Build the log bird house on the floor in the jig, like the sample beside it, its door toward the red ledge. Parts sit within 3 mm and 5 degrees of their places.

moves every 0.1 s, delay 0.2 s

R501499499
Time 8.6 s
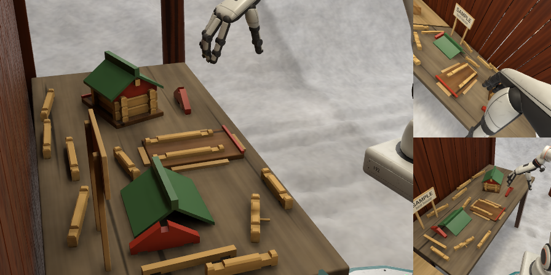C527 R524633642500600499413500451136t521485675i530648677m506649678r482650673l460647646e619548588

hold
Ri501500500m501500500r500485502l500497502
Ri503500500m502500500r501441491l502469509
Ri503500500m503500500r502417458l509424494
Rr503431425l510415454
Rr502470435l506447436
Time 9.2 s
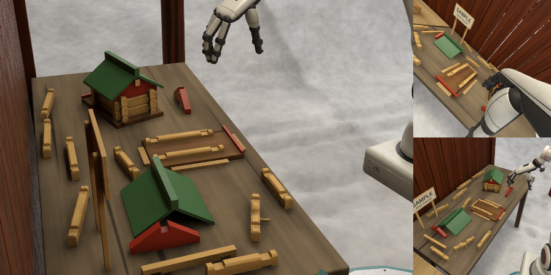C527 R524633642500600499413500451136t521485675i533648677m508649678r483587660l464607655e619548588

Rr501495467l501486451
Rr501500492l500500482
Rr501500497l501500496
Rl501500497 B503497494
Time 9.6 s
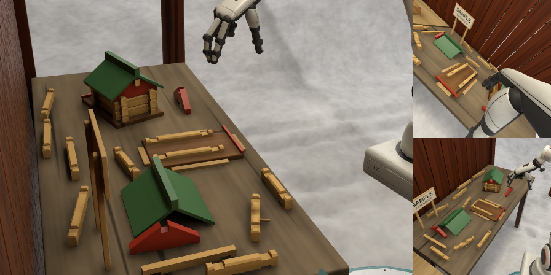C527 R524632642500600499413500451136t521484675i533648677m509649678r486557596l469554589e619548588

B511490479
Ri501500500l501501498 B521480462
Rl501501498 B527473450
B529471446
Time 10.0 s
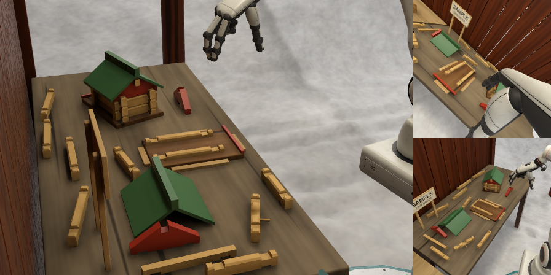C527 R524632651500600500410500457136t521484675i533648677m509649678r486557594l470554587e615548592

Rl500501499 B525475451
B516484467
B507493485
hold
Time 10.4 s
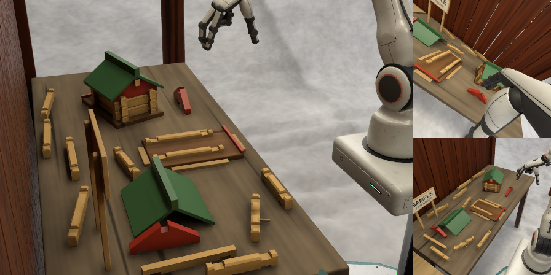C527 R522633674500600499405500470136t521484675i534648677m509649678r486557594l470555585e604548603

hold
hold
hold
hold
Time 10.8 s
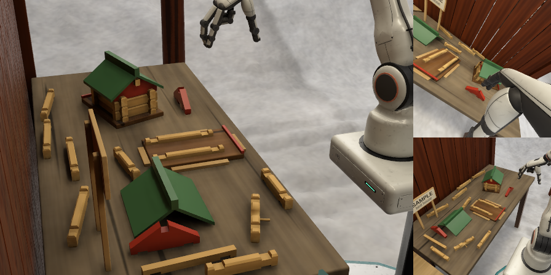C527 R523632675500600499405500470136t521484675i534648677m509649678r486557594l470556585e604548603

hold
hold
R501499494500503500500t500505501i500492501m500494500
R502499488500507500500t500511501i500486501m500489500
R504500480500512500500t500511501i500487500m500488500
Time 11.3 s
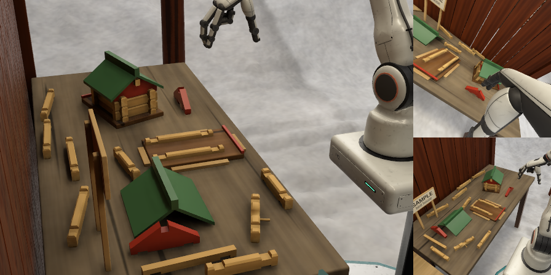C527 R522633675500600499404500471136t521484675i534648677m509649678r486557594l470556585e605547602

R505503473500517500500t500512500i500489500m500488500
R506506463501522501500t500512500i500488500m500488500
R507507458501526501500t500512500i500487500m500488500
R508507457501526501500t500513500i500488500m500488500
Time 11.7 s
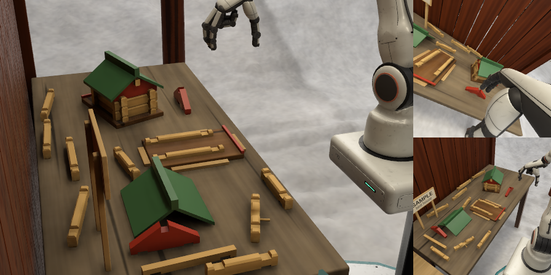C527 R524634665500600499400500492111t522500677i534630678m509633678r486557594l470556585e612541587

R507508460500525500500t500512500i500488500m500488500
R505507466500521500500t500511500i500488500m500488500
R504505473501517500500t500510500i500488500m500488500
R504505476500515500500t500510500i500488500m500488500
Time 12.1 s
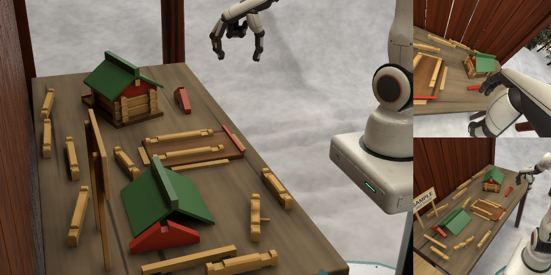C527 R527638648499600499405499531079t522515677i534613678m509617678r486557594l470556585e625538568

R503505477500514500500t500509500i500489500m500488500
R503505479500513500500t500509500i500495500m500489500
R503504479500513500500t500510500i500496500m500495500
R503505479499513500500t500501500
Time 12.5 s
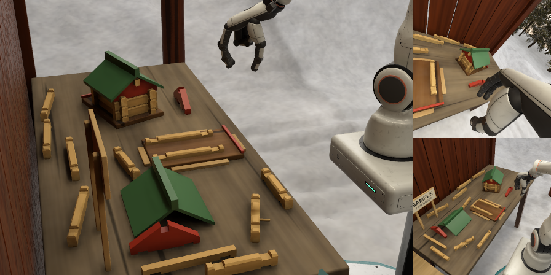C527 R529640637499600501414499552051t522527677i534598678m509602678r486557594l470556585e634539561

R503505479499513500500t501512498i499491499m500493498r500500498l500500497
R503505479500513499500t500503500i500499500m500498500r499500500l500500499
R503505478500514499500t500508499i500498499m500497499r499500500
R503505479500514500500t499498501i500504500m500502501r500500501l500500501
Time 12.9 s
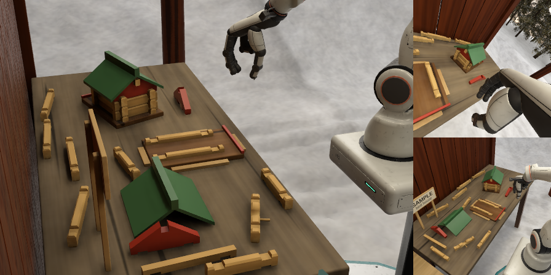C527 R530643628498600500427499568035t522537676i533592678m509595677r486557593l470556584e641540559

R503506479500514500500r500500501
R503506476499515500500
R504509469499520499500
R506511462500525499500
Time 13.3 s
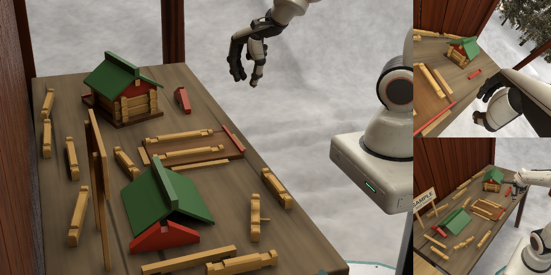C527 R532645619498600501443498582037t521538677i533595678m509596678r486557594l469556584e645541561

R506512458500527499500
R506512457499528499500
R506513456499528499500
R507514455498529498500
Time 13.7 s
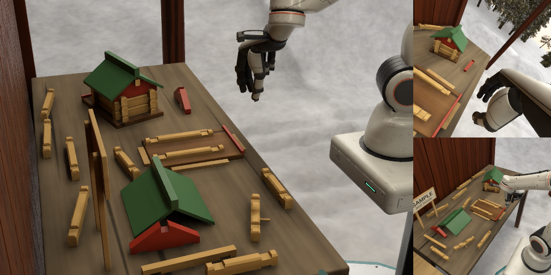C527 R535649602498600503478496597037t521537677i533596678m509596678r486557594l469556584e638539569

R507515455498529498500
R507515455498528498500
R507514455497528498500
R507514456497529499500
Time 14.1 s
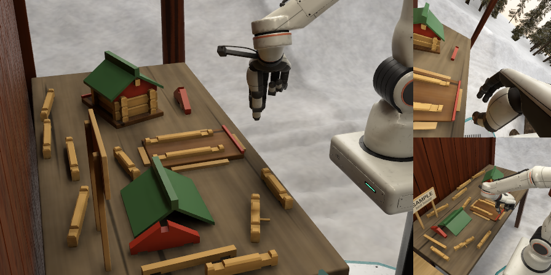C527 R538655583499600505521495598037t521537677i533596678m509596678r486557594l469556584e619538567

R508515455497530499500
R508515455497529499500
R507514455497529499500
R507514457497528499500
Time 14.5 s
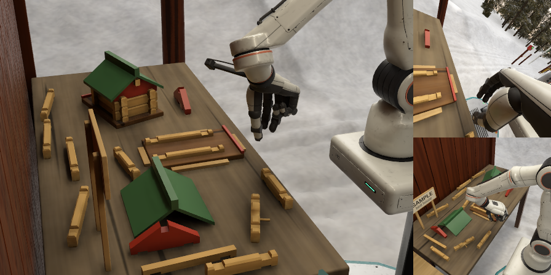C527 R541661564500600505561496579037t521537677i533596678m509596678r486557594l469556584e603541560

R507514460497526499500
R506512466497523499500
R505510472497519499500
R503508478497514500500
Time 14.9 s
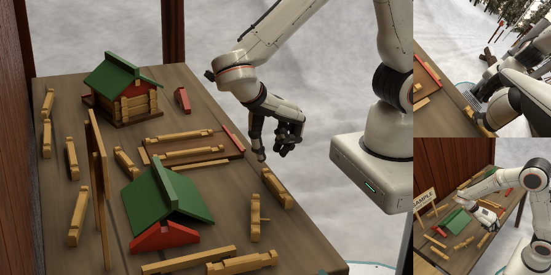C527 R544667546502600505587496549037t521537677i533596678m509596678r486557594l469556584e593545555

R502507485497510500500
R501505491497507500500
R501502496
R501500499
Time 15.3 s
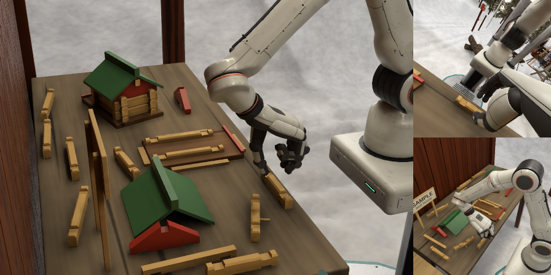C527 R545670537503600503595496531037t521537677i533596678m509596678r486557594l469556584e590547553

hold
hold
hold
hold
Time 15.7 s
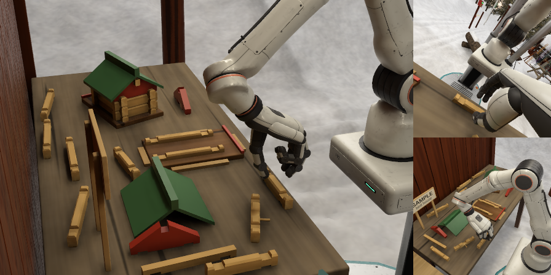C527 R545671537503600502595497530037t521537677i533596678m509596678r486557594l469556584e590547553

R501499501
hold
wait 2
R502507501t500506500i500497500m500495500
R502514501
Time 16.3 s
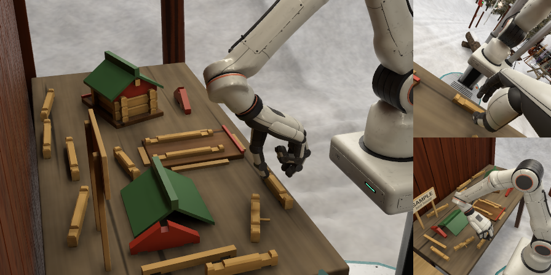C527 R546670537503600501595497530037t521537677i533596678m509596678r486557594l469556584e590547554

R502519500i500497501m500495500
R501520500t500504500i500497501m500495500
R501515501t500504500i500496500m500495500
R501508501t500504500i500493500m500495500
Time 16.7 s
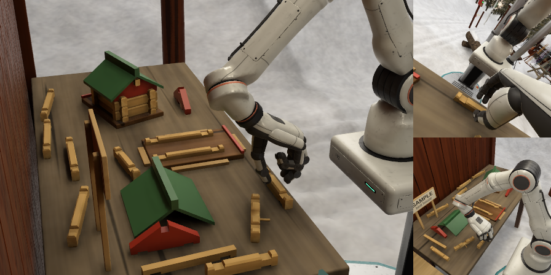C527 R546677536503600502595496530027t521543677i533593678m509590678r486557594l469556584e586549552

R501503501t500504500i500494500m500495500
Rt500505500i500494500m500499500
Rt499500500i500493500
Rt500505499i500497499m500497499l501500500
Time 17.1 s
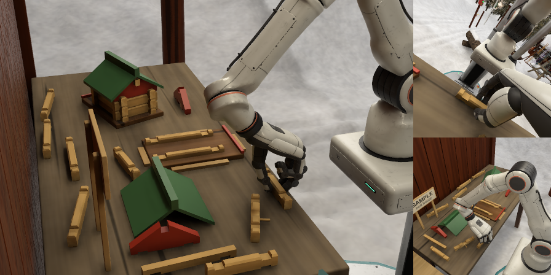C527 R546681537503600502595496530018t522547677i533586679m509585679r486557594l469556584e585549551

Rt501512496i499494497m500493497r500501496l501500497
Rt502520493i498493496m500491496r500500496l501501496
Rt502520493i498491497m500491496r500500496
Rr500500496l501501496
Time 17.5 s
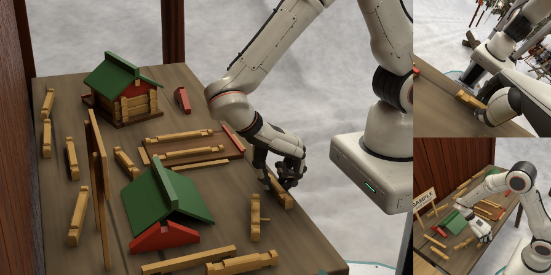C527 R546681537503600501595497530015t521547677i534584678m509584678r486557592l470556583e585549551

Ri499490497r500500496
R501494500r500501496l501501497
R500489501r500501496l500501497
R495483507
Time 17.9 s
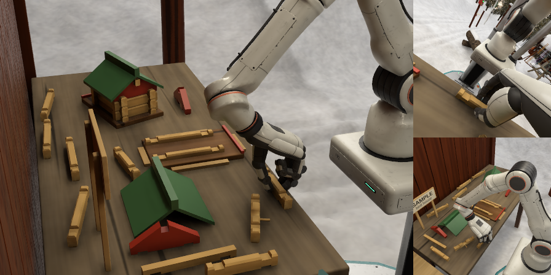C527 R546681537503600501595496530014t522548676i534584678m509584678r486557587l470557578e585549551

R490480516r500501496l500501497
R483482527
R476486535r500501497l500501497
R473490539
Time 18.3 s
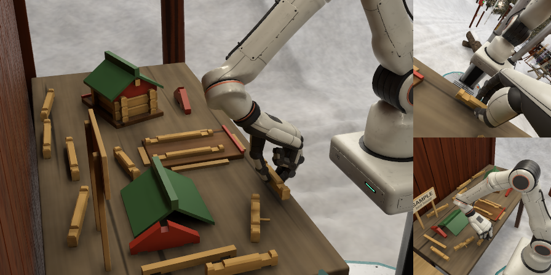C527 R543673541503600501595497530014t522548676i534584678m509584678r486558582l469559574e587547555

R473492540r499502498
R474495540
R473496541
R473497541
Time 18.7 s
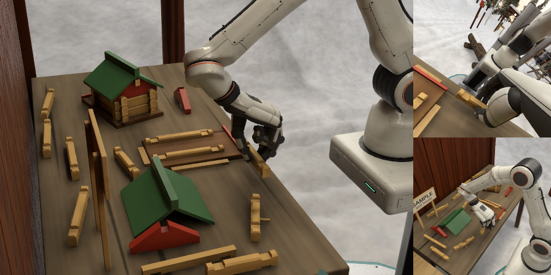C527 R531669558503600500595497530014t522548676i534584678m509584678r486560580l469559572e582549561

R473498540
R473499540501499501500
R474500539
R476501536
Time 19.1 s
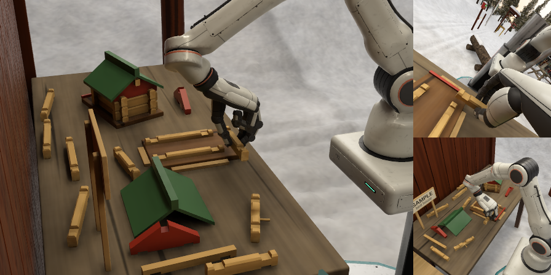C527 R519668575504600500595496530014t522548676i534584678m509584678r486560579l469559572e574554566

R479502531t503519495r500501500
R484502524
R487502520
R492503513
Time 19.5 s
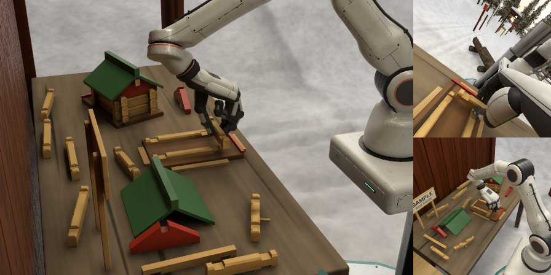C527 R508668590504600500595496530015t522548677i534584678m509584678r486560579l469559572e567559571

R496503507
R499502503
hold
R501499500501499500500
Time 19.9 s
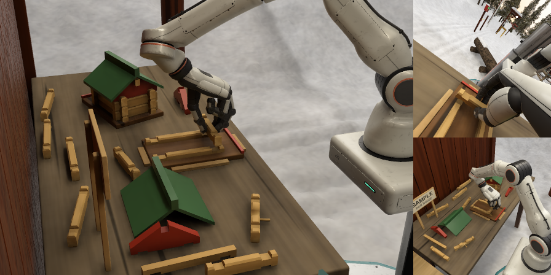C527 R505670595503600501595497530015t522548677i534584678m509584678r486561580l469559572e565561573

hold
hold
hold
hold
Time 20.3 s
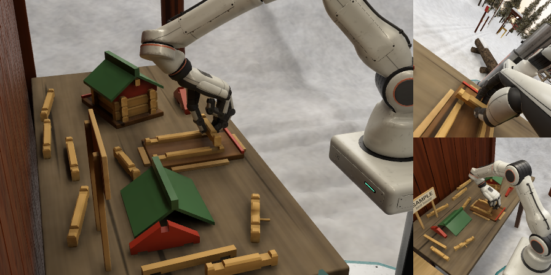C527 R505670595503600502595496531015t522548677i534584678m509584678r486561580l469559572e565561573

hold
R502498499
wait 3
R501502500499501501500
R501505500
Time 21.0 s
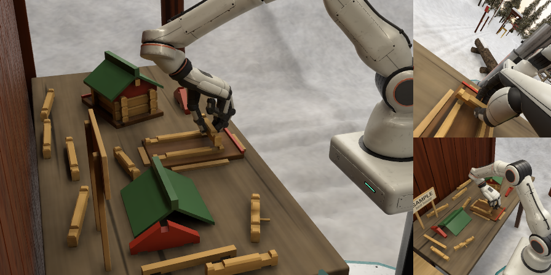C527 R505670595503600502595496531015t522548677i534584678m509584678r486561580l469559572e565561572

R502509500
R501513499
R501512500
R501510500499500501500
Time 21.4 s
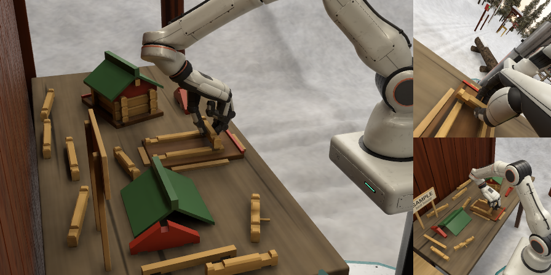C527 R505673595503600501595497530014t522548677i534584678m509584678r486561580l469559572e564562573

R502505500
hold
R501499500500500500500
hold
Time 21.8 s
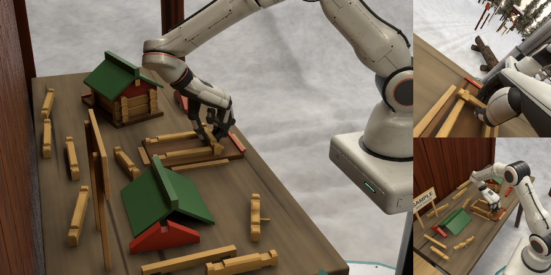C527 R505677594502600500595498530015t522548677i534584678m509584678r486561580l469559572e564563573

Rt502515496i498493498m499493498
Rt501505498i499498499m500498499
R501500500t500499500i500501500m500501500
Rt500499500m500501500
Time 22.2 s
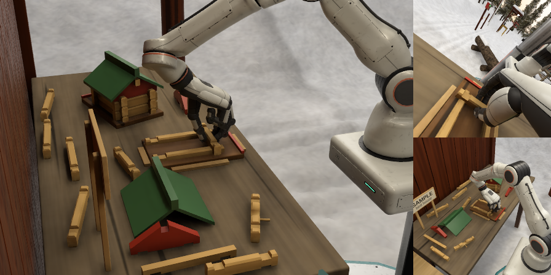C527 R505677594502600500595498530015t522548677i534584678m509584678r486561580l469559572e563563573

Rt500498500i500502500m500502500
Rt500498500i500502500m500502500
Rt500495500i500506500m500506500r500499502l500499502
Rt500493500i500508500m500508500r500496505
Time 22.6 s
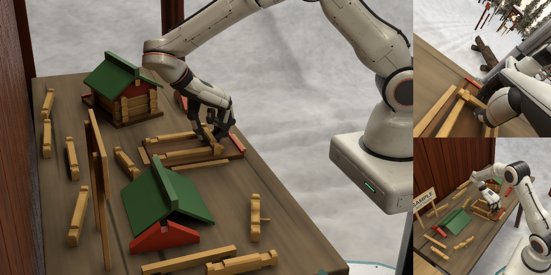C527 R505677594502600500595498530020t522545677i534586678m509586678r486561580l469559572e563563573

Ri500506500m500506500r500497509l501497507
Rr500499506l501499504
R501497500r500500504l501498508
R501492500r500500503
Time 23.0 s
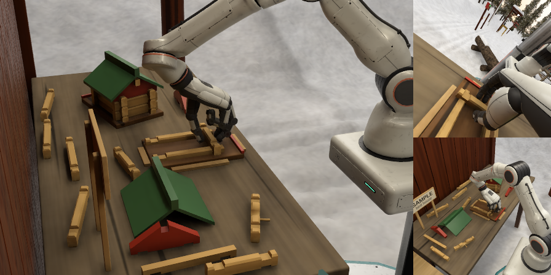C527 R505677594502600500595498530034t522539677i534594678m509594678r486557587l469557577e563563573

R501486498500499500500t499500500r500500503l501499505
R502481491500497500500r500500503
R503479480500493499500r500500503
R506484465501488499500l500500501
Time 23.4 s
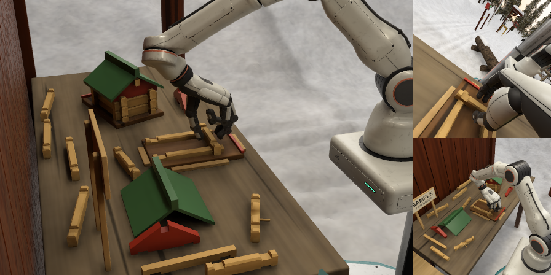C527 R505673594502600500595498532035t521538677i534594678m509594678r486557591l470555584e566561572

R507490453501484499500
R508493450501483499500r500500501
R508495450501483499500
R508497450500483499500
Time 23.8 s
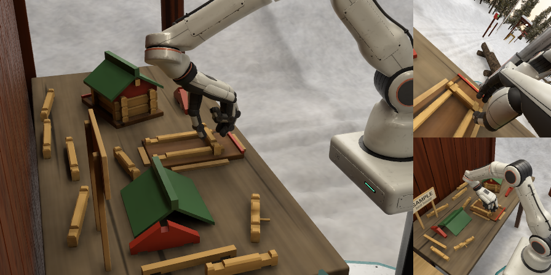C527 R507667577503600501587497549035t521538677i534594678m509594678r486557593l469555585e571556562

R508497449500482499500
R507498451500483499500
R507499452500483499500
R508500451500483499500
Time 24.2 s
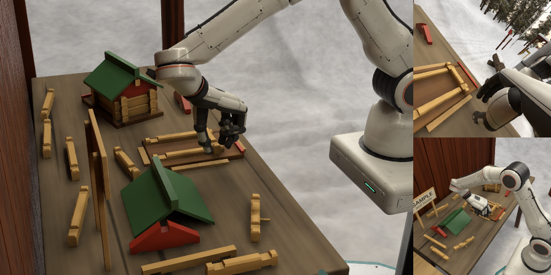C527 R511665555504600504570494571035t521538677i534594678m509594678r486557594l469555585e576555551

R508500451500483499500
R508500451500483499500
R508500450500483500500
R508500451500483500500
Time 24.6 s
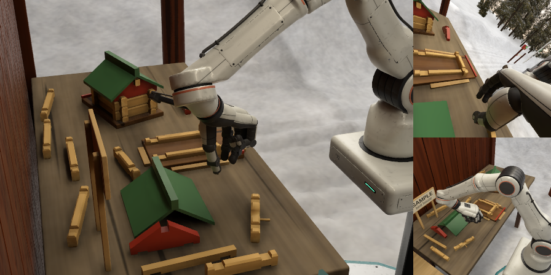C527 R514666533504600507549492587035t521538677i534594678m509594678r486557594l469555585e579556541

R508501452500483500500
R508502451500483500500
R507501451500483500500
R507502452500483500500
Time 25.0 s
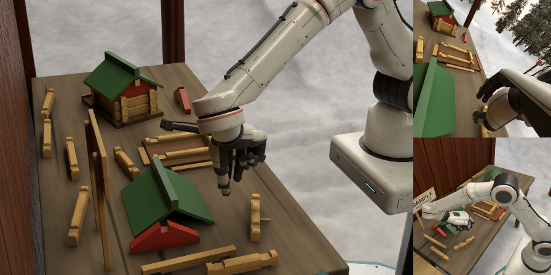C527 R517666511503600509524490597035t521538677i534594678m509594678r486557594l469555585e582559530

R508502452500483500500
R508503452500483500500
R507503455499483501500
R506503460499485501500
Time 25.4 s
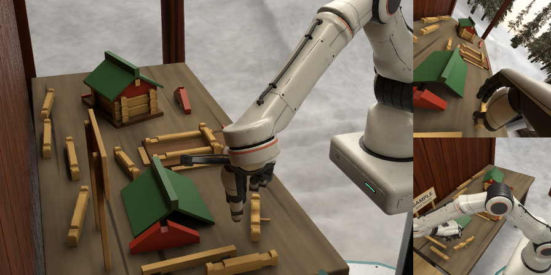C527 R520668489501599512498488599035t521538677i534594678m509594678r486557594l469555585e585564519

R506503465499487500500
R504503472499490500500
R502502480499493501500
R502502488499495501500
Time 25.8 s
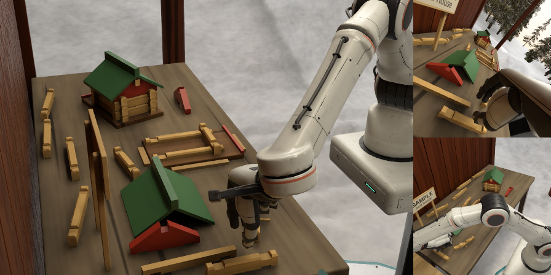C527 R523670471498599513476487596035t521538677i534594678m509594678r486557594l469555585e589569511

R501502494499497500500
hold
hold
hold
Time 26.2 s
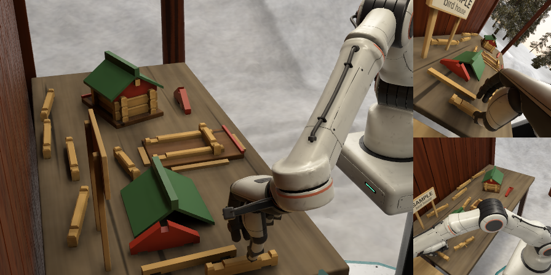C527 R523671466497599512470487595035t521538677i534594678m509594678r486557594l469555585e589570510

R501499501
hold
R500499501
R500499502
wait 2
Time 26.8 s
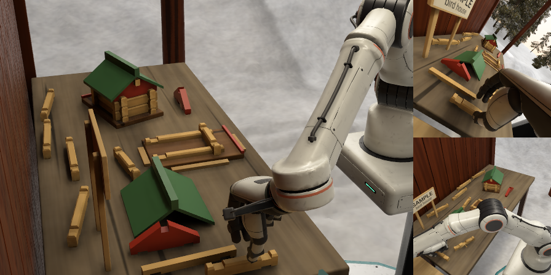C527 R523671466497599512470488595035t521538677i534594678m509594678r486557594l469555585e589570510

hold
R501506502t500506500i500495500m500495500
R501514502i500494500
R501519502t500506500i500494500m500494500
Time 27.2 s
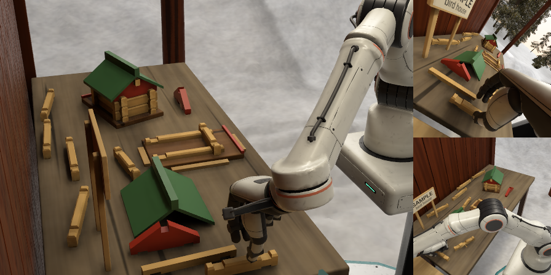C527 R523672466497599512470488595032t521540677i534593678m509593678r486557594l469555585e589570510

R501518502t500505500i500494500m500494500
R501513502t500505500i500494500m500494500
R500508501t500505500i500494500m500494500
R501503501t500504499i499497499m499498499
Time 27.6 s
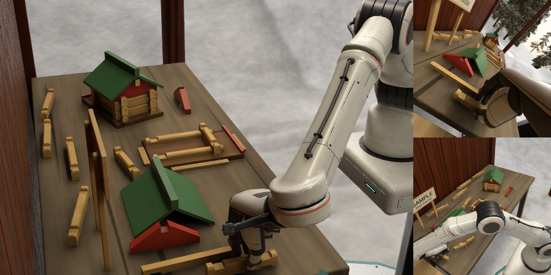C527 R523680466497599512470488595018t521546677i534585679m509585678r486557594l469555585e588573508

Rt501511496i499495497m499496497r500500497l501501497
Rt502518494i498492497m499493496r500500496l501501496
R500499501t503520493i498491497m500492496r500500496
Rt502519494r500500496l501501496
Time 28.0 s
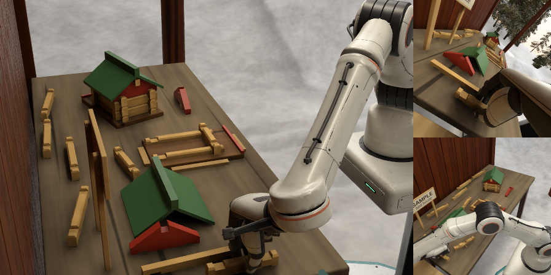C527 R524681466497599512470488595015t521548676i534584678m509584678r486557591l470556582e588574507

Rr500500496
Ri499490497m499491497r500501496l501501497
Rr500501496l500501497
R501498501
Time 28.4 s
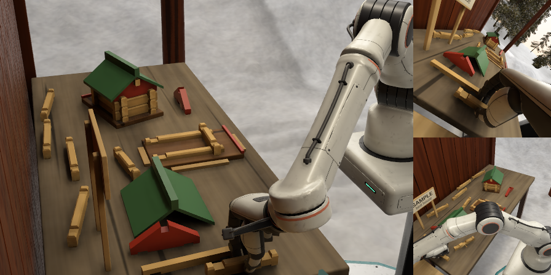C527 R523681466497599512470488595015t521548676i534584678m509584678r486558586l470557578e588574507

R501494501r499501496l500501497
R500487502
R498478505500498500500r499501497l500501497
R495471511500496500500
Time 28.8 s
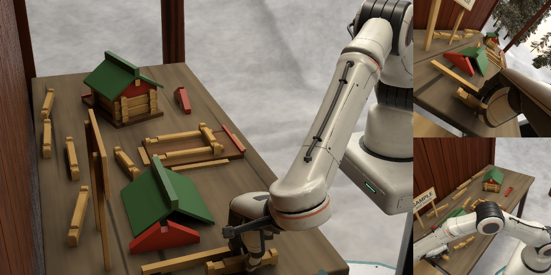C527 R523678466497599512470488595015t521548676i534584678m509584678r486559582l470559574e588573508

R491467522500492500500r500502498
R486467533500488500500
R483472541500486500500
R482477543500485500500
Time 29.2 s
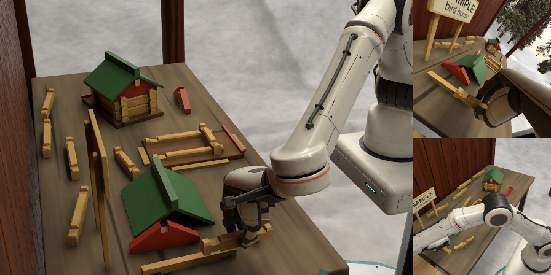C527 R519665475496599511459488590015t521548676i534584678m509584678r486560580l469559573e592561518

R481481544500484500500
R481483546500483501500
R481486547500483501500
R480488548500483501500
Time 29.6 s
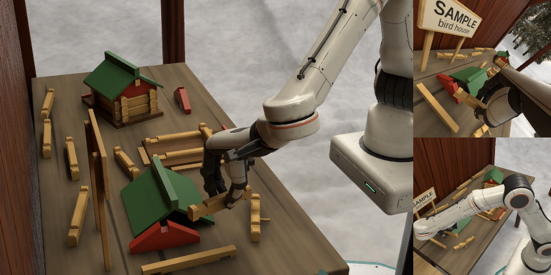C527 R510657494494599508438490577015t521548676i534584678m509584678r486560580l469559572e598548536

R479490548500483500500
R479491548501483500500
R479492549500483501500
R480494548500483501500
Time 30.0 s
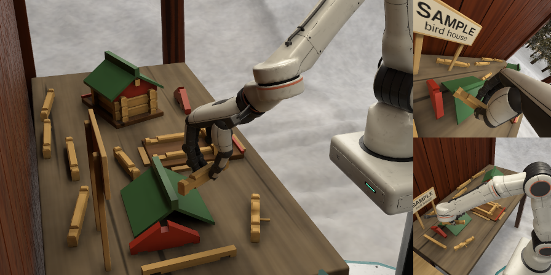C527 R501653514493600506419491558015t521548676i534584678m509584678r486560580l469559572e605542552

R479496550500482501500
R479497549500482501500
R479498549500483501500
R480500546500484501500
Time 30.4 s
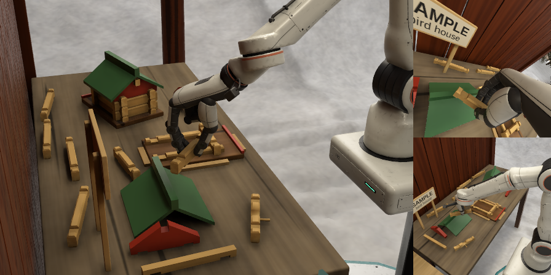C527 R491651535492600503406492534015t521548676i534584678m509584678r486560580l469559572e612539563

R483501539500486501500
R487501530500490501500
R490501524500492501500
R490501523500492501500
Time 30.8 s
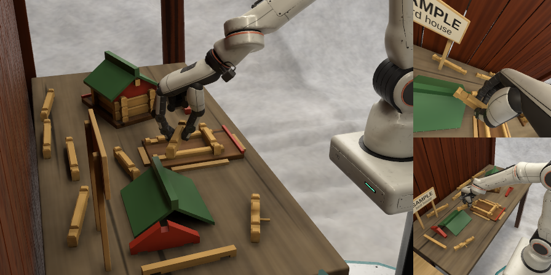C527 R484652551492600501401492513015t521548676i534584678m509584678r486560580l469559572e611539566

R491500520500494501500
R494500515500496501500
R496501513500496500500
R495502512500496500500
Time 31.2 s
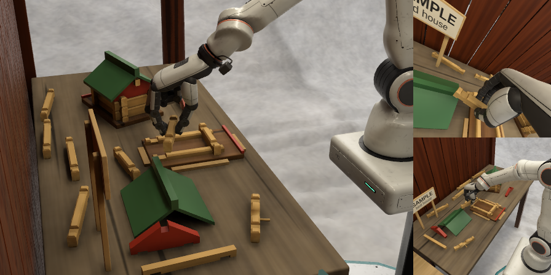C527 R480653559492600500400492503015t521548676i534584678m509584678r486560580l469559572e608540567

R495502513500496501500
R496501513500496501500
R496501513500496500500
R495502512500495500500
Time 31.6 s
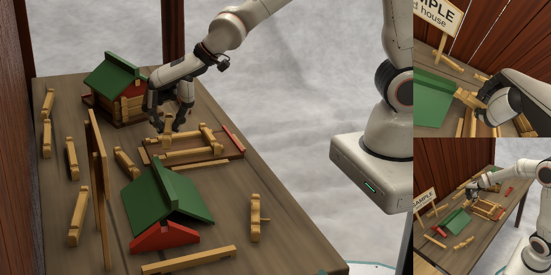C527 R478654565491600500400491497015t521548676i534584678m509584678r486560580l469559572e605540569

R494504514500494500500
R493506519501493500500
R492508521500492500500
R491508522500492501500
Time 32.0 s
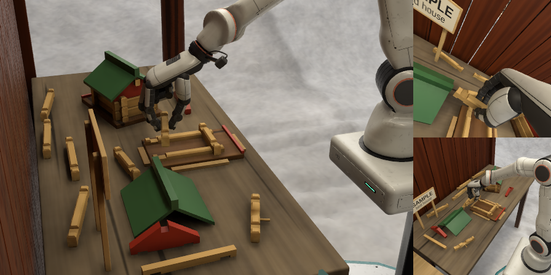C527 R475656571492600499401492488015t521548676i534584678m509584678r486560580l469559572e600542571

R490512525500491501500
R489517526500490500500
R491521522500492500500
R494520514500495500500
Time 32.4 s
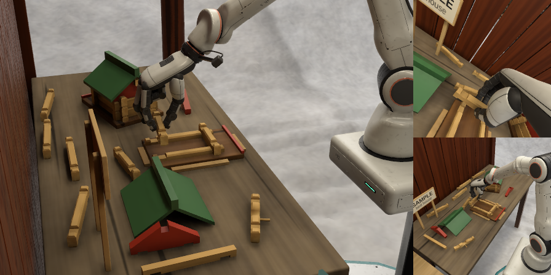C527 R470662582492600498404492474015t521548676i534584678m509584678r486560580l469559572e590545577

R498516508500497501500
R500511503
R502506501
R501501500501500500500
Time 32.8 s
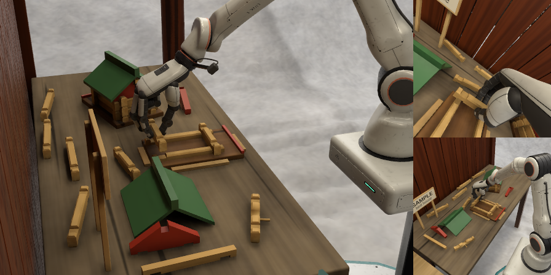C527 R468669586492600497405492469015t521548676i534584678m509584678r486560580l469559572e584549580

R501499500
hold
hold
hold
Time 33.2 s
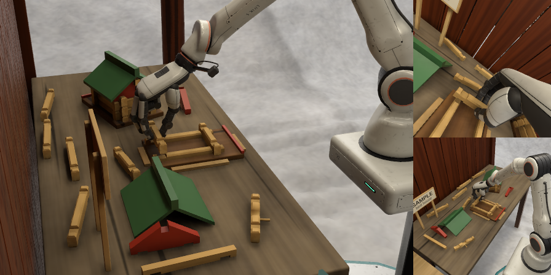C527 R468670586492600498405492469015t521548676i534584678m509584678r486560580l469559572e584549580

R501499499
R501499498
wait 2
R502501500500500501500
R503505500499501502500
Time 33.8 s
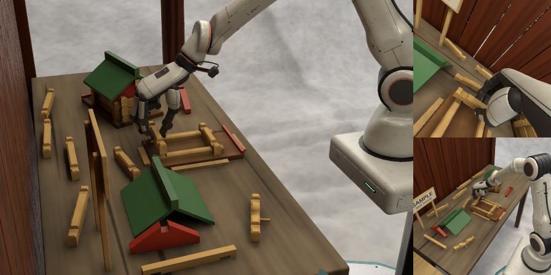C527 R468670585492600498405492469015t521548676i534584678m509584678r486560580l469559572e584549580

R502509500
R501512500
R501512500
R501509500
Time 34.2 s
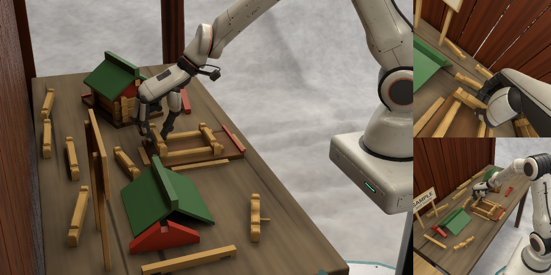C527 R468673585491600497405490470015t521548676i534584678m509584678r486560580l469559572e582550580

R501504500
hold
hold
R502499500t502513496i498492497m500493497
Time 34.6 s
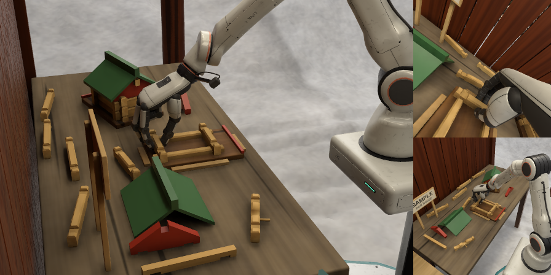C527 R468677585491600497405490470015t521548676i534584678m509584678r486560580l469559572e581551581

R501500500t501505499i499497499m500498499
Rt500499500i500501500m500501500
Rt500499500i500502500m500502500
Rt500499500i500502500m500502500
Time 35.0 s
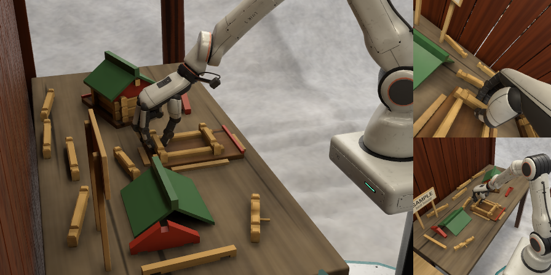C527 R468677585491600497405490470018t521546677i534585678m509585678r486560580l469559572e581551581

Rt500498500i500502500m500502500
Rt500495500i500506500m500506500r500499502l500499502
Rt500490500i500510500m500509500r500496504l500499504
Rt501493500i500508500m500508500r500498508l500499505
R501498500r500499506l502496505
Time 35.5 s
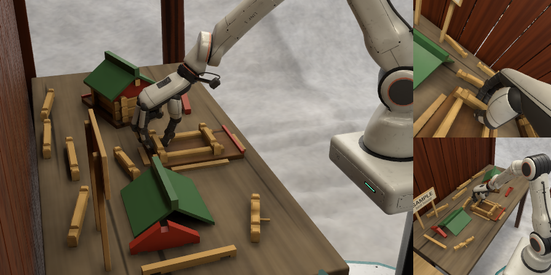C527 R468677585491600497405490470030t521541677i534592678m509592678r486558582l469558574e581551581

R501493500r500500504l501497505
R500487500r500500503l501499505
R496480499r500500503l500501504
R489476497r500500503l500500503
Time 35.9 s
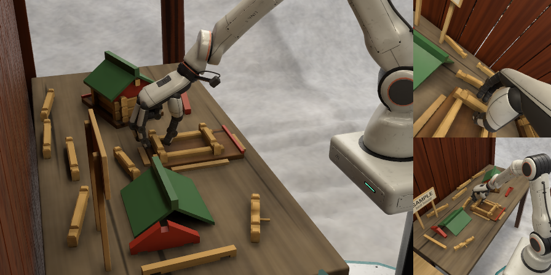C527 R468675585491600497405490470038t521537677i534596678m509596678r486557589l470555581e582550581

R474479494501500499500r500500503
R461486492r500500503
R455493490500500498500l501500501
R455496491
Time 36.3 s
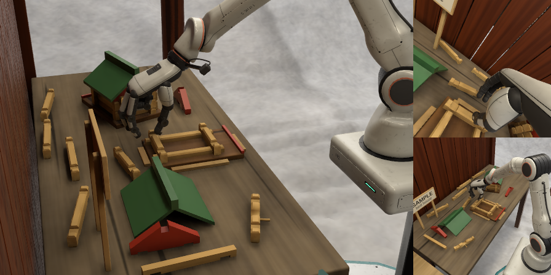C527 R457666583492600498405492470038t521537677i534596678m509596678r486557593l469555584e578552580

R454498490500500500500
R455500490501500500500
R454502490
R455503491500501501500
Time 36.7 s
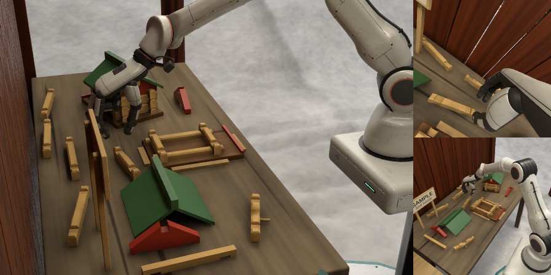C527 R437666579496600498405495470038t522537677i534596678m509596678r486557594l470555585e564563579

R460504491500501501500
R465505492500500501500
R473505494500500501500
R479505495
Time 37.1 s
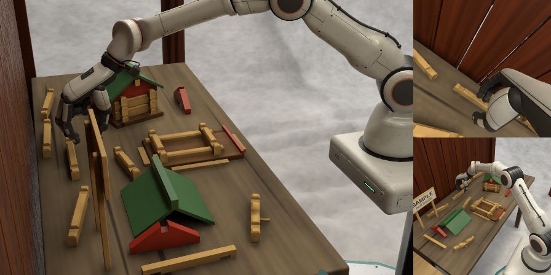C527 R419668575497600499405497470038t522537677i534596678m509596678r486557594l470555585e550579578

R487504496
R493504498500500501500
hold
R500499500
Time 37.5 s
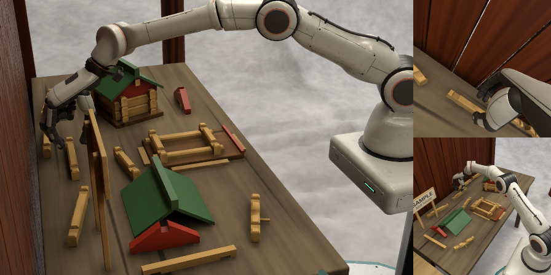C527 R412671574498600499405497470038t522537677i534596678m509596678r486557594l470555585e545589578

hold
hold
R500506499t500503500i500496500m500496500
R499513499t500505500i500495500m500495500
R500519499t500505500i500494500m500495500
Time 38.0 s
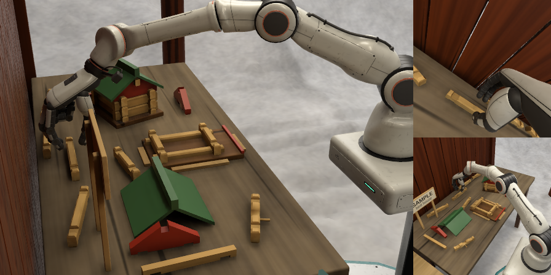C527 R412671574497600499405497470038t522537677i534596678m509596678r486557594l470555585e545589578

R500519500t500504500i500494500m500495500
R501515500t500504500i500494500m500495500
R501509500t500504500i500494500m500495500
Rt499504500i500494500m500494500
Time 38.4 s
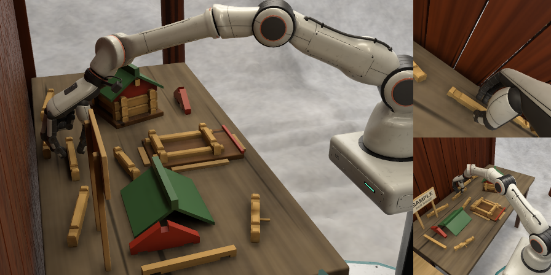C527 R411679574497600499405497470025t522543677i534588678m509589678r486557594l470555585e543593578

Rt499504500i500494500m500494500
Rt499500500i499500500m500494500
Rt501505499i499497499m500498499l500500499
Rt501513496i499494498m499496497r500500496l500501497
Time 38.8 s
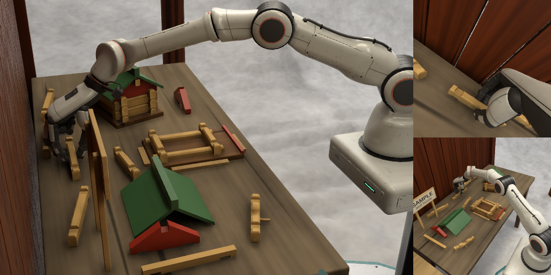C527 R411681574497600499405497470017t521545677i534583679m509583679r486557594l470555585e543593578

Rt502520494i499491497m499494496l501500496
Rt502520494i498490497m499492496r500500496l501501496
Rt502520494i498489496m500491496r500500496l501501496
Rr500500496
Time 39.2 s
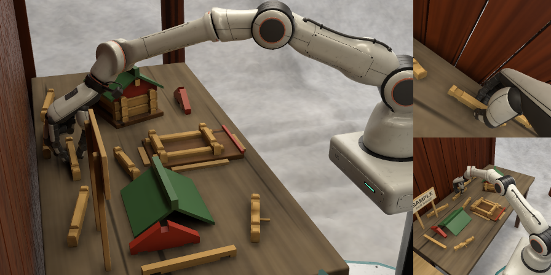C527 R411681574497600499405497470015t521547676i534582678m509583678r486557590l470556581e543593578

R501493500r500501496l500501497
R503487501500501500500m499491496r500501496l500501497
R510480504500506500500
R519478507500511500500r499501496l500501497
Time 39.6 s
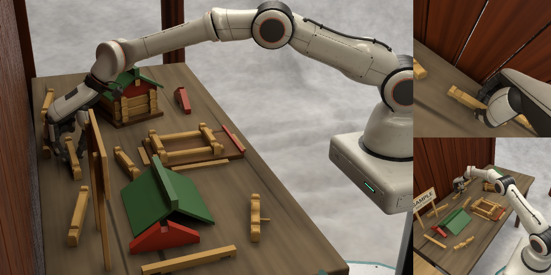C527 R411679574497600499404497471015t521547677i534582678m509583678r486558585l470557577e544591578

R528477509501516500500
R534481511501520500500
R533486510501519500500t503520494r500502498l500501498
R527490508501516499500
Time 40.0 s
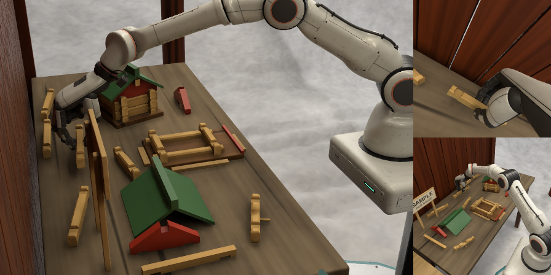C527 R420671578496600499401496490015t521547677i534582678m509583678r486559581l469559574e555573576

R522493507501513499500
R522494508501513499500
R525493509501515499500
R529493510500518499500
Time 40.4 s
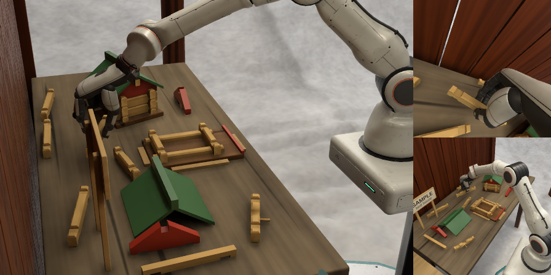C527 R432667582495600500401495514015t521547677i534582678m509583678r486560580l469560572e564563574

R532492511500519499500
R536493512501521498500
R539493513501524498500
R541494515501526499500
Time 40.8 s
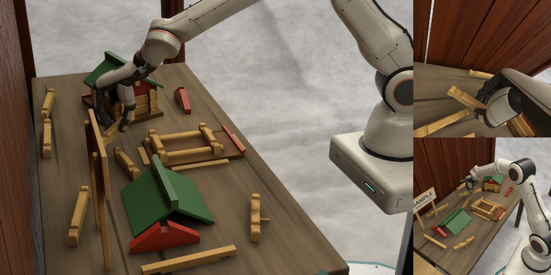C527 R444664587496600500409496540015t521547677i534582678m509583678r486560580l469560572e573554572

R542495516501526499500
R543497516501526498500
R542498515501526498500
R539500514501524498500
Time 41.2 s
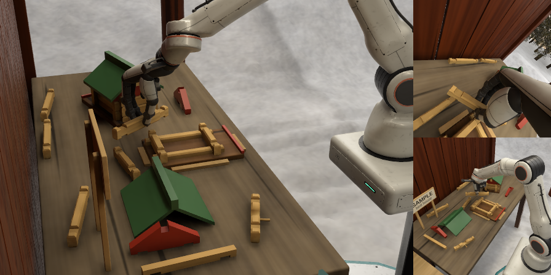C527 R462662593496600501431496572014t521547677i534582678m509583678r486560580l469560572e583549569

R534502512501521498500
R528505510501517498500
R521508508501513498500
R514509505500508498500
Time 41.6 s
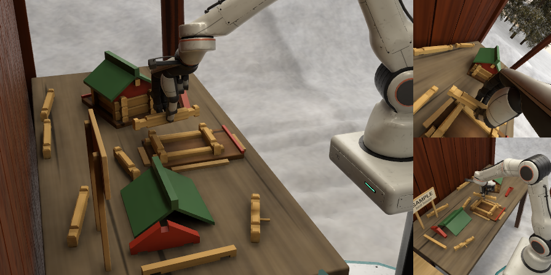C527 R478662599497600503459496591014t521547677i534582678m509583678r486560580l469560572e587546569

R508508502500504499500
R504505501
hold
R500499500500500499500
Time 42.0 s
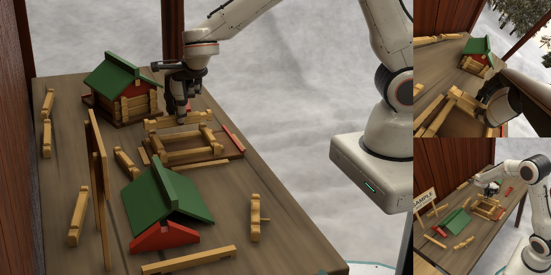C527 R483666601498600503469496595014t521547677i534582678m509583678r486560580l469560572e586547569

hold
R501499500
hold
hold
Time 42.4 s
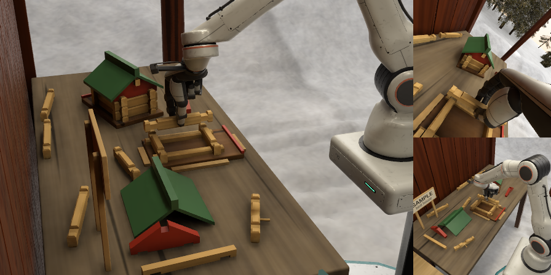C527 R483666601499600503469497595014t521547677i534582678m509583678r486560580l469560572e586547569

R502500501500503501500
R502502502500505501500
R501505501t504520494r499501499
R501508501500501500500
R501510500
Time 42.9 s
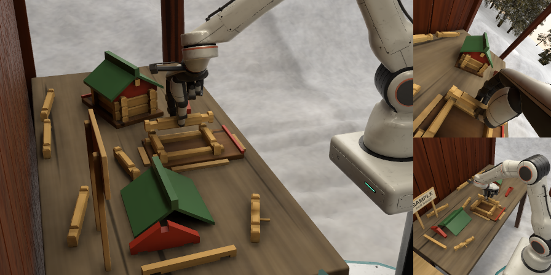C527 R483667602498600503473496596014t521547677i534582678m509583678r486560580l469560572e584548569

R501511500
R501509500
R501506501
R501502500
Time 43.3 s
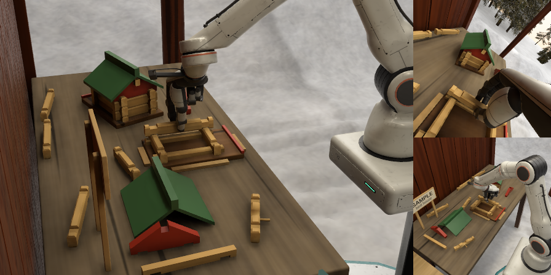C527 R483672602499600503474496596015t522547677i534582678m509583678r485561579l469560572e582549569

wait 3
R501500500t502510497i499495498m500496498
Rt501500500i500499500m500499500
Rt500499500i500501500m500501500
Rt500499500i500502500m500502500
Rt500498500i500502500m500502500
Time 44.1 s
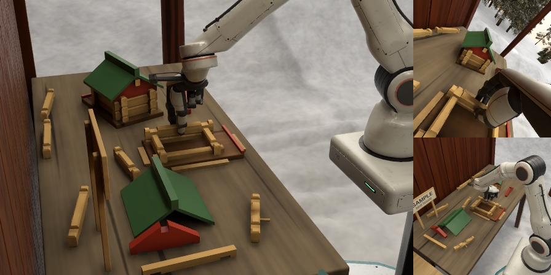C527 R483673602499600503474496596018t522545677i534583678m509584678r485561579l469560572e581549569

R501500500t500498500i500503500m500503500
Rt500492500i500510500m500509500r500498505l501498504
Ri499511500m500510500l500498504
Rt500495500r501496506l501497508
Rr500499508l500499505
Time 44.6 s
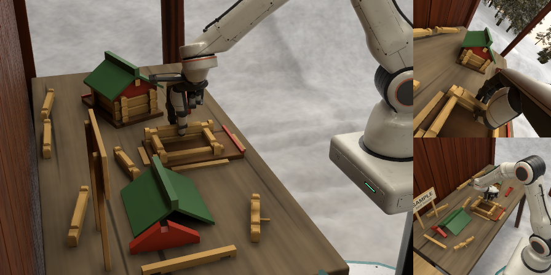C527 R483673602499600503474496596030t522539677i534591678m509591678r486559582l469558574e581549569

Rr500499506l500500504
R501495500r500501505l501500502
R502490500r500500503l501500502
R507484499r500500503l501500502
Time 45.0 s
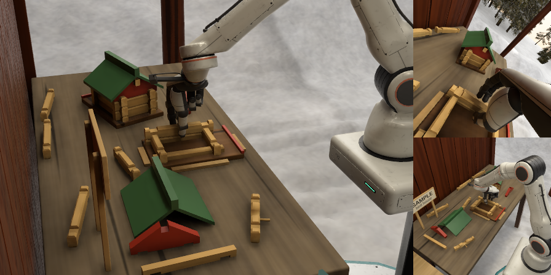C527 R483673602499600503474496596038t521536677i533596678m509596678r486557590l469557581e582549569

R513480498l500500502
R523479497
R532482495l501499501
R533485495l501499501
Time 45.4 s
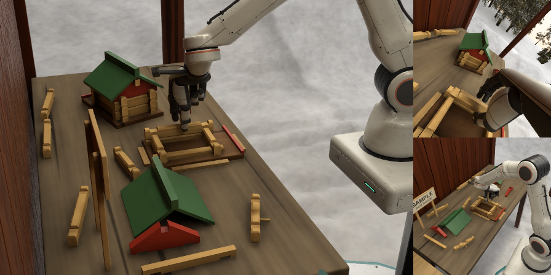C527 R487666601498600503474496596038t521536677i533596678m509596678r486557594l469557583e590545568

R530489496
R525493496
R519497497
R513500498
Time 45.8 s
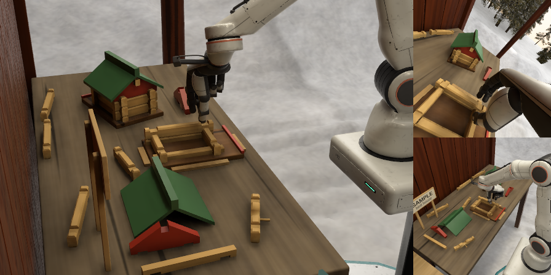C527 R501660599498600504474496596038t521536677i533596678m509596678r486557594l470556584e603541568

R507502499
R503502500
R501501500
hold
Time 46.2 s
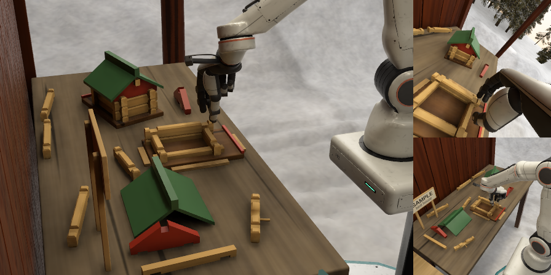C527 R505660598498600503474496596038t521536677i533596678m509596678r486557594l470556584e606540568

hold
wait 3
R500500501
hold
hold
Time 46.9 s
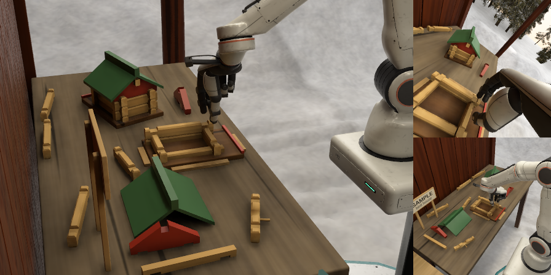C527 R505661598499600503474496596038t521536677i533596678m509596678r486557594l470556584e606540568

hold
B502497500
B508489500
B516478500
B524467500
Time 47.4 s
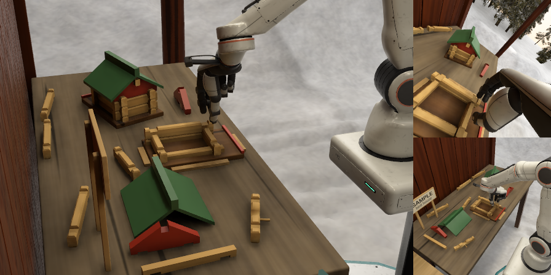C527 R505661599498600504474496596038t521536677i533596678m509596678r486557594l470556584e604540569

B530459501
B533454501
B535452501
B534454500
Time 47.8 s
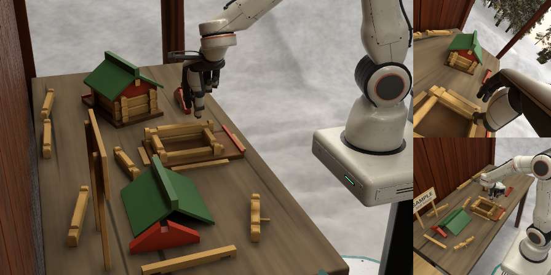C527 R490661610498600504474496596038t521536677i533596678m509596678r486557594l470556584e587540581

B529459500
B523467500
B516477501
B509489500
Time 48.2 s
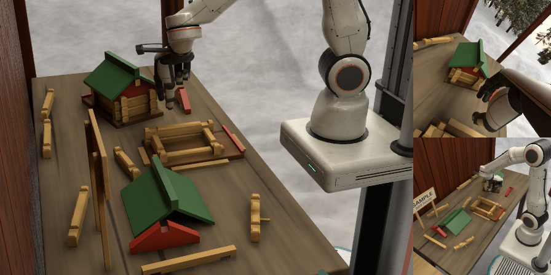C527 R470661625499600503474497596038t521536677i533596678m509596678r486557594l470556584e569540595

hold
hold
hold
hold
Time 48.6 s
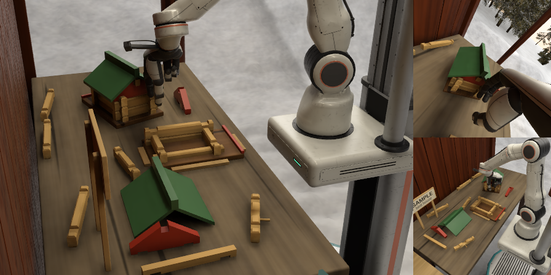C527 R466661627499600503474497596038t521536677i533596678m509596678r486557594l470556584e566540597

hold
hold
R501493500
R500486500
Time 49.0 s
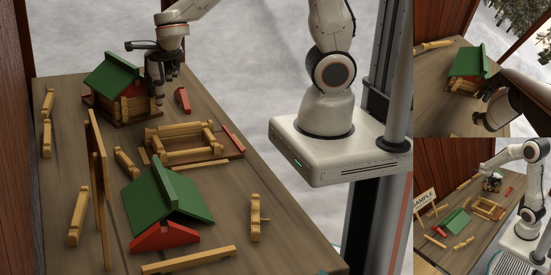C527 R466661627499600503474496596038t521536677i533596678m509596678r486557594l470556584e566540597

R500475501
R499465503
R496454507
R491450511
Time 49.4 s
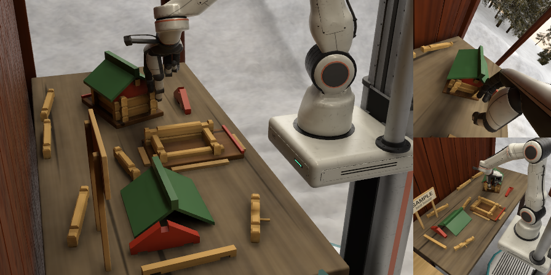C527 R466653628498600503474496596038t521536677i533596678m509596678r486557594l470556584e571539597

R482452517
R474460524
R464477528
R456492530501498500500
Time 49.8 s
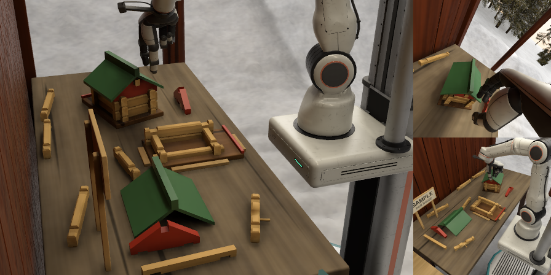C527 R459632634498600503474497596038t521536677i533596678m509596678r486557594l470556584e572539598

R452505529501493501500
R452513526502488502500
R451518523503482502500
R452521520503478503500
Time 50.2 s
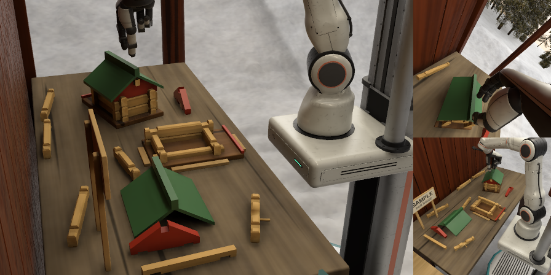C527 R440630646499600503467497594038t521536677i533596678m509596678r486557594l470556584e554544602

R453523518503475504500
R455524516503473505500
R456524514503473505500
R457524514502473505500
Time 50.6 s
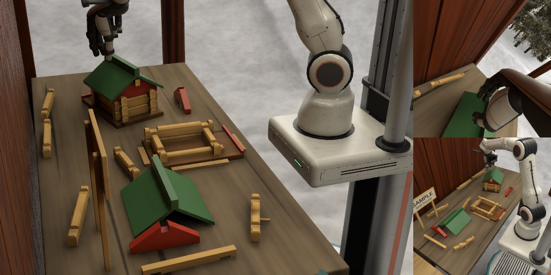C527 R418639654497600506437494577038t521536677i533596678m509596678r486557594l470556584e542550608

R466520511501478505500
R475515508501484505500
R479512506501486505500
R480513506501486504500
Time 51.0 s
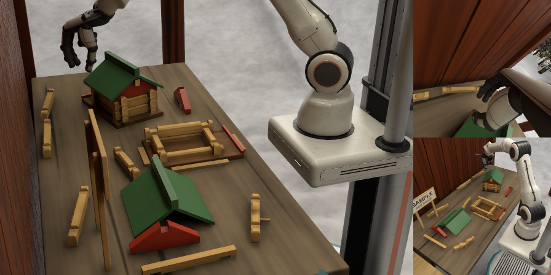C527 R401649660491599506414490549038t521536677i533596678m509596678r486557594l470556584e531558615

R480514506500486504500
R479515505500486504500
R479514505500486504500
R479515505500485503500
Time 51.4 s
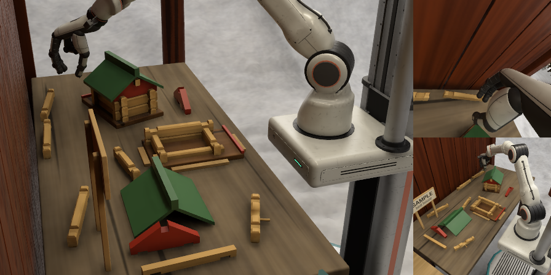C527 R391655662487599504406486530038t521536677i533596678m509596678r486557594l470556584e525566621

R476518506500483503500
R471522505500481504500
R473522504499483504500
R480518503499487503500
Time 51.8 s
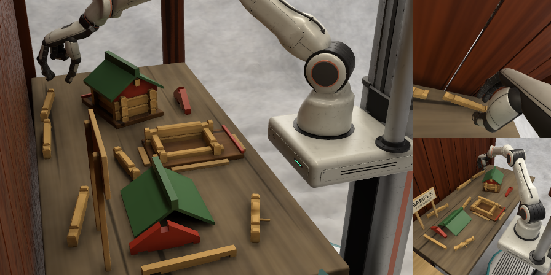C527 R380662665483599502402483505038t521536677i533596678m509596678r486557594l470556584e515583629

R488514501499491503500
R494511500
R498506500499499502500
R500501499
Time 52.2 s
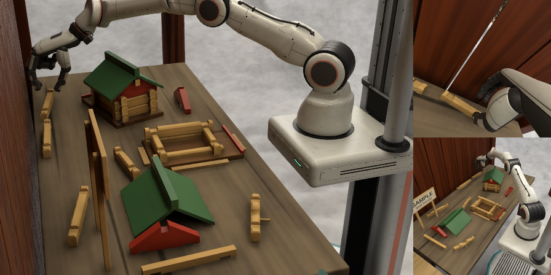C527 R372670666481598498403480487038t521536677i533596678m509596678r486557594l470556584e509598634

hold
hold
hold
hold
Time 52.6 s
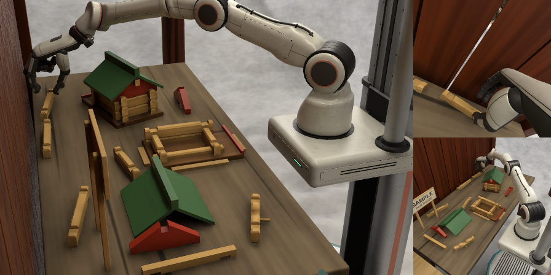C527 R372671666479598497403479487038t521536677i533596678m509596678r486557594l470556584e509599634

hold
R502498498
hold
R501498499
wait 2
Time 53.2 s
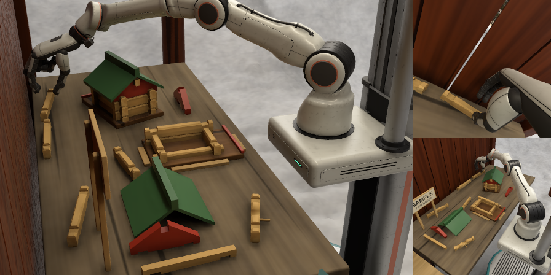C527 R372670665479598497403479487038t521536677i533596678m509596678r486557594l470556584e509598634

R501506499t500506500i500494500m500494500
R501513500
R501519500t500506500i500493500m500494500
R501519500t500505500i500493500m500494500
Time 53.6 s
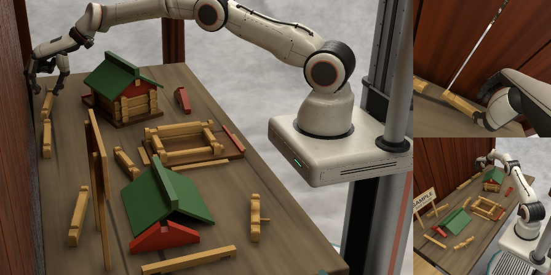C527 R372674665479598497403479487029t522541677i533592679m509591678r486557594l470556584e509600634

R501515499t500504500i500493500m500494500
R501509499t500505500i500493500m500494500
R501503499t500502500i500493500m500494500
Rt500504499i500497499m500498499
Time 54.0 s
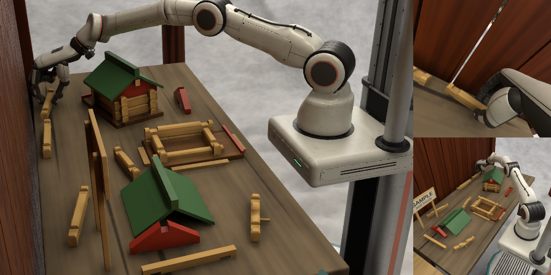C527 R371681665479598497403479487018t522545677i534584679m509585679r486557594l470556584e508603634

Rt501511496i499494497m499496497r500500497l500500498
Rt501519494i498492496m499494496r500500496l501500496
Rt502520494i498491497m499492497r500500496l501501496
Rm500492497r500500496l501501496
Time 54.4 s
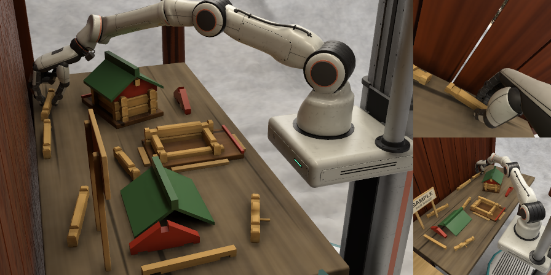C527 R371681665479598497403479487015t521546676i534583678m509583677r486557591l470556582e508603634

Ri498490497r500500496l501501496
Rr500501496
R501497500r500501496l500501497
R501493499r500501496l500501497
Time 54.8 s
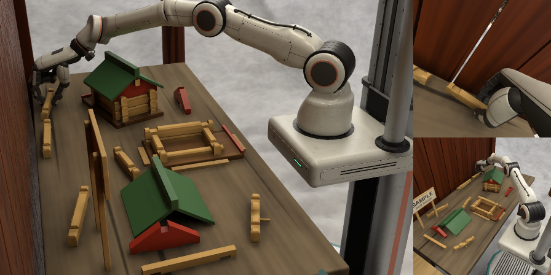C527 R371681665479598497403479487015t521547676i533583678m509583678r486557586l470557577e508603634

R502487498
R504477495500501500500r499501497l500501497
R506469491500503500500
R511465484500506500500r499502498l500501498
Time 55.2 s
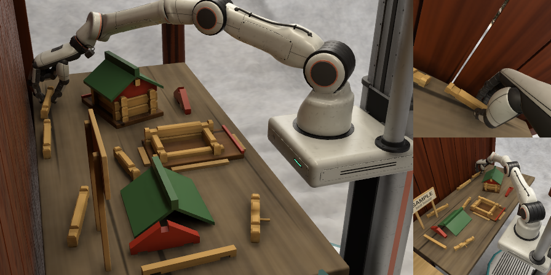C527 R372676665479598497403479488015t521547676i533582678m509583678r486558582l470558574e509599633

R517467477500509499500
R523469471500510499500
R527471467500512498500r500502499
R529476467501512498500
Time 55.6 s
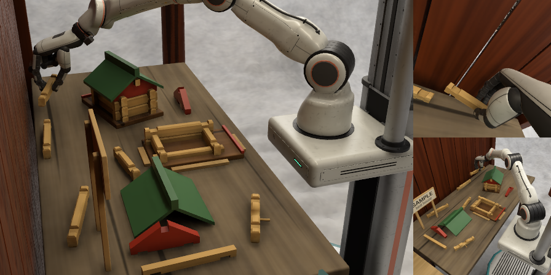C527 R378662656479598499402479500015t521547676i533582678m509583678r486560580l469559572e517577625

R526482471501511498500
R525485474500510498500
R522487477500508498500
R520490480500507498500
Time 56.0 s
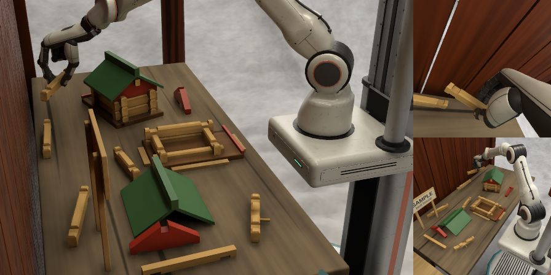C527 R390654643480598503404480518015t521547676i533582678m509583678r486561580l469559572e529561614

R519492481500507498500
R519492482500507498500
R520492482500507499500
R520493483500507499500
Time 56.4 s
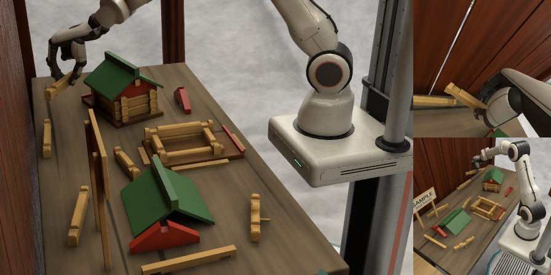C527 R398650635482598505406481528015t521547676i533582678m509583678r486561580l469559572e536554608

R519494483500507498500
R519494483500507498500
R526493478500509498500
R536491473500512499500
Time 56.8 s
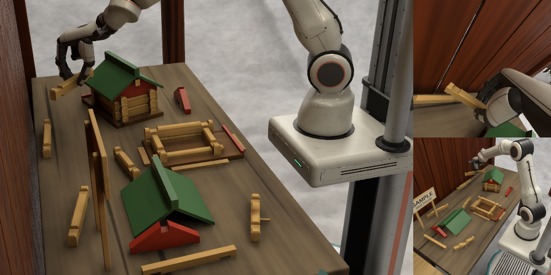C527 R407648628483598506409482538015t521547676i533582678m509583678r486561580l469559572e544549603

R541491469500514499500
R542493469500514498500
R543495469500514498500
R543496471500514498500
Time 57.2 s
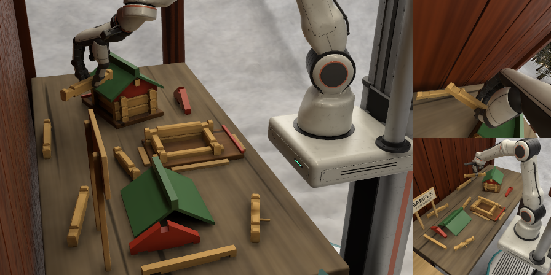C527 R424644615485598509419482556015t521547676i533582678m509583678r486561580l469559572e557543597

R544498471499514497500
R544499472499513497500
R544501473499512497500
R545502473499513497500
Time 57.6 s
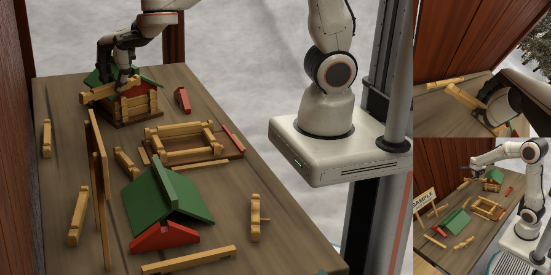C527 R443643603487599511432483571015t521547676i533582678m509583678r486561580l469559572e568540594

R546504474499513497500
R546506475499512497500
R546509476499512498500
R546512477499512498500
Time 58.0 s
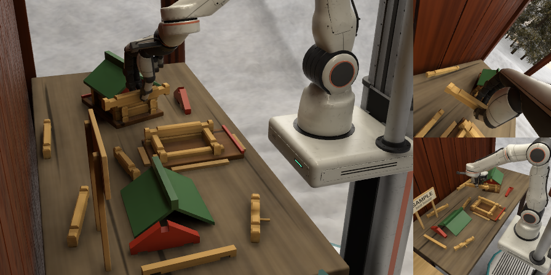C527 R463645592490599512446484583015t521547676i533582678m509583678r486561580l469559572e576539594

R544516478499512497500
R543520480498511497500
R538524483499509497500
R531526487499507498500
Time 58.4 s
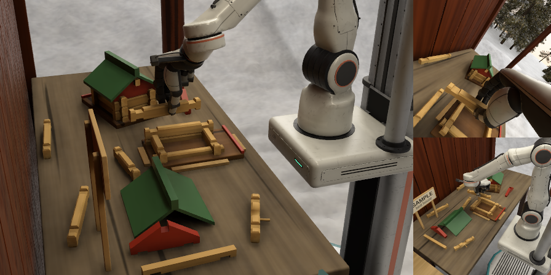C527 R483651582493599513462485591015t521547676i533582678m509583678r486561580l469559572e578538593

R521526491499505498500
R512523495499503498500
R507518498499502498500
R503512500
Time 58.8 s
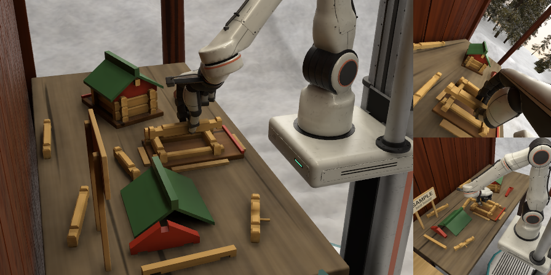C527 R493662578495599513469486594015t521547676i533582678m509583678r486561580l469559572e575539589

R501507500
hold
hold
hold
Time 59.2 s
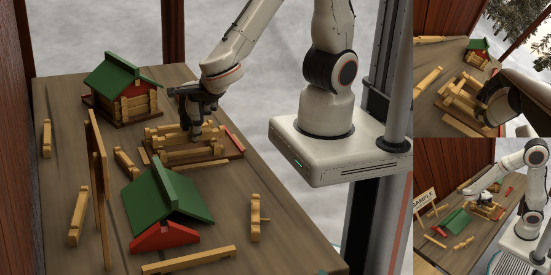C527 R494666578496599513469487594015t521547676i533582678m509583678r486561580l469559572e573539588

R500499501
hold
R499500502
hold
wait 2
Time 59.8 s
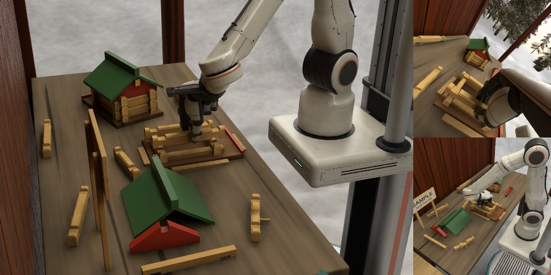C527 R493666578496599513469487594015t521547676i533582678m509583678r486561580l469559572e573539588

R501500503499501500500
R501502505498502500500
R501505504t504519494
R501508502499501500500
R501510501
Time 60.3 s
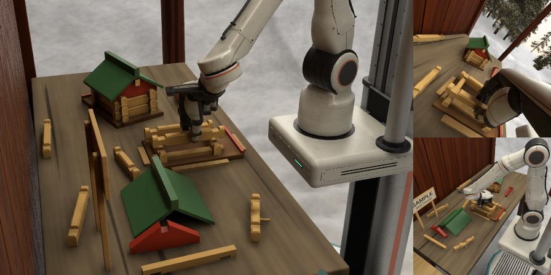C527 R493667579496599511471489595015t521547676i533582678m509583678r486561580l469559572e572539588

R500511501
R500509501
R500506501
R500503500
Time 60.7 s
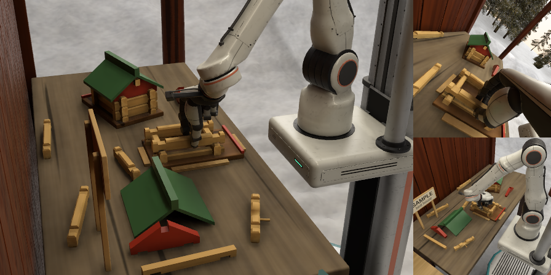C527 R493672579497599510472489595015t522547676i533583678m509583678r486561580l469559572e570540586

hold
hold
R501500501
R501499501
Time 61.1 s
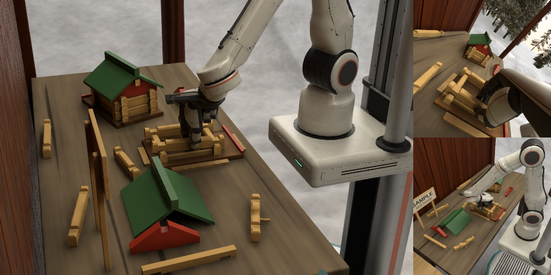C527 R493673579496599510472489595014t522547676i533583678m509583678r486561580l469559572e569540586

R500497501
R500496501t502518494m499493497
hold
hold
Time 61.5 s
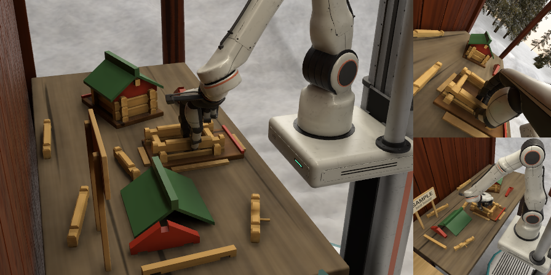C527 R493672579497599510472489595015t522547676i533583679m509583678r486561580l469559572e570540586

hold
R500499500500498498500
R500499499500497497500
R500500500
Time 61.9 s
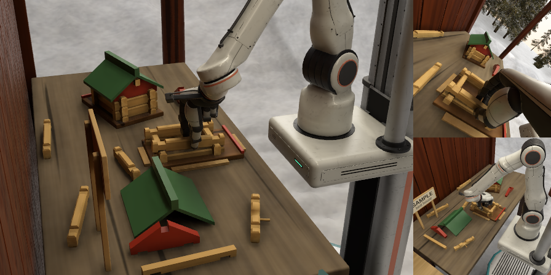C527 R494672579498599510470489595015t522547676i533583679m509583678r486561580l469559572e570540586

R500502501
R500504501
R500504500
hold
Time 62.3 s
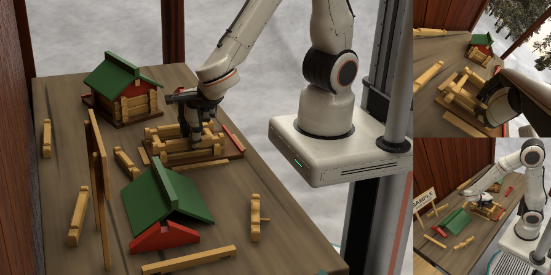C527 R493673579499599510469490595015t522547676i533583679m509583678r486561580l469559572e569540586

hold
R501500501t501514496i499492497m500495498
Rt500505499i500497499m500498499
Rt500499500i500501500m500501500
R500501501t500499500i500501500m500501500
Rt500498500i499502500m500502500
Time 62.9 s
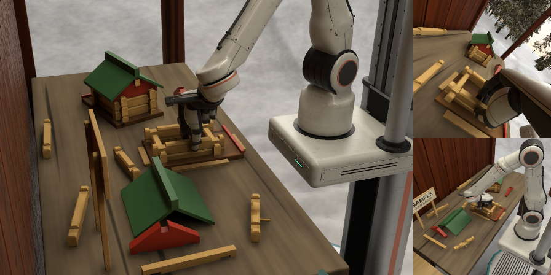C527 R493673579499599510469490595017t522546677i534584679m509584678r486561580l469559572e569540586

Rt500498500i500502500m500502500
Rt500495500i500507500m500507500r500499502l500499502
Rt500491500i500511500m500510500r500500505
Rt500494500m500509500r500499506l501497507
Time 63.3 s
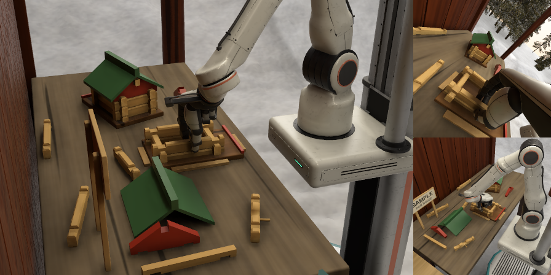C527 R493674579499599510469490595023t522543677i534587679m509587678r486561580l469559572e568540585

Rr500495506l501498505
R501498500r500496506l501497505
R501493501i500500499r500499506l501498504
R500486501r500501505
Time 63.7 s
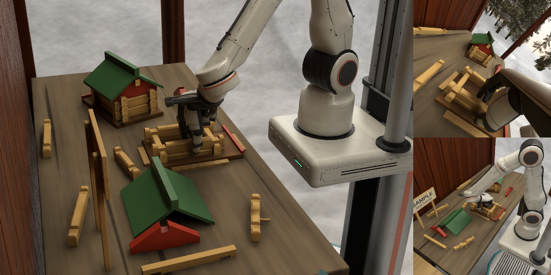C527 R493674579499599510469490595038t522537677i533596679m509596678r486556588l469556579e569540586

R500478501r500500503l501500502
R500474501r500500502l500501502
R500478501
R500485500l500501502
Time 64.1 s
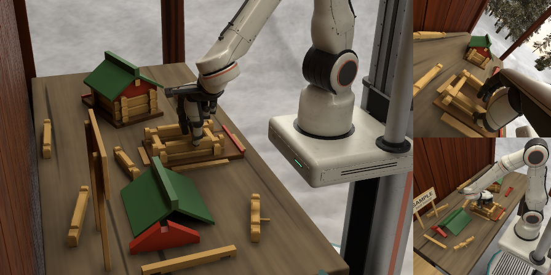C527 R493665579499599510469490595038t522536677i533596678m509596678r486557593l470554583e574539589

R501493500
hold
hold
hold
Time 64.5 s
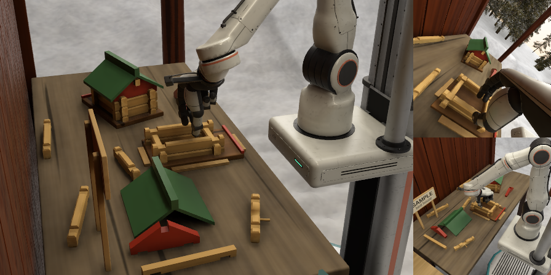C527 R494661579499599510469490595038t522536677i533596678m509596678r486557594l470555585e576539591

R500500501
B497501500
B486505500
B471510500
Rt499500500 B457514500
B451516500
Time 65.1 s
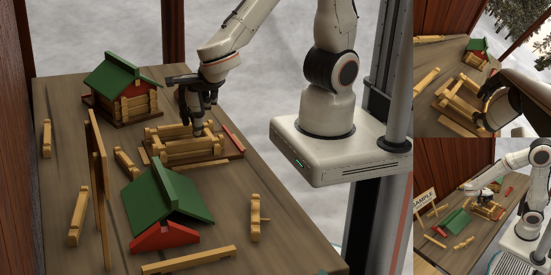C527 R497661579500599510469490595038t522537677i533596678m509596678r486557594l470555585e582539591

B452516501
B459514501
B472509500
B487504500
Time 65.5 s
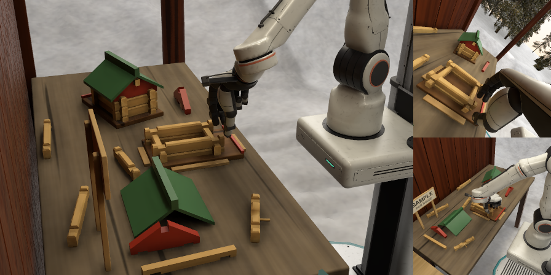C527 R520661578499599510469490594038t521536677i533596678m509596678r486557594l470555585e604539590

hold
hold
hold
hold
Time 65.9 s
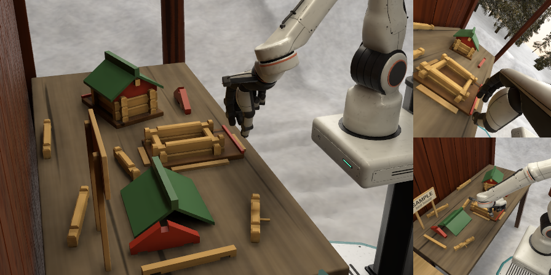C527 R525661578499599510469490594038t521536677i533596678m509596678r486557594l470555585e607539591

hold
hold
hold
R501498495500498500500
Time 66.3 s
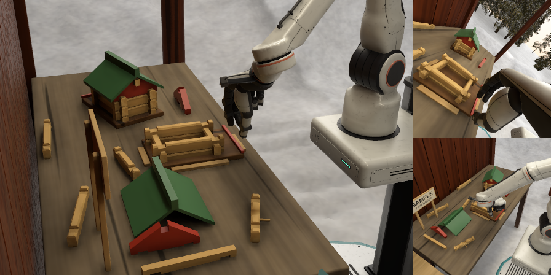C527 R525661578499599510469490594038t521536677i533596678m509596678r486557594l470555585e607539590

R501497488499494500500
R502498478499489500500
R504500468499485500500
R504502456498481499500
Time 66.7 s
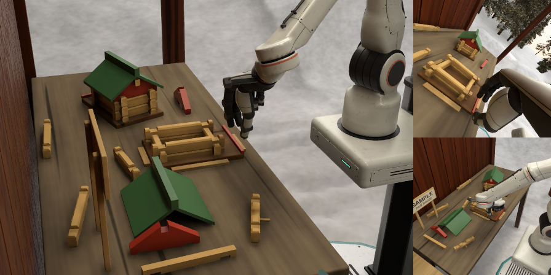C527 R525661573498600510461490591038t521536677i533596678m509596678r486557594l470555585e609539591

R504504449497477499500
R505505447497475499500
R505506446497475499500
R504506446497475498500
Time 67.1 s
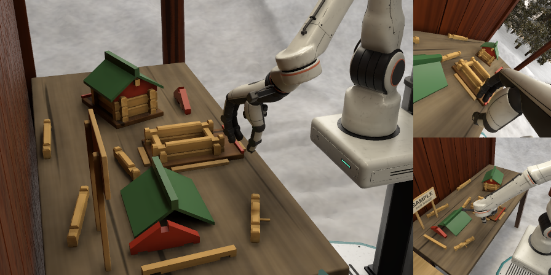C527 R527662551496600507433492574038t521536677i533596678m509596678r486557594l470555585e609539588

R504507445496475498500
R504508445496475498500
R504508447497475498500
R504507453497478498500
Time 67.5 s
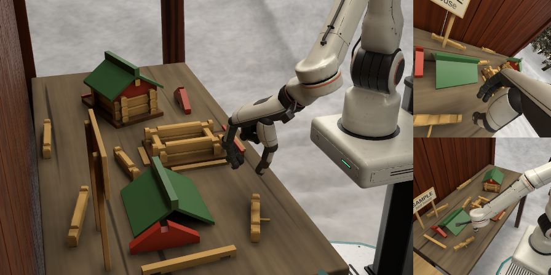C527 R529666527497600504410496544038t521536677i533596678m509596678r486557594l470555585e607540583

R503507459497481498500
R502507467497485499500
R502506476498488499500
R501504484498492499500
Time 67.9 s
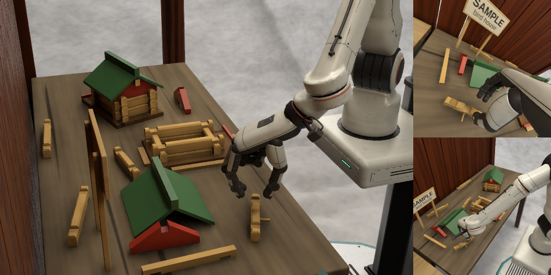C527 R531670508499600502401499516038t521536677i533596678m509596678r486557594l470555585e605541577

R500504491498495500500
R500503497
R500500500
hold
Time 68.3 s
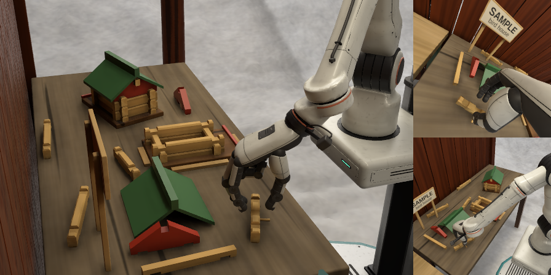C527 R531672503500600500400500507038t521536677i533596678m509596678r486557594l470555585e604542575

hold
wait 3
R500499502
hold
hold
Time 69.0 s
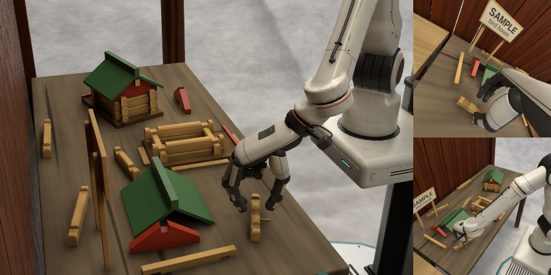C527 R531672503500600500400500507038t521536677i533596678m509596678r486557594l470555585e604542575

hold
R500507501t500505500i500496500m500495500
R499515501
R499519501t500505500m500495500
R500520501t500504500i500496500m500495500
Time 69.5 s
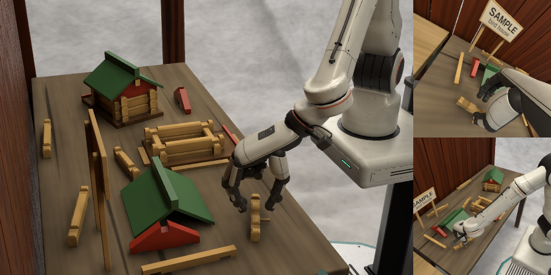C527 R531674503500600500400500507034t521539677i533594678m509594678r486557594l470555585e602542573

R501515501t500504500m500495500
R500509501t500504500i500496500m500495500
R500503501t500504500i500496500m500495500
Rt500504500i500496500m500495500
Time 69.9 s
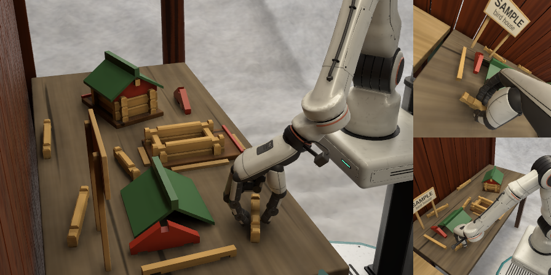C527 R531682503500600500400500507023t521544677i533590678m509587678r486557594l470555585e600544569

Rt500499500i500496500m500499500
Ri500496500m500500499
Ri500496500
Rt500506499i500500499m500497499
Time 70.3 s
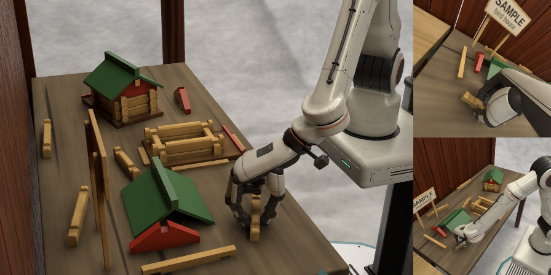C527 R531682503500600500400500507018t521545677i533585678m509584678r486557594l470555585e600544568

Rt501514497i499498499m500494498r500500497l501501497
Rt502520494i499495498m500491497r500500496l501501496
R500498501t502519494i499492497m499490496r500500496
R500494501i499491497r500500496l501501496
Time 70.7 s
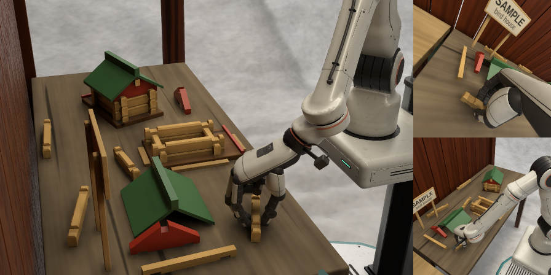C527 R531682503500600500400500507016t522547677i533585678m509584678r486557592l470556583e600544568

R500489503t501517495r500500496
R498482510500499500500r500500496l501501497
R495478519500498500500r500501496l500501497
R492478531500496500500
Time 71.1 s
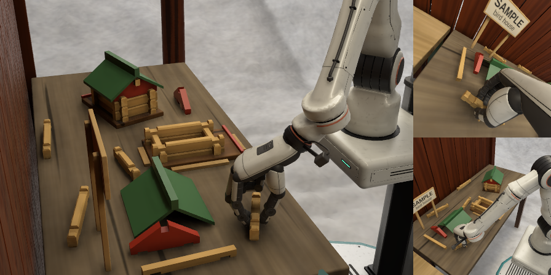C527 R530679503500600500400500507015t522548676i534584678m509584678r486557587l470557578e602543572

R490480540500495500500r499501496l500501497
R488483545500495500500
R487485546500494500500m500490496r499501497l500501497
R488487547500494500500
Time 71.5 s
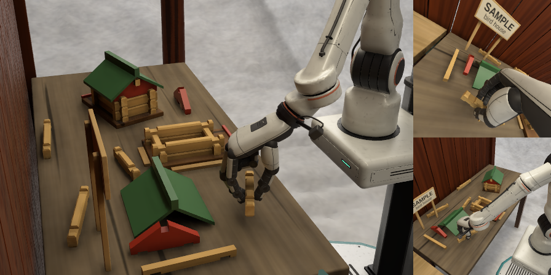C527 R526670517500600499400500501015t522548676i534584678m509584678r486558583l470559575e608539587

R488488547501495501500r500502498
R488489548501495501500
R488490546500495501500
R489491541501495501500
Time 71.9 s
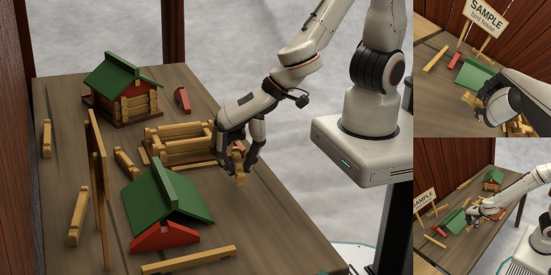C527 R521665538500600499400500492015t522548676i534584678m509584678r486559580l469559572e619538599

R491493535501496501500
R492495532501496500500
R492496529501497500500
R493495526501497500500
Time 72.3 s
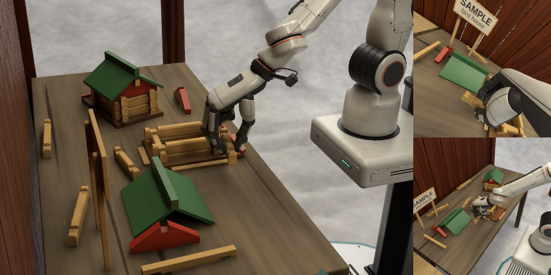C527 R516662555499600499401499484015t522548676i534584678m509584678r486560580l469559572e626539601

R494496525501497500500
R493496525501497501500
R493497525501497501500
R494498525501497500500
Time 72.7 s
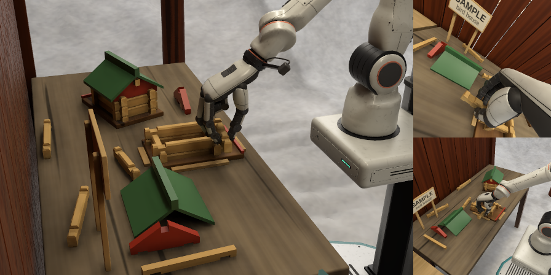C527 R513660566499600499402499480015t522548676i534584678m509584678r486560580l469559572e628539600

R494499525501497500500
R493500526500497500500
R493501528500497500500
R492502531501496501500
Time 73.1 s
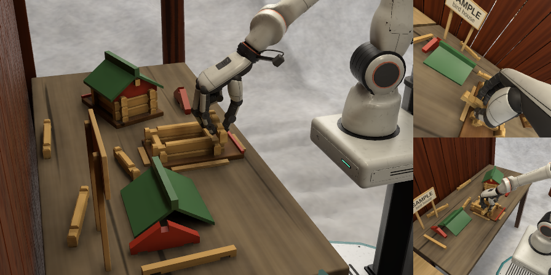C527 R510659576499600499403499475015t522548676i534584678m509584678r486560580l469559572e626539598

R492503528501496501500m499489495r499502499
R494506523501497500500
R497508515
R498508508
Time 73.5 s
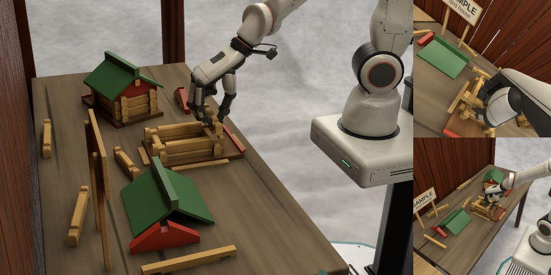C527 R506661588498600499405498470015t522548676i534584677m509583678r486561579l469559572e621538597

R499505503
hold
R501499500
hold
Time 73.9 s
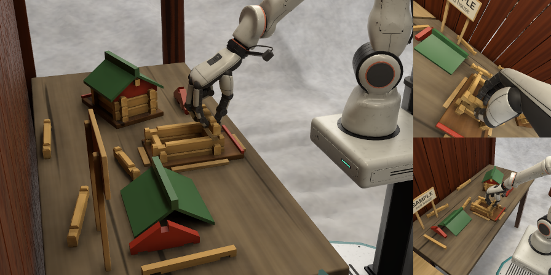C527 R506664592499600499405499470015t522548676i534584677m509583678r485561579l469559572e618538597

R501500500500499500500
R501502500500498501500
R501505500501498501500
R501509499
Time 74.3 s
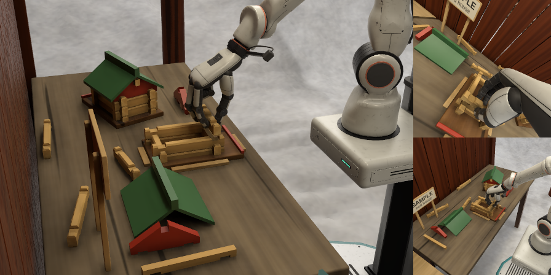C527 R506664592498600499405498469015t522548676i534584677m509583678r485561579l469559572e618538597

R501512499
R501512500
R501510501
R500505501
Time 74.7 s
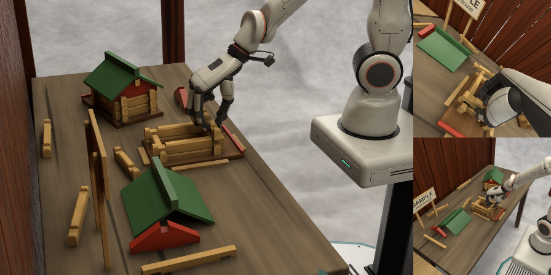C527 R506668591498600500406498467015t522548676i534584677m509583678r485561579l469559572e615538597

hold
hold
hold
R501500500
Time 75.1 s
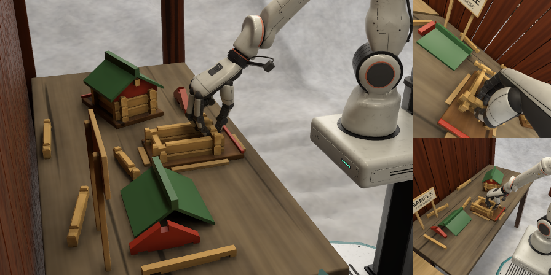C527 R506670592498600500406498467015t522548676i534584677m509583678r485561579l469559572e613538597

Rt500510497i499495499m499493497
R500500500t500502500i500499500m500499500
Rt500499500i500501500m500501500l500500501
R500501500t500499500i500502500m500502500l500500501
Rt500499500i500502500m500502500l501500500
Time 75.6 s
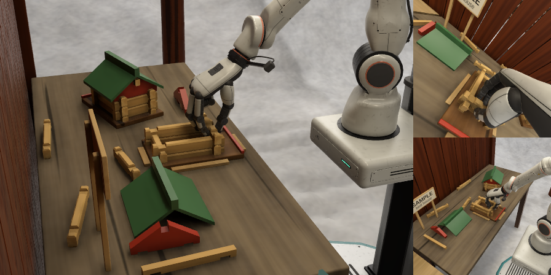C527 R506670591498600500406498467017t522546677i534585678m509584678r485561579l469559572e613538597

Rt500498500i500503500m500503500l501500500
Rt500493500i500507500m500508500r500498503l501498503
Rm500508500r500498504l500499505
Rr500497509l500498504
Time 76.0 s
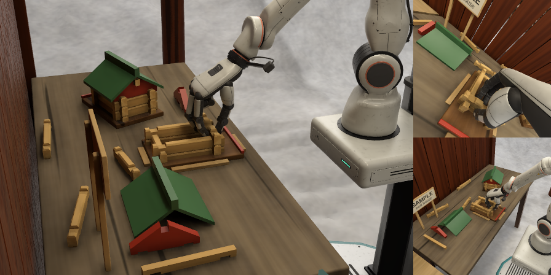C527 R506671591498600500406498467022t521544677i534588678m509587678r485561579l469559572e613538597

Rt500499500i500502500r500499506l501498507
Rl502498506
R501499499r500500503l501499505
Rr500500503
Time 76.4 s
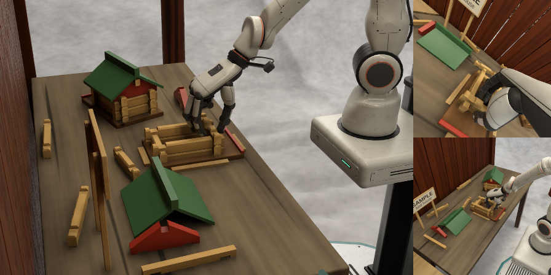C527 R506671591498600500406498467034t521539677i534594678m509594678r485558588l469556580e613538597

Rr500500503l501500502
R500500500r500500503
Rr500499502
hold
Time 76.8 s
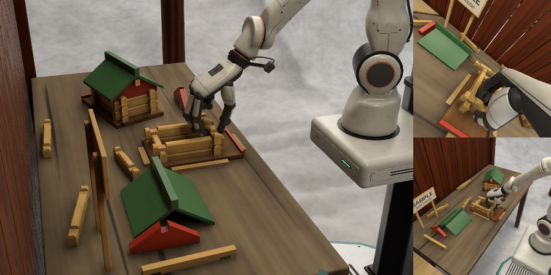C527 R506670591498600500406498467034t521539677i534594678m509594678r486558591l470556584e613538597

R500495500r500499501
R500489500
R496482498500499500500
R490476496
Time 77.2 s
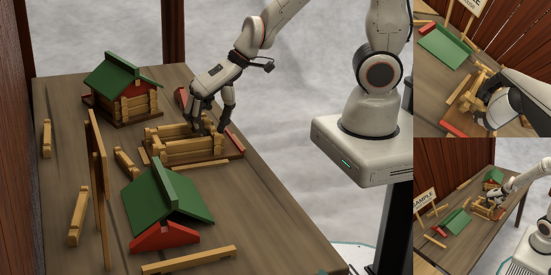C527 R506669591498600500406498467034t521539677i534594678m509594678r486557593l470556584e615538597

R476479491500498500500
R460486486499497500500
R452494483499496500500
R450497483499496501500
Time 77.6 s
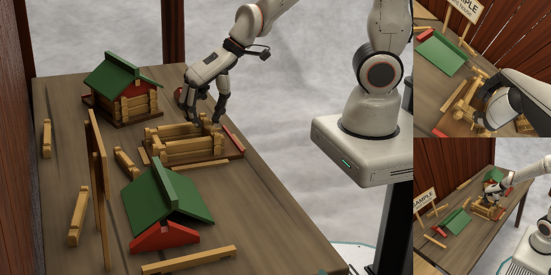C527 R498660588497600500406498465034t521539677i534594678m509594678r486557594l470556584e611538597

R451500482499496501500
R452503482499496501500
R450506481499496502500
R452509482499496502500
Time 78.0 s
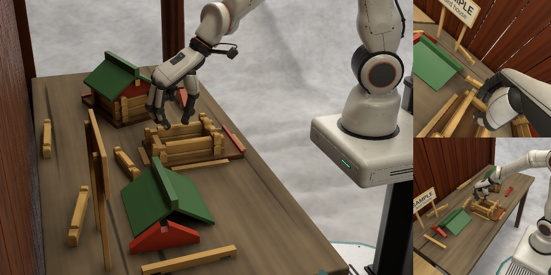C527 R477660580499600500409499459034t521539677i534594678m509594678r486557594l470556584e590542597

R457511483499497502500
R463512486499497502500
R472512489
R480512493499499503500
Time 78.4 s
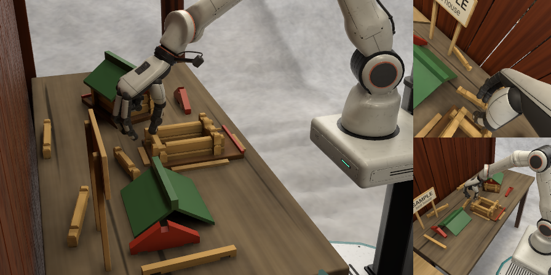C527 R456665573499600499411499454034t521539677i534594678m509594678r486557594l470556584e571550596

R488511496
R494509498
R498505499499500501500
R500501500
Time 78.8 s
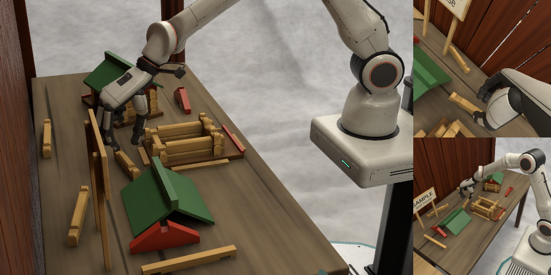C527 R448670570498600499412497452034t521539677i534594678m509594678r486557594l470556584e565554595

hold
hold
R501506501t500502500i500499500m500498500
R500514502t500506500i500496500m500495500
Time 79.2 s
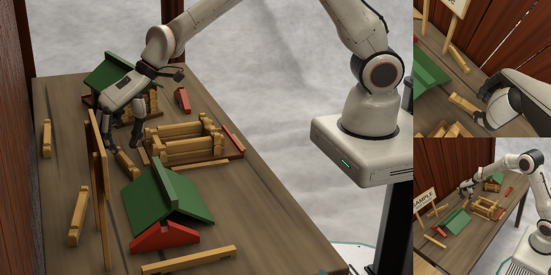C527 R448671569497600498412496452034t521539677i534594678m509594678r486557594l470556584e565555595

R500519502m500495500
R500518501t500505500i500495500m500494500
R501514501t500505500i500495500m500494500
R501508500t500505500i500495500m500494500
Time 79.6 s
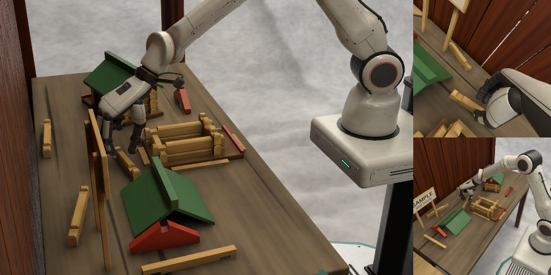C527 R447678570497600498412496452024t522544677i534590678m509589678r486557594l470556584e561557595

R501502500t500505500i500495500m500494500
Rt500500499i500495500m500500499
Rt500506498i499499499m500497498
Rt501513496i499496498m499494497r500501497l500500497
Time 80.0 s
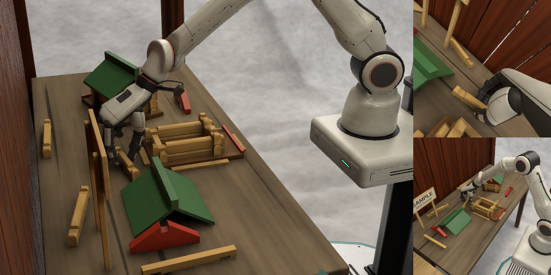C527 R447681570497600498412496452017t522547678i534585678m509584679r486557594l470556584e560558595

Rt502520494i499494497m499491496r500500496l501500496
Rt502520494i499492497m499490496r500500496
Rr500500496l501501496
Rr500500496
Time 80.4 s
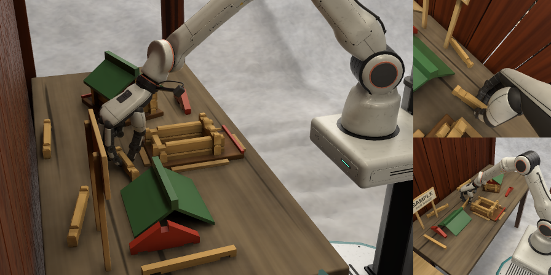C527 R447681570497600498412496452015t522548676i534585678m509584678r486557590l470556581e560558595

Rr500501496l501501497
Rr500501496l500501497
hold
Rt501519494r500501496l500501497
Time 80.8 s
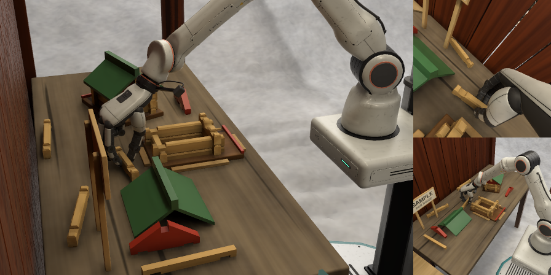C527 R447681570497600498412496452015t522549676i534585677m509584678r486558586l470557577e560558595

hold
Rr500501497l500501497
hold
Rr499502498l500501499
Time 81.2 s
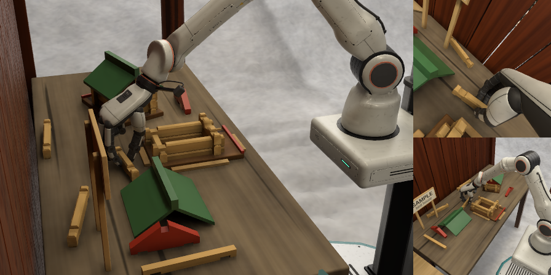C527 R447681570497600498412496452015t522549676i534585677m509584678r486559582l470558574e560558595

R501496500
R501492500
R502485501
R503477502
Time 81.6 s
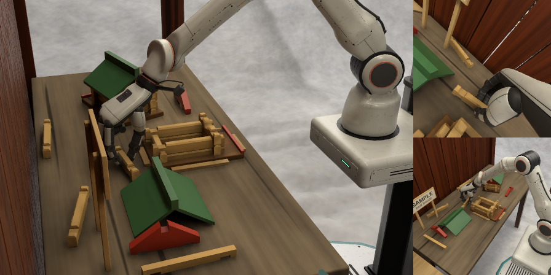C527 R447680570497600498412496452015t522549676i534585677m509584678r486560580l469559572e561558595

R507470505500501500500
R513467511500503500500
R520469517500505500500
R527475522500507499500
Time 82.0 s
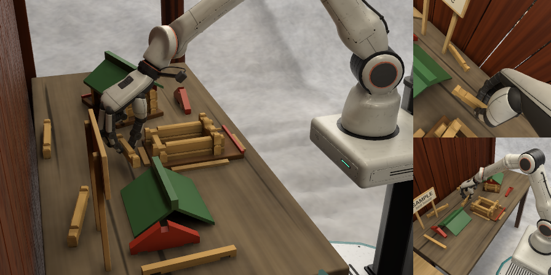C527 R450668572496600498411496454015t522549676i534585677m509584678r486560580l469559572e568552596

R529484524500507499500
R527491523500506499500
R523498519500505499500
R519502515501505499500
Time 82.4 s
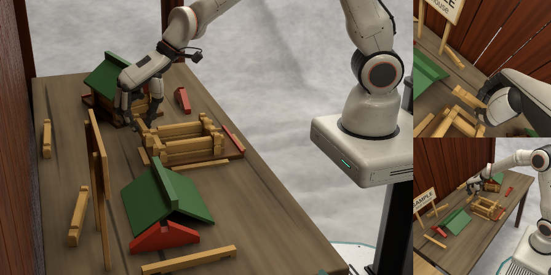C527 R462660582496600498407495464015t522549676i534585677m509584678r486560580l469559572e582545598

R514504511501503499500
R508505507
R504505504500501499500
R502502501
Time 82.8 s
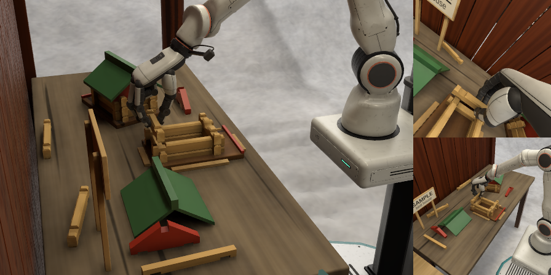C527 R467661587496600498405496468015t522549676i534585677m509584678r486560580l469559572e587543599

hold
hold
hold
R501502500501499500500
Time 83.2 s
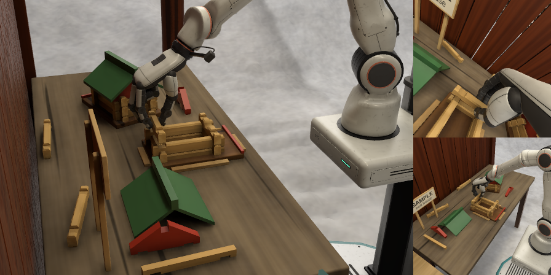C527 R468662587496600498405496469015t522549676i534585677m509584678r486560580l469559572e586543599

R502505500501498500500
R502509500
R501512501
R501512501
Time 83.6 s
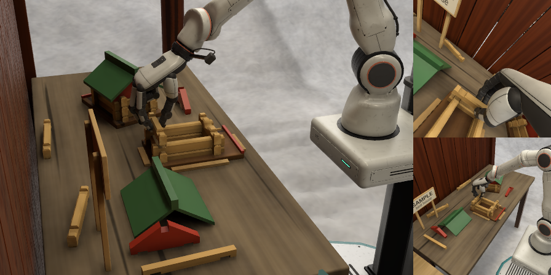C527 R468665587497600499406497467015t522549676i534585677m509584678r486560580l469559572e585544599

R501509500
R501505500
hold
hold
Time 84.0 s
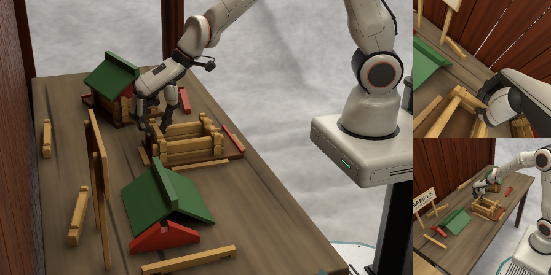C527 R468669587497600499406497467015t522549676i534585677m509584678r486560580l469559572e583545599

Rt501514496i499493498m500493497
R501500500t500505499i500498499m500498499
Rt500499500i500501500m500501500
Rt500499500i500501500m500501500
Rt500498500i500502500m500502500
Rt500498500i500502500m500502500
Rt500494500i500506500m500506500r500499502l500499502
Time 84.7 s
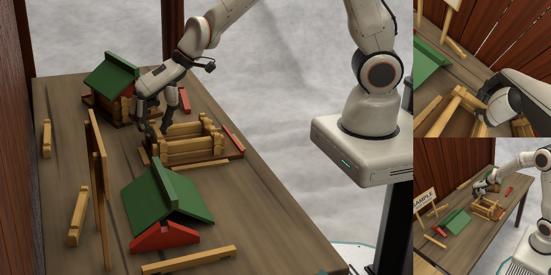C527 R468669587497600499406497467019t521546677i534587678m509586678r486560580l469559572e583545599

Rt500494500m500506500r501496504
Rr500498508l501497507
R501497500t500500499i500500501m500501500r500499506l501499504
R501492500t500501500m500499500r500500504l501498507
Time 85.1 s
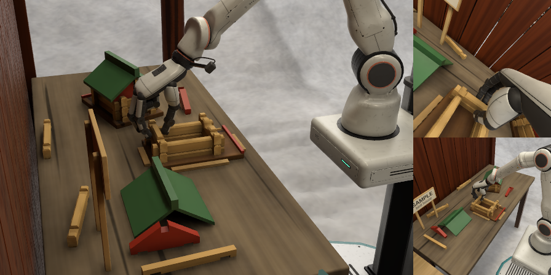C527 R468669587497600499406497467031t521540677i534593678m509592678r486557584l469558575e583545599

R498485501r500500503l501499506
R492479503500500501500r500500503
R483480506499500502500r500500503
R468486511499501504500r500500503
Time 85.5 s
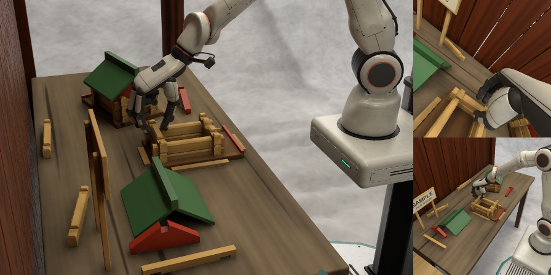C527 R466664588496600499406496467029t521541677i534592678m509592678r486557590l470556583e584544599

R457494514498501505500r500500503l500500501
R452498516498501505500
R453501516498502506500
R452502515498502507500
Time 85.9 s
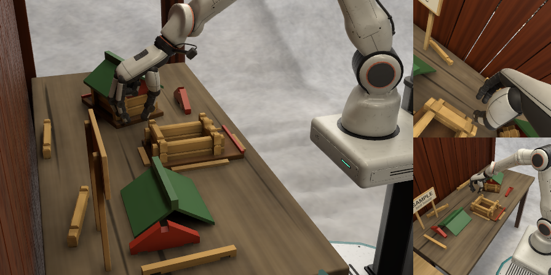C527 R449660593491600497406490468029t521541677i534592678m509591678r486557593l469556585e574549602

R453504515498502507500
R453504515498502507500
R453505515498502507500
R452506515499502508500
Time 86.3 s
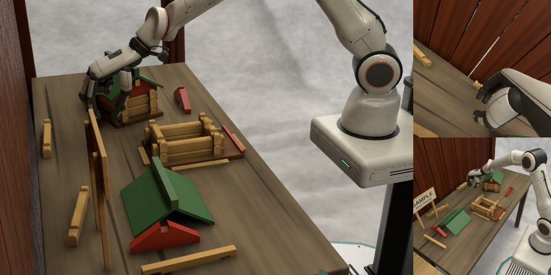C527 R427662600483598494406482471029t521541677i534592678m509591678r486557594l469556585e559559605

R453507514499502508500
R453507514498502508500
R454507514498502507500
R459508513499502507500
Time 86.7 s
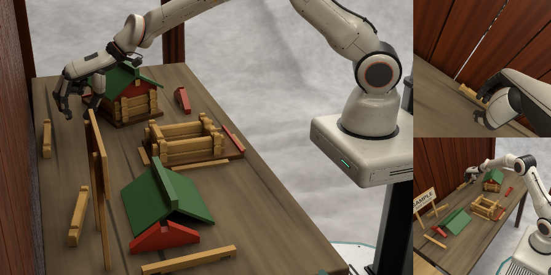C527 R406666606475596492407473474029t521541677i534592678m509591678r486557594l469556585e546574609

R465507510499501506500
R473506508499501506500
R479505506
R487504504500501503500
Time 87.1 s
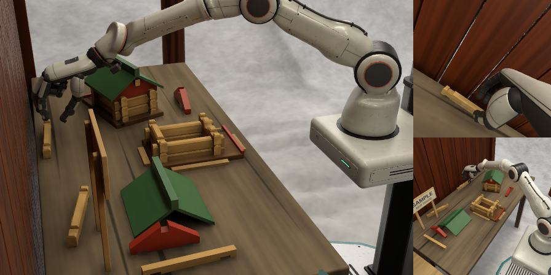C527 R390669611468594491409467475029t521541677i534592678m509591678r486557594l469556585e537590612

R493503502499501503500
hold
hold
R500498499
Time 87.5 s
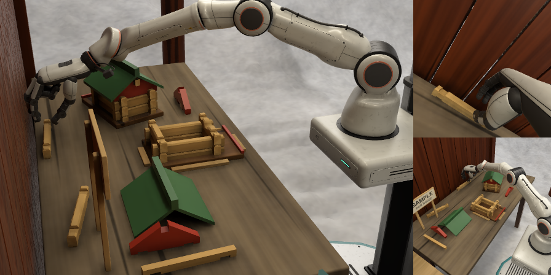C527 R386671612466593490409464477029t521541677i534592678m509591678r486557594l469556585e535596613

hold
hold
R501505500
R500512500
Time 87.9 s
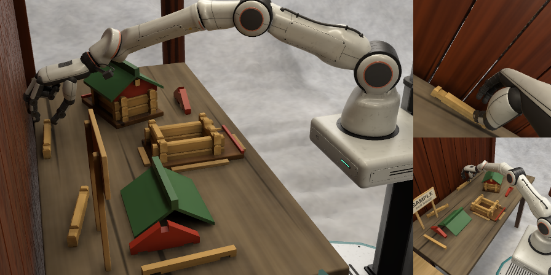C527 R385671612465593490410464477029t521541677i534592678m509591678r486557594l469556585e535596613

R500518500
R501519499
R502514499
R502508500501500500500
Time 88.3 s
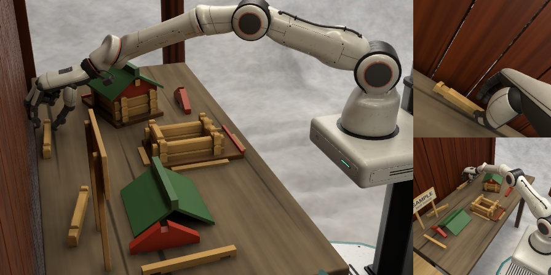C527 R385678612465593490410464477029t521541677i534592678m509591678r486557594l469556585e533600613

hold
R501500500
hold
hold
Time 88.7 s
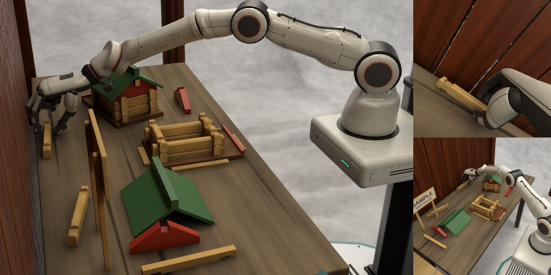C527 R385681612466593491410464476029t521542677i534592678m509591678r486557594l469556585e533601613

Rt500505500i500493500m500495500
R501500499
R501500499t500505500i500493499m500495500
Rt500499500i500498499m500495500
Rt500499500m500495500
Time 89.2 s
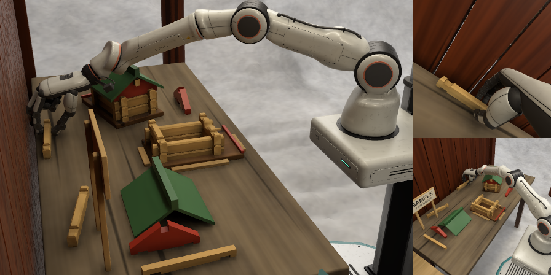C527 R385681612466594491410465476020t521545677i534586679m509587678r486557594l469556585e533601613

Rt500502500i499499500m500499500
Rt501509498i499495499m500498498r500500498l501500498
Rt501516496i498492498m500495497r500500496l501500496
Rt502520494i498490497m499492496r500500496
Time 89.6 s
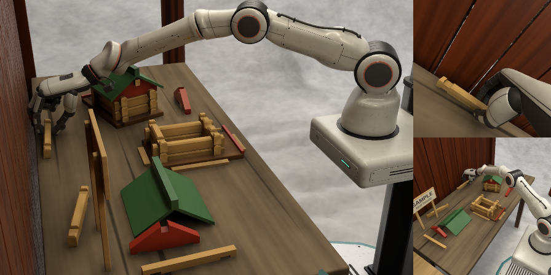C527 R385681612466593491410464476018t521545677i534585678m509585679r486557594l469556585e533601613

R501499500r500500496l501501496
Ri499490497m499491496r500500496l501501496
R501498500r500500496
Rr500501496l500501497
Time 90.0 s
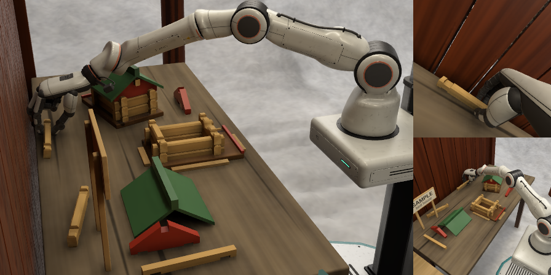C527 R385681612466593491410464476015t521548676i533584678m509584677r486557588l470556580e533601613

Rt502519494m500492497r500501496l500501497
hold
Ri498491497r499501497l500501497
hold
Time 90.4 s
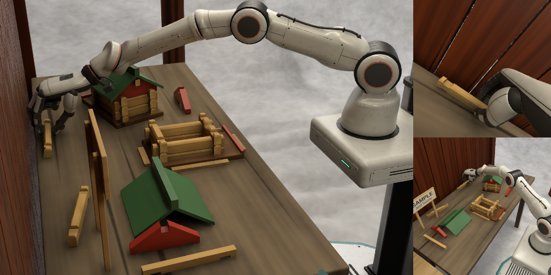C527 R385681612466593491410464476015t521547677i534583678m509584677r487558583l470558576e533601613

hold
Rr500502498l500501499
hold
R502498499
Rr499502499
hold
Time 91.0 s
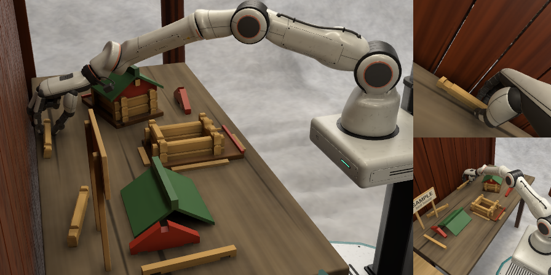C527 R385681612466593491410464476015t521547677i534583678m509584678r486560580l469559573e533601613

hold
R501493499
R501486499
R502475499500501500500
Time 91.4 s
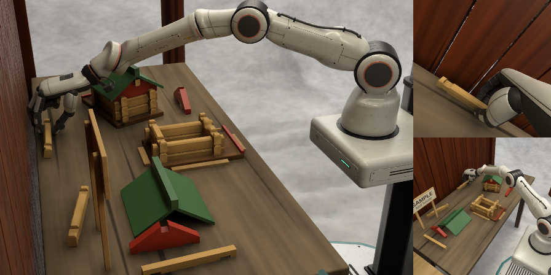C527 R385680612466593491410464476015t521547677i534583678m509584678r485561579l469560573e533600613

R505468498500503500500
R512459495500508500500
R518457492500512499500
R519467492501511498500
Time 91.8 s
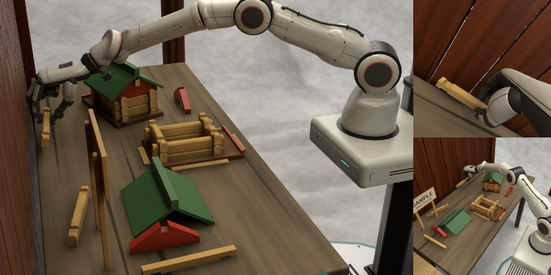C527 R387667611465593493408464482015t521547677i534583678m509584678r485561579l469560573e537589611

R518482493501510498500
R516490495501509498500
R515490495501508498500
R514491496500506499500
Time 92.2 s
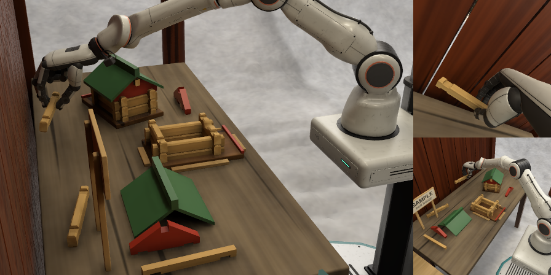C527 R394657609466594499406466497015t521547677i534583678m509584678r485561579l469560573e545575605

R512494497500505499500
R510497498500505499500
R509496498501504499500
R510496498500504499500
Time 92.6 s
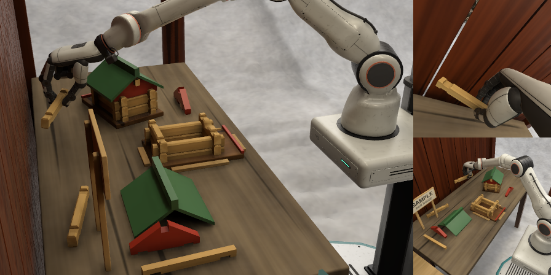C527 R399654607467594502406467506015t521547677i534583678m509584678r485561579l469560573e549569603

R510495498500504499500
R510497497500505499500
R509496498500505499500
R512496498500506499500
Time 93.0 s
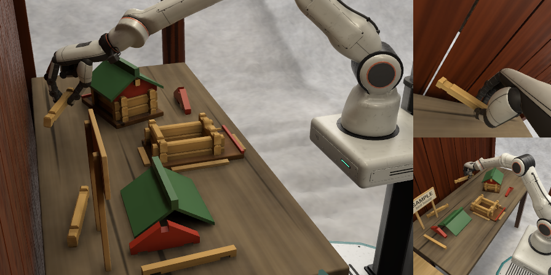C527 R403653607468595504406467512015t521547677i534583678m509584678r485561579l469560573e552566601

R515495497500507499500
R518496496500508499500
R519496496500508499500
R524496496500511499500
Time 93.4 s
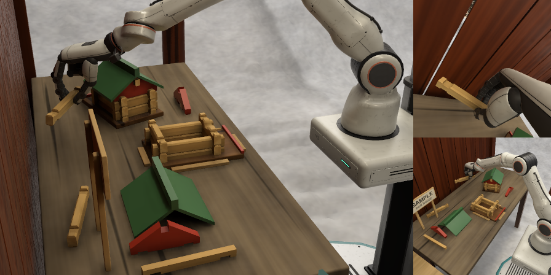C527 R409652606469595507408469521015t521547677i534583678m509584678r485561579l469560573e556562598

R533496495500514498500
R540497494500517498500
R544498494500518498500
R546500496500518497500
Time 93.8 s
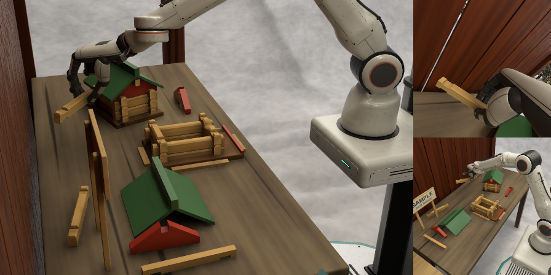C527 R422650604472595512414470540015t521547677i534583678m509584678r485561579l469560573e564555594

R548501497499519496500
R549503497499519496500
R551504497499518497500
R552505498499518497500
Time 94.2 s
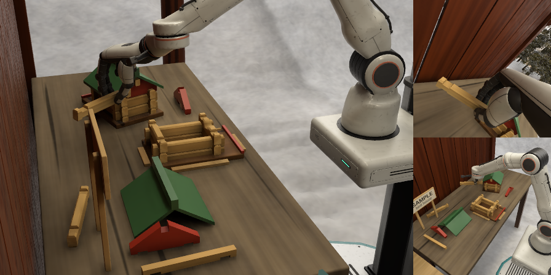C527 R443651603478596518428472563015t521547677i534583678m509584678r485561579l469560573e574549590

R554505499499518496500
R552506500498517496500
R552507501498517497500
R551507501499516497500
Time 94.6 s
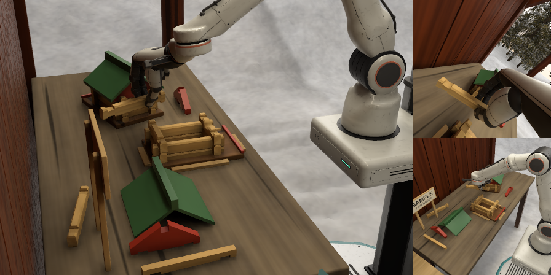C527 R465653603485597521446474580015t521547677i534583678m509584678r485561579l469560573e583545588

R546507501499514497500
R538507501498511497500
R531507501498509497500
R523505501499506498500
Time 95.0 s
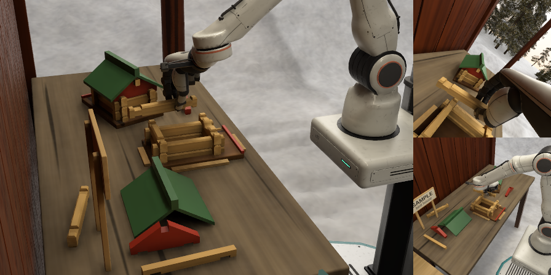C527 R485656603490597521463477590015t521547677i534583678m509584678r485561579l469560573e589543588

R516505501500504498500
R510504501500503498500
hold
hold
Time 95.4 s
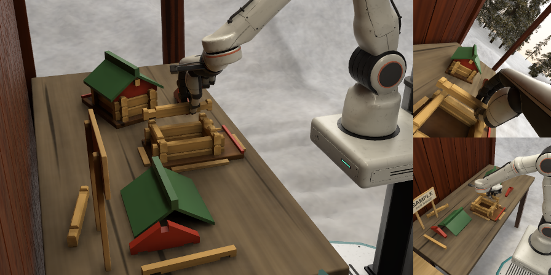C527 R492658604493597522469477592015t521547677i534583678m509584678r485561579l469560573e591542588

hold
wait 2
R501500501
hold
hold
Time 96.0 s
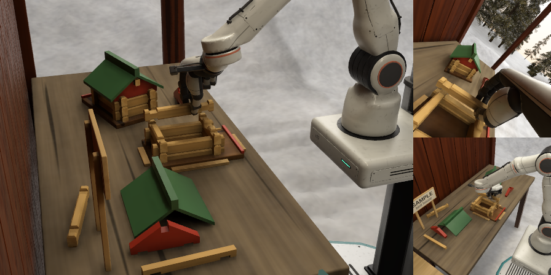C527 R493658604494597521470478593015t521547677i534583678m509584678r485561579l469560573e591542588

hold
R500501501497501500500
R499502502495502500500
R499505502496502500500
R501508501498501500500
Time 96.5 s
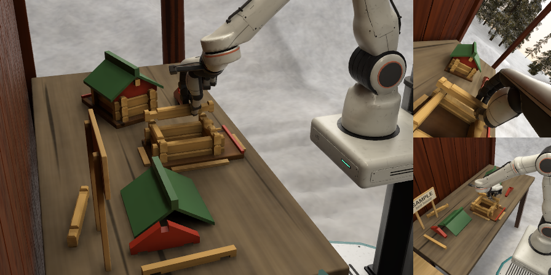C527 R492659604494598518471481594015t521547677i534583678m509584678r485561579l469560573e591542589

R501511500
R501512500499500501500
R501509500
R501506501
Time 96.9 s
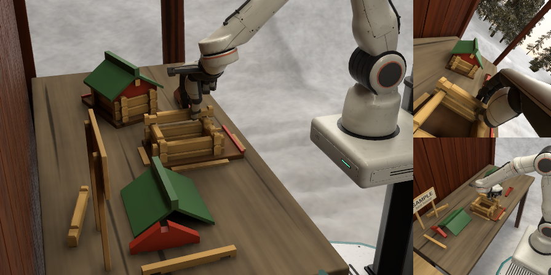C527 R492664604494599516472483594015t521547677i534583678m509584678r485561579l469560573e588543588

R501503501
hold
hold
R501500500t501510498i499496499m500496499
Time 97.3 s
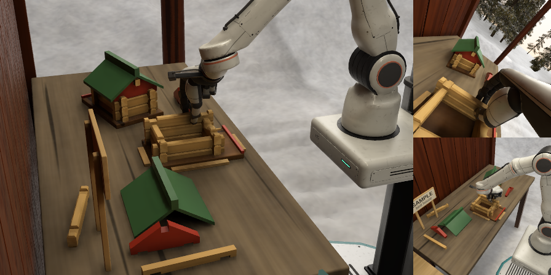C527 R492665604494599515472483595015t521547677i534584678m509584678r485561579l469560573e588543588

R500501500t499500500i500499500m500499500
Rt500499500i500501500m500501500
Rt500498500i500501500m500502500
Rt500498500i500502500
Rt500498500i500503500m500503500
R501499501t501493500i500509500m500508500r500498505l501497503
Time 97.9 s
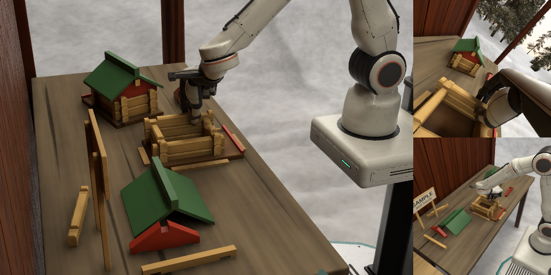C527 R492666604494599515472483595020t521545677i534586678m509586678r485561579l469560573e587543588

Rt501493500i500510500m500509500l500498504
Ri500507500r500497509l501497508
Rr500499506l501499505
Rr500500505
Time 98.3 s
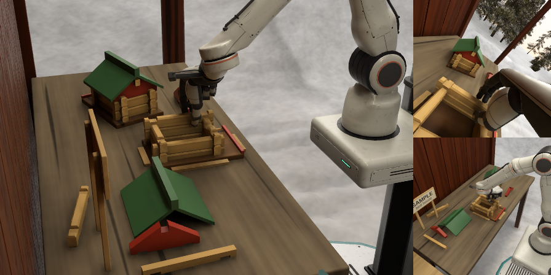C527 R492666604494599515472483595036t521538677i534596678m509595678r486559585l469557577e587543588

R501496500r500500503l501500502
R501490500r500500503l501499503
R497483496500498500500r500500503l500500502
R492478489499495500500r500499502l500500502
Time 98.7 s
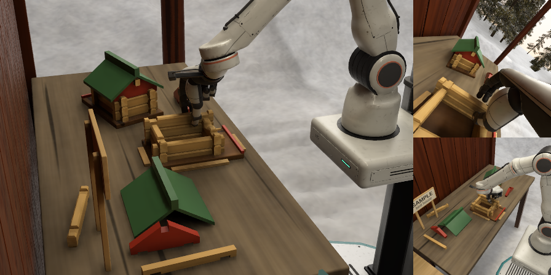C527 R492664604494599516472483595037t521537677i534596678m509596678r486558591l470556582e588543588

R484481478499490499500r500499502
R477488468499485499500
R471494461499482499500l501500501
R471497460498482499500
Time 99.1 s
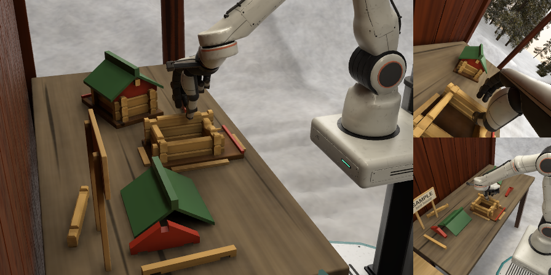C527 R485656595493599513458485590038t521537677i534596678m509596678r486557594l469556584e590542588

R472499461498482500500
R472501461498482500500
R471502461497482499500
R470502460497481499500
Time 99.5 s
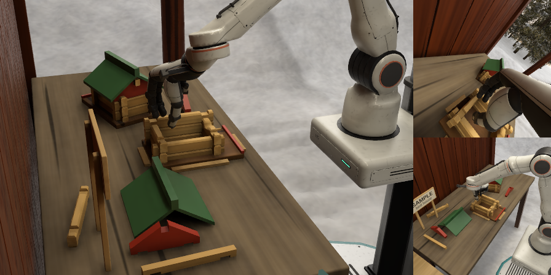C527 R473656577492599510435487575038t521537677i534596678m509596678r486557594l470555585e585545584

R472503461498482500500
R471504461498482500500
R470505460498481500500
R471505461498481499500
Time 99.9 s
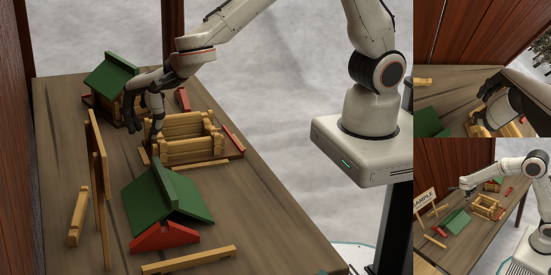C527 R459658558493600506417491555038t521537677i534596678m509596678r486557594l470555585e577549579

R471506460498481499500
R471507461498482500500
R471509461498482500500
R470509461498482499500
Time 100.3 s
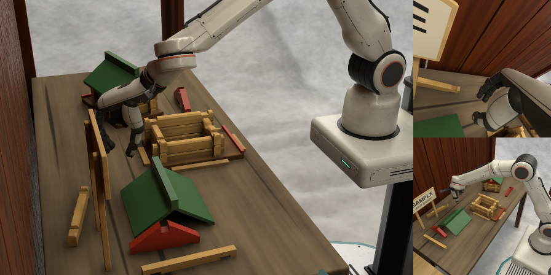C527 R446661540495600503405494529038t521537677i534596678m509596678r486557594l470555585e568556574

R472510464498483500500
R476511469498485500500
R481512475498488500500
R485512482498491501500
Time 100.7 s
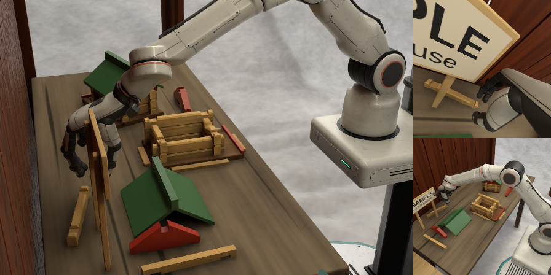C527 R435666524497600501400497504038t521537677i534596678m509596678r486557594l470555585e557567569

R490510489499494501500
R495508495499497501500
R499505498
hold
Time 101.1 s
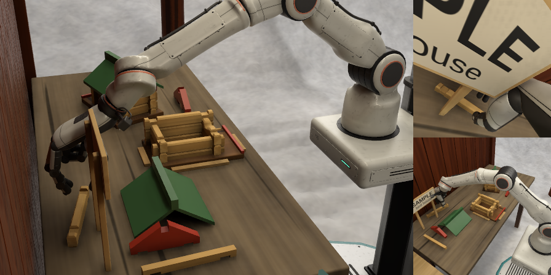C527 R430671517497600501400497494038t521537677i534596678m509596678r486557594l470555585e553573567

hold
R500499502
hold
hold
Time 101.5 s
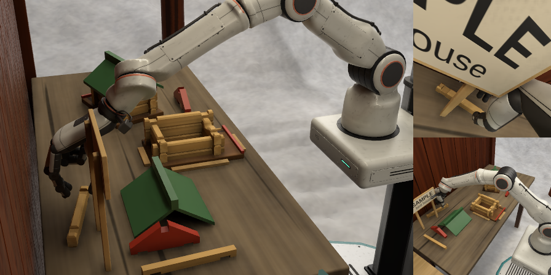C527 R430671517497600500400497494038t521537677i534596678m509596678r486557594l470555585e552573567

hold
R501498501
hold
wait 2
R500506501t500505500i500495500m500496500
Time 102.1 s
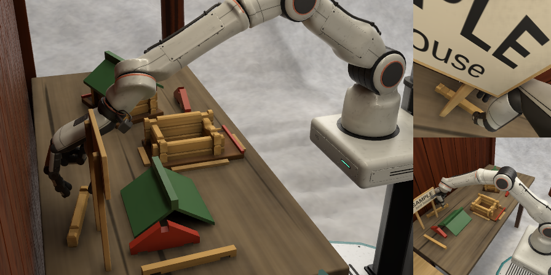C527 R430671517496600500400496494038t521537677i534596678m509596678r486557594l470555585e553573567

R500513501t500506500i500494500m500495500
R500518501t500506500i500494500m500495500
R500518501t500505500i500494500m500494500
R501514501t500505500i500494500m500495500
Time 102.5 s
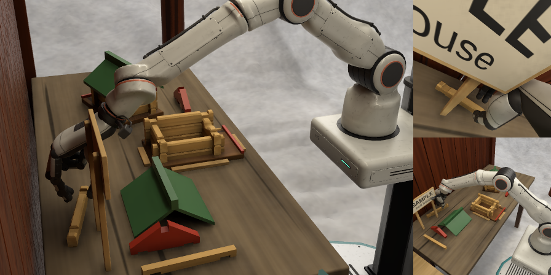C527 R429676517497600500400497494027t522543677i534590678m509591678r486557594l470555585e551575566

R501508501t500505500i500494500m500494500
Rt500505500i500493500m500494500
Rt500500499i500499500m500494500
R501500500t500508497i499496498m499497498r500500499l500500499
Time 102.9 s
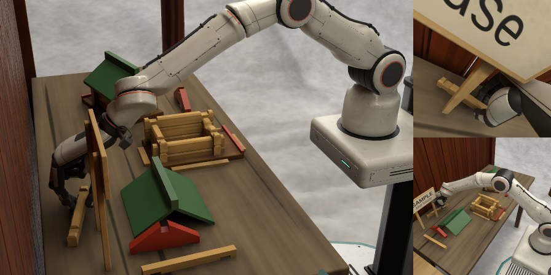C527 R429681517496600500400496494017t522546677i534584679m509585679r486557594l470555585e550576566

Rt501516495i498493497m499496497r500500496l501500496
Rt502523493i498491496m499494496
Rt502521494r500500496l501501496
Rt502519494i499490497m500492496r500500496l501501496
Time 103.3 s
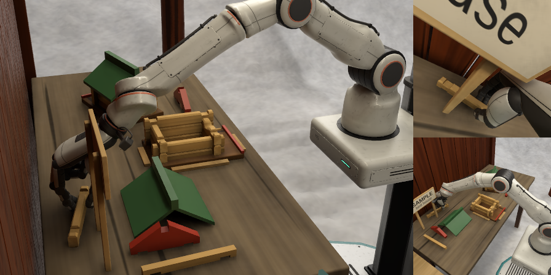C527 R430681517497600500400497494015t521548676i533584678m509584678r486557591l470556581e550577566

Rr500500496
R500498501r500501496l500501497
R500493501r500501496l500501497
R500487503
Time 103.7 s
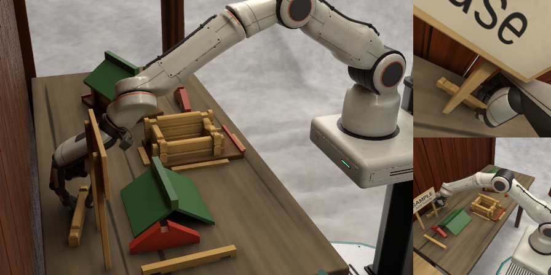C527 R429681517496600500400496494014t521548676i534583678m509585678r486557586l470557577e550577566

R496481513r500501496l500501497
R492479526
R492475538500498500500
R495472543500495499500t503519494r499502498l500501499
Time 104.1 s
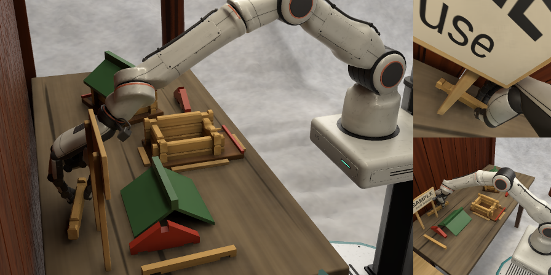C527 R427674523496600500400496494014t521548676i534583678m509585678r486558581l469558574e551574569

R498474538499492500500
R502481528499490500500
R504484524500489500500
R505483522500489499500
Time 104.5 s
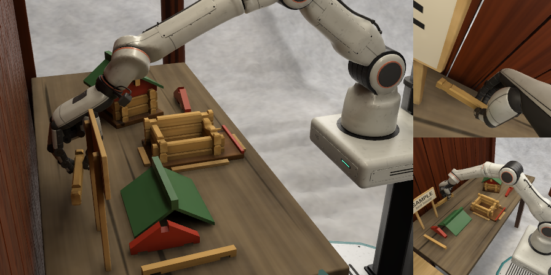C527 R426664538496600499402496483015t521548676i534584678m509585678r486560580l469559573e554567578

R507484521500488499500
R508484520500486500500
R509485519500486500500
R510485519500485499500
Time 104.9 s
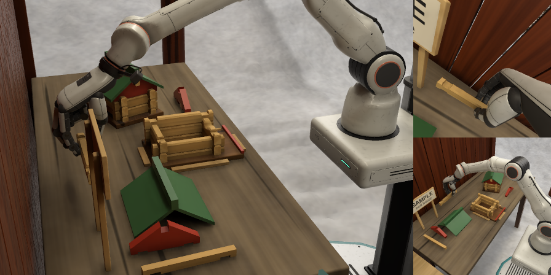C527 R429658547496600499407496465015t521548676i534584678m509584678r486560580l469559573e556563585

R514484520500483499500
R517481522499479499500
R521479523499476499500
R525480522499474499500
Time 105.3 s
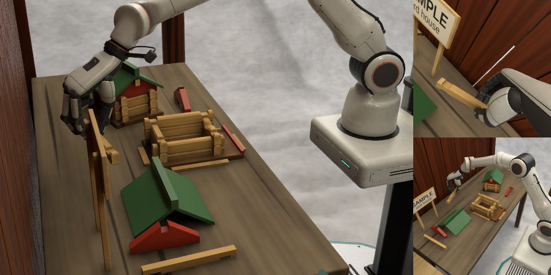C527 R434651556496600499420496441014t521548676i534584678m509584678r486560580l469559573e559559591

R529481521500472499500
R532482520500472498500
R534484518500472497500
R536488516500472497500
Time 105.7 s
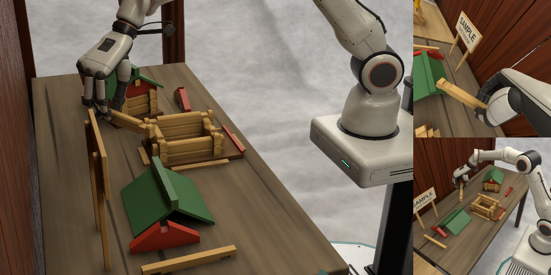C527 R446642565496600497450496414014t521548676i534584678m509584677r486560580l469559573e561557598

R539492515500471497500
R540495512500472497500
R542503510501472497500
R546512509501472497500
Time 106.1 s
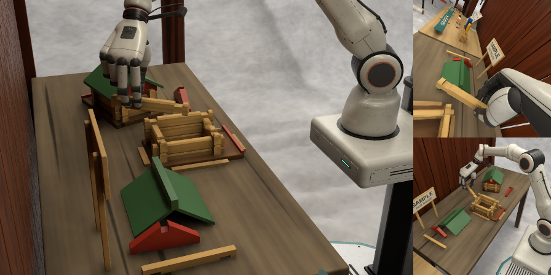C527 R462638571497600496490496401014t521548676i534584678m509584678r486560580l469559573e563556601

R541522506501476497500
R531530504501482497500
R521532502501489496500
R513529501501494497500t503519494i497489496m499492497r500502499
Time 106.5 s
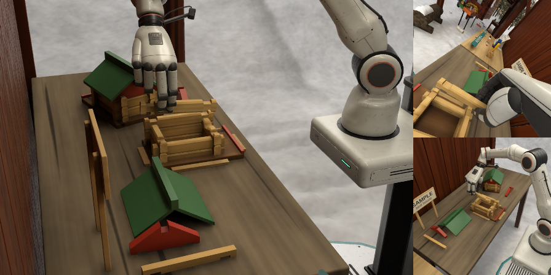C527 R478647574498600496526496403014t521548676i534584678m509584677r486560580l469559573e564555601

R507523500
R504515500
R502508500
hold
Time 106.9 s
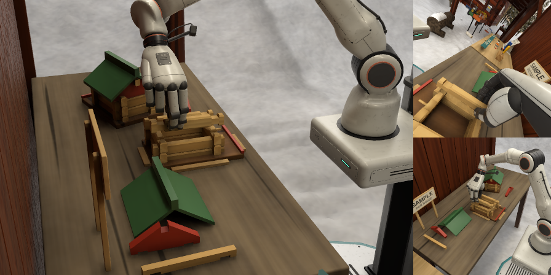C527 R482657574501600496531496405014t521548676i533584678m509584678r486561579l469559572e562557601

hold
hold
hold
R501502501500501498500
R501506501500502497500
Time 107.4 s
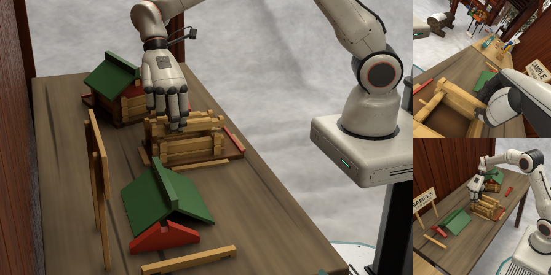C527 R482658574501600497531496405014t521548676i533584678m509584678r486561579l469559572e561557601

R500510501
R501511501
R502511500
R501508500
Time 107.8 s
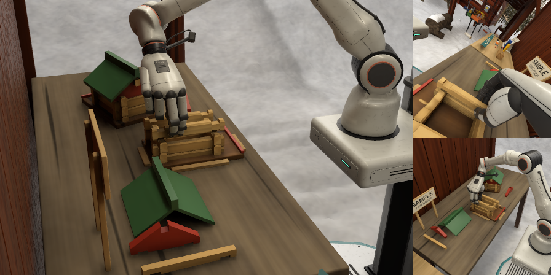C527 R482662575504600497529496404014t521548676i533584678m509584678r486561579l469559572e559559601

R501504500
hold
hold
hold
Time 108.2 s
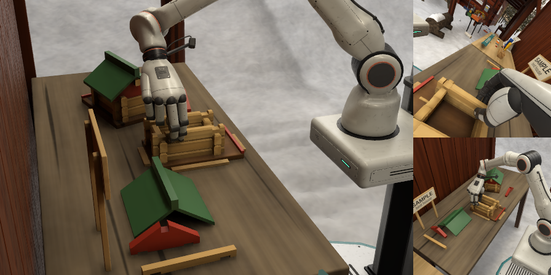C527 R482665575504600497529496404014t521548676i533584678m509584678r486561579l469559572e558560601

R500500500t502509497i499494498m500496498
Rt500499500i500499500m500499500
R501500500i500501500m500501500
Rt500499500i500502500m500502500
Rt500499500i500502500m500503500
Rt500498500i500503500m500503500
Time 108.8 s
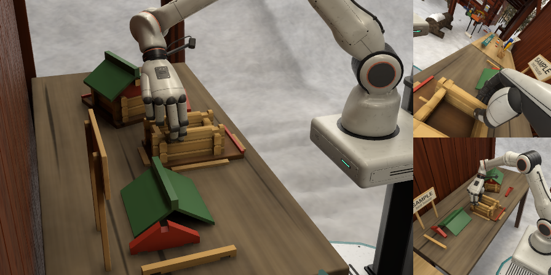C527 R482665575504600497529496404018t521546677i533585679m509586678r486561579l469559572e558560601

Rt500493500i500508500m500506500r500498505l501498503
Rt500495500i500507500l500498504
Ri500504500m500504500r500497509l501497508
Rr500499506l500499505
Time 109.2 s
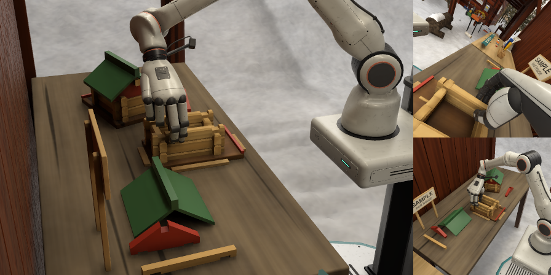C527 R482665575504600497529496404030t521540677i533592678m509592678r486560583l469558575e558560601

Rr500500505
Rr500500503l501500502
Rr500500503l501500502
Rr500500503l501500502
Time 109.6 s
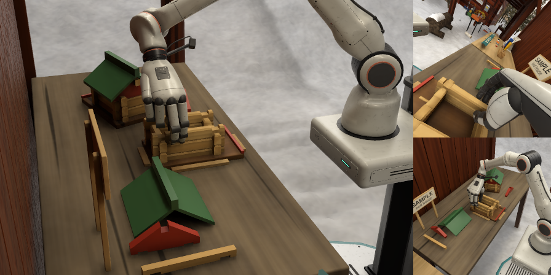C527 R482665575504600497529496404032t521540677i534593679m509593678r486558590l469556581e558560601

Rr500499502l500500502
hold
R501496500t500502500i500497500m500499500r500499501l501499502
R501491500t501506499i500495499m500497499r500500498l501500499
R501484497t500501500i500499499m500499500r500500501l501500501
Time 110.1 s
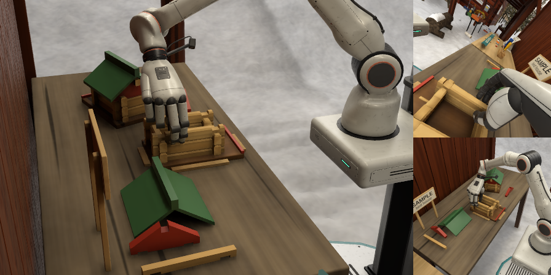C527 R482665575504600497529496404031t521540677i534593679m509593678r486557593l469556584e558560601

R500478491r500500501l500500501
R500478478
R499484464
R498488454
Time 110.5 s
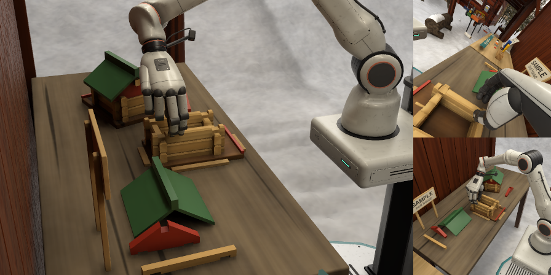C527 R482657570504600496529496404028t521542676i534591678m509592678r486557594l470556585e561557599

R498492451
R498495451500500501500
R498496450
R498498450
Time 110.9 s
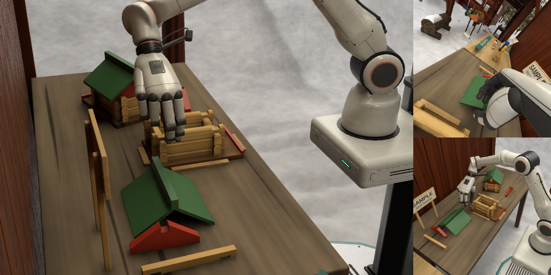C527 R480653549504600498529497404029t521542677i534591678m509592678r486557594l470556585e560558591

R498500452
R498501451
R498502452499501502500
R498502450
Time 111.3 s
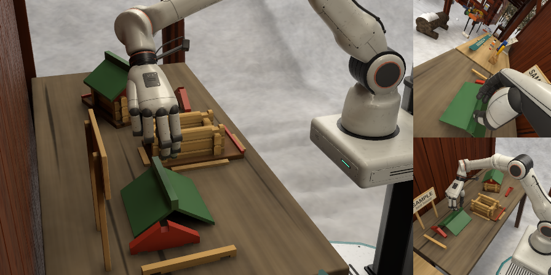C527 R479653527504600498529497404029t521542677i534591678m509592678r486557594l470556585e558561583

R498503451
R497505452
R497507453
R497508455498500502500
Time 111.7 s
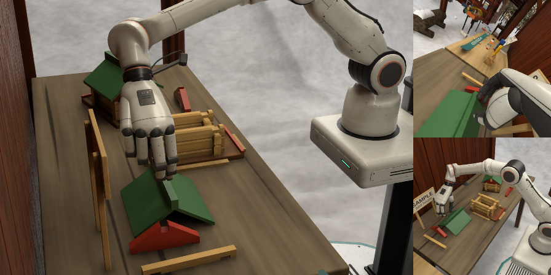C527 R478655505503600498529498404029t521542677i534592678m509592678r486557594l470556585e555567573

R498509460
R499510469
R499511477
R499510485
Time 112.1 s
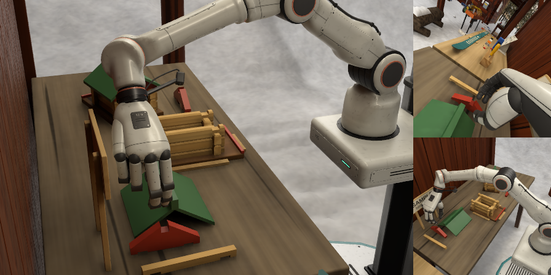C527 R477659487502600498529497404029t521542677i534592678m509592678r486557594l470556585e551575565

R499509493
R499505498
R500502500
hold
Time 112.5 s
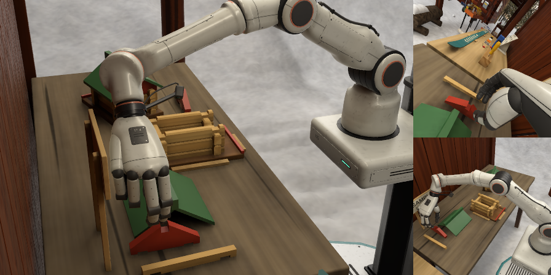C527 R476663482502600497529497404029t521542677i534592678m509592678r486557594l470556585e550579562

R501499502
hold
hold
hold
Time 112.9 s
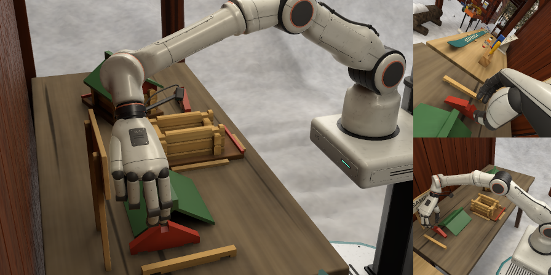C527 R477663482501600497529496404029t521542677i534592678m509592678r486557594l470556585e550579562

R500499502
R500499503
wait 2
R501498501
R501499501
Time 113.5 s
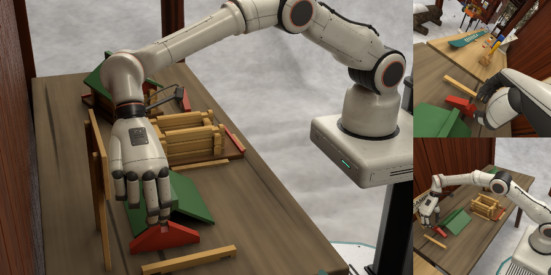C527 R476663483501600497529496404029t521542677i534592678m509592678r486557594l470556585e550579563

R501503501
R501509500
R501514500
R501518501
R501520501
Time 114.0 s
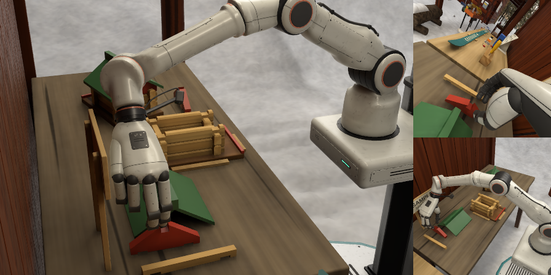C527 R476667482502600497529496404029t521542677i534592678m509592678r486557594l470556585e550580562

R501519501
R501513501
R501509501
hold
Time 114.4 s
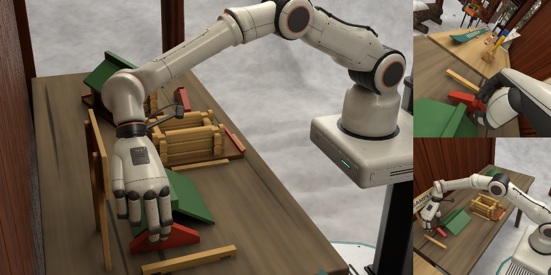C527 R477675482502600497529496404029t521542677i534592678m509592678r486557594l470556585e548582561

R501500502
hold
hold
Rt500503500i500499500m500498500
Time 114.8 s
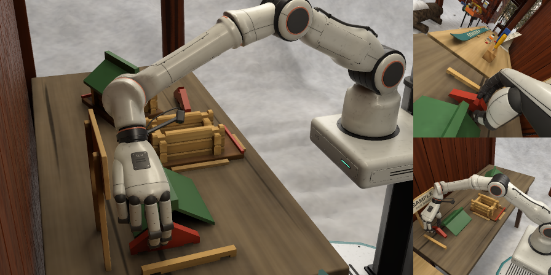C527 R477677482501600497529496404029t521542677i534592678m509592678r486557594l470556585e548582561

R501500501t500505500i500497500m500495500
hold
R501498501t500504500i500497500m500495500
Rt500504500i500497500m500495500
R500498501t500504500i500497500m500495500
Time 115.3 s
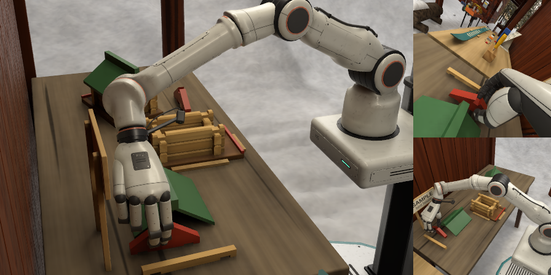C527 R477677482501600497529496404021t521546677i534589678m509587678r486557594l470556585e548582561

Rt500499500i500496501m500501500
Ri500496500
Rt500506499i500500499m500496499r500500499
Rt501515496i499498498m499492497r500500496l501500497
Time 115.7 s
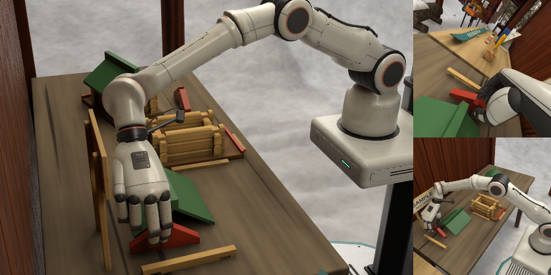C527 R477676482501600497529496404018t521546677i534586679m509586678r486557594l470556585e548583561

R501498501t502521494i499495498m499490497l501501496
R501493501t502520494i499492498m499490496r500500496
R501486501r500500496l501501496
R501476502t501518494r500500496
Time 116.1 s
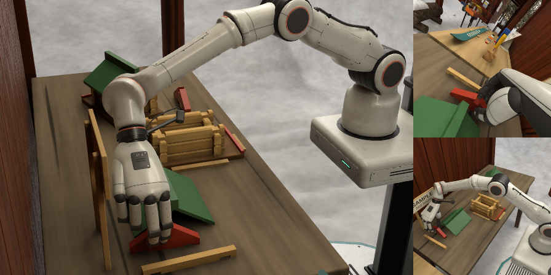C527 R477676482501600497529496404015t522549677i534586678m509585678r486557590l470556581e548582561

R502468504500501500500r500501496l501501497
R506458508500503500500r500501496l500501497
R510455514500504500500
R514454520500505500500r499501496l500501497
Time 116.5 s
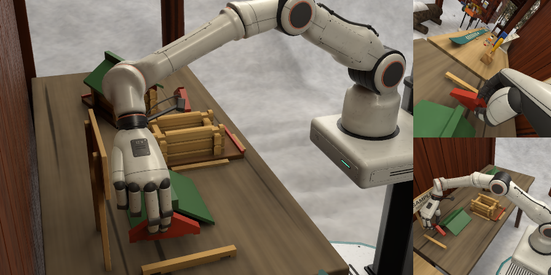C527 R477665483501600497527496404015t522549677i534586678m509585678r486558586l470557577e552575564

R517458525501507499500
R519462531501510499500m500489495r499501497l500501497
R521468534500511499500
R521472539500512499500r500502498
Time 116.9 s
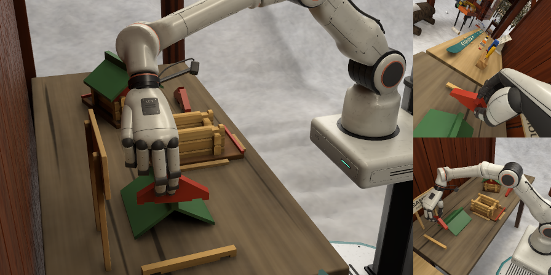C527 R483646492500600496518496402015t522549677i534586678m509585678r486559582l470559574e564559572

R520477542501513499500
R519481545501515499500
R518485545501516499500
R515490547501517499500
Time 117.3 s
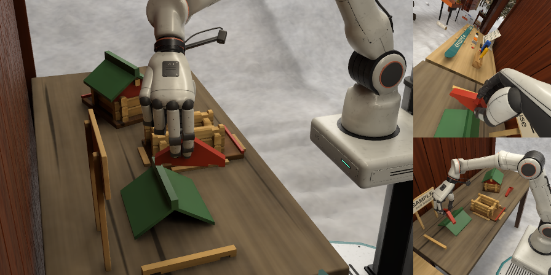C527 R492635509500600496498496400015t522549677i534586678m510584678r486560580l469559572e583546584

R511493548501517500500
R507497547501517500500
R505499545501517499500
R501502545502518499500
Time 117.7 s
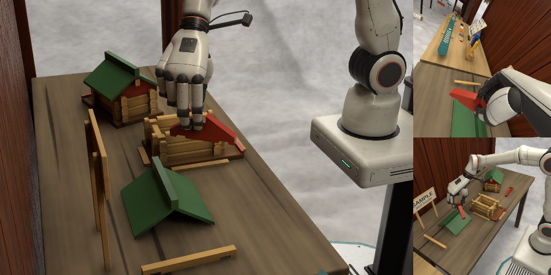C527 R498631530499600495472495404015t522549677i534586678m510584678r486560580l469559572e600540593

R497503544502518500500
R494505542501517500500
R491507542501517500500
R487509539501517500500
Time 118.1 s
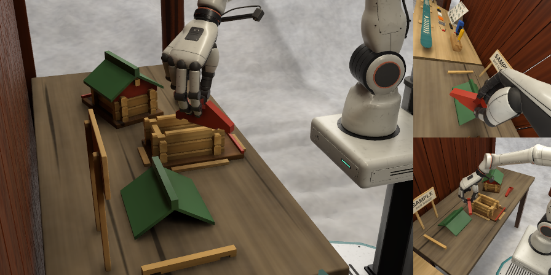C527 R497632549498600496447496415015t522549677i534586678m510584678r486560580l469559572e609538596

R484511539502518500500
R480512538502518500500
R476513537501518500500
R472515535501517500500
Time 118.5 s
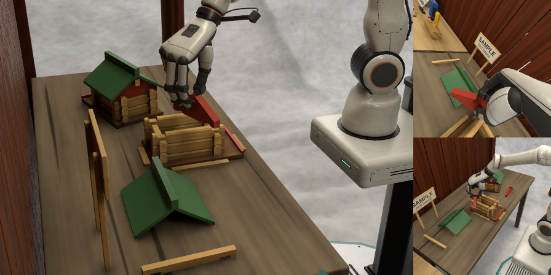C527 R491637566498600497426496433015t522549677i534586678m510584678r486560580l469559572e610538597

R470516533502517501500
R469515529502516501500
R471513524501513501500
R475512517501510501500
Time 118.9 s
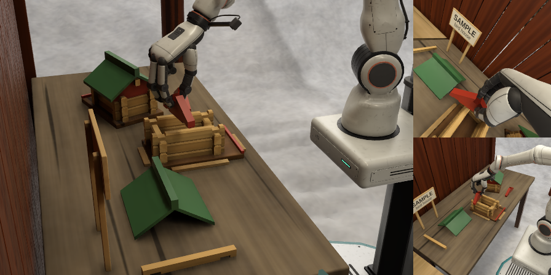C527 R479643581498600498411497454015t522549677i534586678m510584678r486560580l469559572e600539598

R480510513501508501500
R486507507501505501500
R492504504
R496502501501501501500
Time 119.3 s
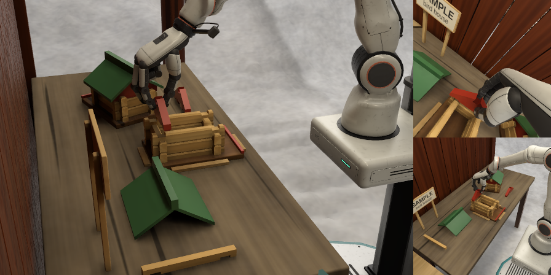C527 R469648588498600498406498467015t522549677i534586678m510584678r486560580l469559572e592541599

hold
hold
R501499500500500501500
hold
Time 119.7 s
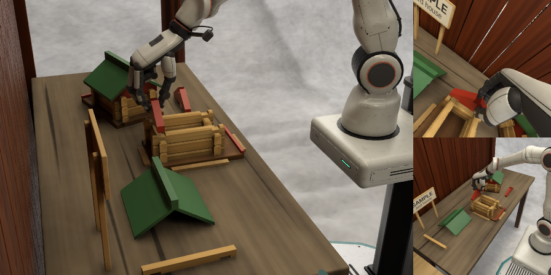C527 R467649589498600499405497469015t522549677i534586678m510584678r486560580l469559572e592542599

hold
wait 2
R501500500
R502500499t500517494i498491497r499501499
hold
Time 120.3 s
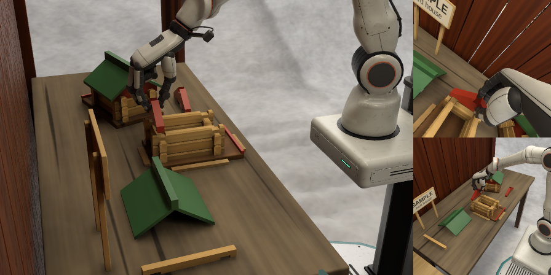C527 R467650589497600499405497469015t522549677i534586678m510584678r486560580l469559572e592542599

R501499500
hold
hold
R502500500499499500500
R503502500498498501500
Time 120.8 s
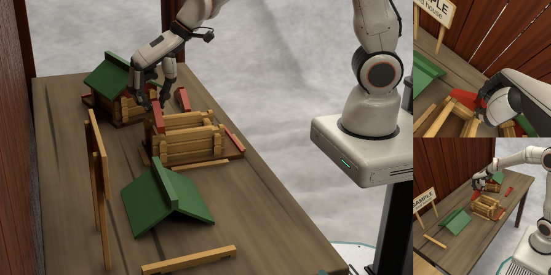C527 R467650588497600499405497469015t522549676i533585678m510584678r485561579l469559572e592541599

R502505501498498501500
R501508501
R501510501
R501511500
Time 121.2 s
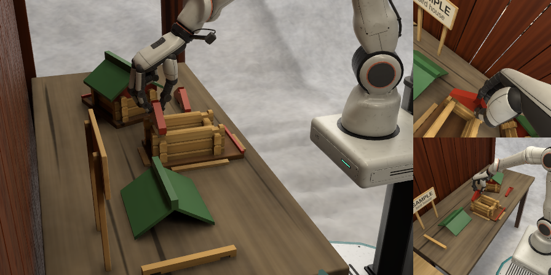C527 R468652588496600497406495466015t522549676i533585678m510584678r485561579l469559572e591542599

R501508500
R501506500
R501503500
hold
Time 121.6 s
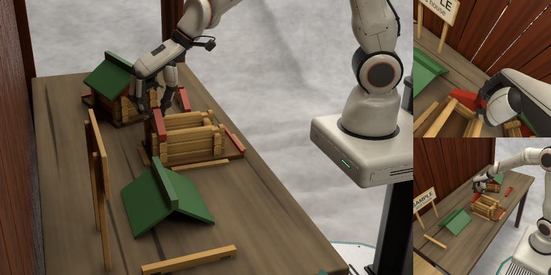C527 R468656588496600497406495466015t522549676i533585678m510584678r485561579l469559572e589542599

hold
R501500501t501513496i499494498m499492497
Rt500505499i500498499m500497499
R501500500t500499500i500501500m500501500l500500501
Rt500499500i500501500m500501500l500500501
Rt500498500i500502500m500502500l501500500
Rt500498500i500503500m500502500l501500500
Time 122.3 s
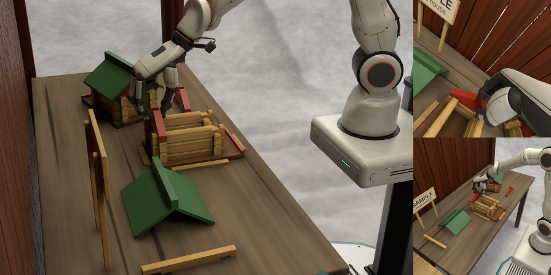C527 R468657588496600497406495466018t522546677i533587678m510586678r485561579l468559573e589542599

Rt500494500i500506500m500507500r500499502l501499501
Rt500490500i500511501m500512500l500499502
Rt500490500r500497509l501497508
R501498500i500505500r500498506l501498505
R501493501
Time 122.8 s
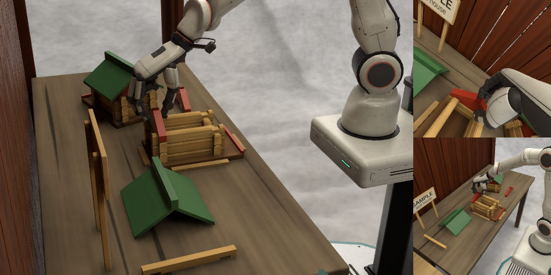C527 R468657588496600497406495466036t521538677i534596678m510595678r485560581l468558574e588543599

R501487501r501498505l501500502
R501477502m499500500
R502470506r500499504l501500502
R505474523r500501502l500500502
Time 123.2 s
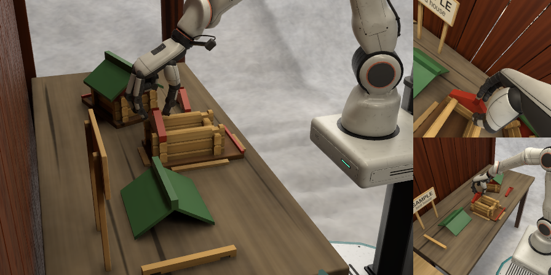C527 R468653588496600497406495466043t521534677i534598678m510598678r486556590l469556580e591542599

R509485541r500501502l500500503
R510494552500501500500r500501502
R510501554
R510505553l501499501
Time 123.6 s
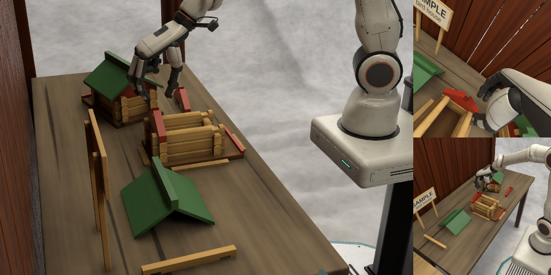C527 R470644601496600497406495467043t521534677i534598678m509599678r486557593l469556583e596541602

R510506552501501499500
R510508552
R510509551501501499500
R510511550
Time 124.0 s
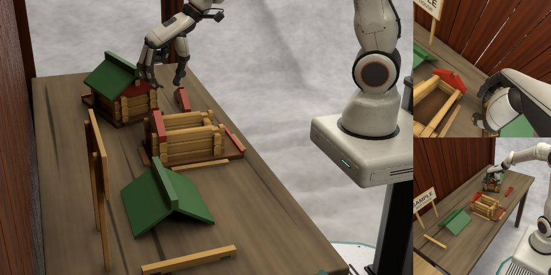C527 R474646624496600497405495468043t521534677i534598678m509599678r486557594l470555584e593542607

R510512551
R510514550501501500500
R510515549
R509515543501501499500
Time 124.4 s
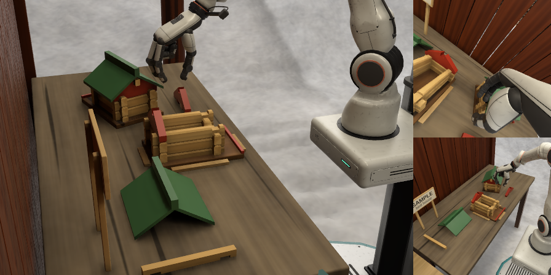C527 R478651647496600497405495468043t521534677i534598678m509599678r486557594l470555584e588545616

R507515536
R505514527
R504514520
R503511510
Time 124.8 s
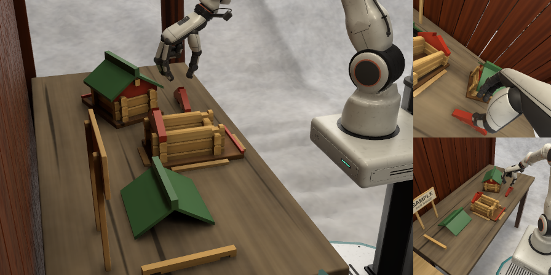C527 R481658665497600497405496469043t521534677i534598678m509598678r486557594l470555584e584549625

R502508504
hold
R501501500501501500500
hold
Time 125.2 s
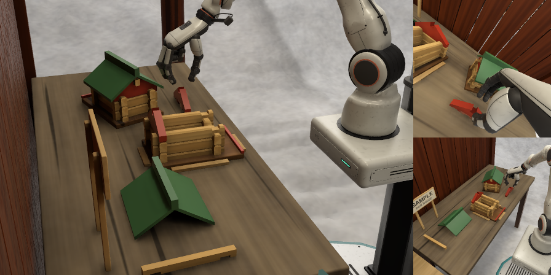C527 R482663670497600497405496470043t521534677i534598678m509599678r486557594l470555584e582550627

hold
hold
hold
R501498498
hold
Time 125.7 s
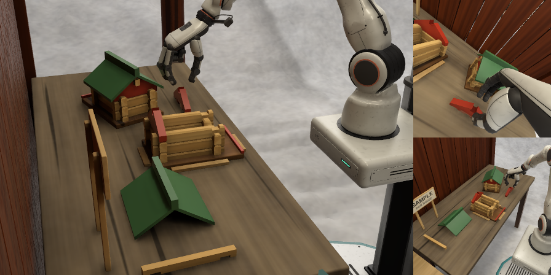C527 R482663670497600498405496470043t521534677i534598678m509599678r486557594l470555584e583550627

hold
R500500499
hold
hold
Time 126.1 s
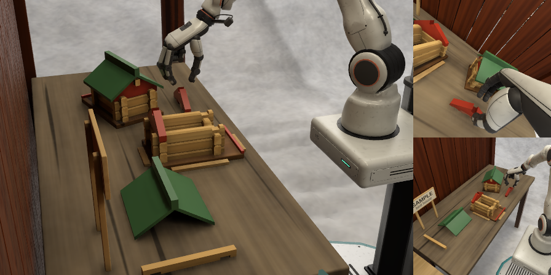C527 R482663670497600498405496470043t521534677i534598678m509599678r486557594l470555584e583550627

R500503499t500505500i500496500m500494500
R500508499
R500515499t500505500i500496500m500494500
R500519499t500504500i500496500m500494500
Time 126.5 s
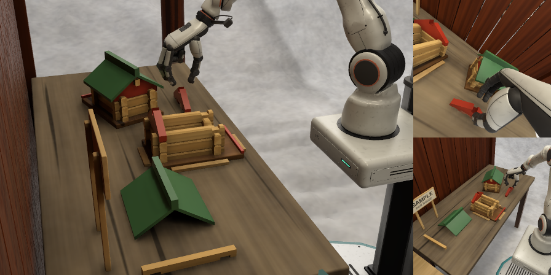C527 R482665669497600498405496470036t521538677i534595678m509594678r486557594l470555584e582551627

R500520499t500504500i500496500m500494500
R501519499t500504500i500496500m500494500
R501514499t500504500i500495500m500494500
R501509499t500505500i500495500m500494500
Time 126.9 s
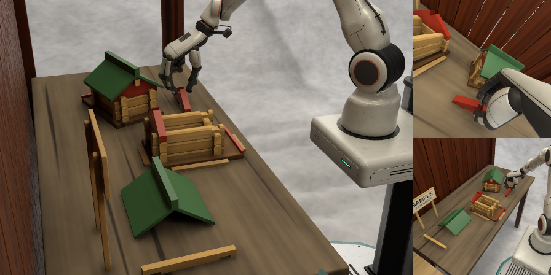C527 R481674669497600498405497470025t522542677i534591678m509587678r486557594l470555584e579553630

R501504500t500505500i500495500m500494499
Rt499500500i500495500m500499499
Ri500495500
R501499499i500495500
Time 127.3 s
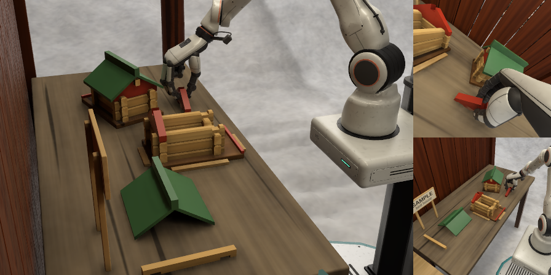C527 R482677669497600498405496470018t522545677i534584678m509583679r486557594l470555584e578554631

Rt500507498i500499499m500498499
Rt501515496i499497498m500494498r500500497l500501497
Rt502521494i498494497m500491496r500500496l501500496
Rt502520494i498491497m499490496r500500496l501501496
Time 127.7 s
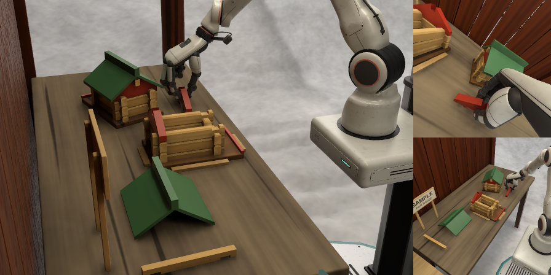C527 R482677669497600498405496470016t521546677i534583678m509583678r486557593l470556584e578554631

R501498500m499490496r500500496l501501496
R501493499r500500496
R501487499r499500496l500501497
R501477496r499501496l500501497
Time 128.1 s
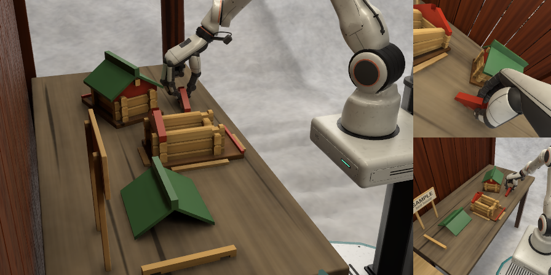C527 R482676669497600498405496470015t521547676i533583678m509582678r486557588l470557578e578554630

R503469492
R506463482r500501496l500501497
R509462471
R512466462r500501497l500501497
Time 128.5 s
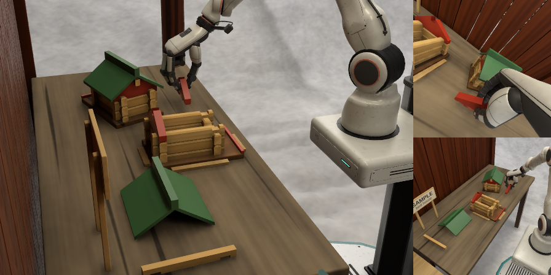C527 R483664666496600498405496471015t521547676i533583678m509582678r486558583l469558575e584549624

R514471457
R514477454r500502498
R514481453
R515485451499499499500
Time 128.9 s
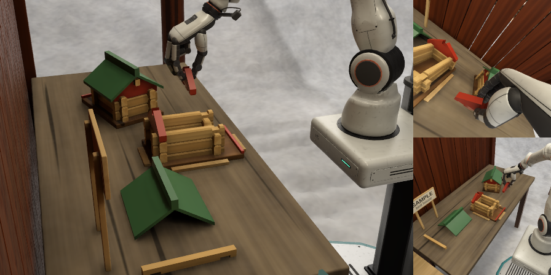C527 R488651648496600499405496471015t521547676i533583678m509582678r486559580l469559572e597541611

R516487450r499502499
R515490451
R515493450499499500500
R516496449
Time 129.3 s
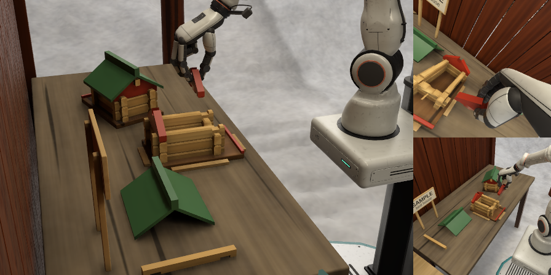C527 R495645626497600499405496470015t521547676i533583678m509582678r486561579l469559572e610538600

R516498450
R513501457
R511504463
R509507470
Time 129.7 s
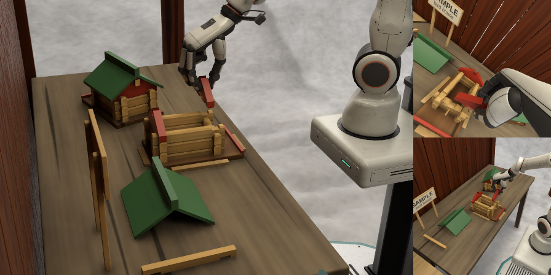C527 R501645605496600499405496470015t521547676i533583678m509582678r486561579l469559572e623538595

R507509478
R504509487
R502508494
hold
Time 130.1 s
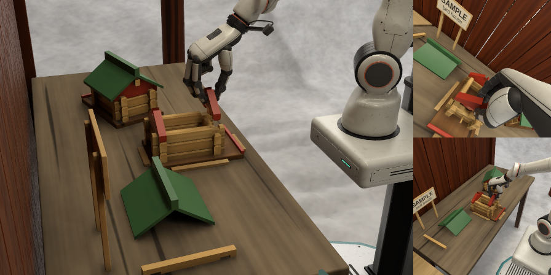C527 R505648595496600499405496469015t521547676i533583678m509582678r486561579l469559572e627539595

hold
hold
hold
hold
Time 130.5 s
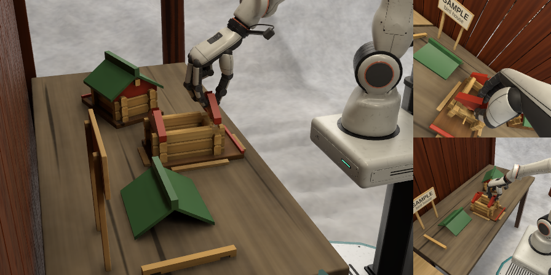C527 R505650595497600498405496469015t521547676i533583678m509582678r486561579l469559572e627539595

Rt502518495m500489495
R500500501
hold
R500500501
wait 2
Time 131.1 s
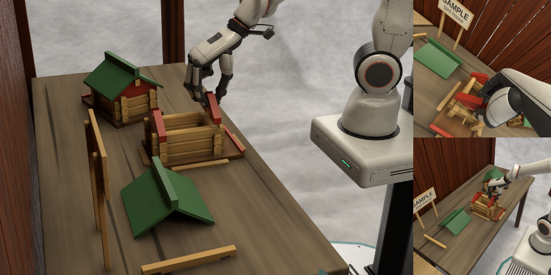C527 R505650595497600498405496469015t522546677i533583678m509582678r486561579l469559572e626539595

hold
R500503499501499499500
R500507499501498499500
R499511500501498499500
R500513500
R500512500
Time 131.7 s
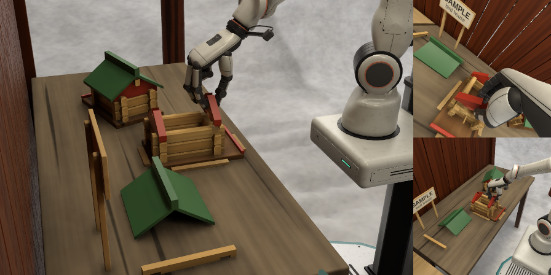C527 R505652595498600499405498467015t522546677i533583678m509582678r486561579l469559572e624538596

R501510500
R501506500
R501502500
hold
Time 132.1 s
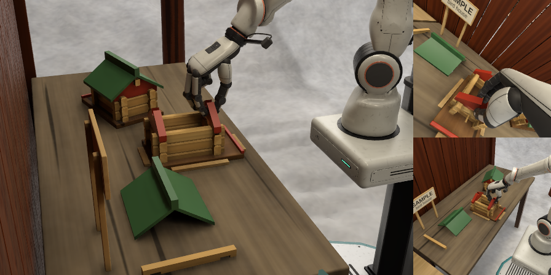C527 R505657595498600500406498467015t522546677i533583678m509582678r486561579l469559572e621538596

hold
R500501500t501509498i499496499m499495498
Rt500499500i500499500m500499500
Ri500501500m500501500
Rt500499500i500502500m500502500
R501501500t500499500i500503500m500503500
Rt500498500i500503500m500503500
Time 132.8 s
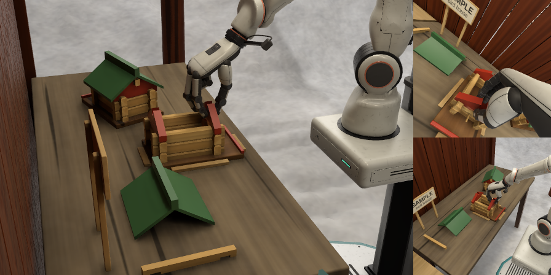C527 R504657595498600500406498467018t522544677i533584678m509583678r486561579l469559572e621538596

Rt500493500i500508500m500510500r500498505l501498505
Rt500495500l500498505
Ri500506500r500498510l501497508
R500498500r500498507l500499505
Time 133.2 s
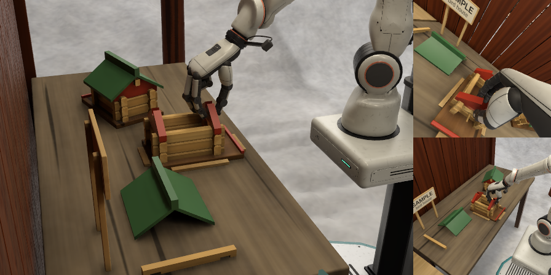C527 R505658595498600500406498467029t522540677i533590678m509591678r486559582l469558575e621538596

R500493500r500500505l500500504
R500485500r500500503l501500502
R501476498500499500500r500500503l501500502
R500472491500496500500l501500502
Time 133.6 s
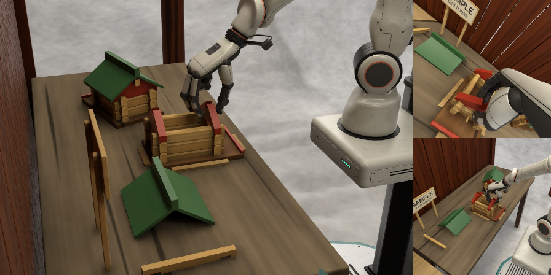C527 R504656595498600500406498467035t522538677i533594678m509594678r486558590l469556581e623538596

R498478472500490500500r500499502l501500502
R496489456500484500500
R495496449500481500500
R496500449499481500500
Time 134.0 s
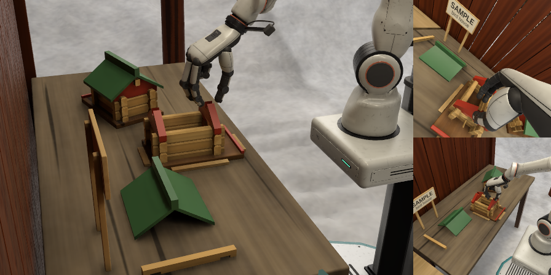C527 R504646586498600500410498457035t522538677i533594678m509594678r486557593l470556584e625538596

R497502448498481500500
R496503449498481500500
R496505448498481500500
R496506448498482500500
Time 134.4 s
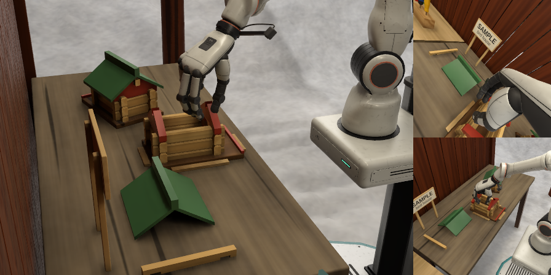C527 R502646564498600500426498433035t522538677i533594678m509594678r486557594l470556584e616538597

R496506448498481500500
R496507449498481500500
R496508448498481500500
R497509449498482500500
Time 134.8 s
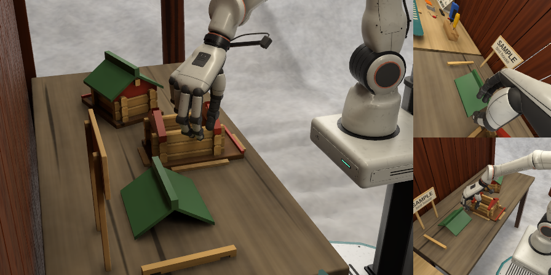C527 R501648541499600499448499415035t522538677i533594678m509594678r486557594l470556584e602539593

R497510449498482500500
R496511448498481501500
R496511449497481501500
R496512448497481500500
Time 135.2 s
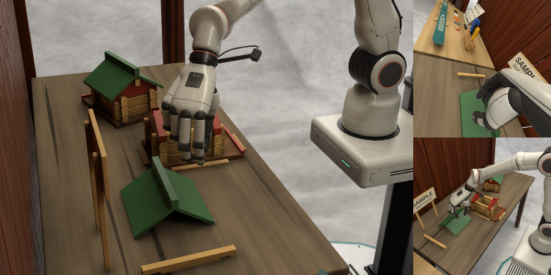C527 R499652519500600499474499404035t522538677i533594678m509594678r486557594l470556584e587544585

R496514449498482500500
R496516449498482500500
R497518449498481500500
R497519453498483500500
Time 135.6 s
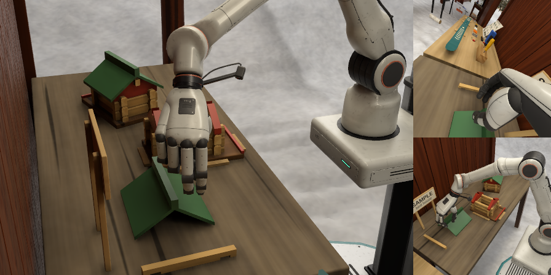C527 R497658496500600498502498400035t522538677i533594678m509594678r486557594l470556584e572554573

R497520458498485500500
R498520467498488500500
R499520476498491500500
R499517486499494501500
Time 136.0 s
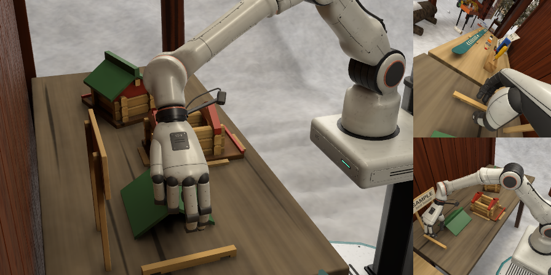C527 R496666476502600498527498404035t522538677i533594678m509594678r486557594l470556584e560569560

R499513493
R500509498
hold
R501500501499500500500
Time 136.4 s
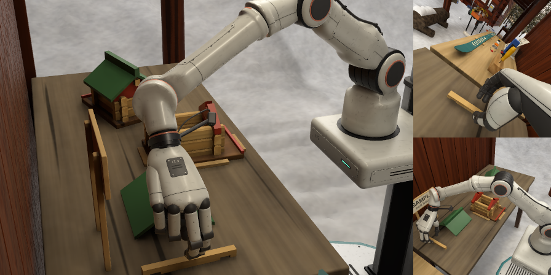C527 R495674470501600498535498406035t522538677i533594678m509594678r486557594l470556584e557574556

hold
hold
hold
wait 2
R501498502
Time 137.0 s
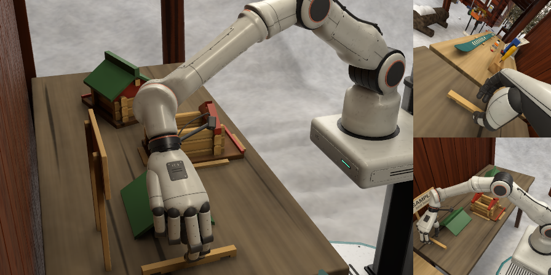C527 R496674469501600497534497406035t522538677i533594678m509594678r486557594l470556584e557574556

hold
hold
R500505501t500502500i500499500m500499500
R500511501t500506500i500495500m500495500
R500515501
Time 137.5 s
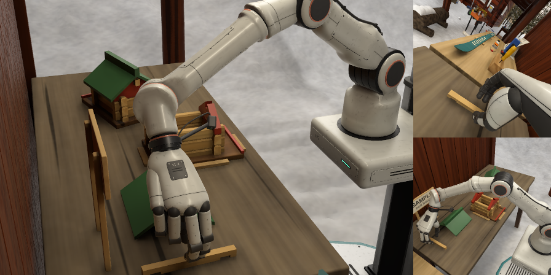C527 R496675470501600497534497406034t522539677i533594678m509594678r486557594l470556584e557575556

R500514501t500505500i500495500m500495500
R500510501t500505500i500495500m500495500
R500506501t500505500i500495500m500495500
R501503501t500505500i500495500m500495500
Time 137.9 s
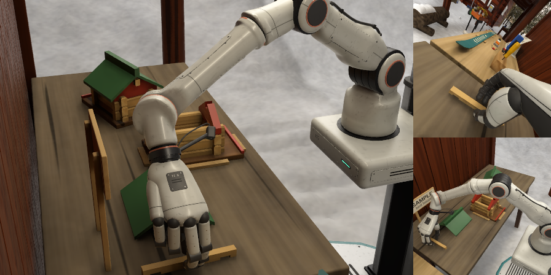C527 R495681470502600497534497406021t522546677i533588678m509588678r486557594l470556584e556577555

R501500501t500505500i500495500m500495500
Rt499500500i500495500m500494500
Rt500505498i500498499m500498499
Rt501513496i499496498m499496497r500501496l500500497
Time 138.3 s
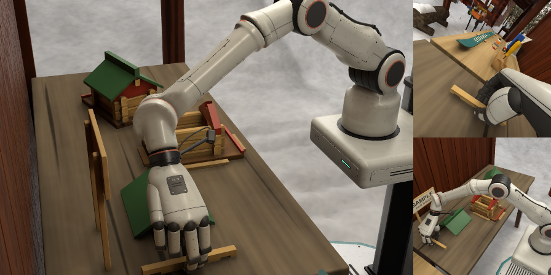C527 R495682469501600497534497406013t522548678i534583679m509583679r486557594l470556584e555577555

Rt502521493i499494497m499494496r500500496
Ri498492497m499492496r500500496l501501496
Rt502519494i498491497m500491496r500500496l501501496
R500498501r500500496
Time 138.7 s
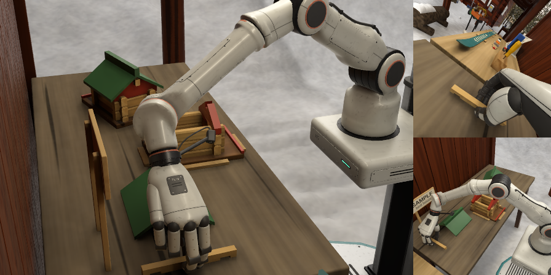C527 R495682470501600497534497406011t522551676i534583678m509583678r486557590l470556581e555577555

R501493501r500501496l500501497
R501487502m499491496r500501496l500501497
R501477503
R500469507t501518494r500501496l500501497
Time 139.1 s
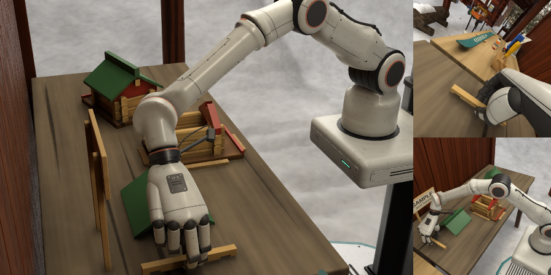C527 R495680470501600497534497406011t522551676i533583678m509583678r486558585l470558577e556576556

R499461516
R499460526r499501497l500501497
R499462534
R498466541r499502499
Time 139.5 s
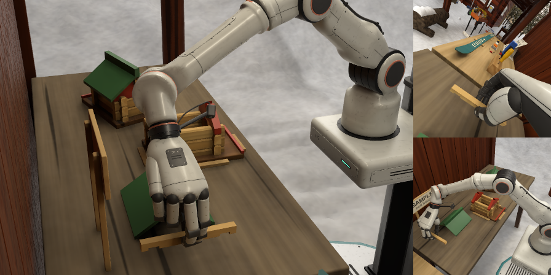C527 R495665476501600497534497406011t522551676i533583678m509583678r486559581l469559573e560568561

R498473545
R498477547
R498481549501501499500
R498484549
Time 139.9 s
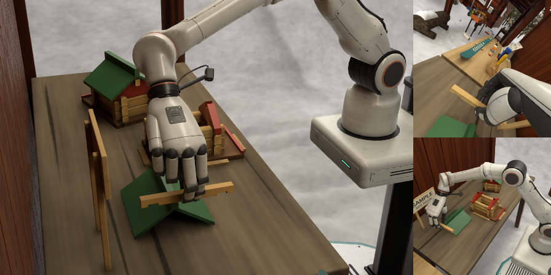C527 R494652494500600496534496406011t522551676i533583678m509583678r485560580l469559572e565559571

R497486550
R497488551
R498490553
R498492551
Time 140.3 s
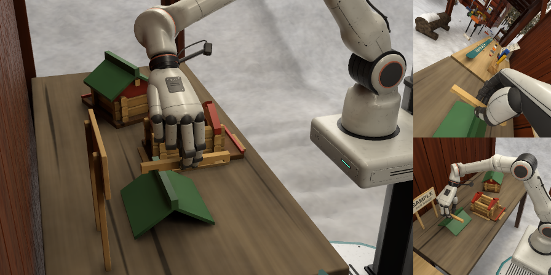C527 R492646516500600496533496406011t522551676i533583678m509583678r485560580l469559572e569553581

R497493552
R497494552
R498495552502501499500
R498496552
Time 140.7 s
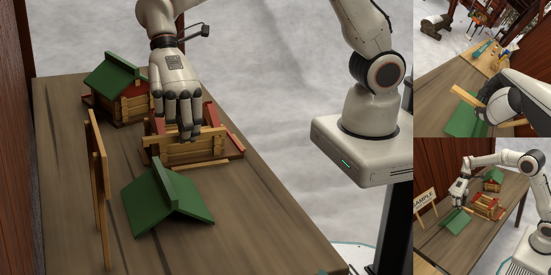C527 R491643538500600496533496406011t522551676i533583678m509583678r485560580l469559572e571551589

R497497551501500499500
R497498553
R497499552
R498500551
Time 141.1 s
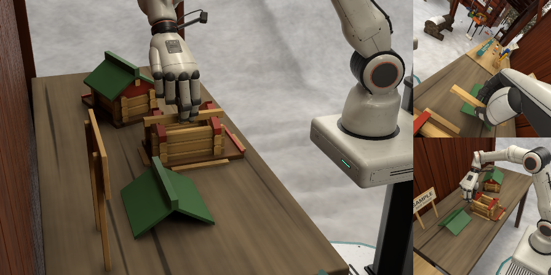C527 R489641561501600496532496405011t522551676i533583678m509583678r485560580l469559572e572550596

R498501546501501499500
R498502541
R499503533
R499503524
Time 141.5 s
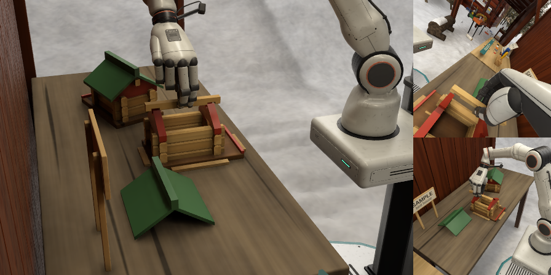C527 R488642581501600496531496405011t522551676i533583678m509583678r485560580l469559572e570551603

R500503517
R500503511
R501502505
hold
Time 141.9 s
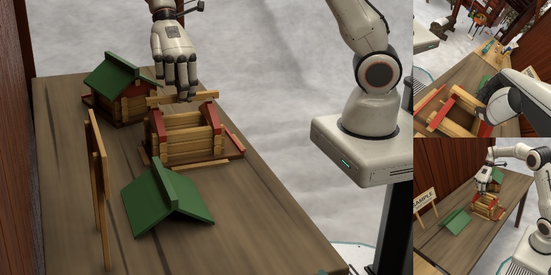C527 R487643589501600496531496405011t522551676i533583678m509583678r485560580l469559572e569552605

hold
hold
hold
hold
R501499499
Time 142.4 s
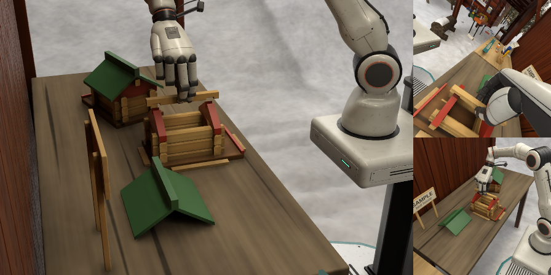C527 R487644589502600497531496405011t522551676i533583678m509583678r485560580l469559572e568552605

hold
R501499499
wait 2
R502501501
R502503502499500499500
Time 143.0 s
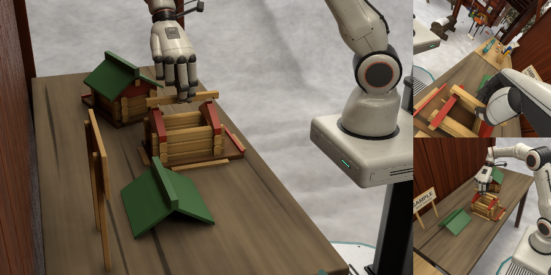C527 R487644589502600497532496405011t522551676i533583678m509583678r485560580l469559572e568552605

R501505502
R501506501
R501507500
R501508500
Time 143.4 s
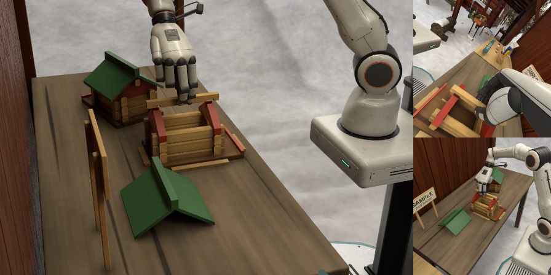C527 R487646589503600496531495405011t522551676i533583678m509583678r485560580l469559572e567553606

R502507500
R502504500
R501501500
hold
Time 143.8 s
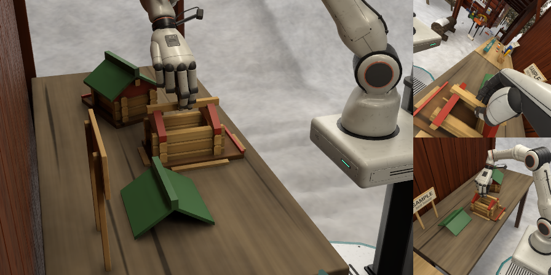C527 R487649589503600496531495405011t522551676i533583678m509583678r485560580l469559572e567554606

R501499500
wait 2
R501500500
R501502500
R501504500
R502504500
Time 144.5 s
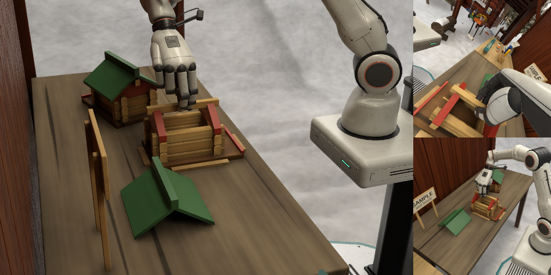C527 R487650589503600496531495405011t522551676i533583678m509583678r485560580l469559572e566554606

R502503500
R501502501
R501501501
R501500500
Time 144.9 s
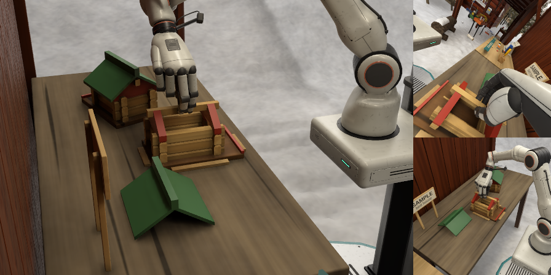C527 R487652589503600496531495405011t522551676i533583678m509583678r485560580l469559572e566554606

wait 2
R502500500t501513496i499493498m499493497r500501499
Rt500504499i500497499m500498499
Rt500499500i500501500m500501500r500499500
Rt500499500i500502500r500499500
Rt500499500i500502500m500502500
Rt500498500i500502500m500503500
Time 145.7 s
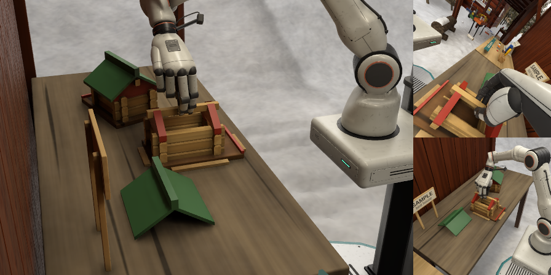C527 R487652589503600496531495405014t521549677i534585678m509584678r486560580l469559572e566554606

Rt500494500i500505500m500506500r500500502l500499502
Rt500490500i500509500m500509500r500499505
Rt500492500i500507500l501497507
R501498500t500496500r500498509l501498505
R501493501l502497505
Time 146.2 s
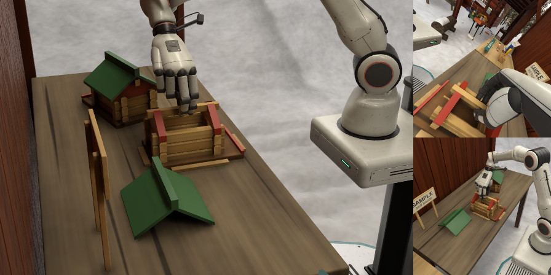C527 R487652589503600496531495405030t521541677i534592678m509592678r486559583l468558574e566554606

R501488499500501500500r500499506l501498504
R500483491500506500500r500500503l501499504
R499482480500513500500r500500503
R498488470500519501500l500501502
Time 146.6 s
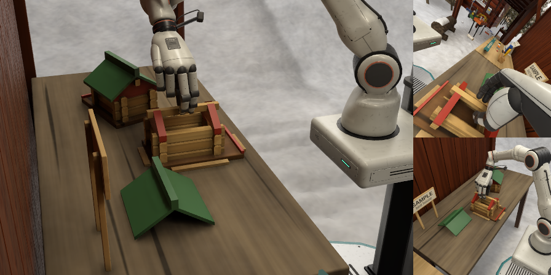C527 R487649589503600496530495405034t521539677i534594678m509594678r486557591l470554581e568553605

R497495464500524501500l500501502
R496499460500526501500
R496500460499526501500
R497502460499527502500
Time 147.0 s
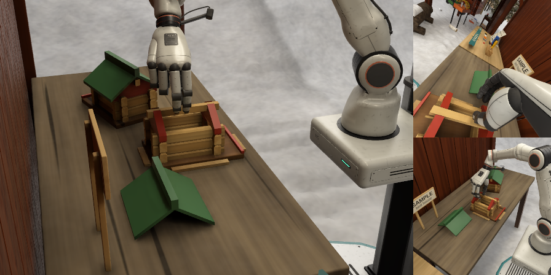C527 R486645575502600496499496400034t521539677i534594678m509594678r486557594l469555584e577547601

R497503460500527502500
R497504460500526502500
R497505461499526502500
R497506462499525502500
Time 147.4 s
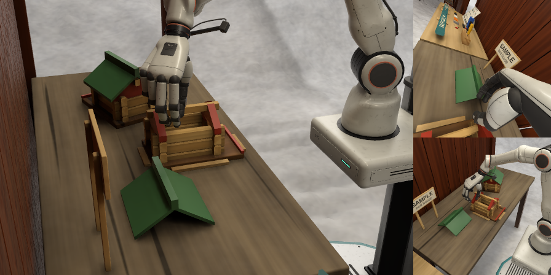C527 R483647557501600497460498409034t521539677i534594678m509594678r486557594l469556585e587543595

R497506464500524502500
R498505469500520502500
R499504476500515503500
R499504479500514502500
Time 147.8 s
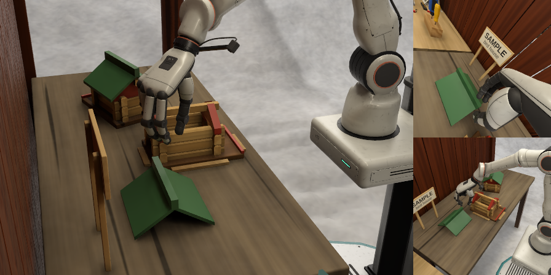C527 R482650541500600497429498429034t521539677i534594678m509594678r486557594l469556585e592542591

R499504480500513501500
R498503482500511501500
R498503484500510501500
R499503485500510501500
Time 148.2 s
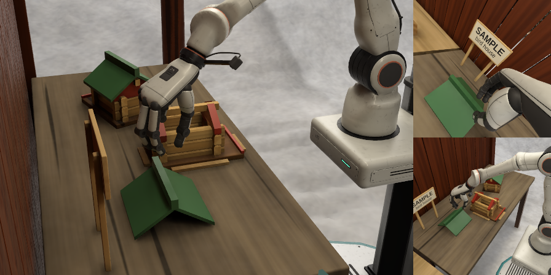C527 R481652532498600498416497446034t521539677i534594678m509594678r486557594l469556585e593542588

R500504485500510501500
R500505484500510501500
R499505484500510501500
R499505487500509500500
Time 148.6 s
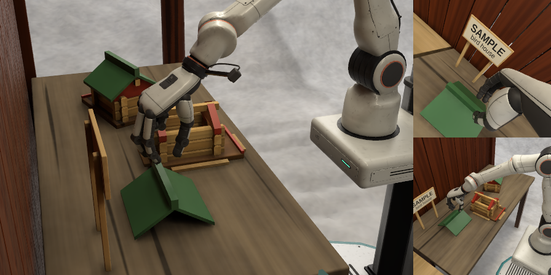C527 R480654525497600499409497459034t521539677i534594678m509594678r486557594l469556585e591543584

R499504492500506500500
R500503497500503501500
hold
hold
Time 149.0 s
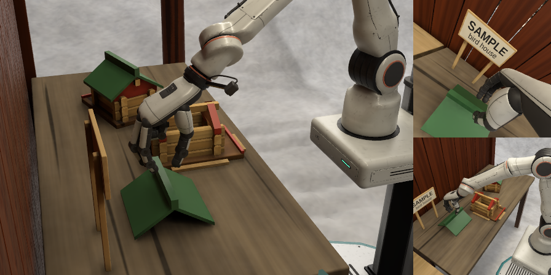C527 R479657520497600499405497470034t521539677i534594678m509594678r486557594l469556585e589544581

hold
R501499501
hold
hold
R501499502
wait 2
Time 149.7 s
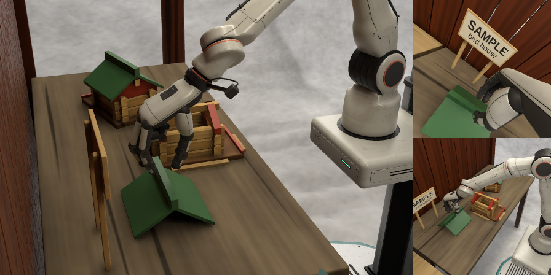C527 R479657520496600499405496470034t521539677i534594678m509594678r486557594l469556585e589544581

hold
R500506500t500505500i500496500m500496500
R499513500i500495500m500495500
R500519501t500505500i500495500m500495500
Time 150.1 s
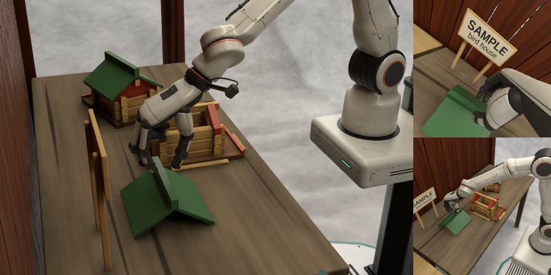C527 R479658520496600499405496470032t521540677i534593678m509594678r486557594l469556585e589544581

R501520501t500505500i500495500m500495500
R501515501t500504500i500495500m500495500
R500508501t500504500i500495500m500495500
R501503501t500505500i500495500m500495500
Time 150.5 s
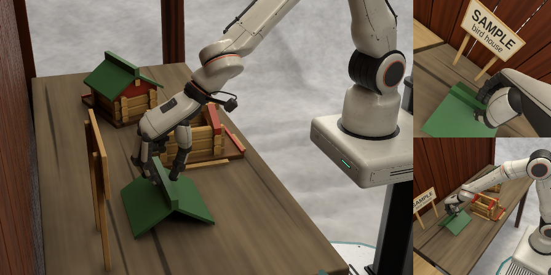C527 R479666520497600499405496470018t521547677i534586678m509587678r486557594l469556585e585546579

Rt500502500i500495500m500495500
Rt500499500i500499500m500498500
Rt501511497i499495498m500495498r500500498l501500499
Rt502524492i498490496m499491495r500500496l501501496
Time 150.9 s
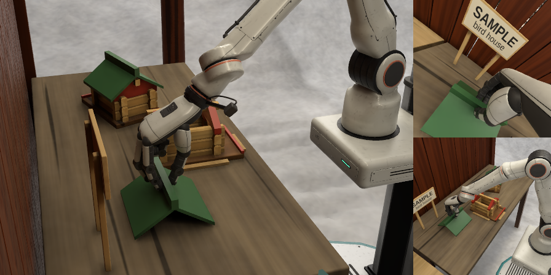C527 R479667520496600499405496470014t521547677i534582679m509582679r486557594l469556585e585546579

Rt503532488i497486495m499487493r500500496
Rr500500496l501501496
Ri497485495m499486494r500500496l501501497
Rr500500496l501501497
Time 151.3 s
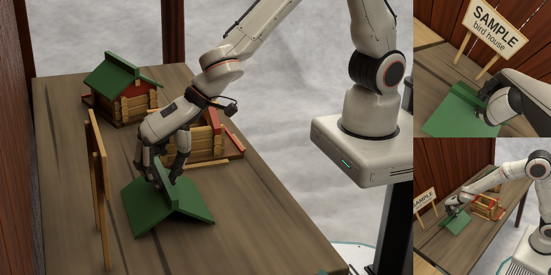C527 R479667520496600499405496470010t521550676i533582678m509582678r486557589l470557580e585546579

Rr500501496l500501497
R501498501r500501496l500500497
R501493501r500501496l500501497
R501486501
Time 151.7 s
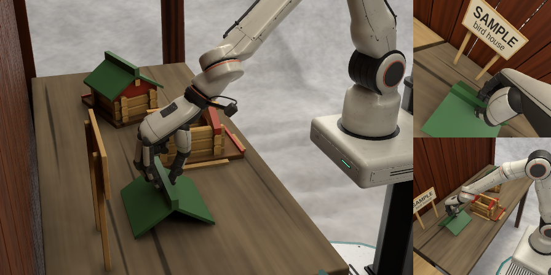C527 R479667520496600499405496470010t521550676i533581678m509581678r486558584l470558576e585546579

R501475502r499501497l500501497
R501465504500502500500
R501454508500505500500
R502449513500508500500r500502499
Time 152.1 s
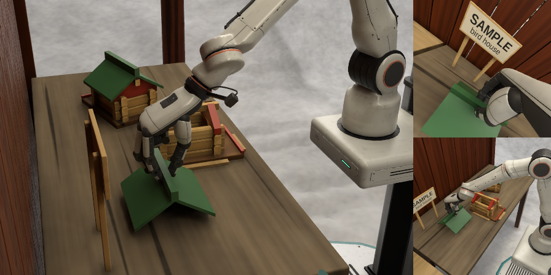C527 R479657520496600499404496471010t521550676i533581678m509581678r486558581l469559573e589544581

R504449522500513500500
R505453530500519499500
R505461537500523499500
R505468542501527500500
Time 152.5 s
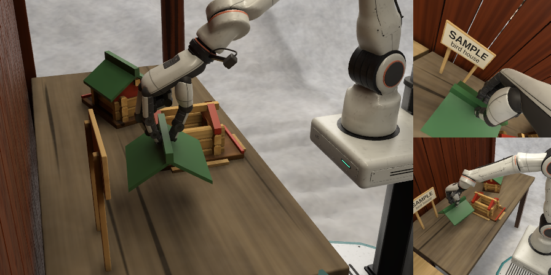C527 R480637529496600499401496490010t521550676i533581678m509582678r486560580l469559572e600540588

R506478544501528500500
R505486544501528499500
R505493545502528499500
R505497544502528499500
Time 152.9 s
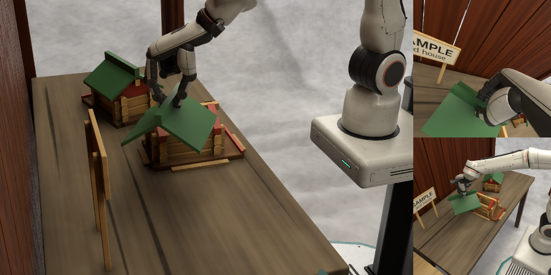C527 R483626548496600499405496531010t521550676i533581678m509582678r486560580l469559572e606539591

R505501544501528499500
R505504544501528499500
R505508544502528499500
R505511543502527499500
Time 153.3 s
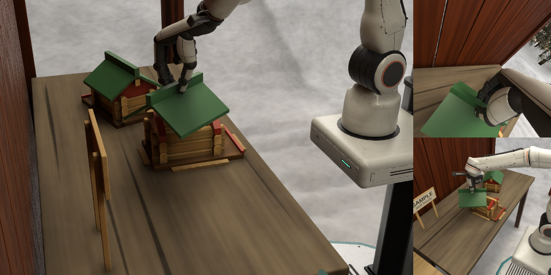C527 R485627567497600500426497568010t521550676i533581678m509582678r486560580l469559572e605539592

R504514540502525499500
R504515535501522500500
R503516527501517500500
R503516521502513499500
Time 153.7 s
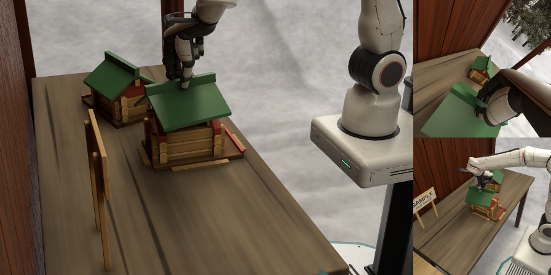C527 R486632583497600502456497590010t521550676i533581678m509582678r486560580l469559572e600540591

R502513513502508499500
R501509506
R501504502500501500500
R501501501
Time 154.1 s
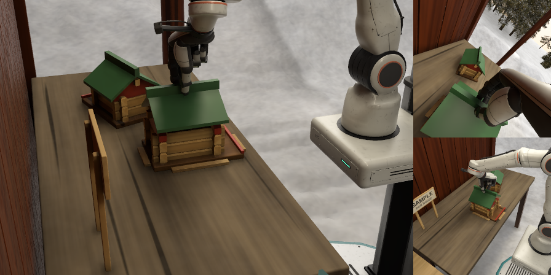C527 R487638589499600503468497595010t521550676i533581678m509582678r486560580l469559572e595541590

R501499501
R501499501501500500500
hold
hold
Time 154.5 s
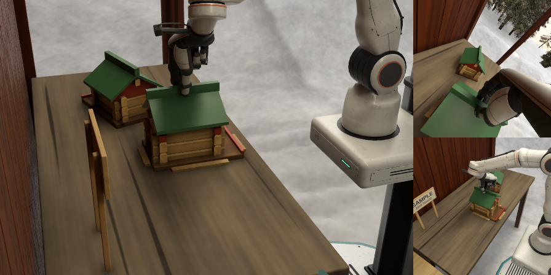C527 R487639590499600503469496595010t521550676i533581678m509582678r486560580l469559572e595541590

R501499500501500501500
R500500501502501501500
R500502501
R500504500
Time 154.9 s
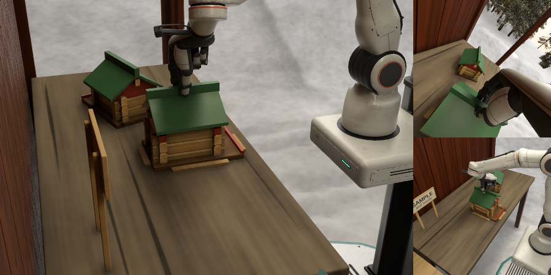C527 R487639590498600505470494595010t521550676i533581678m509582678r486560580l469559572e595541589

R501505500
R501505501
R501504501
R501502501
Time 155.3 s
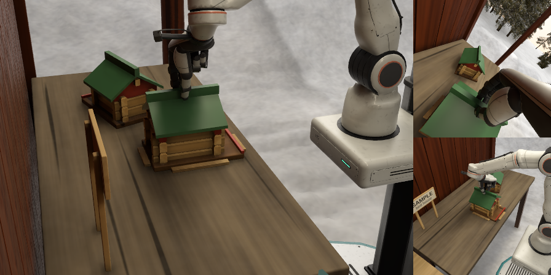C527 R487642590498600506470494595010t521550676i533581678m509582678r486560580l469559572e593541589

hold
hold
R501500500
hold
R501502500
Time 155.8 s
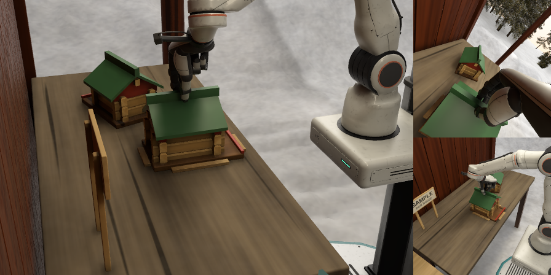C527 R487643590498600505470494595010t521550676i533581678m509582678r486560580l469559572e593542589

R501503500
R501504501
R501503501
hold
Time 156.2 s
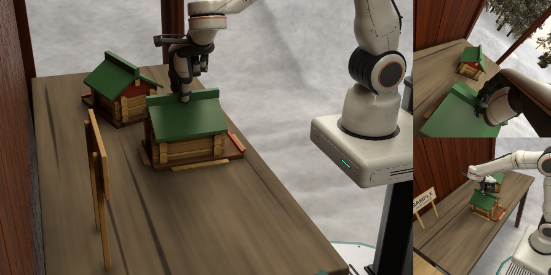C527 R487644589498600506470494595010t521550676i533581678m509582678r486560580l469559572e593542588

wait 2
R501500500t501515495i499492497m500493496
Rt499500500i500499500m500499500
R501500501t500499500i500501500m500501500
Rt500499500i500502500m500501500
Rt500499500i500502500m500502500
Rt500498500i500503500m500503500
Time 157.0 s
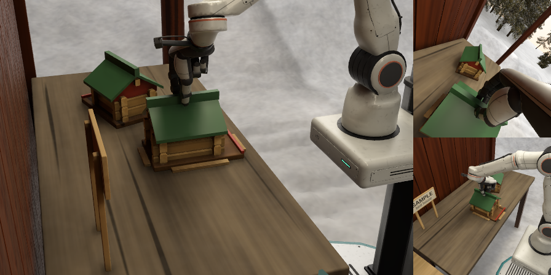C527 R487645590498600505470494595014t521548677i533583679m509583678r486560580l469559572e592542588

R500500500t500492500i500508500m500509500r500500504l500500503
Rt501487500i500513500m500513500r500498505l500498505
Ri500512500m500512500r500496506l501497508
R501497501r500498508l501498507
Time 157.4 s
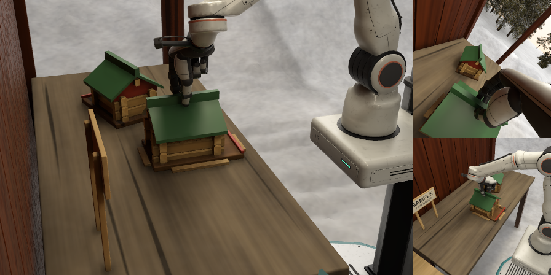C527 R487645589498600505470494595025t521543677i533589678m509590678r486560582l469559574e592542588

R502492501l500500504
R503484501t500499500r500501505l500500502
R505475501r500500503l500500502
R509466501r500500503
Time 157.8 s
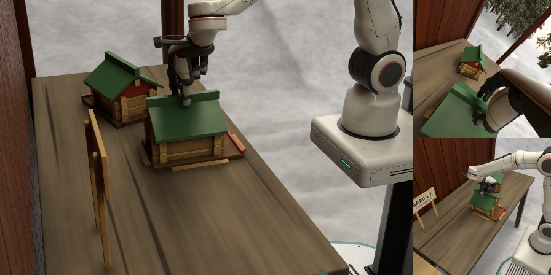C527 R487643590498600505470494595043t522534677i533599679m509599678r486557591l469556582e594541589

R516457502l501500502
R522455503l501499501
R522460502
R520466502
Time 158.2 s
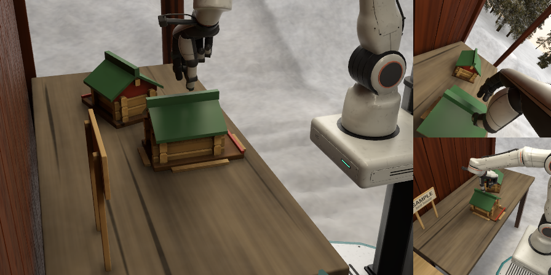C527 R492627590497600505470494595044t521534677i533599679m509599678r486557594l470556584e604539592

R516474502
R513482501
R509490501
R506495501
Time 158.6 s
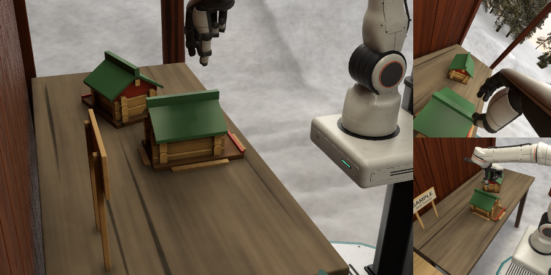C527 R500614591497600505470494595044t521534677i533599679m509599678r486557594l470555584e613538596

hold
hold
hold
hold
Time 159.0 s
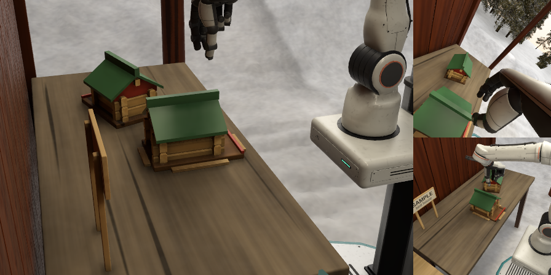C527 R502612591497600505470494595044t521534677i533599679m509599678r486557594l470555584e614538596

hold
hold
hold
R500500500
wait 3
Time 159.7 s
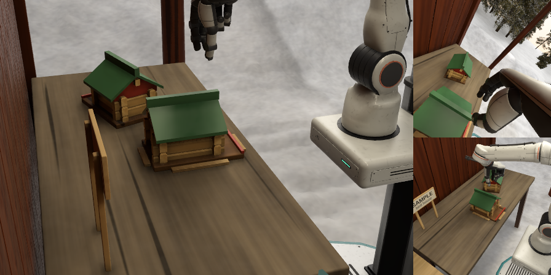C527 R502612591498600505470494595044t521534677i533599679m509599678r486557594l470555584e613538596

hold
hold
hold
hold
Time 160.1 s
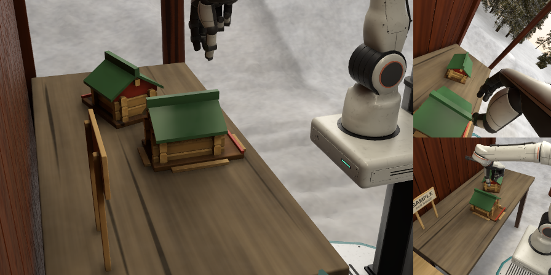C527 R502612591498600505470494595044t521534677i533599679m509599678r486557594l470555584e613538596

hold
hold
hold
hold
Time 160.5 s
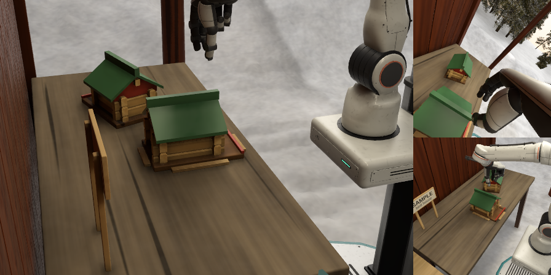C527 R502612591498600505470494595044t521534677i533599679m509599678r486557594l470555584e613538596

done
